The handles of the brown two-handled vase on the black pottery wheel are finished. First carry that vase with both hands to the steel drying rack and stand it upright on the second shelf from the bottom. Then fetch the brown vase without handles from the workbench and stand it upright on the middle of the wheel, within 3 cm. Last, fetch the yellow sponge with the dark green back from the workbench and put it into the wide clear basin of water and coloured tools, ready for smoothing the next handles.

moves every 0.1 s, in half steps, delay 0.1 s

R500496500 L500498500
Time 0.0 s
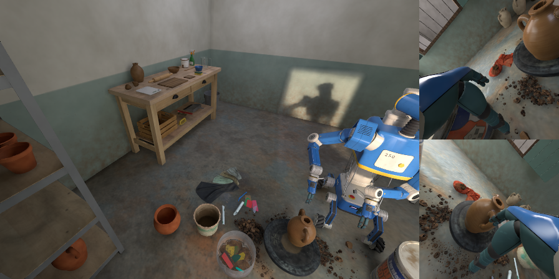C536 R695794462500600500454500411096t515488623i521606624m504606625e733727560 L763796417500600500546500589096t515512623i521394624m504394625e857759448

Le501500489
Le502500474
R502498499
hold
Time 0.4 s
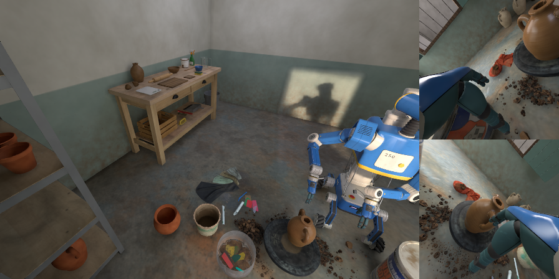C536 R695794462500600500454500411096t515488623i521606624m504606625e733727560 L763796417500600500546500589096t515512623i521394624m504394625e858759447

hold
hold
B499499497
B494497488
B488495475
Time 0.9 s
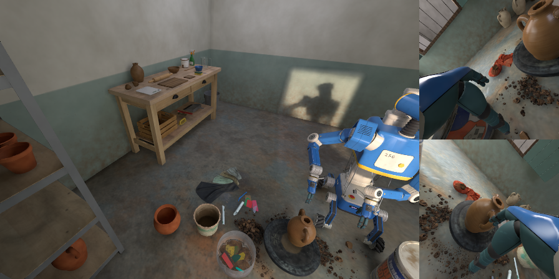C536 R695794462500600500454500411096t515488623i521606624m504606625e733727560 L763796417500600500546500589096t515512623i521394624m504394625e858759445

B481492461
B476489449
B471487439
B467486430
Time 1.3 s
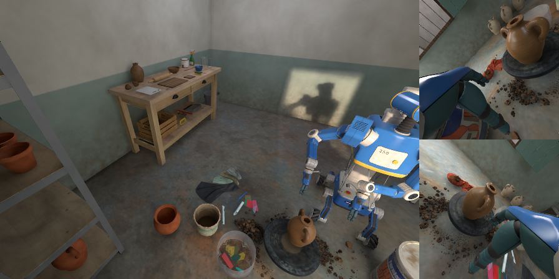C536 R693794482500600500445500416096t515488623i521606624m504606625e741727576 L756796430500600500555500584096t515512623i521394624m504394625e853759449

B463485423
R503496501 B461485420
B461485420
B462485420
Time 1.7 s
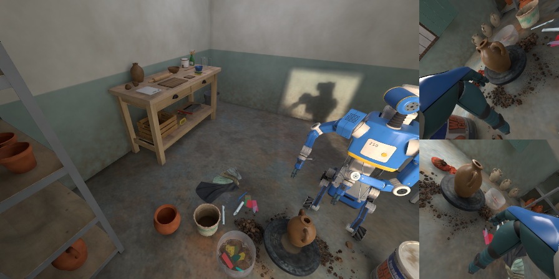C536 R697794530501600500427500432096t515488623i521606624m504606625e762727606 L746796465500600500573500568096t515512623i521394624m504394625e846759459

B465485425
B468486432
B472488440
B477490450
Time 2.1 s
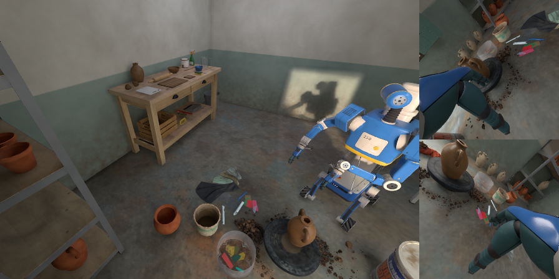C536 R710794569500600500415500448096t515488623i521606624m504606625e790727631 L744796496500600500585500552096t515512623i521394624m504394625e840759469

B483492463
L501498497 B489495477
B496499489
B502507489
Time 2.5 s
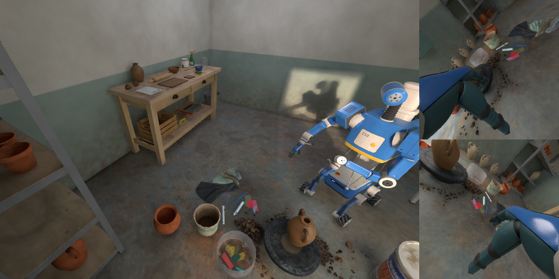C536 R718794586500600499410500456096t515488623i521606624m504606625e806727642 L745796510500600500590500544096t515512623i521394624m504394625e838759475

B508518476
B513530459
B518540444
B521546435
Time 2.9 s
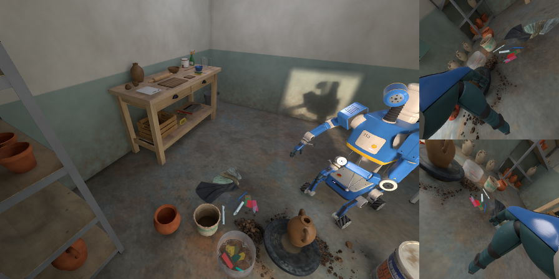C536 R723794587500600500407500464096t515488623i521606624m504606625e814727637 L744796508500600500593500536096t515512623i521394624m504394625e835759468

B524551428
B524551427
B523548430
B520543437
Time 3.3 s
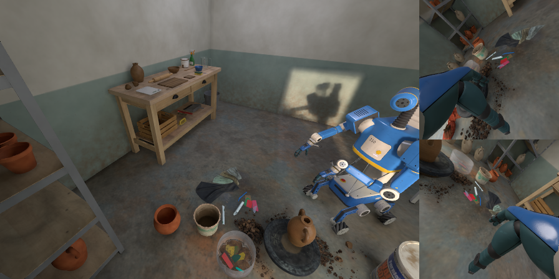C536 R735793585500600500401500483096t515488623i521606624m504606625e834727617 L740796504500600500599500517096t515512623i521394624m504394625e822759448

B516535449
B511525464
B505512482
hold
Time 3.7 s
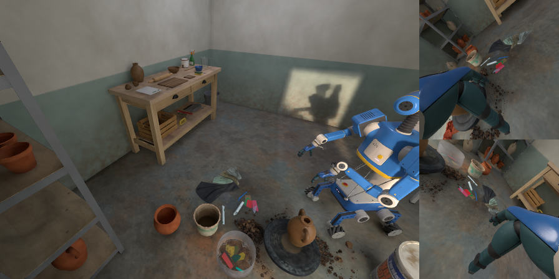C536 R743793584500600500400500496096t515488623i521606624m504606625e846727600 L737796502500600500600500503096t515512623i521394624m504394625e809759435

hold
hold
hold
hold
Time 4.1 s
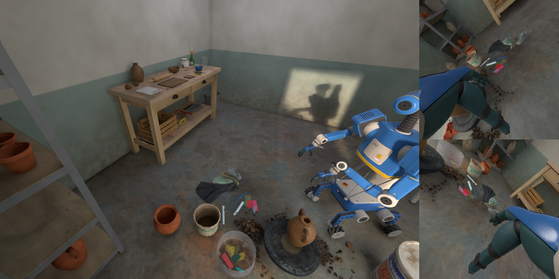C536 R743794584500600500400500497096t515488623i521606624m504606625e847727599 L737796503500600500600500503096t515512623i521394624m504394625e808759434

R496492489498500501500t500508501i500493501m500492500 L496494489503500501500t500492501i500507501m500508500
R490488476494502502500t500512501i500488501m500488500 L490488474507500502500t500489501i500512501m500512500
R481482454489504504500t500513501i500486501m500488500 L478482452512500505500t500486501i500514501m500512500e499498450
R475476435485506505500t500512500i500489500m500488500 L468476435517498507500t500488500i500511500m500512500e495496426
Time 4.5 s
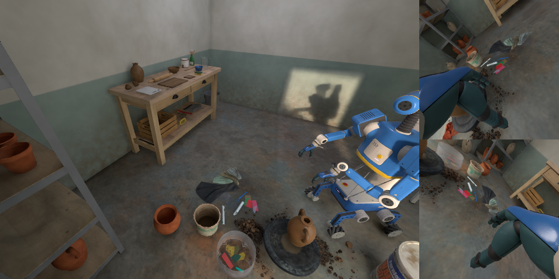C536 R742793581500600497400499497084t515498624i521595626m504597625e846728599 L735795500499600502600501503084t515503624i521405626m504403625e808759432

R467468416481508506500t500512500i500489500m500488500 L457470413521498508500t500488500i500511500m500512500e500490410
R461464403477510507500t500511500i500490500m500488500 L453464400526498509500t500490500i500510500m500511500e509484405
R456462396475510508500t500510500i500494500m500497500 L451462392526498510500t500489500i500506500m500503500e515478403
R456462395474510510500t500503500m500497500 L451462392526498510500t500497500m500504500
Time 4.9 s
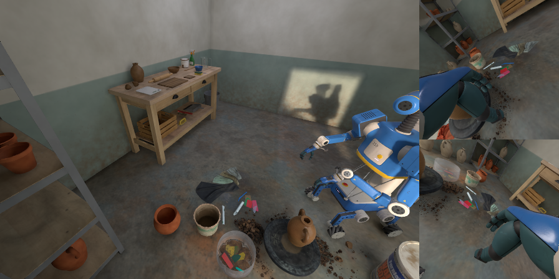C536 R735787565495599484400495503056t515511625i521582626m504582625e843736592 L727789484494598517600505505056t515489625i521418626m504417625e808758417

R458462396474510510500t501510499i500493499m500495499 L449464393526498510500t500490499i500507499m500505499
R458462394473510509500t501522496i500484497m500490498 L448462391526498510500t501478495i500517497m500511498
R458462396475510508500t500498500i500501500m500499500 L449464393526498510500t500502500i500499500m500500501
R458462396475510508500m500503501 L449464393526498510500m500497501
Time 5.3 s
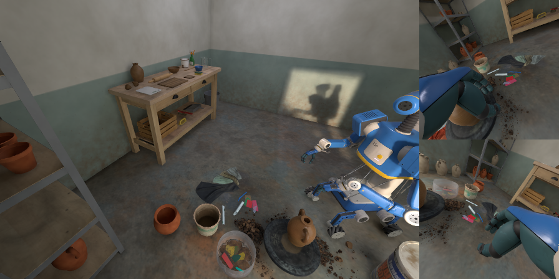C536 R726780544488594468401491511031t516527623i521570624m504576624e837746581 L717782464488593534599511507030t516473622i521430624m504425624e811752399

R458462396473510509500 L449464394526498510500
R458464396473508509500 L449464393526498510500e496438415
R456464395473508509500e459528431 L449464393528498510500e490430417
R458464396476510510500t500499500e453518458 L449464394528498510500t500501500e485422421
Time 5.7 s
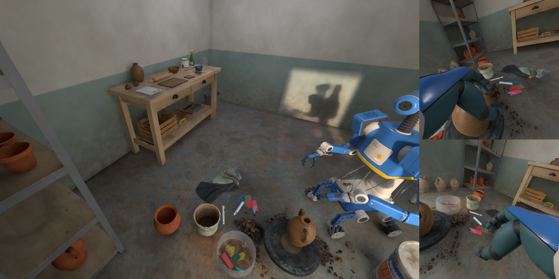C536 R717774524481587454403488519051t515514624i521580625m504580625e829755566 L707775445481585549598515510051t515486624i521420625m504420625e812742383

R458464396475510508500e444512482 L450462396528498510500
R460466402475510508500e441510492 L452464402524498509500
R469472424479506507500e451506493 L463472424520498508500e464410440
R482482449487504504500e468504493 L475480449514498504500e467422456
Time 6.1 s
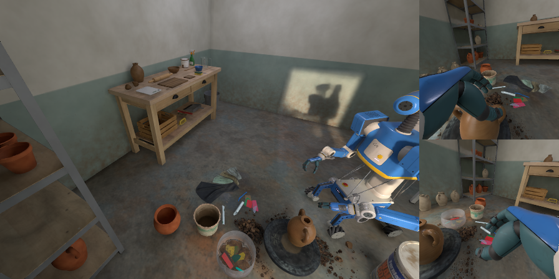C536 R709767504473577442405487527051t515514624i521580625m504580625e819758560 L697769426476574563597519514051t515486624i521420625m504420625e807725367

R488488470490504503500e480502496 L486486469509498503500e469434468
R490488474492504502500e482502495 L486486482508500504500
R489488472493502504500e482502495 L487490479508500504500
R489488472493502504500e479502494 L486488469507498502500
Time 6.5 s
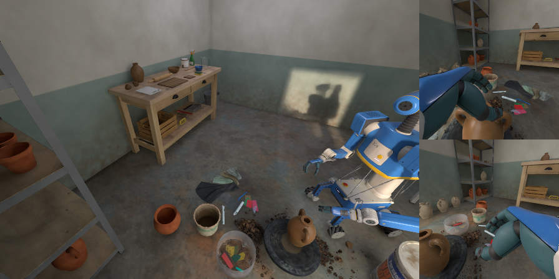C536 R706764497470573438406487530051t515514624i521580625m504580625e814758559 L693766420474569568596521516051t515486624i521420625m504420625e800711360

R488488468492502502500e477502493 L484486457507498502500
R478480446487506504500e460502486 L474478439514498504500
R468472420479508507500e441500475 L463472417521498508500
R460468402475510508500e428500466 L456468401526498509500
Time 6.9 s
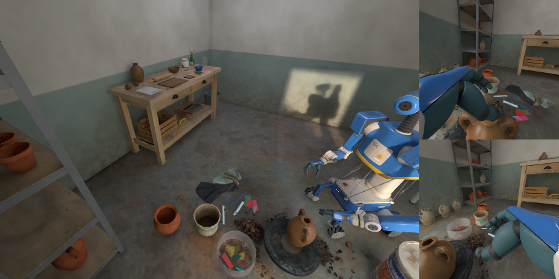C536 R702762488466568435407486534051t515514624i521580625m504580625e809759557 L688763410471563572596522520051t515486624i521420625m504420625e788692357

R458464396475510508500e422496460 L452466398526500509500
R458462394473510509500e419492457 L450464398526500509500
R458464396473508509500e422486454 L449464399526498509500
R463468405475508508500e426484454 L454468408526498509500
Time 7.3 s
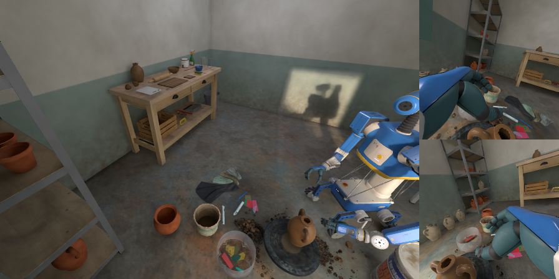C536 R694755468458554427410488542051t515514624i521580625m504580625e795758550 L679756391467548581594524524051t515486624i521420625m504420625e780688359

R467472418479508507500e435480460 L460472421521498508500
R477478440485506505500e445482472 L471478442516498505500
R483484461490504503500e458484486 L481482462510498505500
R492490482494502502500e473490496 L492488482505498503500
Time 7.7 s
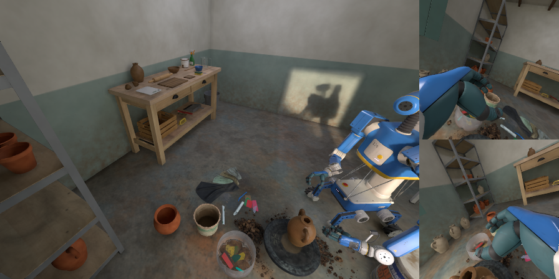C536 R687750453453543423413489547051t515514624i521580625m504580625e782755542 L671752377465535587593524527051t515486624i521420625m504420625e772694364

L498492492
hold
R503496501 L501496502
hold
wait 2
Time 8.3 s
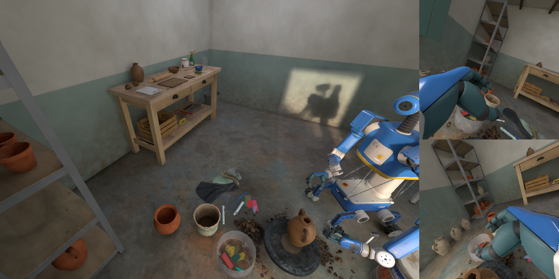C536 R686749451452541422413490548051t515514624i521580625m504580625e779753542 L670751375464534587593525528051t515486624i521420625m504420625e770695366

R503494503 L501494504
hold
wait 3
R501500502 L503498501
R501508502e498512501 L503506501e500512500
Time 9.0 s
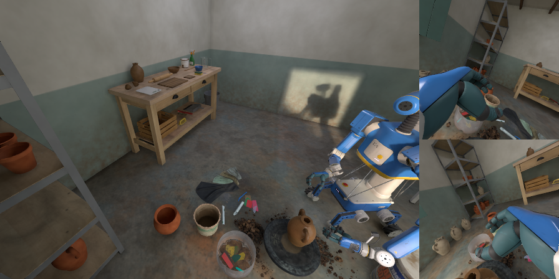C536 R687749451452541422413490548051t515514624i521580625m504580625e779753542 L670751375464534587593525529051t515486624i521420625m504420625e770695365

R501520502e498524501 L503518503e500526500
R501532502e498538501 L501532502e498538501
R501540502e500544500 L501540502e497546503
R501550502e502548499 L501550502e496556506
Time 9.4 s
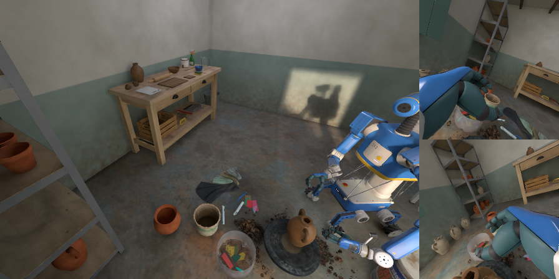C536 R687753451452541422413490548051t515514624i521580625m504580625e779757542 L670754375464534587593525529051t515486624i521420625m504420625e771699365

R501554502e504548499 L501554502e496560506
R502554499e504548499 L503552501e496558506
R502544499e499546498 L503544501e499550503
R503542501e497546499 L503540501e498548501
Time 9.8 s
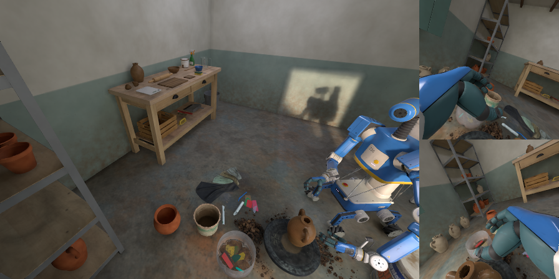C536 R687763451452541422413490548051t515514624i521580625m504580625e779766542 L670765375464534587593525529051t515486624i521420625m504420625e770709366

R501542502e498546501 L501542502e498550501
R501546502e500548500 L500544500e497552503
R500544500e499548498 L501542502e498550501
R501544502e499548498 L503542501e498550501
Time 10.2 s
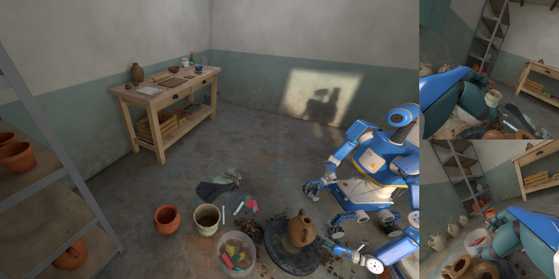C536 R687772451452541422413490548051t515514624i521580625m504580625e779775542 L670774375464534587593525529051t515486624i521420625m504420625e770718366

R501544502e500546500 L501542502e499550503
R503542501e500544500 L500542500e497548503
R502540499e497544499 L501540502e498546501
R500540500e497546499 L503538501e500544500
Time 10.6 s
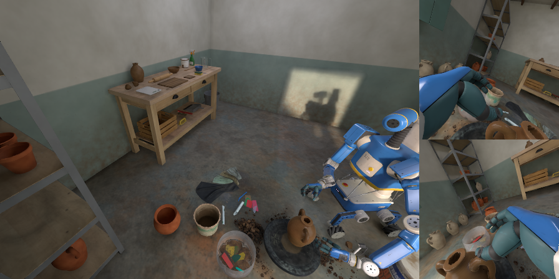C536 R687781451452541422413490548051t515514624i521580625m504580625e779784542 L670783375464534587593525529051t515486624i521420625m504420625e770727366

R501544502e499548498 L503542501e498550501
R501544502e500548500 L500544500e499550503
R503544501e500548500 L501544502e499550503
R500544500e498546501 L501542502e498550501
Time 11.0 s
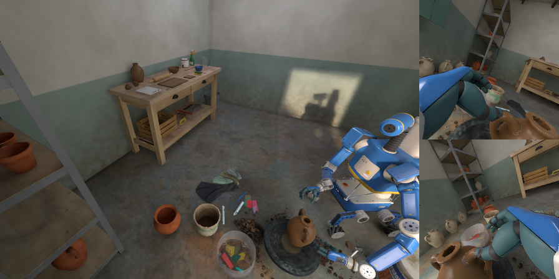C536 R687790452452541422413490548051t515514624i521580625m504580625e779793542 L670792375464534587593525529051t515486624i521420625m504420625e770736366

R500546500e500546500 L503544501e499550503
R500542500e499546498 L502540499e498548501
R503536501e497546499 L503536501e501544497
R501526502e494542500 L501526502e503534495
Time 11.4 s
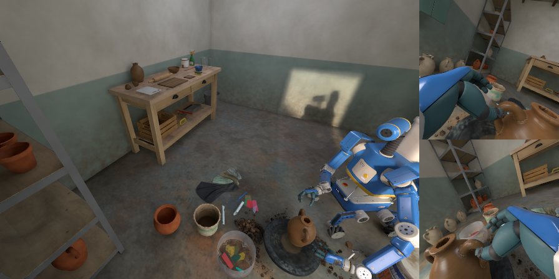C536 R687799451452541422413490548051t515514624i521580625m504580625e779802542 L670801375464534587593525529051t515486624i521420625m504420625e770745366

R501516502e494528502 L501514502e501524497
Le500510500
hold
hold
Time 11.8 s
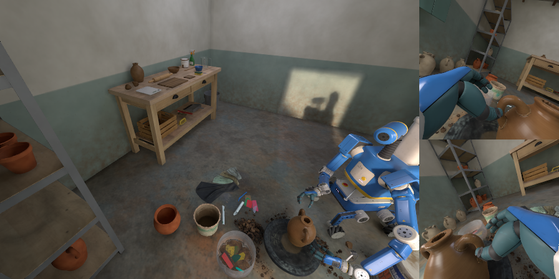C536 R687803452452541422413490548051t515514624i521580625m504580625e779808542 L670805376464534587593525529051t515486624i521420625m504420625e771749365

hold
hold
R499500496t500503500i500498500m500498500 L500500506t500497500i500502500m500503500
R495504491t500505500i500497500e484494501 L498502513t500495500i500503500m500502500
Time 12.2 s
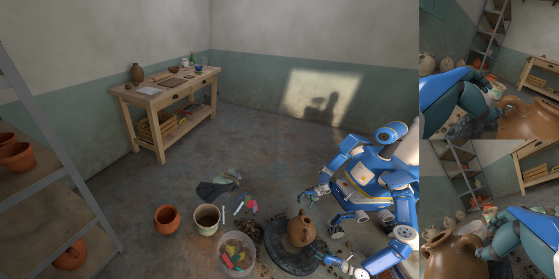C536 R687803452452541422413490548051t515514624i521580625m504580625e779808542 L670805375464534587593525529051t515486624i521420625m504420625e771749365

R491508484t501518498i500489499m500494499e468488504 L493506525t501482498i500511499m500506499
R487512479500498500500t500506500i500496500m500498500e458482505 L491508532500498500500t500494499i500504499m500502499
R481516473t501517496i500488498m500492499e457480497 L489512544t501483496i500512498m500508498
R479520467t499493501i500503501m500500501e465482484 L488516548t499507501i500497501m500500501
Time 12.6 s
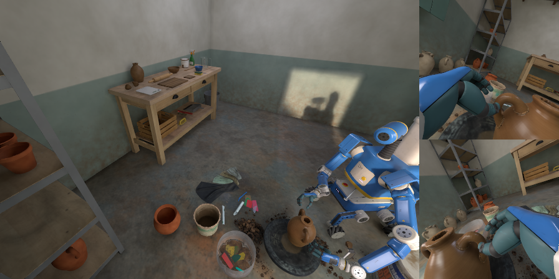C536 R685806448453541422413490548034t516525624i521572625m504576625e774806543 L669807380464534587592525529033t516475623i521428625m504425625e770750366

R479520469m500501500e477486476 L486516549
R483516472498498501500i500507501 L488512542500498500500m500497501
R488510481i500502500m500501500 L493506530
R492506488 L496504520
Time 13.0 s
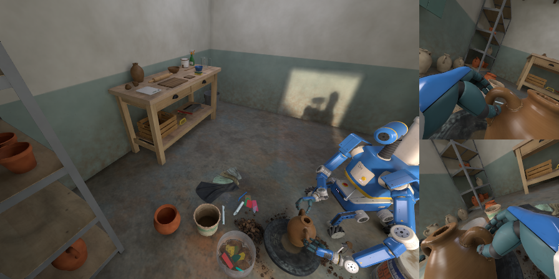C536 R681809442453541421412490547041t515520625i521575626m504575625e769803539 L666810388463534586592524530040t515480624i521425626m504425625e769752367

R496502495
L500498506
hold
Rt500506500i500494500m500495500 Lt500494500i500506500m500505500
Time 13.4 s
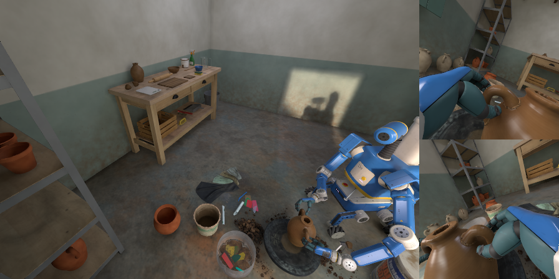C536 R680811441454541421412490547041t515519625i521575626m504576625e768803537 L666811390463534586592524530041t515481624i521425626m504425625e769752367

hold
Rt500506500i500494500m500495500 Li500506500m500505500
Rt500505500i500494500m500495500 Lt500495500i500501500m500499500
Rt500505500i500496500m500499500 Lt500496500i500500499
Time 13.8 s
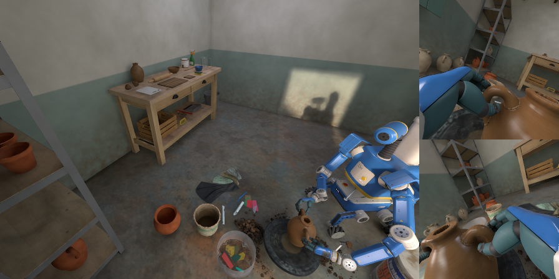C536 R680810441454541421412490547030t515525625i521569626m504571626e768803537 L666810390463534586592524530032t515475624i521429626m504428626e769752367

Rt500505500i500499500 Lt500496500
Rt500505500m500501500 Lt500496500
Rt500505500m500501500 Lt500496500i500501500
Rt500505500 Lt500496500i500501500
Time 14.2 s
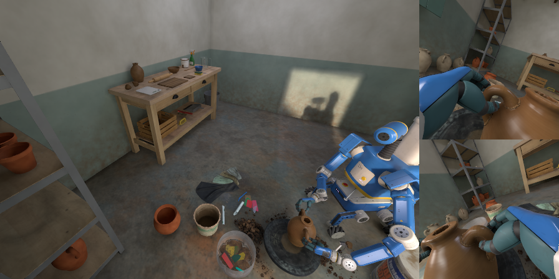C536 R680810441454541421412490547023t515531625i521568626m504570626e768803537 L666811390463534586592524530029t515470624i521427625m504426626e769752367

Rt500505500 Lt500496500i500501500
Rt500505500 Lt500496500
Rt500505500 Lt500496500
Rt501507497i500492498m500497499 Lt500496500
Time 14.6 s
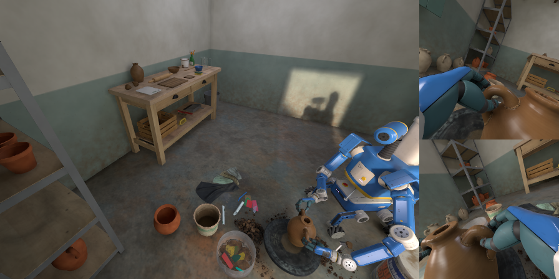C536 R680810441454541421412490547018t515536625i521568626m504571626e768803537 L666811390463534586592524530024t515466624i521427626m504426626e769752367

Rt502521490i499482494m500491497 Lt500496500
Rt504533482i499473489m500486495 Lt500496500
Rt505535480i499472489m500486495 Lt500496500
Rt504534481i498474489 Lt500496500
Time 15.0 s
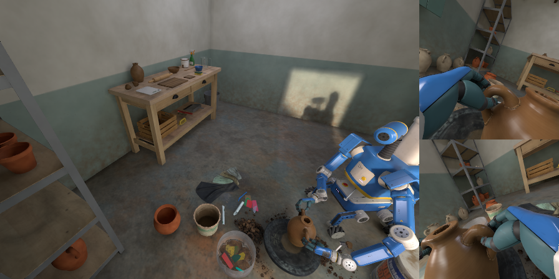C536 R680811441454541421412490547012t516540623i522565625m504568625e768803537 L666811390463534586592524530020t515461625i521427626m504426626e769752367

Lt500500499i500502500m500501500
Lt501490495i499509498m500505498
Ri505474490 Lt502478489i499518495m500510497
Lt504466481i499525492m500513496
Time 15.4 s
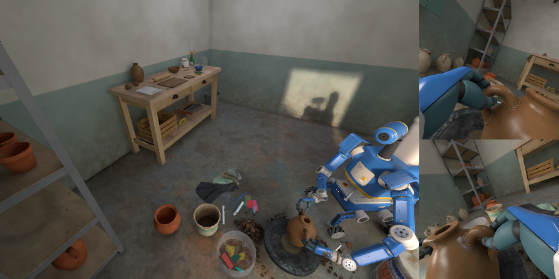C536 R680810440454540421412490546011t513540623i515564624m503567624e768803537 L666811391463534586592524530015t516458623i521429625m504428625e769752367

Lt504466480i499525491m500513496
Lt504468481i499524492
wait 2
R501488504 L503488497
R501480502 L504480499
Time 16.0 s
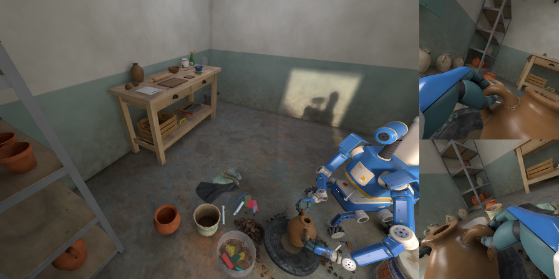C536 R680811440453541421412490547010t516540623i521564625m504567624e768803536 L666811391463534586592524530010t516455622i520431625m504430624e769752367

R501466502 L503466501499500503500
R503450503 L504450507
R507436510 L507436517
R516436524501496502500e490496528 L518436530501500502500
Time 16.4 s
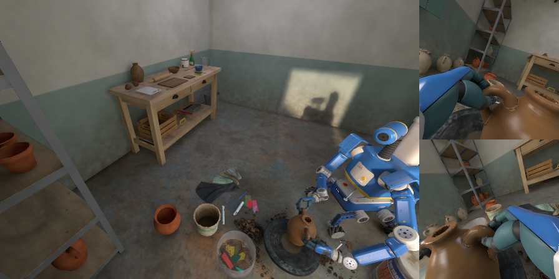C536 R680806440454541422412491547008t514541623i521562625m504566624e768802536 L667807392463534586592525530007t514455622i520434624m503431624e771750365

R524448549e498502551 L528446541
R533458569501496502500e500504578 L538456553498496501500
R541472588e512506595 L546468565499494503500t507474485i500513495
R543480602501496502500e524506606 L551478568t506473484i500513495m500503500
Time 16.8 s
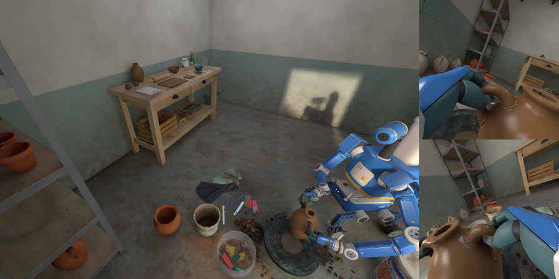C536 R684799447455541421411490545000t514547621i521556623m504559622e767802543 L672800403462534586592524531000t514450620i520442622m504440621e777744361

R545484607500496500500t506528484e536504606 L555480573499494503500t506472483i500514494m500503499
R546482609e543500608 L555480575e534506489
R548482609501498502500e545494607 L555480575498494501500e529508493
R548482609501496502500t506528483e548488609 L554480575i499514495e522508495
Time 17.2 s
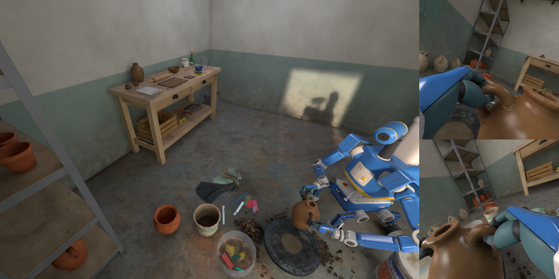C536 R693798464458541419410491542000t514547621i521556622m504559622e773803561 L682799419459534585591525534000t514450620i521442622m504440622e786746358

R548484609501496502500e552480609 L554482575500496500500e514510498
R546482609501496502500e554472609 L554480577501496502500e504508501
R546482609e558462608 L554480577499494503500i499514494e497508503
R547482607501496502500e561454606 L554482575e491512505
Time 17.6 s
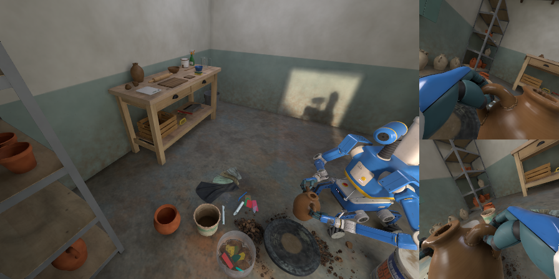C536 R702796482460541418409490539000t514547621i521556622m504559622e782801580 L692797436457534584590524537000t514450620i521441623m504440622e788748357

R548482609e567446604 L552482576499496503500e486518509
R546484605501496502500e570438599 L551484574498496501500e483524512
R542484598e568436587 L547484567498494501500e483526514
R536486585501498502500e561436573 L541486554e485524513
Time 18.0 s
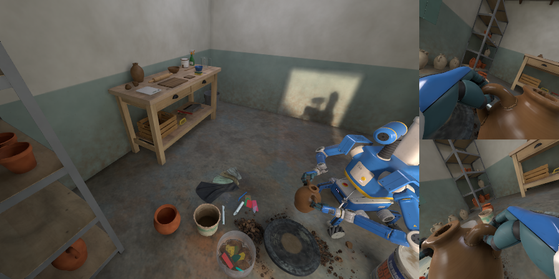C536 R711795499463541417408490537000t514547621i521556622m504559622e794793597 L703796453454534582589524539000t514450620i521442622m504440622e785752359

R526488567 L528488535e489518512
R518488551501498502500 L519488519501498502500e494510506
L509490501
R503490522 L504492492
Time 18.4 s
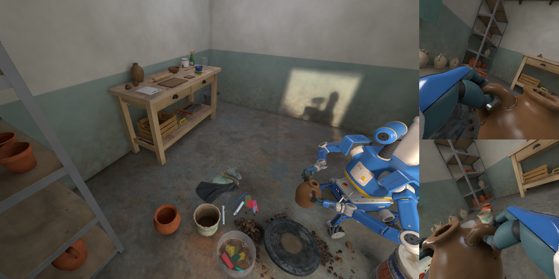C536 R715794508464540416407490535000t514547621i521556622m504559622e802785607 L708795462453534582588524541000t514450620i521442622m504440622e782758362

hold
hold
R501488516 L500488485
R500484515e505480509 L500484485e504478494
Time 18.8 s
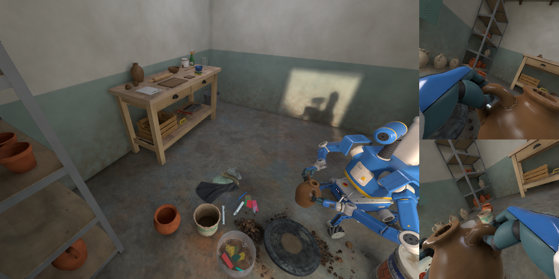C536 R715794508464540416407490535000t514547621i521556622m504559622e803784608 L708795462453533582588524541000t514450620i521442622m504440622e782759363

R500476515e505472509 L499476484e504470494
R500466515e504464507 L499466484e506462494
R501458516e505456509 L500458485e506456494
R501448516e505448509 L500450485e506448494
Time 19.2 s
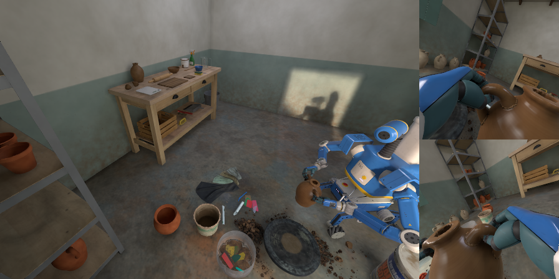C536 R715791508464540416407490535000t514547621i521556622m504559622e803781608 L708792462453533582588524541000t514450620i521442622m504440622e782756363

R501442516e503442510 L500442485e506440494
R500434515e499438511 L497434484e506436492
R499436515e499440511 L497436484e506438492
R499438515e499440511 L499438484e506438492
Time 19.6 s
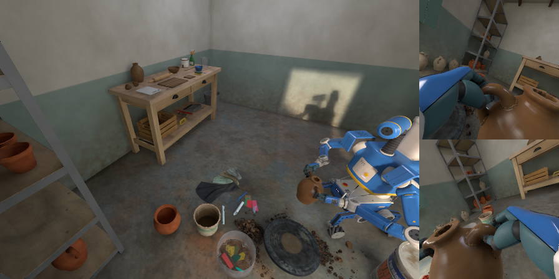C536 R716781508464540416407490535000t514547621i521556622m504559622e803773608 L708782462453533582588524541000t514450620i521442622m504440622e782747362

R501448516e505444509 L500446485e506444494
R501448516e505444509 L500446485e506444494
R501446516e505444509 L500448485e506446494
R500446515e503444510 L500448485e506444494
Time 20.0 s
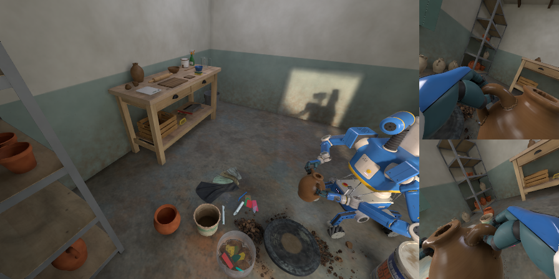C536 R715772508464540416407490535000t514547621i521556622m504559622e803764608 L708773463453534582588524541000t514450620i521442622m504440622e782738362

R500446515e504444507 L499448484e506444494
R500446515e505444509 L499446484e506444494
R501446516e503444510 L500446485e506444494
R501446516e503444510 L500444485e506444494
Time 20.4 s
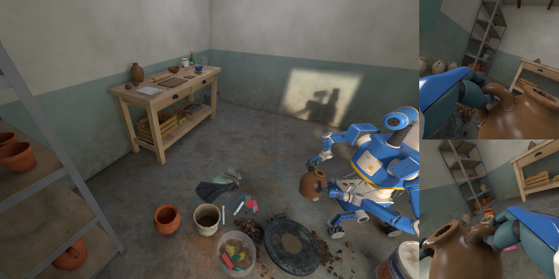C536 R715764508464540416407490535000t514547621i521556622m504559622e803755608 L708765462453533582588524541000t514450620i521442622m504440622e782729362

R501446516e503444510 L500446485e506444494
R500448515e504446507 L497450484e506446494
R500450515e504446507 L500450485e507446496
R500446515e504444507 L500446485e506444494
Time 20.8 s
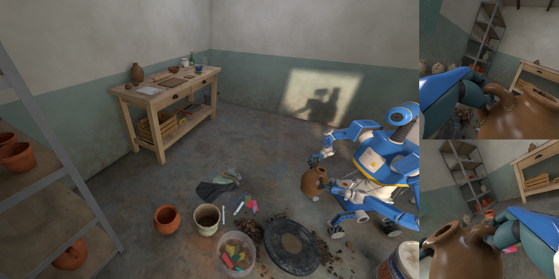C536 R715755508464540416407490535000t514547621i521556622m504559622e802747608 L708757462453534582588524541000t514450620i521442622m504440622e782721362

R501444516e503442510 L500442485e506442494
R501444516e503444510 L500444485e506444494
R501448516e503446510 L500448485e506446494
R500450515e504448507 L499452484e506446494
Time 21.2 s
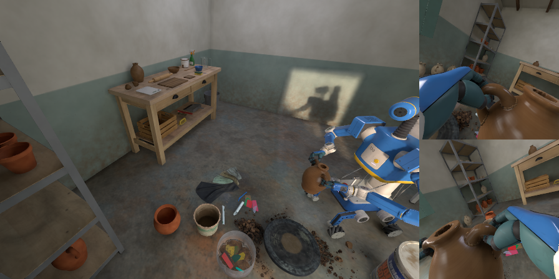C536 R715747508464540416407490535000t514547621i521556622m504559622e802738608 L708748463453534582588524541000t514450620i521442622m504440622e782713362

R500446515e502446508 L499448484e506444494
R500448515e504444507 L500448485e506444494
R501444516e505440509 L500444485e506442494
R503442516e503438510 L500442485e506440494
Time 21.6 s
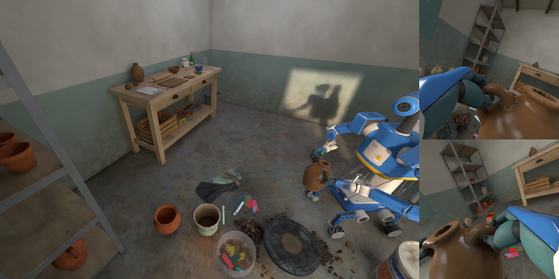C536 R715740508464540416407490535000t514547621i521556622m504559622e802730608 L708741462453533582588524541000t514450620i521442622m504440622e782704362

R503442516e503440510 L500442485e506440494
R501444516e503442510 L501444485e506442494
R501448516e504444507 L501448485e506444494
R500444515e502444508 L500446485e506444494
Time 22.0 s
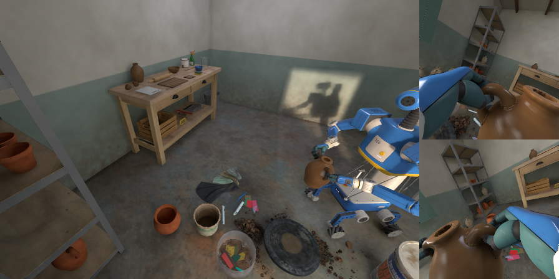C536 R715731508464540416407490535000t514547621i521556622m504559622e803721608 L708732462453534582588524541000t514450620i521442622m504440622e782695362

R502444514e503442510 L499444484e506442494
R503442516e503442510 L500444485e506442494
R503448516e505444509 L501446485e506444494
R501450516e504446507 L500450485e506446494
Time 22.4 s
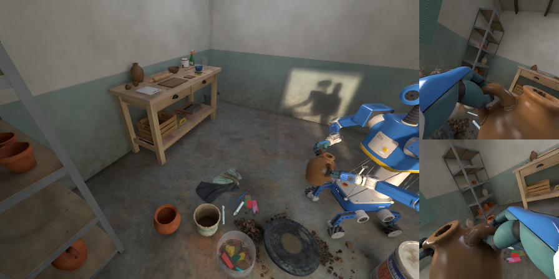C536 R715721508464540416407490535000t514547621i521556622m504559622e802712608 L708722462453533582588524541000t514450620i521442622m504440622e782687362

R500454515e506448506 L500454485e507448496
R501462516e508454506 L500464485e507456496
R503472516e508464506 L501472485e507466496
R503482516
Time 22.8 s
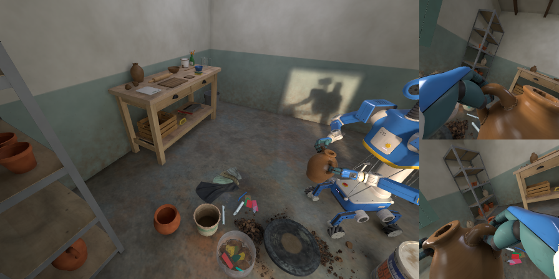C536 R715714508464540416407490535000t514547621i521556622m504559622e803705608 L708715463453533582588524541000t514450620i521442622m504440622e782679362

hold
hold
L501488485
R503484516e503482510 L501484485e506480494
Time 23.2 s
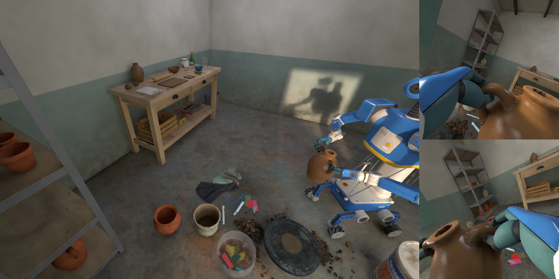C536 R715714508464540416407490535000t514547621i521556622m504559622e803703608 L708715463453533582588524541000t514450620i521442622m504440622e782678363

R503476516e503474510 L501476485e506474494
R501466516e502466508 L500468485e506464494
R501460516e502458508 L500460485e506458494
R501450516e502450508 L501450485e506448494
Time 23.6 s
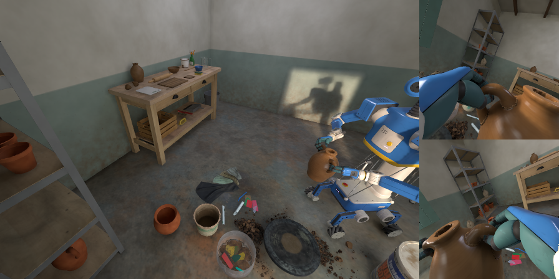C536 R715711508464540416407490535000t514547621i521556622m504559622e803701608 L708712463453533582588524541000t514450620i521442622m504440622e782676363

R503444516e501444510 L501444485e506442492
R502436514e497440511 L501436485e506436492
R503436516e497438511 L501436485e506436492
R503440516e499440511 L500438485e506438492
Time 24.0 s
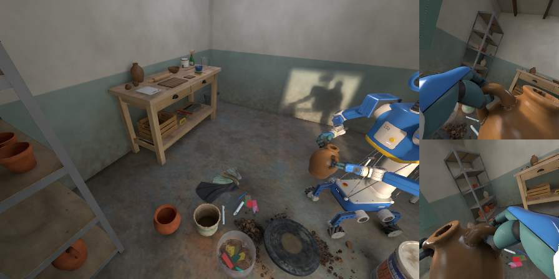C536 R715701508464540416407490535000t514547621i521556622m504559622e803693608 L708703462453534582588524541000t514450620i521442622m504440622e782667362

R503444516e503444510 L500444485e506444494
R502446514e502444508 L499446484e506444494
R502444514e502444508 L501446485e506442494
R503446516e502444508 L501446485e506442494
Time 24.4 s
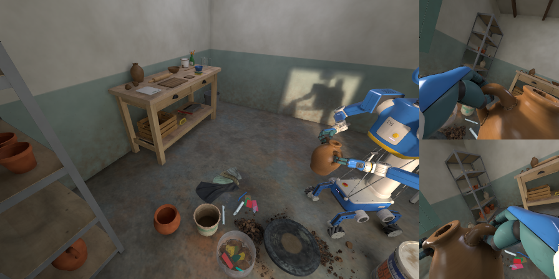C536 R715692508464540416407490535000t514547621i521556622m504559622e803684608 L708693462453533582588524541000t514450620i521442622m504440622e782658362

R503448516e503444510 L501448485e506446494
R503446516e503444510 L501444485e506444494
R501444516e502444508 L501446485e506444494
R501444516e502444508 L501446485e504444494
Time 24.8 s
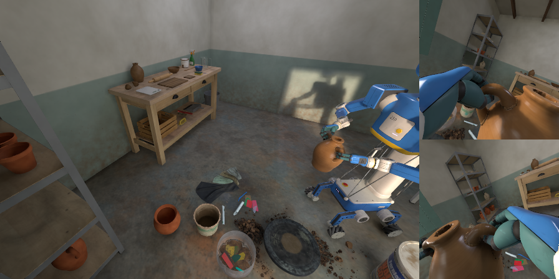C536 R715684508464540416407490535000t514547621i521556622m504559622e803675608 L708685462453534582588524541000t514450620i521442622m504440622e782650362

R503446516e502444508 L501448485e504444494
R503446516e503444510 L501446485e506444494
R503446516e503444510 L501446485e506444494
R503446516e503444510 L501446485e506444494
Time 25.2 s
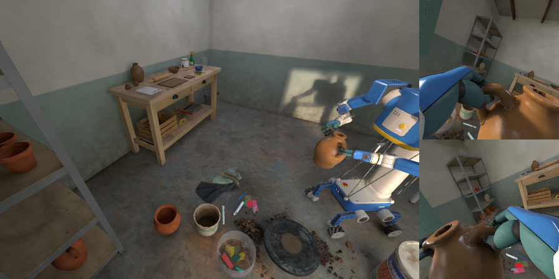C536 R715675508464540416407490535000t514547621i521556622m504559622e803667608 L708676462453533582588524541000t514450620i521442622m504440622e782641362

R503446516e502444508 L501446485e506444494
R503446516e502444508 L501446485e506444494
R503448516e502444508 L501448485e506444494
R503448516e502444508 L501448485e504444494
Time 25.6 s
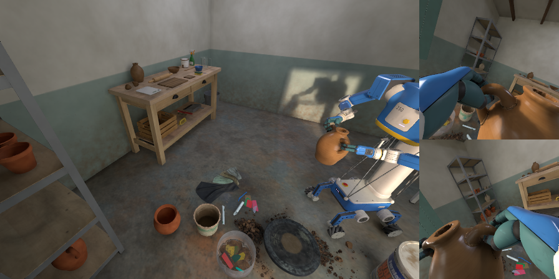C536 R715667508464540416407490535000t514547621i521556622m504559622e802658608 L708668462453534582588524541000t514450620i521442622m504440622e782633362

R503448516e502444508 L501448485e506444494
R503444516e502444508 L501444485e506444494
R503446516e502444508 L501446485e506444494
R503444516e502444508 L501444485e506442494
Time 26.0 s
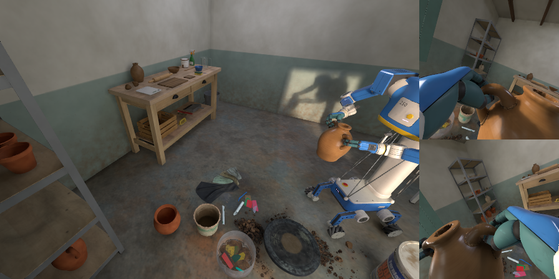C536 R715659508464540416407490535000t514547621i521556622m504559622e802650608 L708659462453534582588524541000t514450620i521442622m504440622e782624362

R503448516e504444507 L501450485e504444494
R503444516e502444508 L501446485e506444494
R503446516e502444508 L501446485e506444494
R503444516e503444510 L501444485e506442494
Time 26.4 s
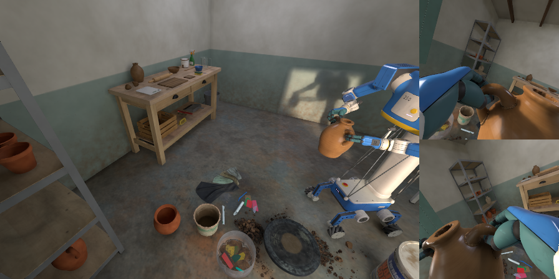C536 R715650508464540416407490535000t514547621i521556622m504559622e803642608 L708651462453533582588524541000t514450620i521442622m504440622e782616362

R505446515e503444510 L501446485e504444494
R505448515e503444510 L501448485e506446494
R503448516e503444510 L501448485e506446494
R503446516e502444508 L501448485e506444494
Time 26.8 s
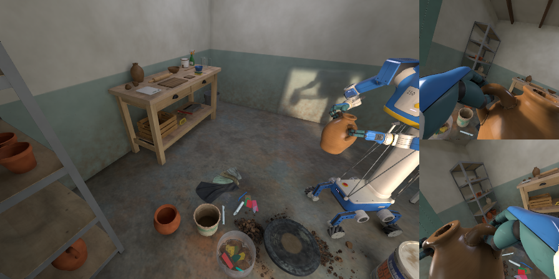C536 R715642508464540416407490535000t514547621i521556622m504559622e803633608 L708643462453534582588524541000t514450620i521442622m504440622e782607362

R503448516e504446507 L501450485e504446494
R505456515e508448506 L503456484e505450496
R503466516e508456506 L503466484e507458496
R505476515e506470504 L503476484
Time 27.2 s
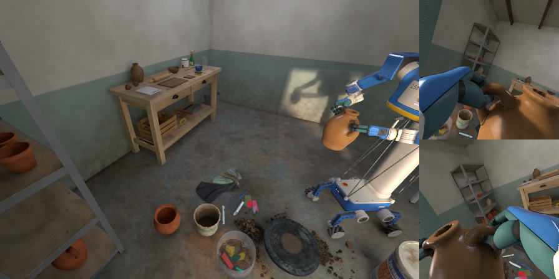C536 R715634508464540416407490535000t514547621i521556622m504559622e803625608 L708635462453533582588524541000t514450620i521442622m504440622e782599362

Re504482507
hold
hold
hold
B501497500
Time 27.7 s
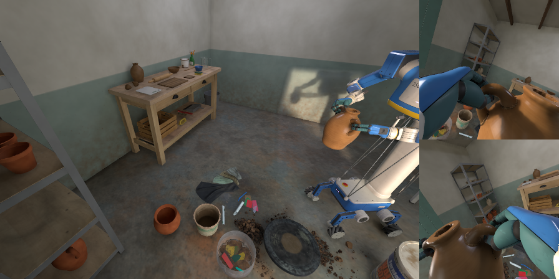C536 R715633508464540416407490535000t514547621i521556622m504559622e804622608 L708634462453533582588524541000t514450620i521442622m504440622e782597363

B504494500
B507491500
B510488501
B512484501
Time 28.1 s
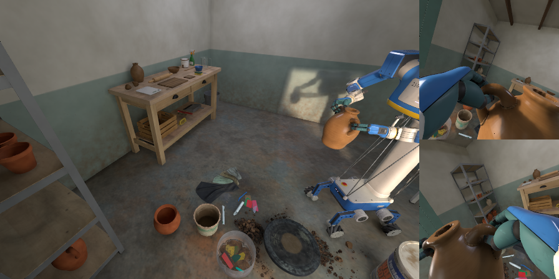C536 R714633509464541416407490535000t514547621i521556622m504559622e802622610 L707634464453533582588524541000t514450620i521442622m504440622e780597364

B515480502
B517476502
B520473502
B522470502
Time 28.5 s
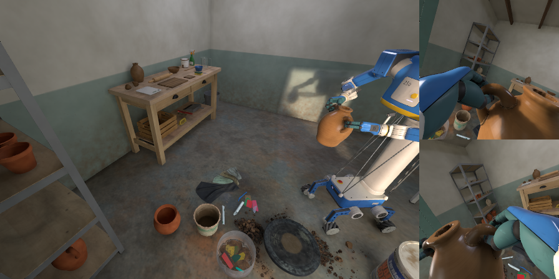C536 R708633516465540416407490534000t514547621i521556622m504559622e796622617 L701634471453533582588524541000t514450620i521442622m504440622e775597372

B524467502
L500490487 B527464502
B529461502
B532458503
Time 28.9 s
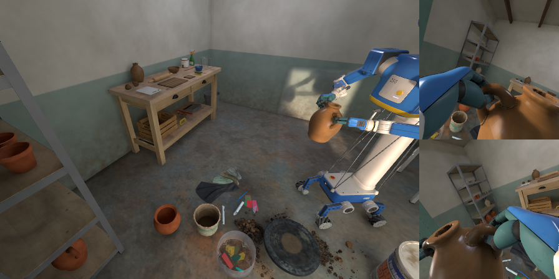C536 R697633529465540415406490534000t514547621i521556622m504559622e785622630 L691634483452533581588524542000t514450620i521442622m504440622e766597384

B533455503
B536452503
B537451503
B539448503
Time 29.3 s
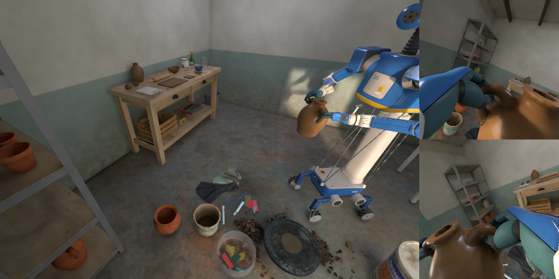C536 R683633545466540415406490533000t514547621i521556622m504559622e770622647 L676634499452533581587524542000t514450620i521442622m504440622e752597401

B541446504
B542444504
B544442504
B544440504
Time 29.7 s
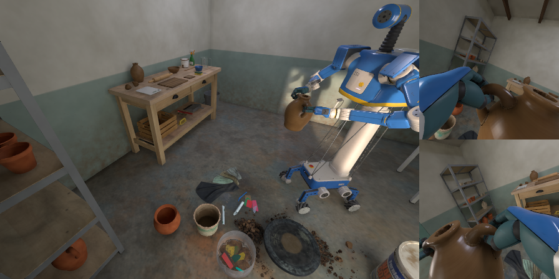C536 R665633565467540415406490532000t514547621i521556622m504559622e751622667 L659634519451533580587524543000t514450620i521442622m504440622e736597422

B545439504
B546438504
R504490518 B548437504
B548436504
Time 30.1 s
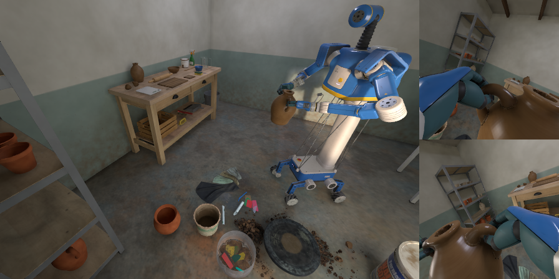C536 R645633587468540414406490531000t514547621i521556622m504559622e729622691 L639634542450533580586524544000t514450620i521442622m504440622e717597445

B548436504
B548435504
B548436504
B549435504
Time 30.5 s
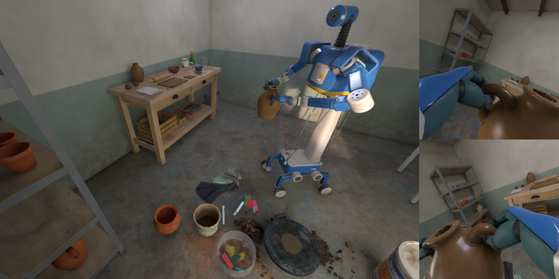C536 R623633611469540414405490530000t514547621i521556622m504559622e707622715 L618634565449533579586524545000t514450620i521442622m504440622e698597469

B548436504
B548435504
B547437504
B547437504
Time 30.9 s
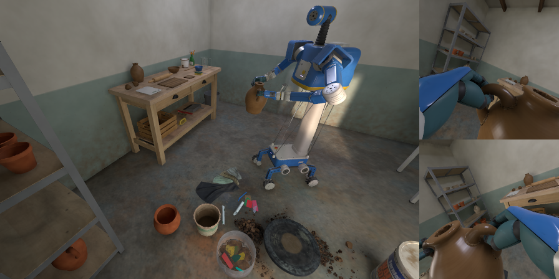C536 R601633634470540414405490529000t514547621i521556622m504559622e683622739 L597634588448533579585524546000t514450620i521442622m504440622e677597493

B546439504
R505490515503502501500 B545440504
B544442504
B543443504
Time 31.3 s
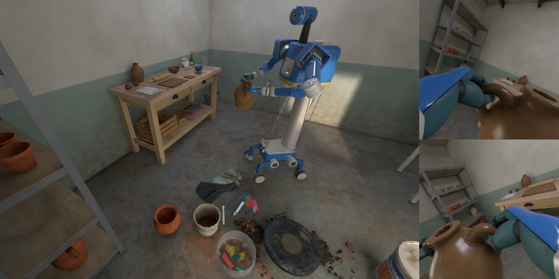C536 R580633656471540413404490528000t514547621i521556622m504559622e661622762 L576634610447534578585524547000t514450620i521442622m504440622e657597516

B542444504
B539447504
B537450503
B536452503
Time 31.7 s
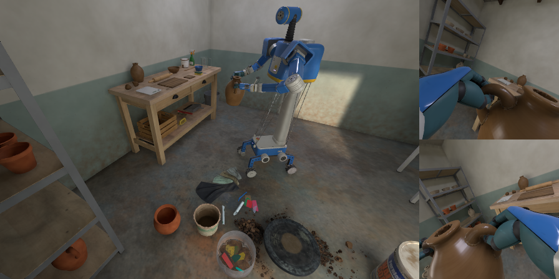C536 R560633676472541413404491527000t514547621i521556622m504559622e640622783 L556634630446534577584524548000t514450620i521442622m504440622e639597536

B535454503
R504490511 B533456503
B530460503
B527463502
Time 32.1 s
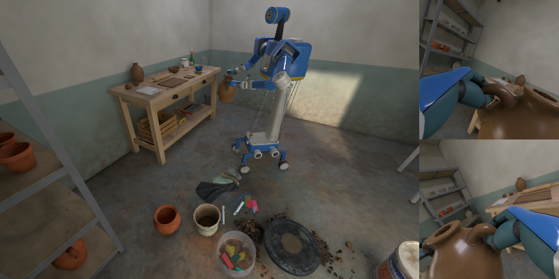C536 R544633692472541413404490526000t514547621i521556622m504559622e622622799 L541634646446534577584524549000t514450620i521442622m504440622e624597553

B525466502
B523468502
B521472502
B519475502
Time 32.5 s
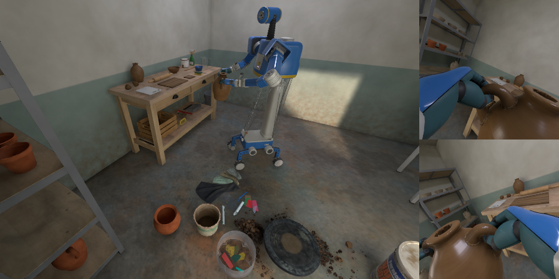C536 R531633704473541413404490526000t514547621i521556622m504559622e609622812 L528634658445534577584524549000t514450620i521442622m504440622e612597566

B516479501
B513482501
B510486501
B508489501
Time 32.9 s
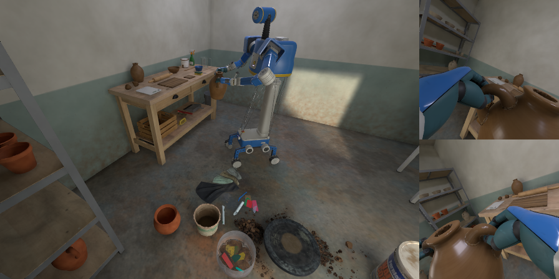C536 R523633712473541413404491525000t514547621i521556622m504559622e601622820 L520634666445534576583524550000t514450620i521442622m504440622e605597574

B505493500
hold
B503499502
B507498505
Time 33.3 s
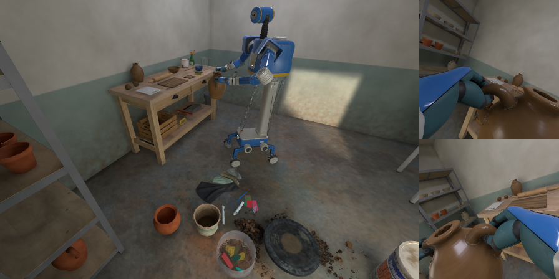C536 R520633715473541413404491525000t514547621i521556622m504559622e598622823 L518634669445534576583524550000t514450620i521442622m504440622e602597577

B513496509
B519495513
B525493517
B531491521
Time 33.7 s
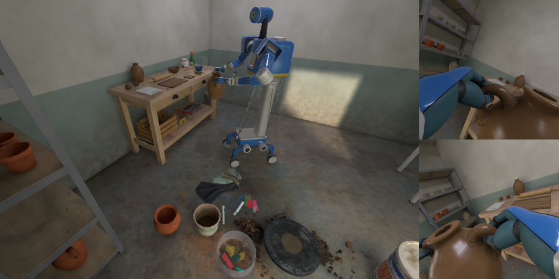C536 R517633712475541412403490523000t514547621i521556622m504559622e590622823 L515634666443533575582524552000t514450620i521442622m504440622e601597577

B537489524
B542489528
B547488532
B551487535
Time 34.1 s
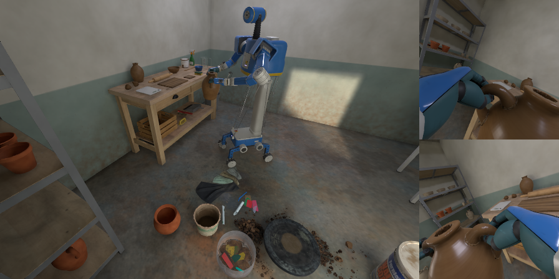C536 R501633706481541411402490516000t514547621i521556622m504559622e568622821 L503634660438533571578524557000t514450620i521442622m504440622e595597576

B556485538
B560484541
B564484543
B567483545
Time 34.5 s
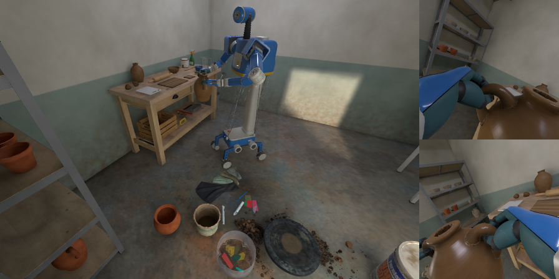C536 R479633694491541409401490506000t514547621i521556622m504559622e533622815 L486634648431533564572524565000t514450620i521442622m504440622e586597575

B570482547
B573482549
B575482550
B576482551
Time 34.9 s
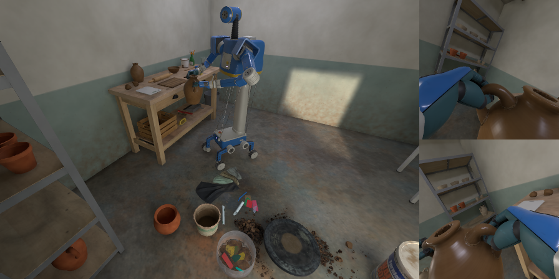C536 R453633676503541409401490493000t514547621i521556622m504559622e491622803 L466634632423534554563524574000t514450620i521442622m504440622e575597572

B575481551
B576481552
B575481551
B576481551
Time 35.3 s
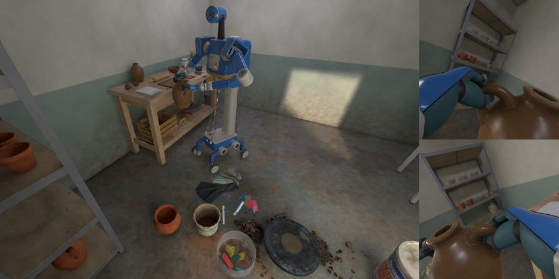C536 R427633652516541410403491478000t514547621i521556622m504559622e447622784 L446634610416534542551524582000t514450620i521442622m504440622e564597567

B575481550
B572482549
B570483548
B567483546
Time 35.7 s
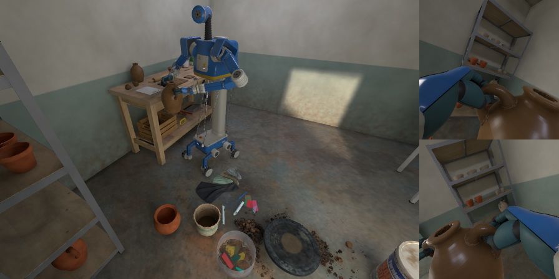C536 R406633625529541413407491464000t514547621i521556622m504559622e406622758 L431634586411534530539524589000t514450620i521442622m504440622e553597560

B564484543
B561484541
B557485539
B553486536
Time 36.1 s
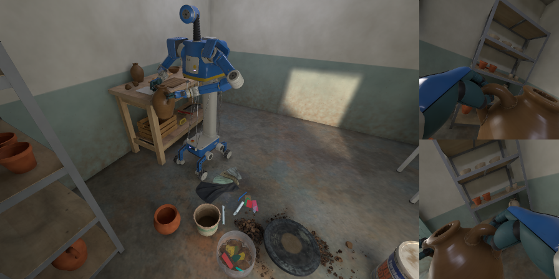C536 R391633600540541418412490453000t514547621i521556622m504559622e375622732 L421634564408534519528524593000t514450620i521442622m504440622e545597554

B547488532
B542489529
B537490525
B532491522
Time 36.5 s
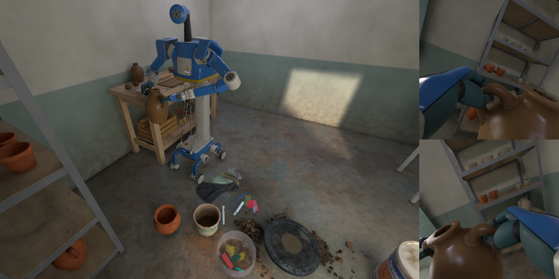C536 R382633579547541422417491445000t514547621i521556622m504559622e353622709 L415634546406534510519524595000t514450620i521442622m504440622e540597548

B526492518
B520494514
B514496509
B508498505
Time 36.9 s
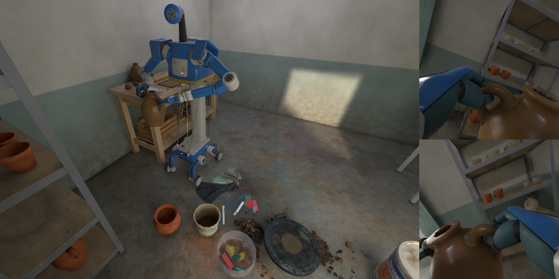C536 R378633567551541424420491441000t514547621i521556622m504559622e342622695 L412634536406534505513524596000t514450620i521442622m504440622e537597545

hold
hold
hold
hold
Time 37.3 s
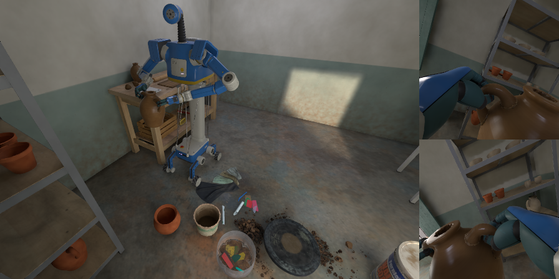C536 R377633565552541425421490440000t514547621i521556622m504559622e340622693 L412634534406533504513524596000t514450620i521442622m504440622e536597544

hold
hold
hold
hold
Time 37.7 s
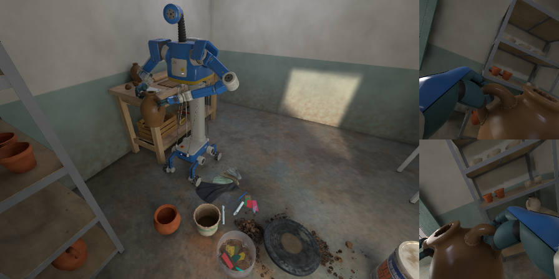C536 R378633565552541425421490440000t514547621i521556622m504559622e340622693 L412634534406533504513524596000t514450620i521442622m504440622e536597544

R502492508500500500500 L504492505500500500500
L504492505 B503500498
B510500494
R497490505 Lt507473484i499516493m501504499 B518500489
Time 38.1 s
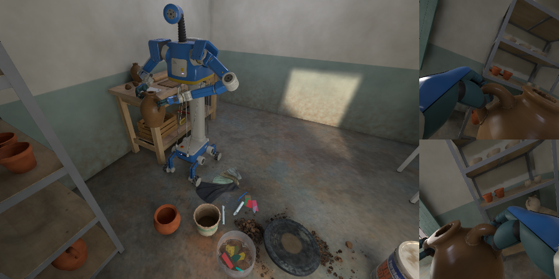C536 R378633565552541425420491440000t513548620i521556622m504559622e340623692 L412634535406533504512524596000t513448620i521441622m504440622e536597543

B527499484
B535499479
Li500517493 B542498474
B548498470
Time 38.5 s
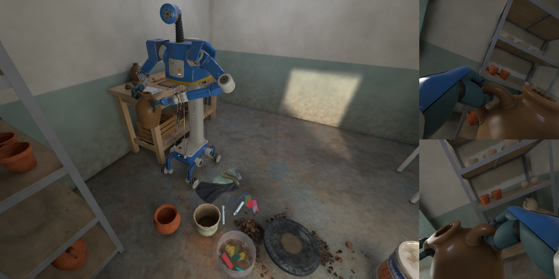C536 R369633560549541423418491444000t513548620i521556622m504558621e337623689 L402634528406533508516524596000t513448620i520440622m505440622e526597532

B554498466
B560498463
B565497460
B570496457
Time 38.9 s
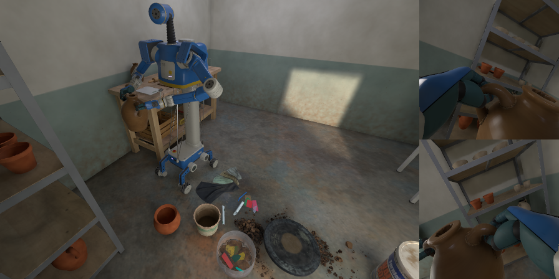C536 R352633551542541419414491450000t513548620i521556622m504558621e329623681 L382634517407533516524524594000t513448620i520440622m505440622e502597508

B572496456
B574496454
B576496453
B576495452
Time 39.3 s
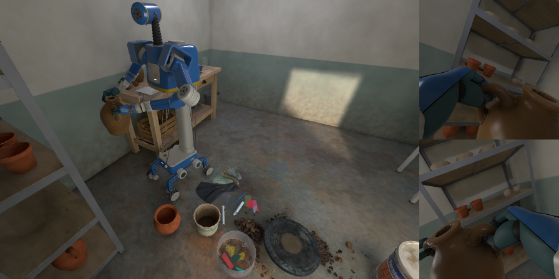C536 R321633539531541414408491463000t513548620i521556622m504558621e317623673 L345634502410533528537523590000t513448620i520440622m505440622e467597479

Li500518493 B575496453
B575496453
B572496456
B568496458
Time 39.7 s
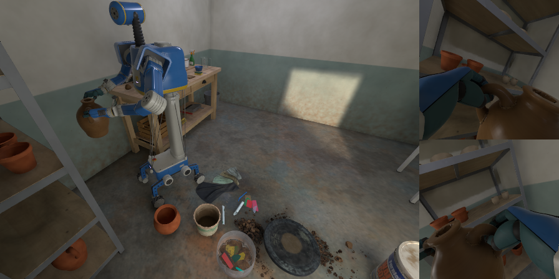C536 R289633533519541411403491476000t513548620i521556622m504558621e304623666 L308634492415533540549523584000t513448620i522440622m505440622e426597453

B565497460
Rt508526485 B561497462
Rt509526485i499482492m501496499 Lt507473483 B555498466
B549498469
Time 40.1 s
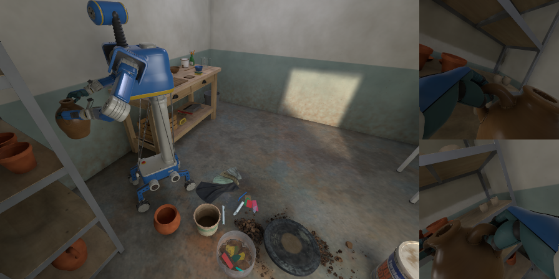C536 R261633531509541409401491487000t513549620i521555622m504559621e291623661 L275634488420533550558523578000t514448620i522441623m505440622e388597435

B542499474
Rt511527485i503480492 B534499479
Ri503480491 Lm500504498 B527499483
B519499488
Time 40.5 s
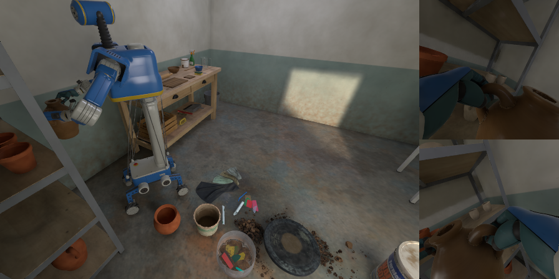C536 R242633531502541409401491494000t511548620i518556623m505558622e282623658 L253635487424534556564523573000t514448620i522440623m505441622e362597426

B511500493
Lt508472483
hold
hold
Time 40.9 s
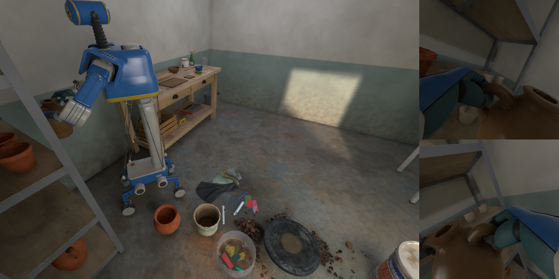C536 R236634532500541409400492497000t514549620i523556623m505558622e280623658 L246634488425533558566523572000t514448620i522441623m505440622e354597424

hold
hold
hold
hold
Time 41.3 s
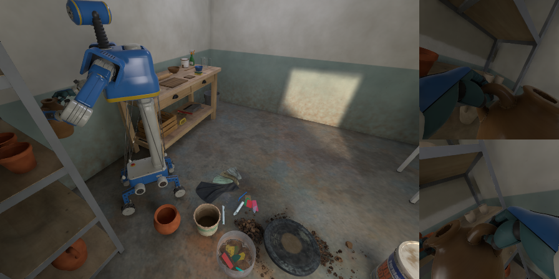C536 R237633532500541409400492497000t514549620i523556623m505558622e280623658 L248634488425533558566524572000t514448620i522441623m505440622e354597424

hold
hold
R508502506500500500500 L509504503500500500500
R511518507 L512518505
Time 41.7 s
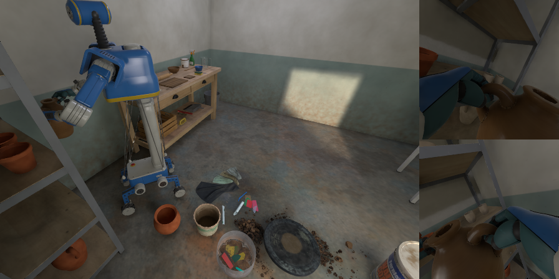C536 R237633532500541409400492497000t514549620i523556623m505558622e280623658 L247634488425533558566524572000t514448620i522441623m505440622e354597424

R516542510 L517542507
R519560513 L520558508
R524582515e568534495 L527584512
R526596517e579538489 L530596514
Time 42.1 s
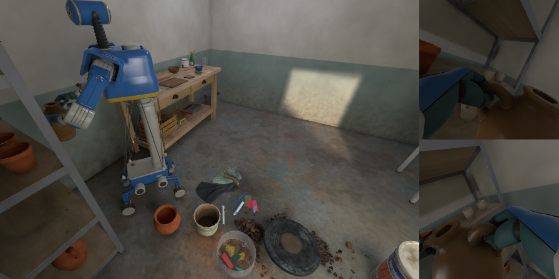C536 R239641533500541409400493497000t514549620i523556623m505558622e286626658 L249642489425533557565523572000t514448620i522441623m505440622e355603426

R528606516e587540483 L532608515498500501500
R528608516t509525485i497480490e592540473 L531606513
R528608516501498502500e593538464 L531608513
R529610518e598538452 L531608513
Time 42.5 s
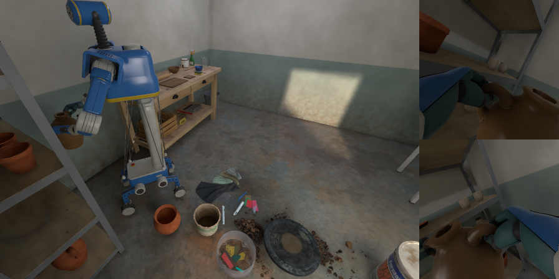C536 R243662535500541409400492497000t513549620i522556623m505558622e302634654 L254663491425533557565523572000t514448620i522441623m505440622e357615432

R527608519e599538441 L532610515
R527604519e591534431 L530604514
R524594517e578528429 L527596512
R523582514e562522432 L524578509
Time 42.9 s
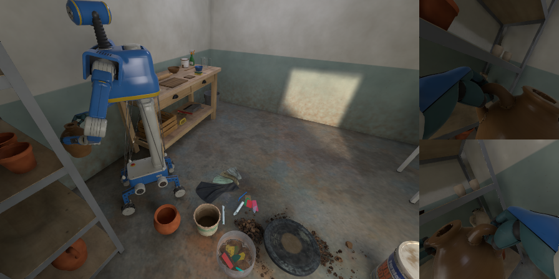C536 R248683537501540409400492496000t512549620i520556623m505558622e321641644 L259685494425533557565523572000t514448620i522440623m505440622e357626440

R521568512e542518447 L521558506
R511536509e519510467 L514536504
Re506504486 L509514503
R502498506 Lt509473483i498519492
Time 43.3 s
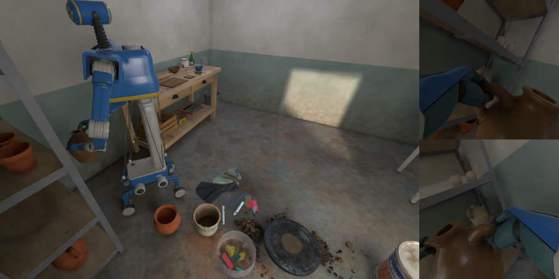C536 R251697538501541409400492495000t512549620i520556623m505558622e330645633 L262698495425533557565523572000t514448620i522440623m505440622e355632447

R502492506
hold
hold
Le511504503
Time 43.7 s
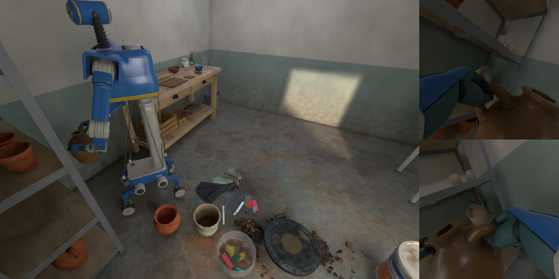C536 R252699539501541409400492496000t513549620i520556623m505558622e331645632 L262699495425533557565523572000t514448620i521440623m505441622e355633447

Le537514516
Le560522531
Re495500504 Le580532548
L506492498e584534557
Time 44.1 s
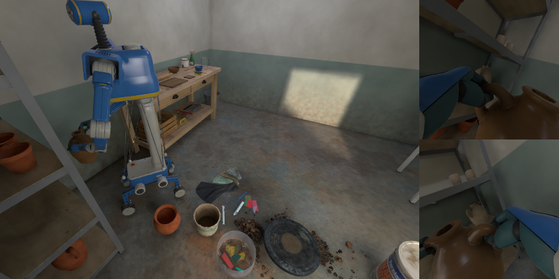C536 R251699539501541409400492496000t513549620i520556623m505558622e331645632 L262699496425533558565523572000t514448620i521440623m505441622e358634449

Le566530556
Le569530566
Le549522556
Le544520557
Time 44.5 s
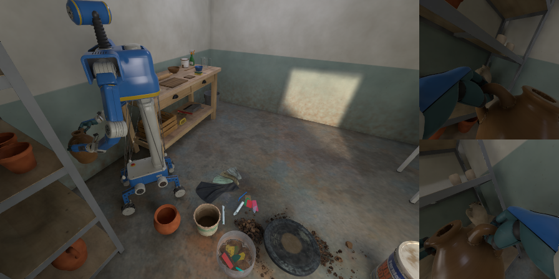C536 R252698539501541409400492496000t513549620i520556623m505558622e331645632 L262699496425533558566523572000t514448620i521440623m505441622e371640460

Le537520555
Le530516555
R501490504 Le525514553
L506490498e522512548
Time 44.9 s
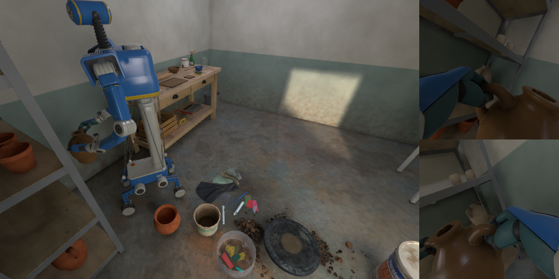C536 R251698539501541409400492496000t513549620i520556623m505558622e331645632 L262699495425533557566523572000t514448620i521440623m505441622e378643470

hold
hold
hold
hold
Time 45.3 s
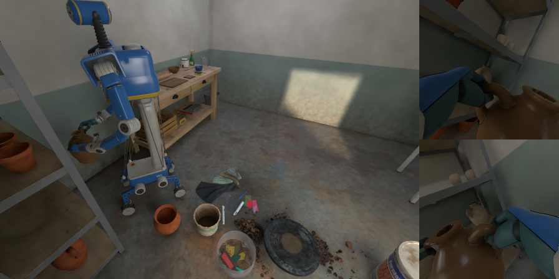C536 R252698539501541409400492495000t513549620i520556623m505558622e330645632 L262700495425533557565523572000t514448620i521440623m505441622e381645477

B502502504
B511507517
Rt510524486i500478489 B522515535
R499492496501500502500 B533523552
R497494490 B537528560
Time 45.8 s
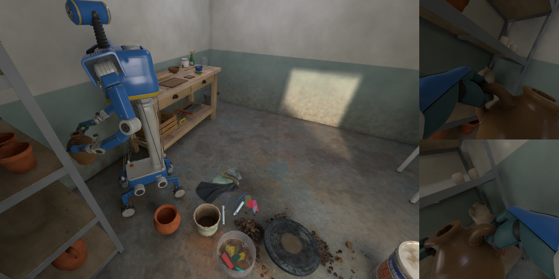C536 R250698532505540409401492491000t513549620i520556623m505558622e324645627 L263699489422534554562524575000t514448620i521440623m505441622e382645474

B537528559
Ri500479490 L506490492 B531523550
B521515534
B509505517
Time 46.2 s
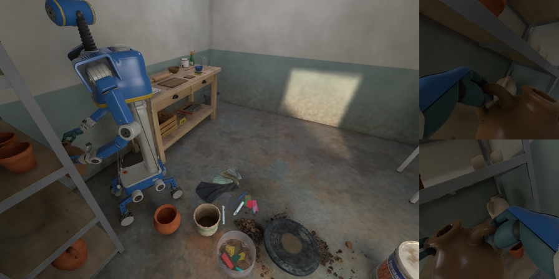C536 R247699497520541411404492475000t512549620i520556623m505557622e306645606 L267700457415533541549523584000t514448620i521440623m505441622e387645464

B504495514
B507487526
B513481544
B519477558
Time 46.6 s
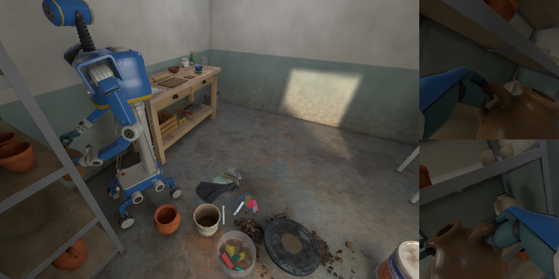C536 R248698492525541412405491469000t513549620i521556623m505557622e299645603 L270699452412533536544524587000t514448620i521440623m505441622e388645466

B522474568
B524473572
B524473572
B522475566
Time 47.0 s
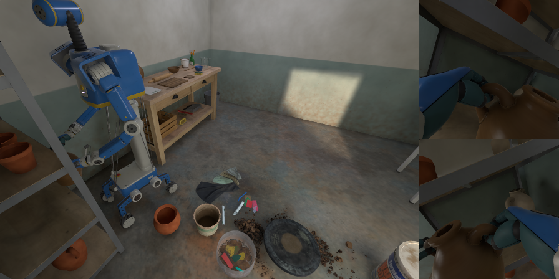C536 R243699478540541418412492453000t513549620i521556623m505557622e274645597 L272700444408533519528523593000t514448620i521440623m505441622e387645478

B517479554
B512485540
B507491523
hold
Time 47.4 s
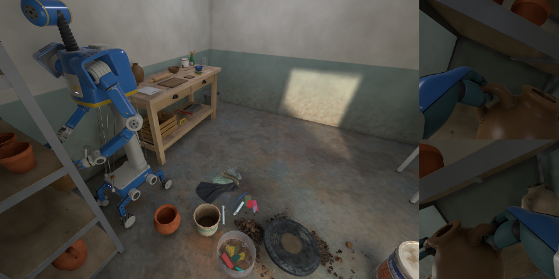C536 R242699466553541426421492439000t513549620i521556623m505557622e254645588 L276700437406533504513523596000t514448620i521440623m505441622e384645489

hold
hold
hold
Ri499478489
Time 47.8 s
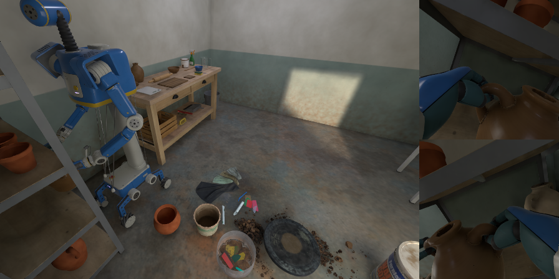C536 R243698465554541426422492438000t513549620i521556623m505557622e253645587 L277699436406533503511523597000t514448620i521440623m505441622e384645490

hold
hold
hold
hold
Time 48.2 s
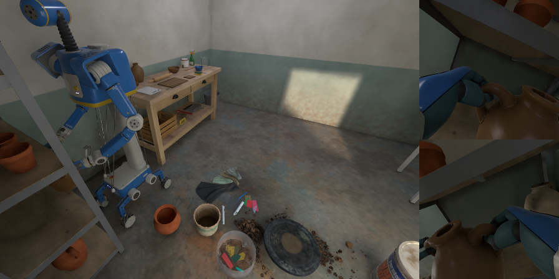C536 R243698465554541426422492438000t513549620i520556623m505557622e253645587 L277700436406533503511523597000t514448620i521440623m505441622e384645490

R496494495500500500500 L498494494
R490494482 L492496482
R480496462 L481496462
R470498447 L472496444500500500500
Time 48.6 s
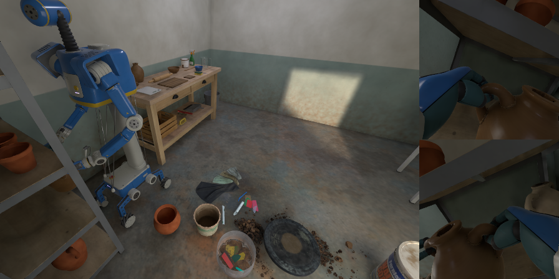C536 R242699464554541427422493438000t513549620i520556623m505557622e251645586 L276700435406533503511523597000t514448620i521440623m505441622e383645489

R460500429 L464500428
R457502419t510524487 L459502419
R457504417 L459504417
R459506425 L463506424t509474484i499520491
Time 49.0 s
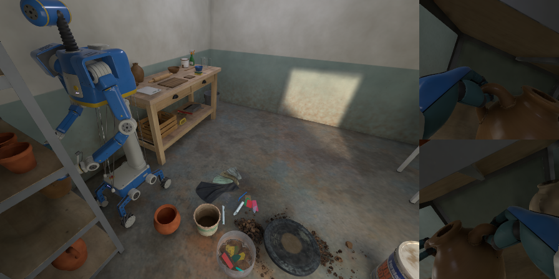C536 R235700451555540427422493438000t513549620i520556623m505557622e243649574 L269701422405533503511523597000t514448620i521440623m505441622e375647478

R465510436499500503500 L469512436
R471514450 L475516449
R481516468 L483516468
R488514483e513506456 L491516480
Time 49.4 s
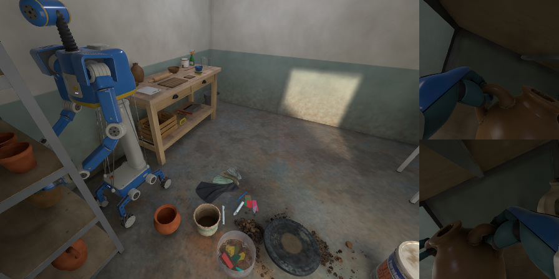C536 R228704437555540427422492437000t513549620i520556623m505557622e238651559 L262705408405532503511523597000t512448620i518440623m505441622e363646466

R494514494e517504469 L498512492
R498510501e514504479 L501510497
R499504504 L503504503
R500498506 L503500503
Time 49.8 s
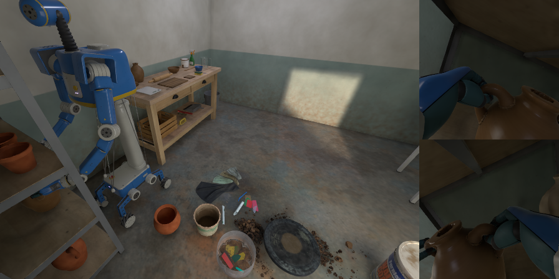C536 R227708434555540427422492437000t513549620i520556623m505557622e240651553 L260709405405533503511523597000t512448620i518440622m505441622e356646463

hold
R502496506
L505498503
R501496504
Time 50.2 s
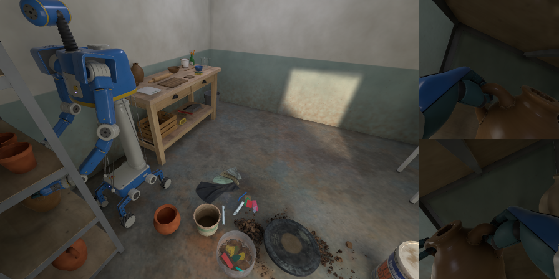C536 R226709434555541427422492438000t513549620i520556623m505557622e241652552 L260710405405533503511524597000t513448620i518440623m505441622e355646462

hold
R501500504t505512494i500488495m500498499 L505500503t505486493i501511496m500502499
Rt499500500i500499500m500499500 Lt499500500i500501500m500501500
Rt500498500i500502500m500502500 Lt500502500i500498500m500498500
R503496503t500496500i499503500m500505500 Lt500504500i499497500m500496500
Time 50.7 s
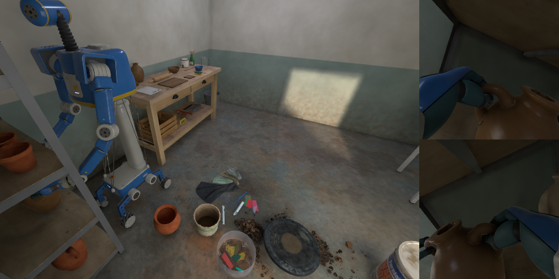C536 R226709434555541427422492438000t513548620i521558623m505558622e241652552 L260710405405532503511524597000t512449621i519438623m504440622e355646462

Rt500483502i500510501m500512501 Lt501519502i499489501m500488501
Rt501468504i500527502m500523503 Lt502536503i501472502m500476503
Rt501471503i500529500m500518503 Lt502534502i502469500m500476502
R503496501t501481501i500520499 Lt501521501i503480500m500484501
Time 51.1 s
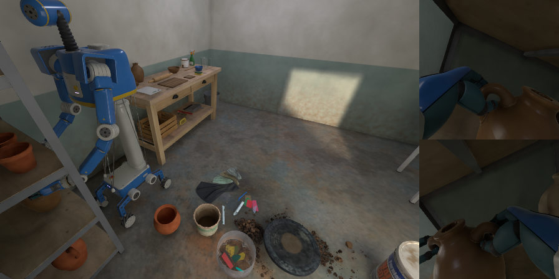C536 R226709434554541427422492438036t514526624i521579626m505575624e241652552 L260710405406533503511523597040t514474624i518417625m504422625e355646462

Rt501491500i500500499m499503500 Li502500500m500498500
Ri501493501m499502500 Lt501504501i501511501m500505500
Ri501493501 Li500512500
Lt500504500i500507500
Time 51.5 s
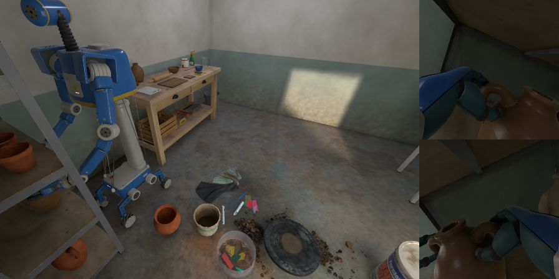C536 R227709434554541427422492438056t515512624i521585625m504582625e241652552 L261710405406533503511523597057t515486624i521413625m504416625e355646462

R497496505t500497500i500501500m500502500 L501498504t500507500i500501500m500499500
R494492508i500501500 L508494504t500508500
R487488519 L520492502t500508500
R479484528 L534486500
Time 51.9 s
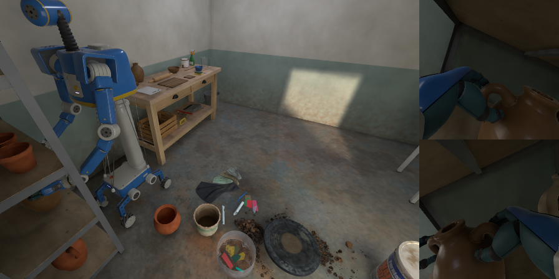C536 R226709435554541427422492438059t515510624i521584625m504584625e241652552 L262710405406533503511523597060t515492624i521416625m504416625e356646462

R470480539 L549482497t500499500
R464474545 L560478497t500497500
R467472553t500495500i500505500m500506500 L566476504t500502500i500495500m500495500
R473474559 L568476516t500503500
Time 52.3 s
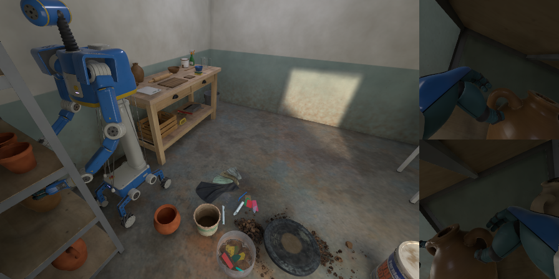C536 R220705442554541427422492438060t515509624i521584625m504584625e236650560 L271707404406533503511523597062t515492624i521416625m504416625e365645463

R488476567 L570476534m500496500
R503478575 L568476554
R518482582 L566478575
R529484585 L567480590
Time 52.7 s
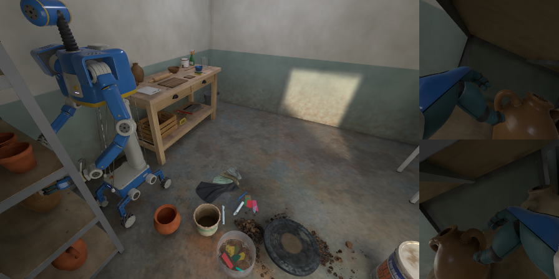C536 R218701455554541427422492438069t515505624i522589625m504589625e234647572 L284703411406534503511523597069t515495624i521411625m504411625e380642469

R538484586e543480576 L563476597
R544480585e547476575 L557472599
R550468576t500492500i500508500m500507500e545472574 L544460597t500508500i500492500m500492500
R554454564e537464574 L532448593
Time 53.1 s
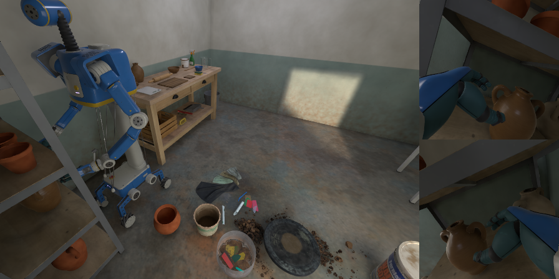C536 R226698471554541427422492438070t515504624i522589625m504590625e241643587 L295699430406534503511523597070t515496624i521411625m504411625e394638482

R558434549t500491500i500508500m500508500e523460572 L514430584t500508500i500492500m500491500
R557416534e502454566 L501416569i500496500
R550400520e479452559 L490400554
R540392508 L483392539
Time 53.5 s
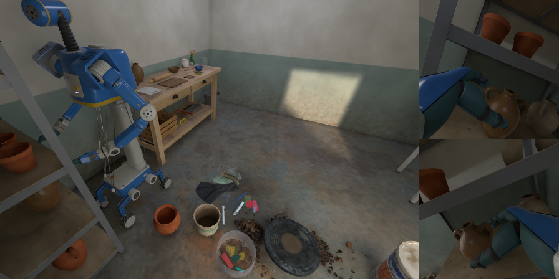C536 R236685480554541426422492438089t515494624i522599625m504599625e245636601 L298685445406533503511523597089t515505624i521401625m504401625e405632497

R531386498 L481384527
R525382492 L478382517
R520386489e403454506 L481386512
R516398491e413460497 L482398508
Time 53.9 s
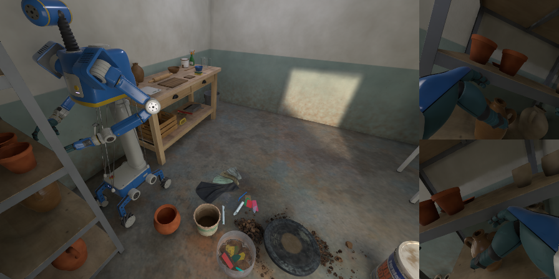C536 R242664479554541426422492438090t515494624i522599625m504599625e234626609 L295664450406533503511523597090t515506624i521401625m504400625e408627510

R512420492e434468492 L487420506
R508442493e458480493 L490442503
R507466496e477490495 L495466504
R504484499e491496499
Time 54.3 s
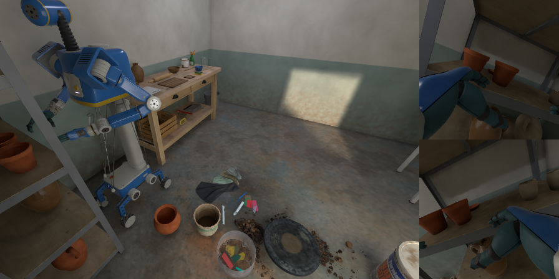C536 R244650478554541427422492438090t515494624i522599625m504599625e220620608 L292650451406533503511523597090t515506624i521401625m504400625e406626519

Re498498501 L500494500
hold
hold
hold
hold
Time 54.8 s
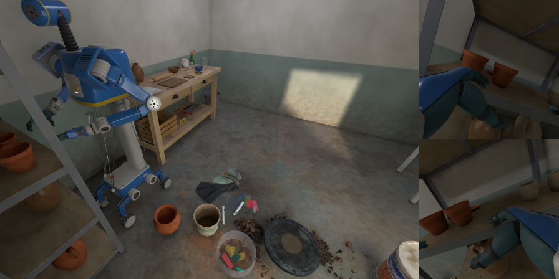C536 R245649478554541426422492438090t515494624i522599625m504599625e219619608 L292649451406533503511523597090t515506624i521401625m504400625e406626520

R501500497 L502500499
L504500499
hold
R501498497
hold
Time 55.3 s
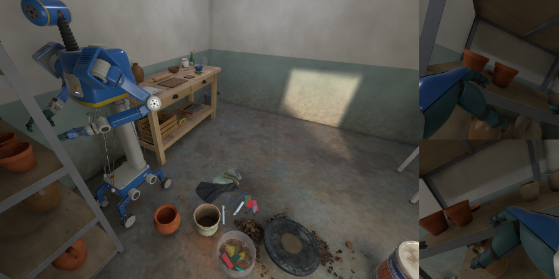C536 R245649478554541426422492438090t515494624i522599625m504599625e219619607 L292649451406533503511523597090t515506624i521401625m504400625e406626520

R502498499
B500500499
B496504491
B489511476
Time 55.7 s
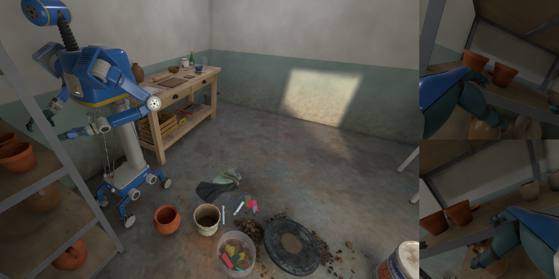C536 R245649478554541426422492438090t515494624i522599625m504599625e219620607 L292649451406533503511523597090t515506624i521401625m504400625e406626520

B482520459
B476527444
B472532434
B470534429
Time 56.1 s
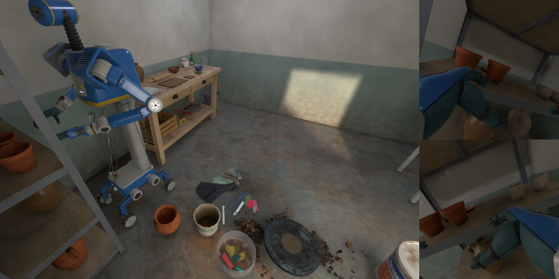C536 R247649487547540421416492446090t515494624i522599625m504599625e235620618 L291649455407534512521523595090t515506624i521401625m504400625e413626512

B471534430
B473531435
B477525446
B484517461
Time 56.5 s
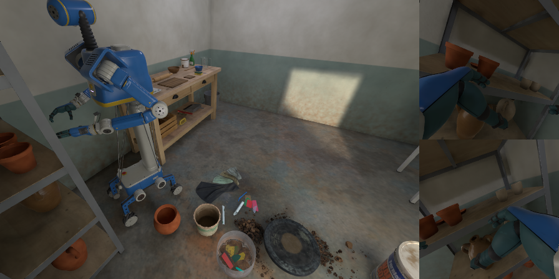C536 R259649504528541413407491465090t515494624i522599625m504599625e270620634 L295649463411533532541524588090t515506624i521401625m504400625e424626495

B491509478
B496503493
B495500500
B490499501
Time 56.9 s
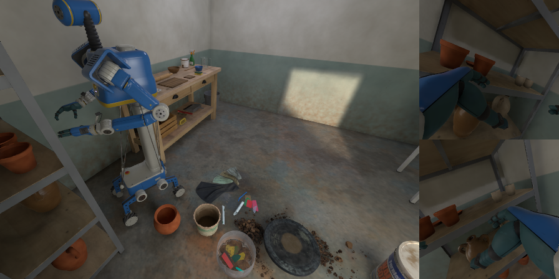C536 R262649508523541412405491471090t515494624i522599625m504599625e284620639 L296649466413533537546523586090t515506624i521401625m504400625e427626489

B483500501
B477500501
B471500500
B466500500
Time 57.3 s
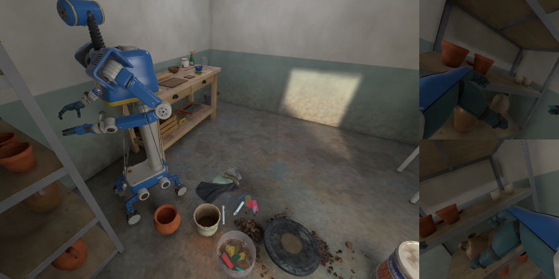C536 R266649513524541412405492471090t515494624i522599625m504599625e288620642 L301649471413533537546523586090t515506624i521401625m504400625e431626493

B461500500
B456500500
B451499500
B447499500
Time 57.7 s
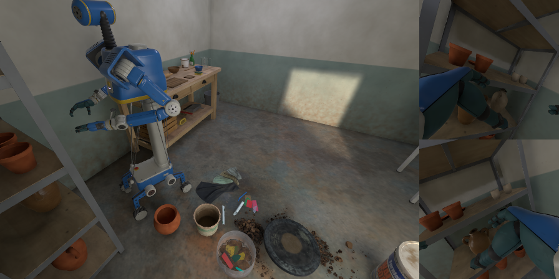C536 R279649523524541412405492471090t515494624i522599625m504599625e301620652 L314649481413533537546523586090t515506624i521401625m504400625e443626502

B442499500
B439500500
L503498501 B436500500
B432500500
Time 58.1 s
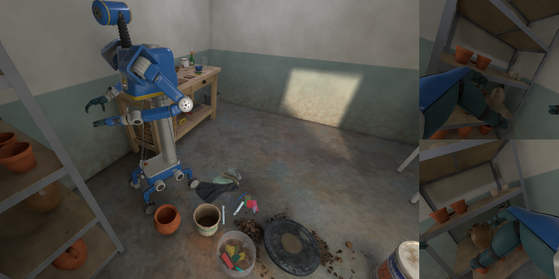C536 R298649538524541412405492471090t515494624i522599625m504599625e318620667 L332649496413533537546523586090t515506624i521401625m504400625e461626517

B429499500
B426499500
B425499500
B423500500
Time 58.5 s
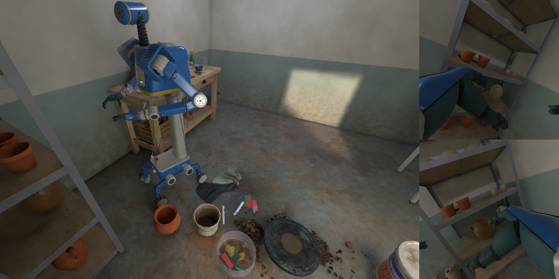C536 R321649557524541412405492471090t515494624i522599625m504599625e341620685 L355649514413533537546523586090t515506624i521401625m504400625e483626535

B423500500
B420500500
B419499501
B420499501
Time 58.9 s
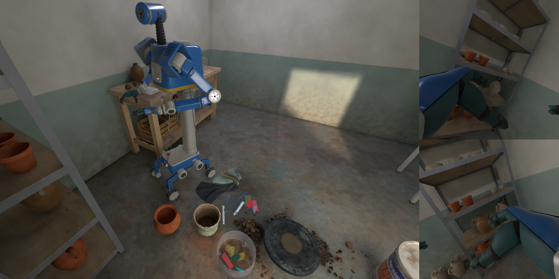C536 R346649577524541412405492471090t515494624i522599625m504599625e365620705 L380649534413533537546523586090t515506624i521401625m504400625e508626555

B422499500
B422499500
B423499500
B426500500
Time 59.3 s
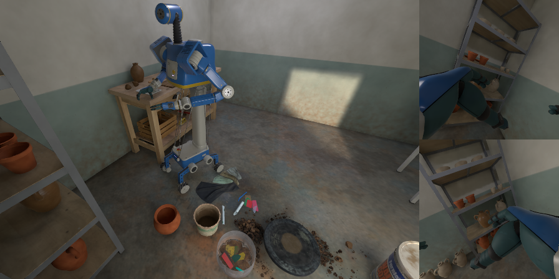C536 R371649597524541412405492470090t515494624i522599625m504599625e390620725 L405649555413533537545523586090t515506624i521401625m504400625e533626576

B427500500
B430500500
B433499500
B437499500
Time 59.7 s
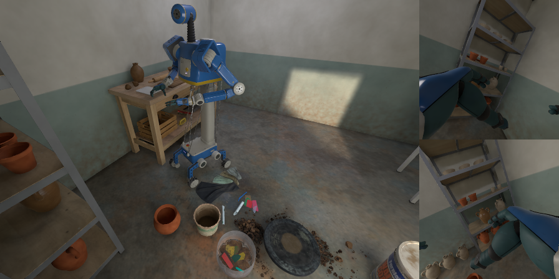C536 R394649616524541412405491470090t515494624i522599625m504599625e414620744 L428649574413533537545524586090t515506624i521401625m504400625e557626595

B441499500
B444500500
B449500500
B453500500
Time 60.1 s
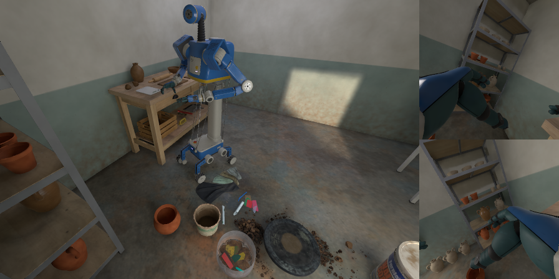C536 R412649631524541412405492471090t515494624i522599625m504599625e433620760 L447649589413533537545523586090t515506624i521401625m504400625e576626610

B459500500
B463500500
B469499500
B474499500
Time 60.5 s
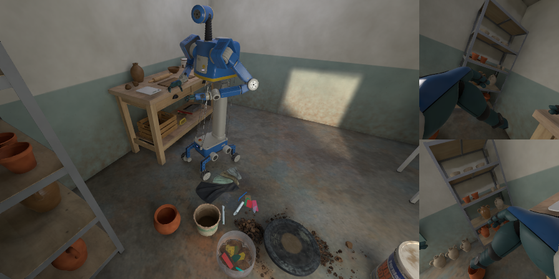C536 R425649642524541412405491471090t515494624i522599625m504599625e446620771 L460649599413533537545524586090t515506624i521401625m504400625e589626621

B480500500
B485500500
B491500500
hold
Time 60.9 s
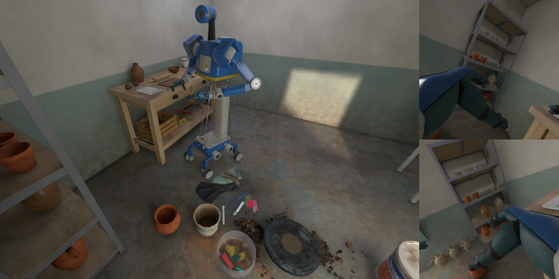C536 R431649647524541412405491471090t515494624i522599625m504599625e453620777 L466649605413533537545524586090t515506624i521401625m504400625e596626627

B500500495
B501498488
B502497479
B502496472
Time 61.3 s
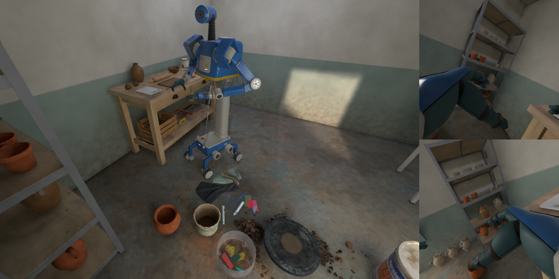C536 R430649648522541411404492472090t515494624i522599625m504599625e455620778 L464649605414533539547523585090t515506624i521401625m504400625e596626626

B502495464
B502494456
B502493449
B502492442
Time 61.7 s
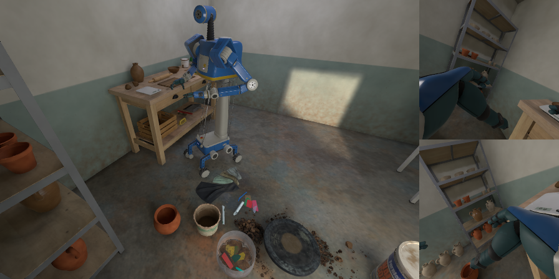C536 R425649659512541409402492483090t515494624i522599625m504599625e463620785 L454649613419533548556523579090t515506624i521401625m504400625e588626620

B503491437
B503490431
B503489426
B503489421
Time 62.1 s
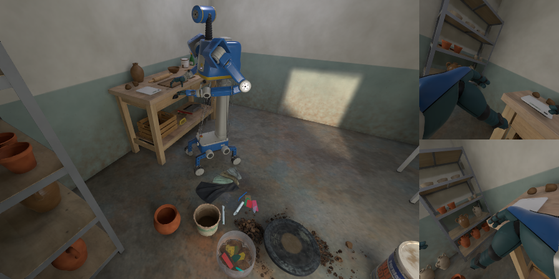C536 R420649678495541409400492501090t515494624i522599625m504599625e479620794 L440649627429533562570523568090t515506624i521401625m504400625e574626610

B504489419
B504488416
B504487413
B503487412
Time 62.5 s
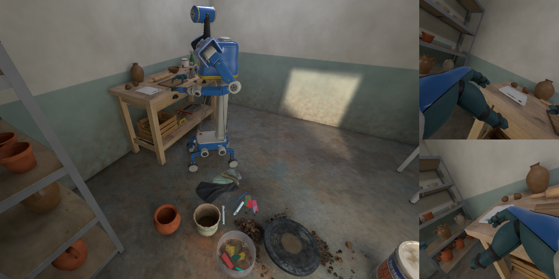C536 R418649703474541412403492524090t515494624i522599625m504599625e502620802 L425649649445533577584523550090t515506624i521401625m504400625e552626601

B503487410
B504488411
B504488412
B504488414
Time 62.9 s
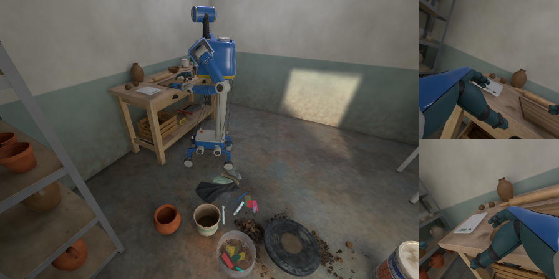C536 R423649730453541422413492548090t515494624i522599625m504599625e529620805 L416649676466533588593523527090t515506624i521401625m504400625e527626598

B503488416
B503489419
B503489423
B503489428
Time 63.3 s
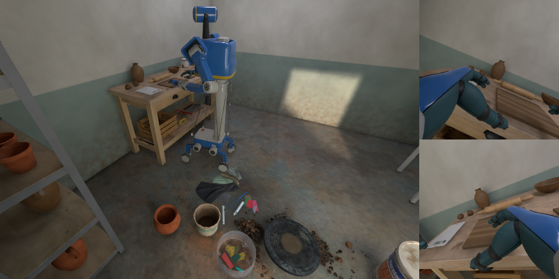C536 R433649753436541435426492567090t515494624i522599625m504599625e555620800 L414649702488533594597523504090t515506624i521401625m504400625e503626600

B503490433
B503491437
B503493443
B502493451
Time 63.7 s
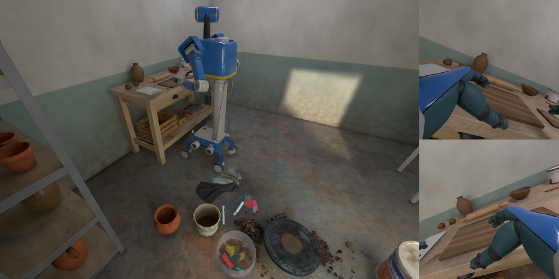C536 R445649770425541448440492580090t515494624i522599625m504599625e574620793 L417649723506533594596523486090t515506624i521401625m504400625e484626606

B502494458
B502495466
B501497474
B501498481
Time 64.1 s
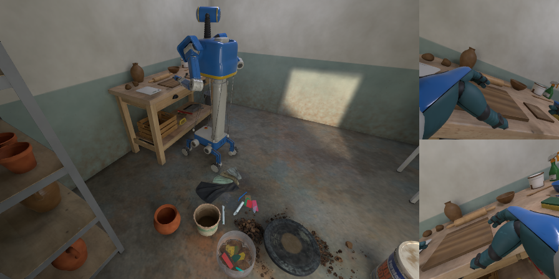C536 R454649778419541457450492586090t515494624i522599625m504599625e585620786 L421649735516533593594523475090t515506624i521401625m504400625e473626612

B500498489
hold
hold
hold
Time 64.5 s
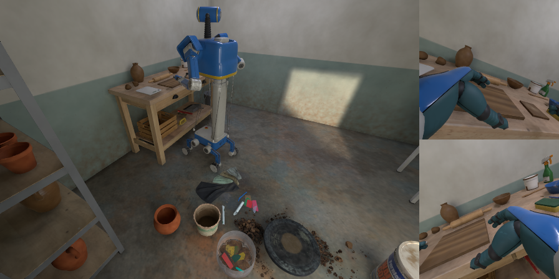C536 R456649780418541459452492588090t515494624i522599625m504599625e589620784 L422649738519533592593523472090t515506624i521401625m504400625e470626614

hold
R485498519499502498500 L483492506499498498500t500499500m500501500
R474496544501504496500 L464486512497496499500i500501500
R466496572499508492500 L437474520495492497500
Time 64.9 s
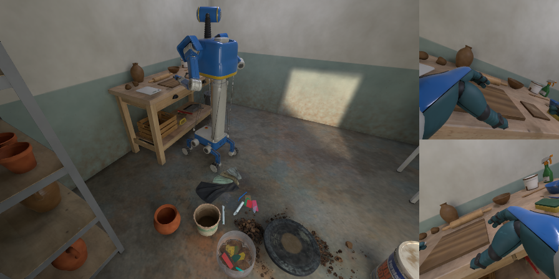C536 R455649782418541460453492588090t515494624i522599625m504599625e588620785 L420648738519533593594523473089t515505624i521401625m504401625e470627614

R467496588501512489500 L416464527493490498500
R482496588500514487500e470472577 L404452527492486496500
R499494580501518483500e481462565 L399444524492484494500
R511492572500518481500e490456554 L397440520489482493500
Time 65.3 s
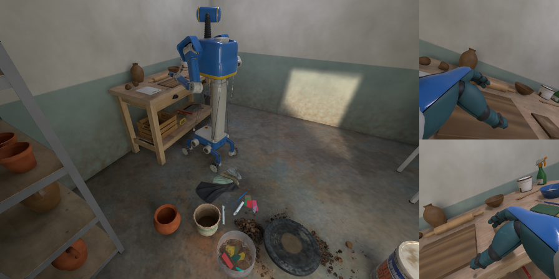C536 R450649798419547466459495591090t515494624i522599625m504599625e581618799 L404642743513537592596520479088t515505624i521402625m504401625e471636626

R513490567501520483500e491460545 L399440520489482493500
R513494565501518483500e492462540 L401442519489482493500e421544586
R513492565501520483500e489462539 L399442520490482495500e395530572
R513494561500518481500 L397442518490482495500e387518568
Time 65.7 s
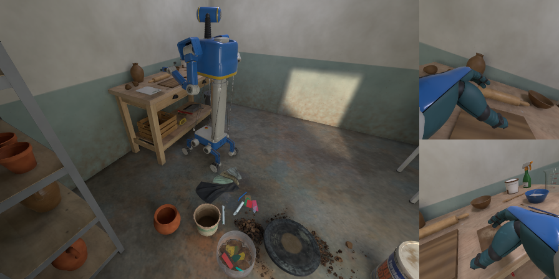C536 R453648812421556476470500596090t515494624i522599625m504599625e579610809 L384631748505543590598514488088t515505624i521402625m504401625e462648645

R516494556501520483500 L401442517490482495500e390510577
R515492554501518483500 L403440519490482495500e392500581
R517492553501520483500 L405440518488482495500m500501500e393490579
R519494553500518481500 L405446518490480495500t500493501i500504501m500503500e395480574
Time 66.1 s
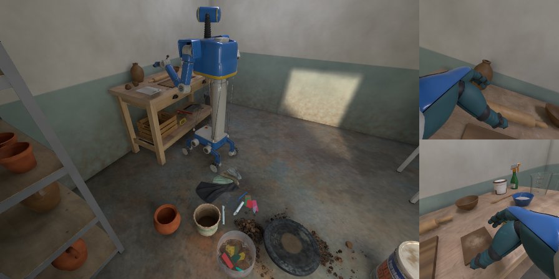C536 R456648824426565485482502598090t515494624i522599625m504599625e578603815 L365620752496549587600510499088t515505624i521402625m504401625e441650659

R521496552500520481500 L404454516489480493500t500499500i500501500m500501500e402474567
R521496552500520481500 L402464517489480493500t500491501i500506501m500503500
R518498551502520480500 L401472517487482494500t500502499i500498499m500501500
R520500550502520480500 L395482519487480494500i500499499
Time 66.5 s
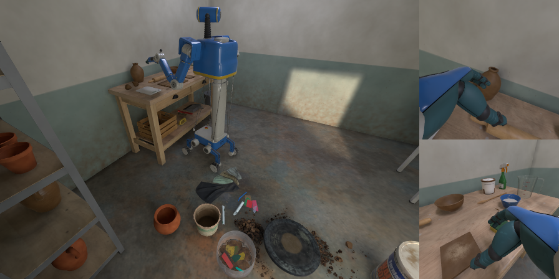C536 R460648835433574494496504600090t515494624i522599625m504599625e575597819 L346613755488555582599505511079t515499625i521406626m504404625e422645672

R522502550500520479500 L391490520487480494500
R523502551500522479500 L388494523490480495500
R521502552500522481500 L388494523490480495500
R521504552502522480500e474496519 L386494524490480495500
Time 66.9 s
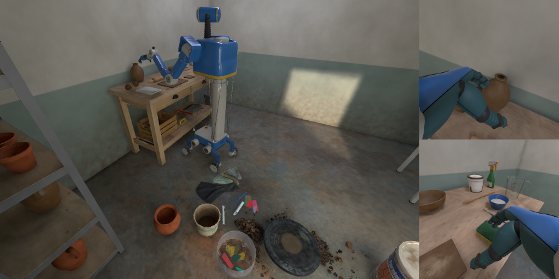C536 R464649845443582503510503599090t515494624i522599625m504599625e572596823 L324611760481562576597502523084t515503624i521404625m504404625e407637683

R522504548500520481500e476496516 L388492523487480494500
R522502541500518481500 L397494520490482495500
R521502533500516485500 L411494518491484497500
R517500522501512489500 L437498512493488498500
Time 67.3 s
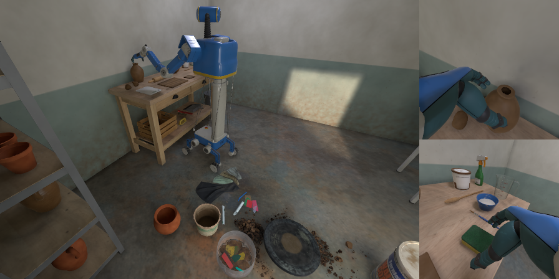C536 R469650855455589509523502597090t515494624i522599625m504599625e568595825 L303611765475569569594500534084t515503624i521404625m504404625e396624694

R513498513502508493500 L458494507496492499500
R506496504501504496500 L479498500
R503496501
hold
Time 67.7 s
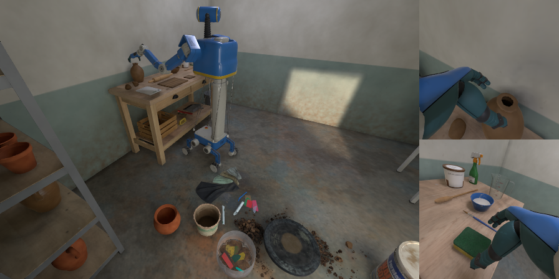C536 R471651858459591512528500596090t515494624i522599625m504599625e566595826 L295611766473571565592500539084t515503624i521404625m504404625e391616699

R501498497 L501498497500500500500
hold
hold
R501496497
R503496495 L503496497
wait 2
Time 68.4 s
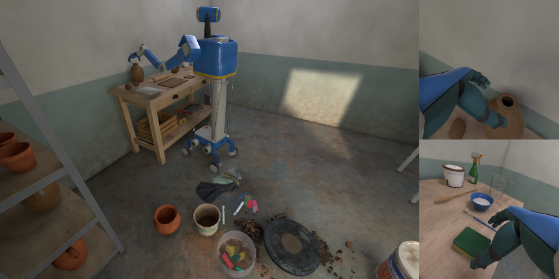C536 R471651858459591512528500596090t515494624i522599625m504599625e566595826 L295611766473571565592500539084t515503624i521404625m504404625e391616699

hold
R497502499502502499500t500502500i500499500m500499500 L499502503t500498500i500502500m500501500
R496510499502504499500t501509502i499495501m500497501 L496510508t500492501i500505501m500502500
R490522501500508500500t500503500i500498500m500497500 L493520517t500498500i500502500m500501500
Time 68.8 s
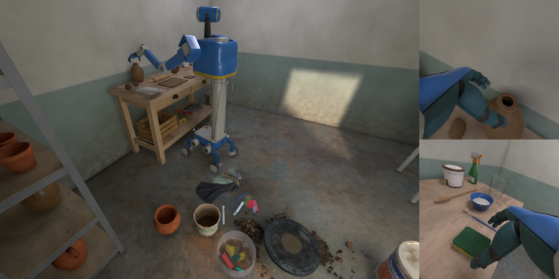C536 R471651857460591512529500596088t515495624i522598626m504599625e566596826 L296611767473571565592500539082t515502624i521405625m504405625e391616699

R486532502500510500500t500508501i500495501m500497500 L488528523t500493501i500505501m500503501
R482542504500510500500t500499499i500500499 L484534530t500501500i501500500m500501500
R480546504500508500500t500508501i500495501m500496500 L483538533t500501500m500502500
R483546506500506500500t500497499i500501499m501500500e470538497 L485534532i500499500
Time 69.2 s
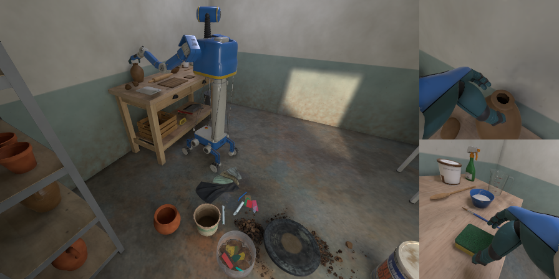C536 R468659859461591515534500594079t515501625i521594626m504595625e562603825 L293617772473571565592500538074t515497625i521409626m504407625e391615702

R483538506m500501500e474528498 L489526525
R489526504t500495499e483518499 L493518517500498500500
R492516501 L497510509
hold
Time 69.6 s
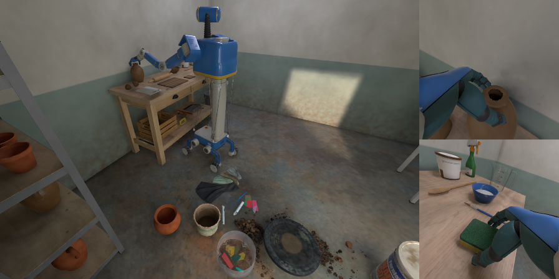C536 R465666860461591515536500593081t515499624i521595625m504595625e558609825 L291623777473571565592500539076t515499625i521408626m504408625e391613705

hold
hold
Rt500512500i500487500m500488500 Lt500496500i500503500m500505500
hold
Rt500512500i500488500m500488500 Lt500496500i500503500m500505500
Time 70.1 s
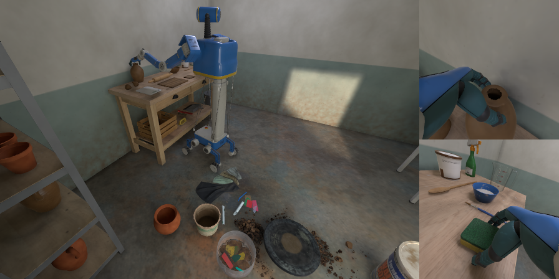C536 R465667860461591515536500593076t515501624i521592625m504592625e557610825 L291623777472571565592500539074t515498625i521409626m504409625e391612706

Rt500504500m500495500 Lt500496500i500503500m500505500
Rt500504500i500495500m500495500 Lt500496500i500503500m500505500
Rt500504500m500496500 Lt500496500i500503500m499500500
Lt500496500i500503500m500499500
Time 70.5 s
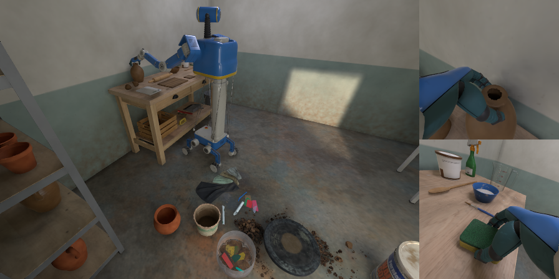C536 R465667860461591515536500593058t515509624i521581625m504582626e557610825 L291623777472571565592500539064t515493625i521413626m504414625e391612706

Rt500505500 Lt500496500i500504500
Lt500496500
Lt500496500i500504500
Rt500505500 Lt500496500i500500499
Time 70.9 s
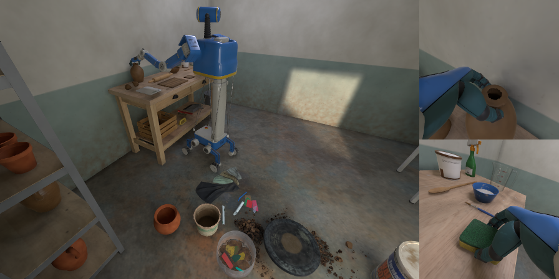C536 R465667860461591515536500593055t515510625i521580625m504581626e557610825 L291623777472571565592500539058t515488625i521417626m504413625e391612706

Rt501515499i500490499m500494499 Lt500496500i500499500
Rt502530494i499481496m500489497
Rt503539489i499475494m500485496 Lt500494499i500506500m500503500
Rt502529492i499481496m500487497 Lt501478496i500517498m500509499
Rt501515496i500488498m500491499 Lt503464489i499526495m500514497
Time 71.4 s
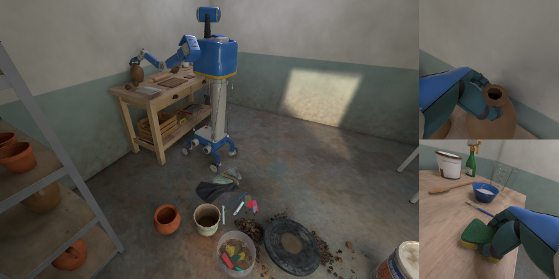C536 R465667860461591515536500593030t516527623i521569624m504574624e557610825 L291623777472571565592500539055t515485625i521417626m504413625e391612706

Rt500505499i500493499m500494500 Lt503461487i499527494m500516497
Rt500503500i500495500 Lt504459486i499528494m500517497
Rt500502500i500496500m500495500
Rt500502500i500497500m500496500
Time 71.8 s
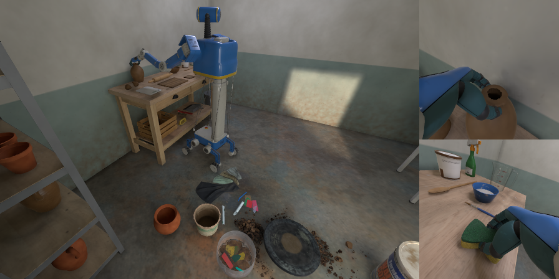C536 R465667860461591515536500593028t515526623i521568625m504570625e557610825 L291623778472571565592500539051t515483624i521419625m505414625e391612706

Rt500503500
Ri500497499
Rt500505499
Rt500505499i500498499m501497499
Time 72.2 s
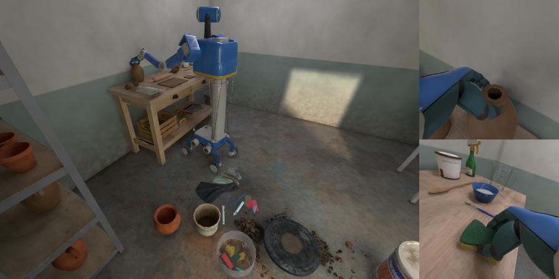C536 R465667860461591515536500593035t515520625i521569625m504571626e557610825 L291623778472571565592500539051t515483624i521419625m505415625e391612706

R499496496i500498500
Rt501506499m500497499
Rt501506500
hold
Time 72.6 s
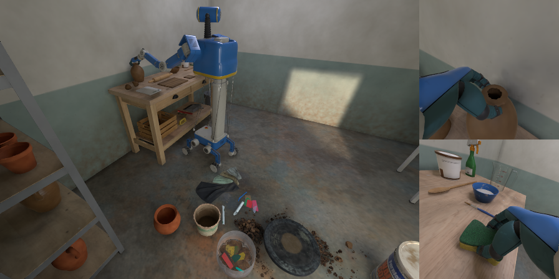C536 R465666860461591515536500593039t515517625i521571626m504571626e557610825 L291623778472571565592500539051t516483624i520419625m505415625e391612706

hold
Rt500507499
R499494496 L498496494
R499488496 L498490494
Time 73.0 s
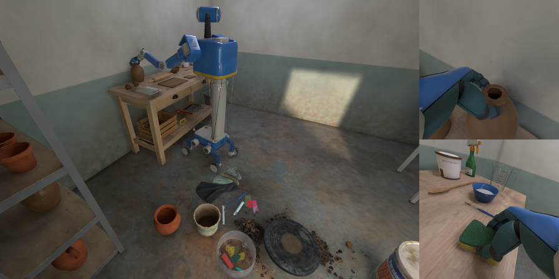C536 R465666860461591515536500593040t515516625i521571626m504571626e557610825 L291623778472571565592500539051t516483624i520419625m505415625e391612706

R499476496 L498478494
R499462496 L500462494
R501448496 L508438491
R503434497 L517412488e487484494
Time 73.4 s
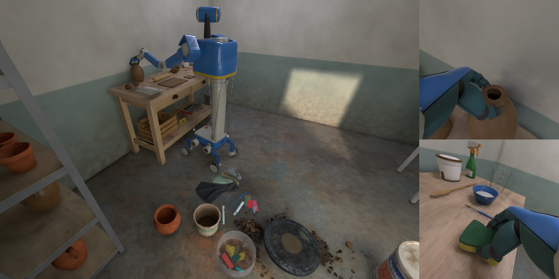C536 R464662860461591515536500593040t515516625i521571626m504571626e557608825 L290621777473572564592499539050t513482624i520418626m505416625e391611706

R507428496 L536396480503502503500
R507430496e497470516 L553402477503504501500
R505444496e496474514 L572422477503506501500
R504456499 L591446481500508500500
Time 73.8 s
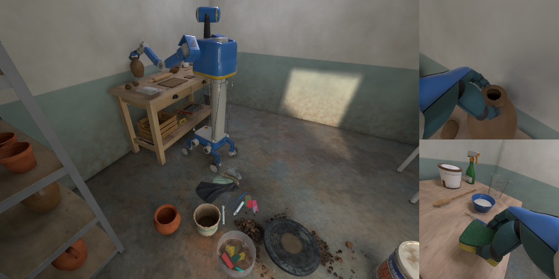C536 R464650860461591515536500593040t515516625i521571626m504571626e558603827 L296605774473571565592500538050t513482624i520418626m505416625e389611704

R504472499 L607468487500510500500
R503482497 L618484489500512500500
R505488496 L625494491502514499500
R506490498 L627496491502514499500t508461486i501529493m498515497
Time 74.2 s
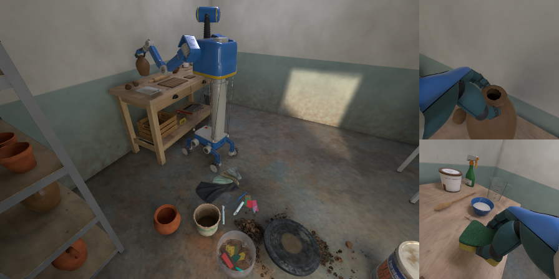C536 R464645860461591515536500593040t515516625i521571626m504571626e558600829 L316601772477571567595500532050t512482624i520418626m505416625e394619701

R506490498 L627496491502514499500
R503490497 L627496491501514502500e542544480
R503490497 L625496491500514500500e541540483
R503490497 L625496491500514500500e539538485
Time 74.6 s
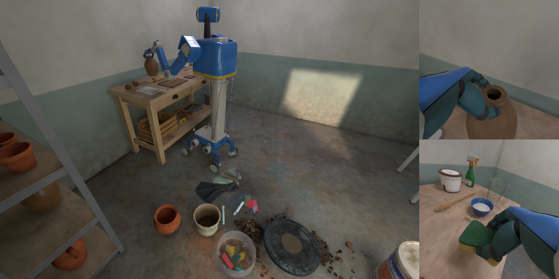C536 R464644860461591515536500593040t515516625i521571626m504571626e558600829 L339602771483571569597500524050t514482624i520418626m504416625e403630697

R503490497 L617498492502514499500e539534492
R503490497 L604498492502512499500
L584494492500510500500e522518489
R501492497 L561494493500508500500e506508487
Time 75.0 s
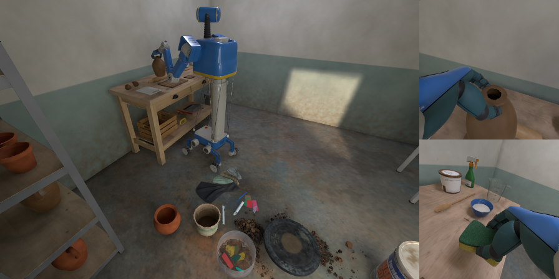C536 R464643860461591515536500593040t515516625i521571626m504571626e558599829 L360603770488571570599500516050t514482624i520418626m504416625e410636695

L536494495e501504489
Le499502498
hold
L503492495
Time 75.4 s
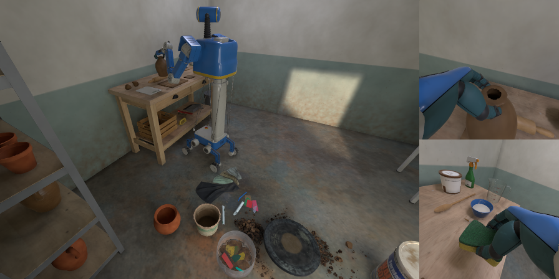C536 R464643860461591515536500593040t515516625i521571626m504571626e558599829 L367603770490571570599500514050t514482624i520418626m504416625e412637693

hold
hold
hold
R504496494 L504490492
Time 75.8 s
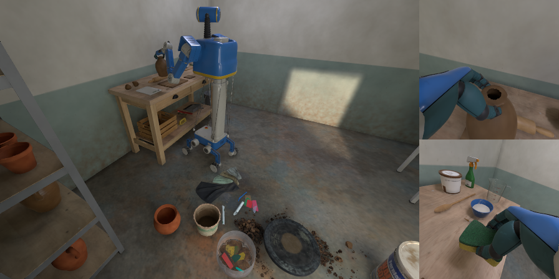C536 R464643860461591515536500593040t515516625i521571626m504571626e558599829 L367603770490571570599500514050t514482624i520418626m504416625e412637693

R506494494
hold
R505494496 L504490494
hold
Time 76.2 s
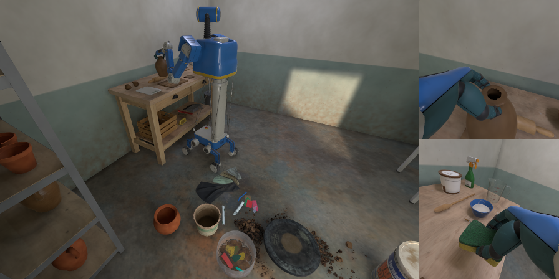C536 R465643860461591515536500593040t515516625i521571626m504571626e558599829 L367603769490571570599500514050t514482624i520418626m504416625e412637693

hold
hold
B497499503
B492497508
B485495514
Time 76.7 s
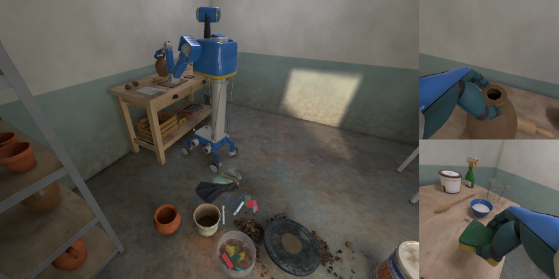C536 R464643860461591515536500593040t515516625i521571626m504571626e559599829 L367603769490571570599500514050t514482624i520418626m504416625e412637693

B479492520
B473490526
B467488532
B461486538
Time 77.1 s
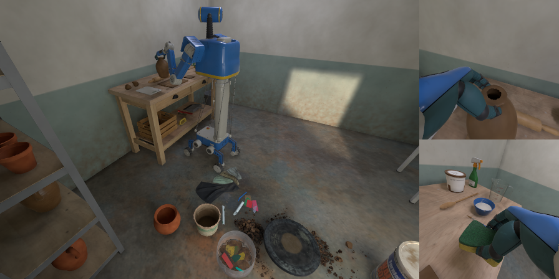C536 R464643854460591513531500595040t515516625i521571626m504571626e560598829 L371603759487571569598500519050t514482624i520418626m504416625e421637685

B456483543
B452481548
B447479552
B443477556
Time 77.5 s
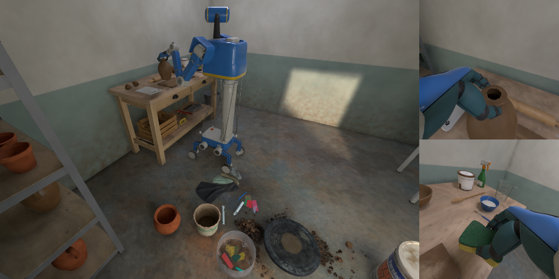C536 R464643843459591508520500598040t515516625i521571626m504571626e562599829 L383603737478571567595500531050t514482624i520418626m504416625e441637670

B440475560
B436474564
L508490499 B433473566
Lt507461486m498514497 B432472568
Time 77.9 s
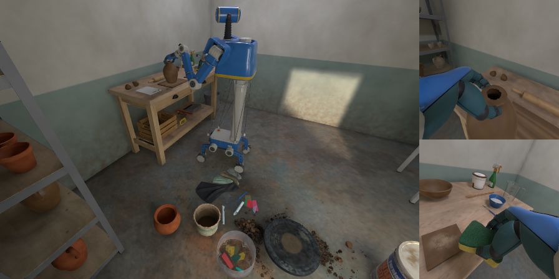C536 R467643826458591501503500600040t515516625i521571626m504571626e566599830 L405603708467571563589500546050t514482624i520418626m504416625e473637652

B431471569
B428470571
B428470571
B428470572
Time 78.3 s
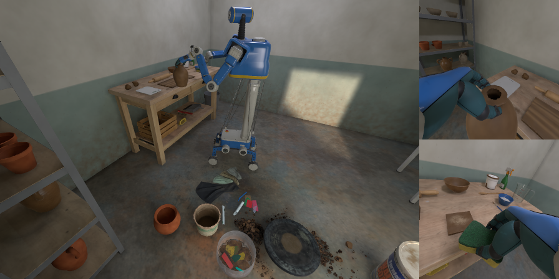C536 R473643808459591493483500599040t515516625i521571626m504571626e570599831 L436603680456571555578500563050t515482624i519418626m504417625e514637639

B428470572
B429471571
B430471569
B433472567
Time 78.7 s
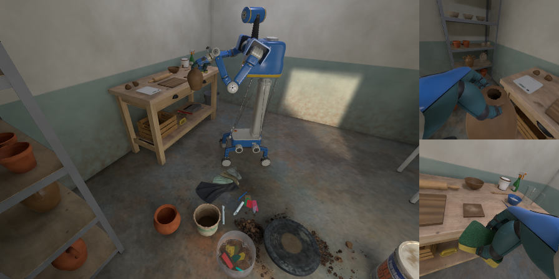C536 R483642793461591486466500594040t515516625i521571626m504571626e574599833 L469603661447571546566500575050t515482624i519418626m504417625e558637633

B435473565
B438475562
B442477557
B446478554
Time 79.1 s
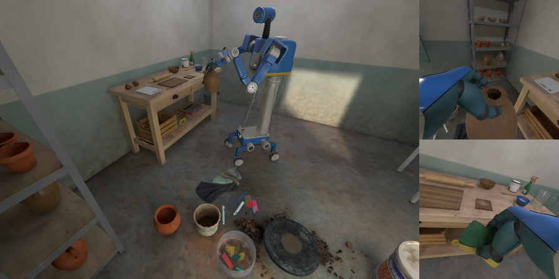C536 R497642779464591478447500585040t515516625i521571626m504571626e577599836 L511603646438571534548500588050t515482624i519418626m504417625e598637637

B450480550
B455482545
B460485539
Lt504461486m499513498 B465487535
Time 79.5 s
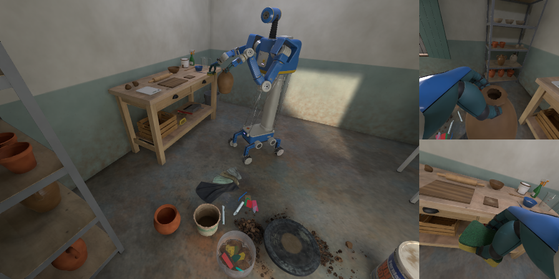C536 R507642770468591473435500576040t515516625i521571626m504571626e578599838 L541603641434571525535500594050t516482624i519418626m504417625e629637644

B470489529
B476491523
B483494517
B489496511
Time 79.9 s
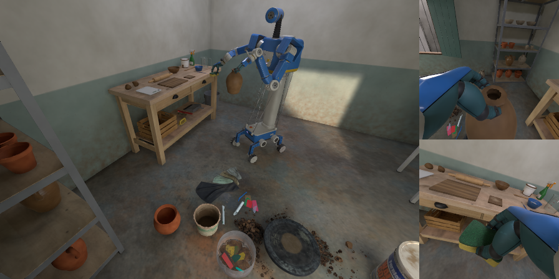C536 R515643766470591470429500570040t515516625i521571626m504571626e580599840 L559603640432571519527500596050t514482624i519418626m504416625e646637651

B495498505
B500502504
B506507507
B511512512
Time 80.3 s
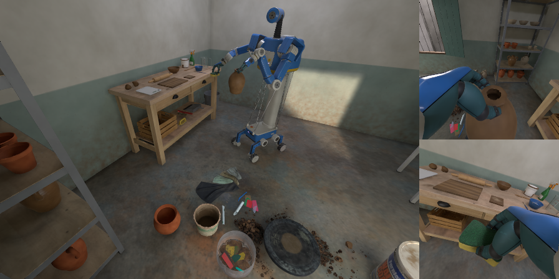C536 R516643765471591469427500569040t515516625i521571626m504571626e579599840 L563603640432571517525500597050t514482624i519418626m504416625e651637652

B516517517
B520523523
B524528528
B528533533
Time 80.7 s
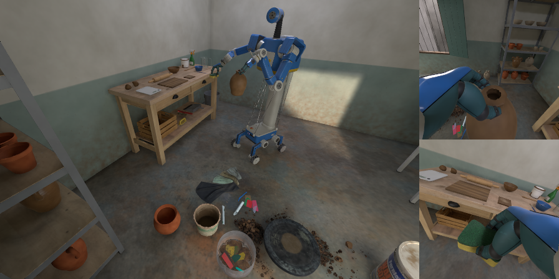C536 R513643749473591468424500565040t515516625i521571626m504571626e573599826 L566603627431571514520500598050t514482624i519418626m504416625e653638643

B531537538
B535542542
B538546546
B541549549
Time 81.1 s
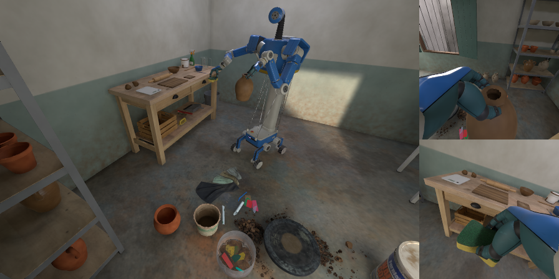C536 R510643713476591465418500557040t515516625i521571626m504571626e561599796 L575603597430571507510500600050t514482624i519418626m504416625e660638622

B543551552
B546555556
B546557557
B547559559
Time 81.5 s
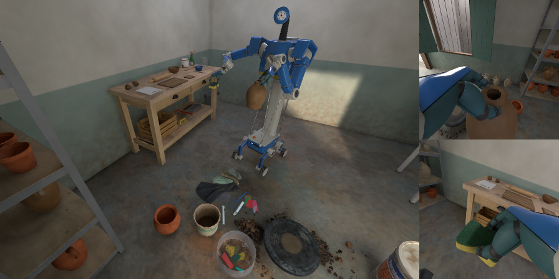C536 R511643662482591462410500544040t515516625i521571626m504571626e550599753 L593603557430571496495500600050t514482624i519418626m504416625e673638595

B549560560
B549560561
B549560561
B548560560
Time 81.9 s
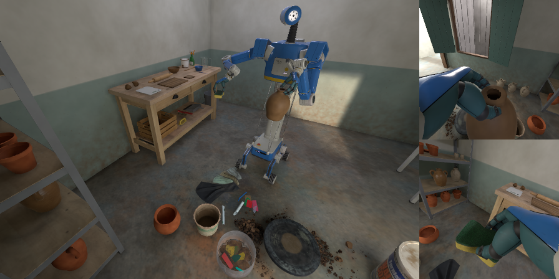C536 R522643605488591460404500529040t515516625i521571626m504571626e545599701 L620603515431571485478500598050t514482624i519418626m504416625e693638566

B547559558
B546557557
Lt507461487i502530493 B545554555
B543552553
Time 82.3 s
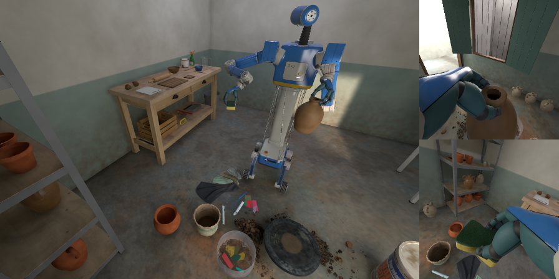C536 R543643551495591459401500512040t515516625i521571626m504571626e549599649 L655603478435571473462500593050t514482624i519418626m504416625e718638541

B541549549
B537545545
R502494508498500501500 B535541542
B531537538
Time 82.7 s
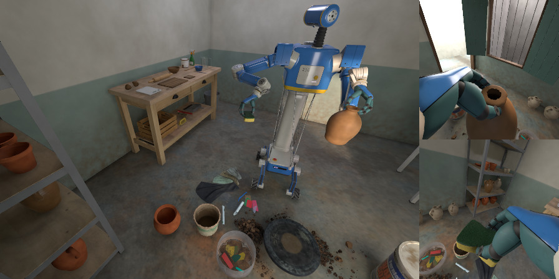C536 R567643508501591458400500498040t515516625i521571626m504571626e559599606 L688603452439571464449500586050t514482624i520418626m504416625e741637523

B528533534
B523527528
B519522523
B515517518
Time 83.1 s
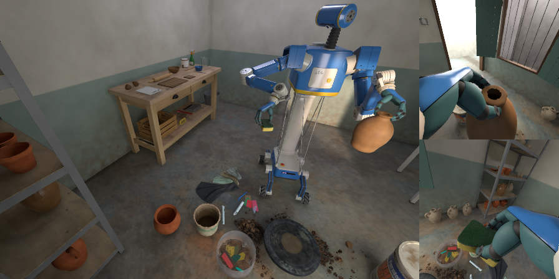C536 R588643481505591458401499488040t515516625i521571626m504571626e570599578 L714603437443571459441500581050t514482624i520418626m504416625e759637513

B511512512
B506507507
hold
hold
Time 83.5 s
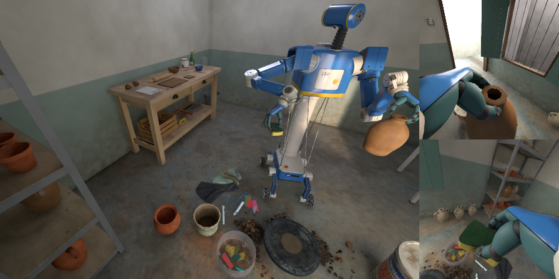C536 R597642470506591458401499484040t515516625i521571626m504571626e575599567 L724603432444571456438500579050t514482624i520418626m504416625e767637509

hold
hold
hold
hold
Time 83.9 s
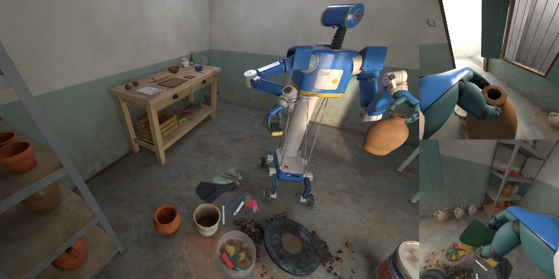C536 R596643471507591458401500484040t515516625i521571626m504571626e575599567 L723603433445571456438500579050t514482624i520418626m504416625e767637510

Lt507460486i501529493m497514497
hold
hold
hold
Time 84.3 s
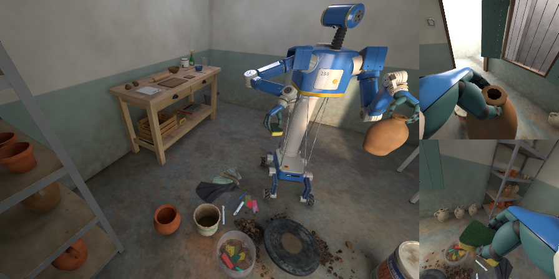C536 R596643471507591458401500484040t515516625i521571626m504571626e575599567 L724603432445571456438500578050t515483624i520418626m504417625e767637510

hold
R501498504 L504492505
R501502504e501508497 L504498505e499504496
R501510504e501516497 L504506505e499512496
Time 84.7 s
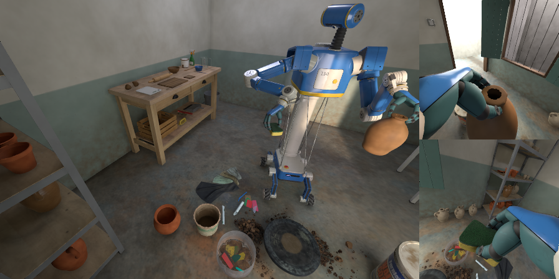C536 R596643471507591458401500484040t515516625i521571626m504571626e575599567 L724603432445571456438500579050t516483624i520418626m504417625e767637510

R503518503e501526497 L504514505e499522496
R503526503e501534497 L504522505e499530496
R501534504e501542497 L504530505e499538496
R501542504e501546497 L502538506e499544498
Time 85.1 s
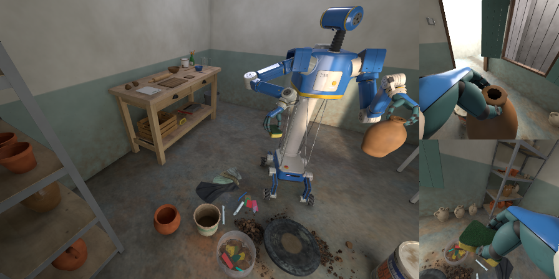C536 R596647471507591458401500484040t515516625i521571626m504571626e575603567 L724607432445571456438500578050t516483624i520418626m504417625e767641510

R501548504e502550499 L502544506e501548502
R502554506e502552499 L502548506e502550506
R502548506e502552499 L504544505e501548502
R501546504e501550497 L504540505e499546498
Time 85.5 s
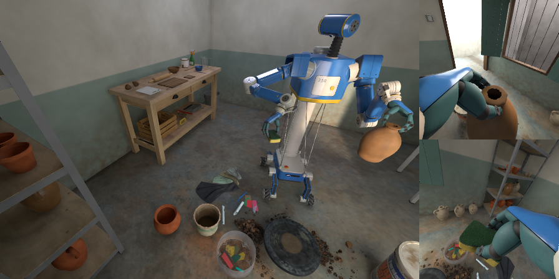C536 R596657471507591458401500484040t515516625i521571626m504571626e575612567 L724617432445571456438500579050t516483624i520418626m504417625e767651511

R501540504e501548497 L504536505e499544496
R503542503e501548497 L504538505e499544496
R503542503e501548497 L504538505e499546498
R501542504e501548497 L504538505e499544496
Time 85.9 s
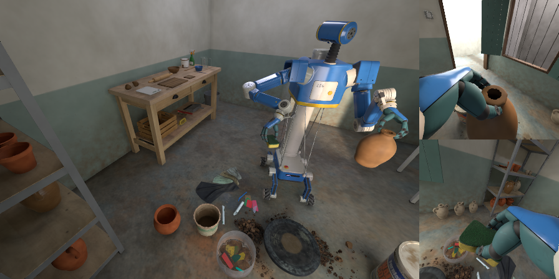C536 R596666471507591458401500484040t515516625i521571626m504571626e575621567 L724626432445571456438500579050t516483624i520418626m504417625e767660511

R501542504e501548497 L504536505e499544496
R501540504e499548498 L502536506e498544494
R501544504e501550497 L502538506t505460486m498513498e499546496
R501542504e499548498 L502538506e499546496
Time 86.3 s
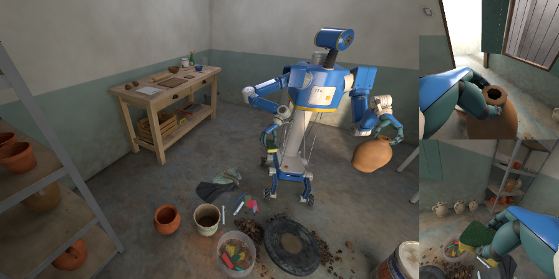C536 R596675471507591458401500484040t515516625i521571626m504571626e575630567 L724635432445571456438500578050t516483624i520418626m504417625e767669511

R501544504e501550497 L504540505e499546498
R503542503e501548497 L504538505e499546496
R501542504e501550497 L504538505e499546496
R501544504e501550497 L504538505e499546496
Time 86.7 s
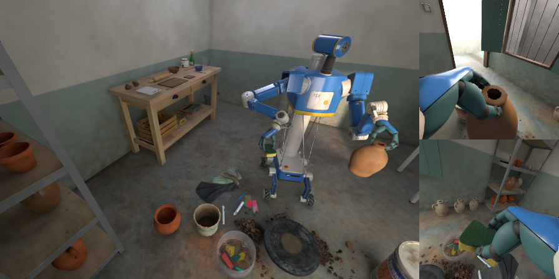C536 R596684471507591458401500484040t515516625i521571626m504571626e575639567 L724644432445571456438500579050t515483624i520418626m504416625e767678511

R501542504e499548498 L504538505e499546496
R503544503e501550497 L504540505e499546498
R501542504e501548497 L504538505e499546496
R501544504e501550497 L504540505e499546498
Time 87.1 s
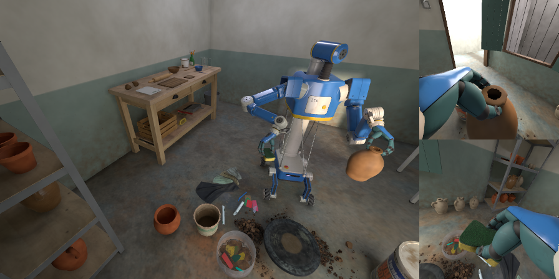C536 R596693471507591458401500484040t515516625i521571626m504571626e575648567 L724653432445571456438500578050t515483624i520418626m504416625e767687511

R501540504e499548498 L501536504e498544494
R503542503e501550497 L501538504e499546496
R501542502e501548497 L501538504e499544496
R501544502e501548497 L504540505e499546498
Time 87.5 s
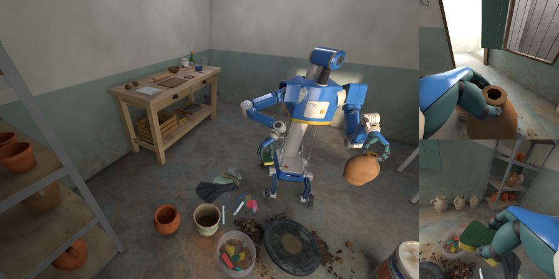C536 R596702471507591458401500484040t515516625i521571626m504571626e575658567 L724662432445571456438500579050t515483624i520418626m504416625e767696511

R501546504e501550497 L504540505e499546498
R501542504e501548497 L504538505e501546496
R501542504e501548497 L504536505e501544496
R501542502e501548497 L504538505e499546498
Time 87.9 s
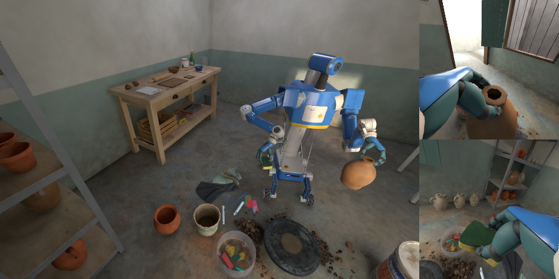C536 R596712471507591458401500484040t515516625i521571626m504571626e575667567 L724672432445571456438500578050t515483624i520418626m504416625e767705511

R503544503e501550497 L503540503e499546498
R503544503e501550497 L503540503e499546498
R501542504e501548497 L501538504e499544496
R501538502e499546498 L502532506e498542494
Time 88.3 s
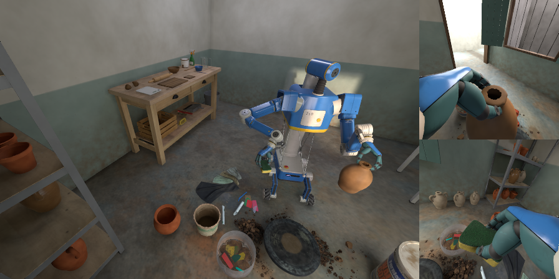C536 R596721471507591458401500484040t515516625i521571626m504571626e575676567 L724681432445571456438500579050t515483624i520418626m504416625e767714511

R501530502e499542498 L502526506e496540489
R501522502e499536496 L504518505e496532487
R501514504e499524498 L503510503t505461487e498524494
R501506504 L503502503e499512498
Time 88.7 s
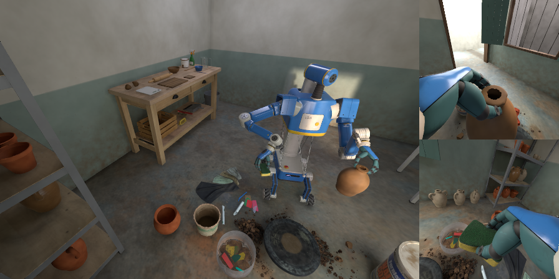C536 R596728471507591458401500484040t515516625i521571626m504571626e575684567 L724688432445571456438500578050t515483624i520418626m504416625e767722510

hold
hold
hold
hold
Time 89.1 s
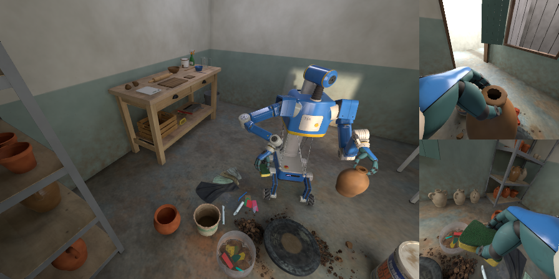C536 R596729471507591458401500484040t515516625i521571626m504571626e575685567 L724689432445571456438500579050t515483624i520418626m504416625e767724509

R503502501 L502496506
R503508501e501512497 L502502506e499508496
R501516502e499522498 L503512503e499518496
R501524504e499530498 L503520503e500528494
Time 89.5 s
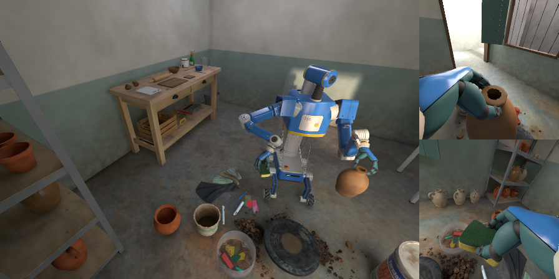C536 R596730471507591458401500484040t515516625i521571626m504571626e575686567 L724690433445571456438500579050t514483624i520418626m504416625e767724510

R501532502e499538498 L503528503e499534496
R501540504e501544497 L502534506e499542496
R501546502e502552499 L503542503e500548500
R501552502e502554499 L503550503e501550504
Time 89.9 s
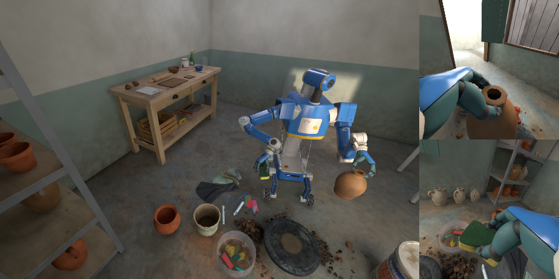C536 R596737471507591458401500484040t515516625i521571626m504571626e575692567 L724697432445571456438500579050t514483624i520418626m504416625e767731510

R501554502e502554499 L503550503e502552506
R501552504e502552499 L501546504e501550504
R501546504e502550499 L501540504e500546500
R501540502e501548497 L503536503e499542496
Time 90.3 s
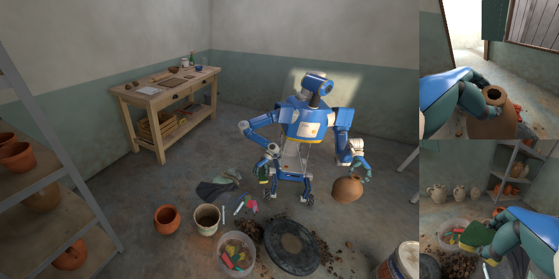C536 R596747471507591458401500484040t515516625i521571626m504571626e575702567 L724707432445571456438500579050t514483624i520418626m504416625e767741511

R501540502e501548497 L504536505e499544496
R503542501e501548497 L503538503e499546496
R503544503e501550497 L501540504e499546498
R501542502e499548498 L503538503e499546496
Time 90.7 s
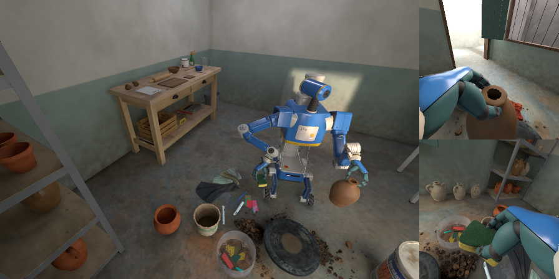C536 R596756471507591458401500484040t515516625i521571626m504571626e575711567 L724716432445571456438500579050t514483624i520418626m504416625e767750511

R501544502e500548500 L503538503e499546496
R501542502e499548498 L504536505e499546496
R501546502e502550499 L501540504e499548498
R501542502e502550499 L501540504e499546498
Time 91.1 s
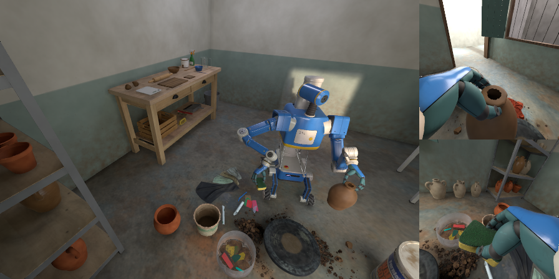C536 R596766471507591458401500484040t515516625i521571626m504571626e575721567 L724725432445571456438500578050t514483624i520418626m504416625e767759511

R501542502e499548498 L501538504e499544496
R501542502e499548498 L503540503e499546498
R501542502e499548498 L503538503e499546496
R501544502e502550499 L503540503e499548498
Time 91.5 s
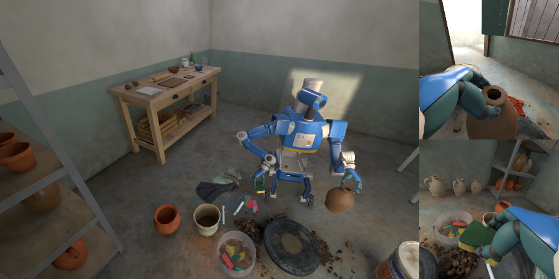C536 R596775471507591458401500484040t515516625i521571626m504571626e575730567 L724735433445571456438500579050t514483624i520418626m504416625e767768511

R501544502e502550499 L503538503e499546496
R501544502e502550499 L503538503e499546498
R503542501e499548498 L503536503e499544496
R503542501e499548498 L501538504e499546496
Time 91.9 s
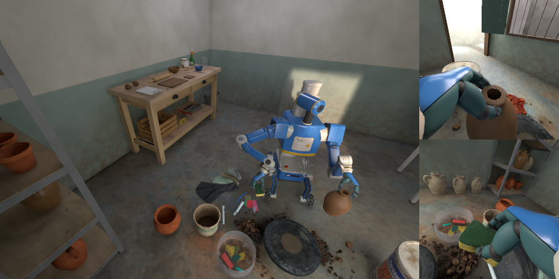C536 R596784471507591458401500484040t515516625i521571626m504571626e575739567 L724744432445571456438500578050t514483624i520418626m504416625e767778511

R501546502e500550500 L501542504e499548498
R501546502e500550500 L501542504e499548498
R501544502e500550500 L503540503e499546498
R501542502e500548500 L503538503e499546498
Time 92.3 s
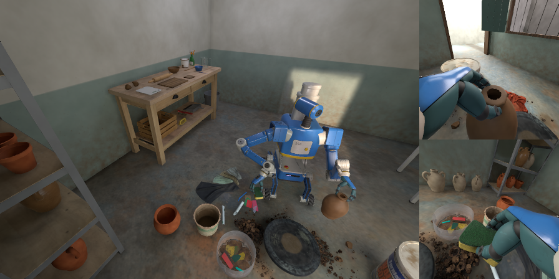C536 R596793471507591458401500484040t515516625i521571626m504571626e575748567 L724753433445571456438500579050t514483624i520418626m504416625e767787511

R501542502e500548500 L503538503e499544498
R501542502e500548500 L501538502e499544498
R501540502e499546498 L501536502e499542496
R501540502e499546498 L503536503e499544496
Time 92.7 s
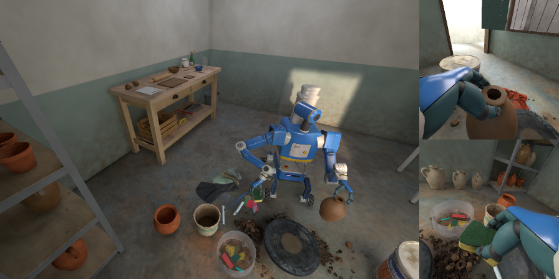C536 R596802471507591458401500484040t515516625i521571626m504571626e575757567 L724762433445571456438500579050t514483624i520418626m504416625e767796511

R501542502e499548498 L503536503e499546496
R501540502e499548498 L503534503e498544494
R500534500e499544498 L501528502e496540489
R500524500e499536496 L501520504e496532489
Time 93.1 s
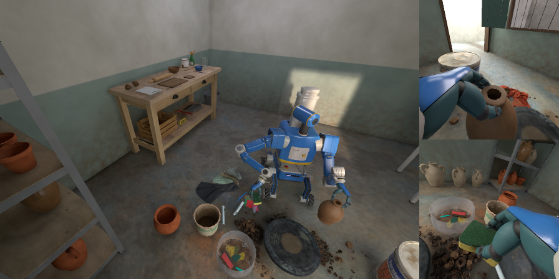C536 R596811471507591458401500484040t515516625i521571626m504571626e575766567 L724771433445571456438500578050t514483624i520418626m504416625e767805510

R502516499e499526498 L503512501e499524496
R503506501e499514498 L503502503e500512500
Le501504502
R501498502 L501494504
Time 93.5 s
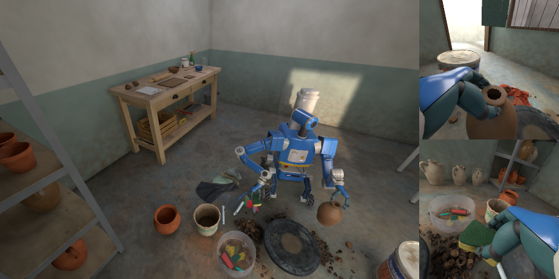C536 R596815471507591458401500484040t515516625i521571626m504571626e575771567 L724775432445571456438500578050t514482624i520418626m504416625e766810509

hold
hold
Lt507461487m499513498
L501492502
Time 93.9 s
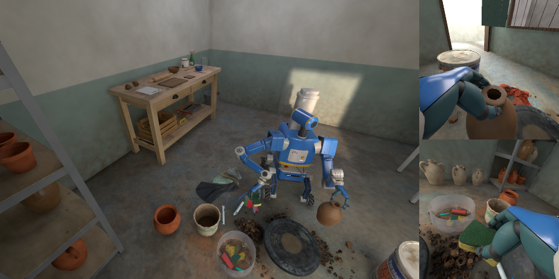C536 R596815471507591458401500484040t515516625i521571626m504571626e575771567 L724775433445571456438500579050t514482624i520418626m504416625e766810510

L493494498
L479498494498502501500
L458504486498504501500e491496490
L438510478498506501500e500488481
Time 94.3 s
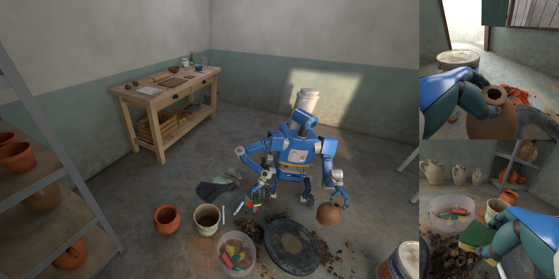C536 R596815471507591458401500484040t515516625i521571626m504571626e575771567 L722776432445571456438500579050t515483624i521418626m504416625e766810509

L419518469497506499500e492484475
L406520463497506499500e484480471
L395522462498508501500e478474465
L395522460496508501500e472472465
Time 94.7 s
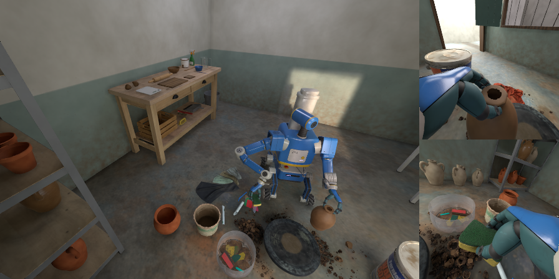C536 R596815471507591458401500484040t515516625i521571626m504571626e575771567 L707781426444571458441502581050t515483624i521418626m504416625e764807505

L395522460496508501500e473466460
L395522460496508499500e473458456
L397522462497508499500e475452454
L405526465498508501500e471456461
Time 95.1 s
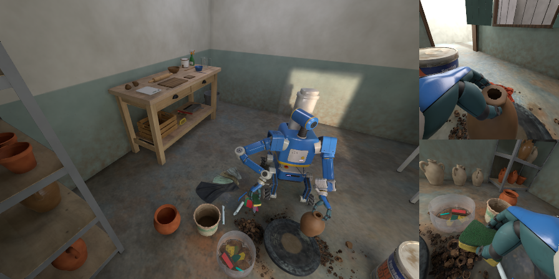C536 R596815471507591458401500484040t515516625i521571626m504571626e575771567 L687787418442571460446503584050t516483624i521418626m504417625e759801498

L417532470496506501500e471462469
L433538473496506501500e477468476
L449544479e485474480
L462548485e491478484
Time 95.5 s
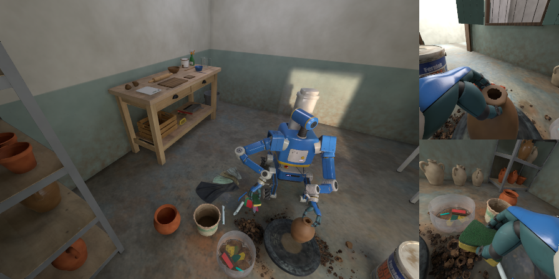C536 R596815471507591458401500484040t515516625i521571626m504571626e575771567 L670795412441571462450505586050t516483624i521418626m504417625e753793491

L474548490498502501500e494482487
L480542492e492490494
L486536494e489500499
L491526499e489506504
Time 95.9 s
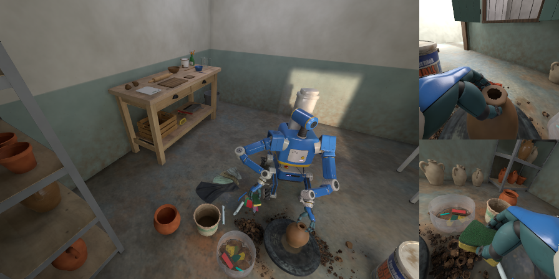C536 R596815471507591458401500484040t515516625i521571626m504571626e575771567 L663806409440571462451505587050t516483624i521418626m504417625e752790489

L497516499e493506504
L501510502e497504503
L501504504
L501498504
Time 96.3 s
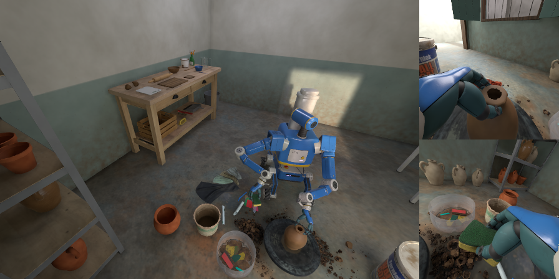C536 R596815471507591458401500484040t515516625i521571626m504571626e575771567 L662812409440571462451505587050t516483624i521418626m504417625e750791490

L503492501
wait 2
L501498502t502477495i501517497m499507499
Lt500498500i500502500m500501500
L503496501t500502500i500498500m500498500
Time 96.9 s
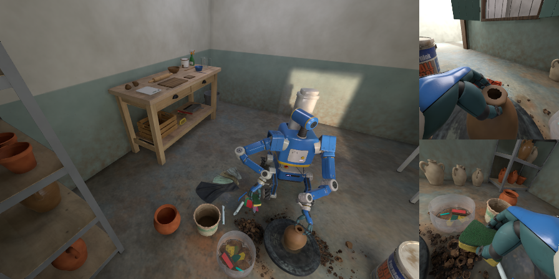C536 R596815471507591458401500484040t515516625i521571626m504571626e575771567 L661813409440571462451505587050t516483624i521418626m504417625e750791490

L504496501t500503500i500496500m500495500
Lt500512499i500491500m500490500
Lt500519499i500485499m500487500
Lt500514499i500491499m500493500
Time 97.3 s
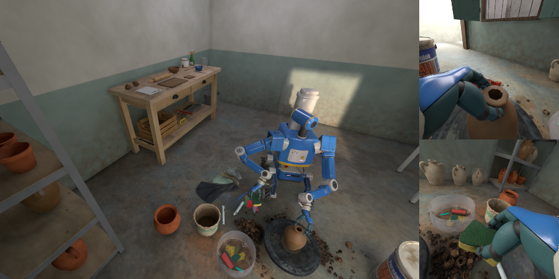C536 R596815471507591458401500484040t515516625i521571626m504571626e575772567 L661812409440570462451505587061t516489624i521413626m504412625e750791490

Lt499505500i500499500m500499500
R496498501500502500500 L503496503t499502500i500500501m500499500
R489498506500506500500 L506490504i500499500m500499500
R476502510500510500500 L513478508
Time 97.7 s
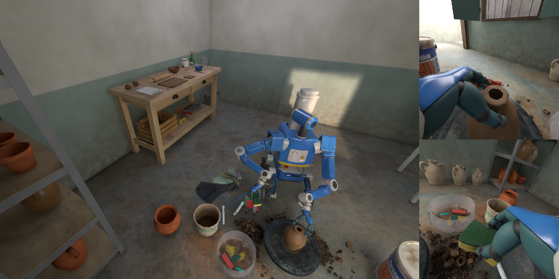C536 R596815471506591458401500484040t515516625i521571626m504571626e575772567 L662813409440571462451505587082t515502624i521405626m504405625e750791490

R459506517500518500500 L523464514
R444510522500524500500 L533454519
R431510526500530500500 L540446525
R423514529501532502500e496490520 L548444526t500503500i500497500m500497500e547496495
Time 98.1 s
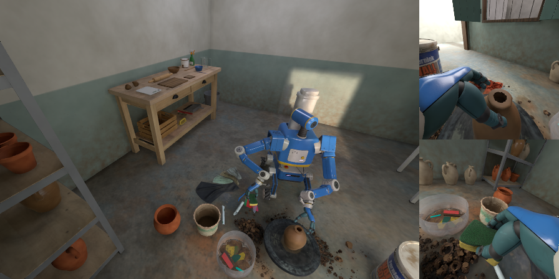C536 R589817474503591458400500495040t515516625i521571626m504571626e575771570 L665807411440571462451505587084t515503624i521403625m504404625e754792490

R417514529501534502500 L561448527
R416516531501530502500 L577456524
R414516532498528501500 L595466522
R412516533498526501500 L609474520e595504520
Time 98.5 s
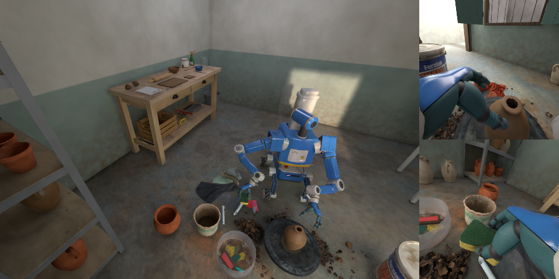C536 R573820479493591459401500516040t515516625i521571626m504571626e574770574 L676798416440570462451505587090t515506624i521400625m504401625e765792490

R410516533500524500500 L619480518e605502527
R410516533500524500500 L623484517e607498533
R410516533500524500500e498488513 L624486519e606496542
R410516533501524502500 L625484517e604488549
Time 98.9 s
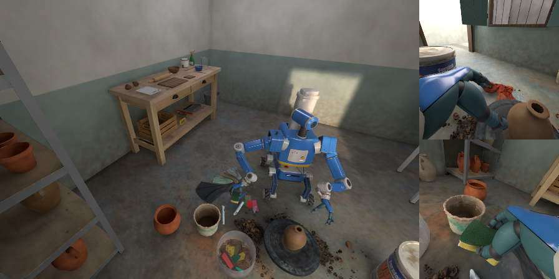C536 R558824485488591460404500530040t515516625i521571626m504571626e573768578 L695794419440570462451505587090t515506624i521400625m504401625e784793495

R409514531501522502500 L626484518e603482553
R410518533501522502500 L626484518
R410518533500522500500 L624486519
R416516531500522500500 L619484516
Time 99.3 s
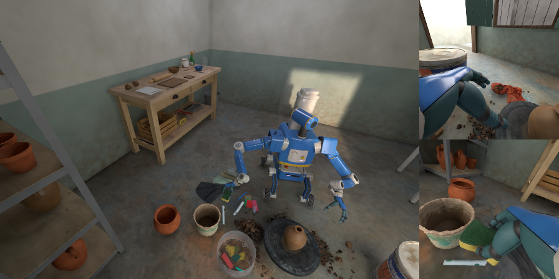C536 R538828492481591463411500545040t515516625i521571626m504571626e573767580 L722792423440571462451505587090t515506624i521400625m504401625e804790505

R423514527498520501500 L608486516e579462563
R438510522499516503500 L588488512
R455506517501512502500 L562490510
R474502510501508502500 L539494504
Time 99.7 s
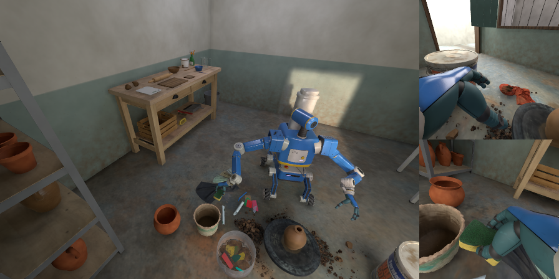C536 R523832498476591465418500557040t515516625i521571626m504571626e574769579 L742789426440571462451505587090t515506624i521400625m504401625e820784517

R489498504 L520496502
hold
hold
hold
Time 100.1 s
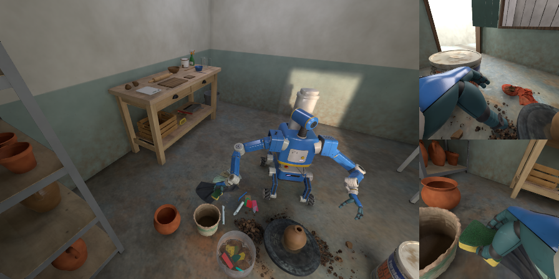C536 R519832499474591466420500560040t515516625i521571626m504571626e574769578 L748789426440571462451505587090t515506624i521400625m504401625e823782521

hold
R500496500
R499496498 L499500498
R501496496
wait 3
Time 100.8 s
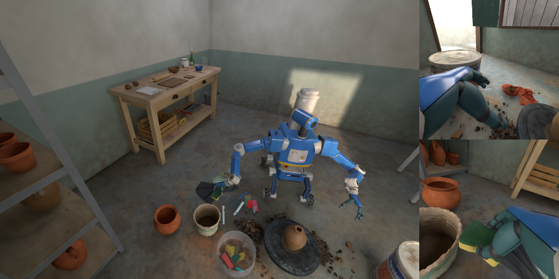C536 R519832498474591466420500560040t515516625i521571626m504571626e574770578 L747789426440571462451505587090t515506624i521400625m504401625e823782520

B500499501
B501495508
R500498500 B503487521
L500496500 B505477537
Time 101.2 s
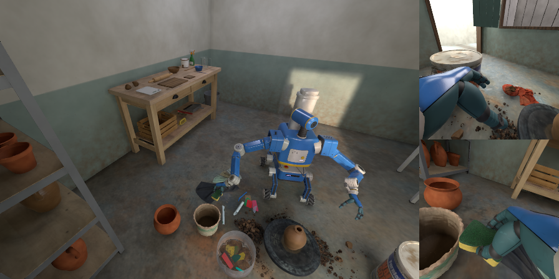C536 R520832495475590466419499558040t515516625i521571626m504571626e573770577 L749789426440570461450505586090t515506624i521400625m504401625e823782521

R498502501499500498500 B507469550
B509462562
B511458570
B512454576
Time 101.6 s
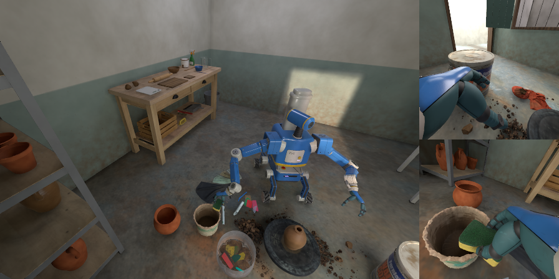C536 R521832472480591463412500548040t515516625i521571626m504571626e564770558 L757789431446570454440505580090t515506624i521400625m504401625e818782536

L500498500 B513452579
B513453578
B512456574
B510460566
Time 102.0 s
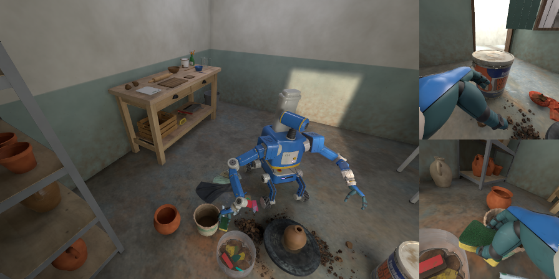C536 R532833426490591459403500525040t515516625i521571626m504571626e553770524 L770789444459571443422505563090t515506624i521400625m504401625e806782558

B508465558
B506473545
B505481532
B503491516
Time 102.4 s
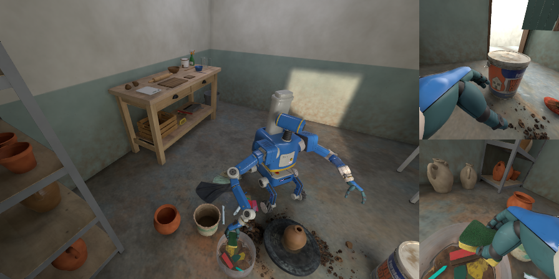C536 R544833399496591458400500510040t515516625i521571626m504571626e551770497 L777789454468571437413505550090t515506624i521400625m504401625e794782573

hold
hold
hold
hold
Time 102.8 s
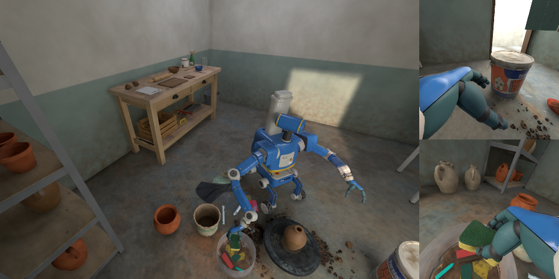C536 R546832396496591458400500508040t515516625i521571626m504571626e551770493 L779789455469570436413505548090t515506624i521400625m504401625e792782576

R500498500
hold
hold
hold
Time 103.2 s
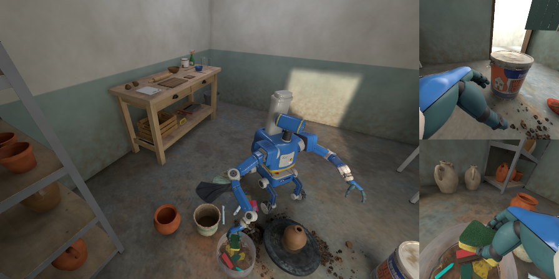C536 R546832396497591458400500508040t515516625i521571626m504571626e551770493 L778789455469571436413505548090t515506624i521400625m504401625e792782575

hold
hold
hold
R497506499
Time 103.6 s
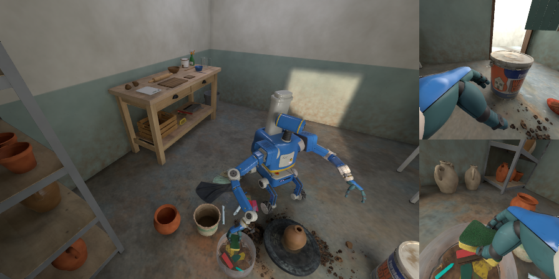C536 R546832396497591458400500508040t515516625i521571626m504571626e551770493 L778789455469571436413505548090t515506624i521400625m504401625e792782575

R494518496
R489540491
R486556488
R482574483
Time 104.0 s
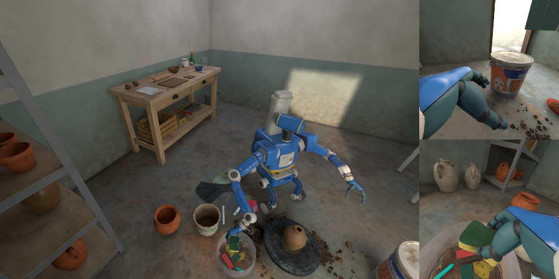C536 R545838395497591458400500508040t515516625i521571626m504571626e552772492 L778789455469571436413505548090t515506624i521400625m504401625e792782575

R479586481
R479590481
R482590483
R487584485
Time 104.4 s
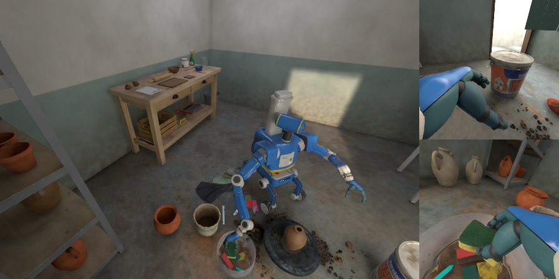C536 R541855392497591458400500508040t515516625i521571626m504571626e559781489 L778789455469571436413505548090t515506624i521400625m504401625e792782575

R491580486
R493572490
R495566491
R496554495
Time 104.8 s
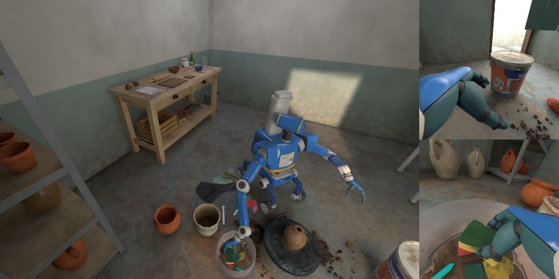C536 R539870389497591458400500508040t515516625i521571626m504571626e570789483 L778789455469571436413505548090t515506624i521400625m504401625e792782575

R499542496
R497528499
R500520500
R500512500
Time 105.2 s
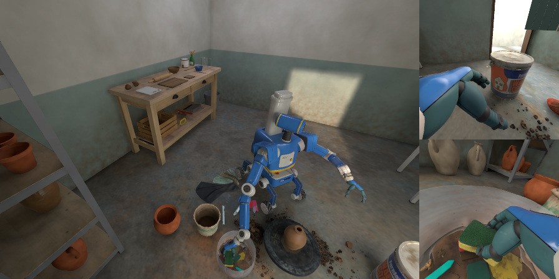C536 R539879388497591458400500508040t515516625i521571626m504571626e580793477 L778789455469571436413505548090t515506624i521400625m504401625e792782575

R500504500
R498500501
hold
hold
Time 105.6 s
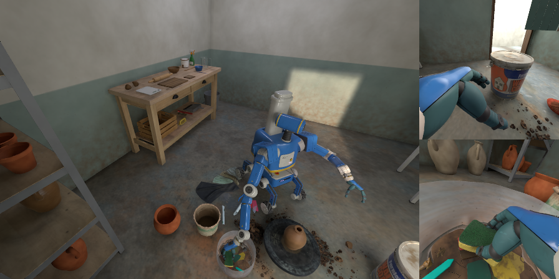C536 R539880388497591458400500508040t515516625i521571626m504571626e584793475 L778789455469571436413505548090t515506624i521400625m504401625e792782575

hold
R503496501t500506499
R504494501t500502500i500502500m500502500
R503490501t500494500i500512500m500512500
R498484501t500489500i500518500m500517500
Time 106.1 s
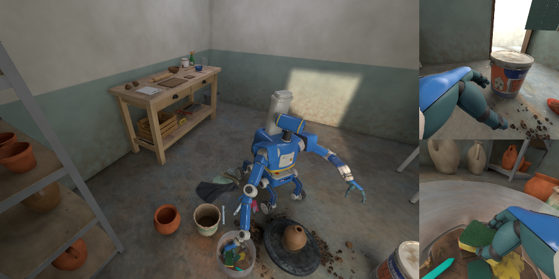C536 R539880388497591458400500508045t515514625i521573626m504574626e584793475 L778789455469571436413505548090t515506624i521400625m504401625e792782575

R498472501t500490499i500515499m501515499
R501460502t500492499i500510499m501510499
R503440503t500497499i500503499m500503499e435476532
R506424506
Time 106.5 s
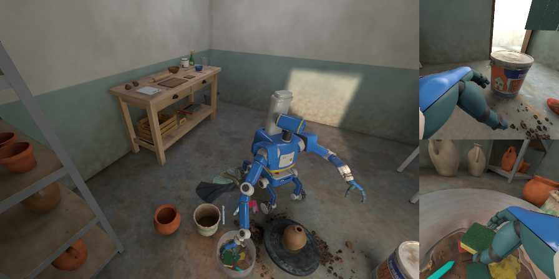C536 R539875388496591458400500508074t515503624i521591625m504592625e578792479 L778789455469571436413505548090t515506624i521400625m504401625e792782575

R507408510t500501500i500499500
R509398514m500499500
R510392518
R514390523t500495500i500504500m500504500
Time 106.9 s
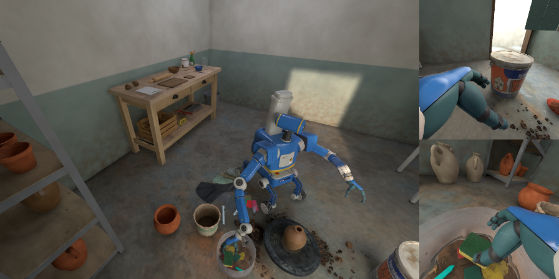C536 R540858391496591458400500508072t515503624i521591625m504591625e564785486 L778789455469571436413505548090t515506624i521400625m504401625e792782575

R519392534t500494500i500506500m500506500e440438536
R524396547e442432535
R532402559
R535410569
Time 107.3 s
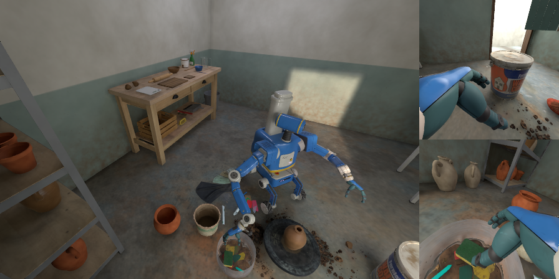C536 R544838398496590458400500508083t515498624i521596625m504596625e553774493 L778789455469571436413505548090t515506624i521400625m504401625e792782575

R536422566
R532432561
R523450545
R514466531
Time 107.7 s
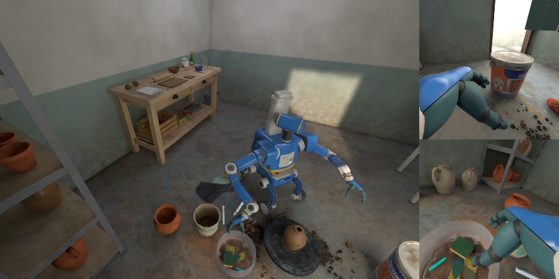C536 R551825410496590457400500508084t515498624i521596625m504596625e545762501 L778789455469571436413505548090t515506624i521400625m504401625e792782575

R507480515
hold
hold
hold
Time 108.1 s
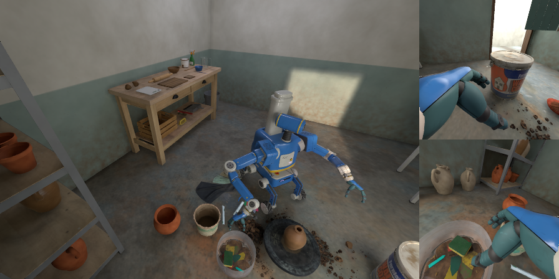C536 R552821413497591458400500508084t515498624i521596625m504596625e543758503 L778789455469571436413505548090t515506624i521400625m504401625e792782575

hold
hold
hold
hold
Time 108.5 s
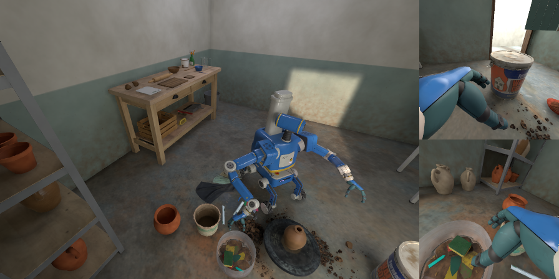C536 R552821413497591458400500508084t515498624i521596625m504596625e543758503 L778789455469571436413505548090t515506624i521400625m504401625e792782575

hold
hold
hold
hold
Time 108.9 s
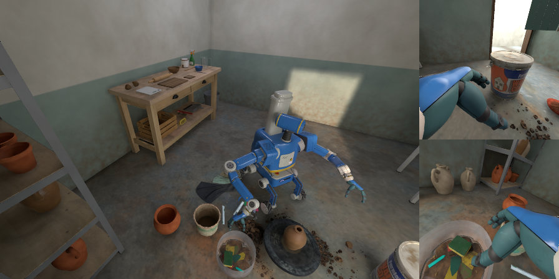C536 R552821413497591458400500508084t515498624i521596625m504596625e543758503 L778789455469571436413505548090t515506624i521400625m504401625e792782575

done
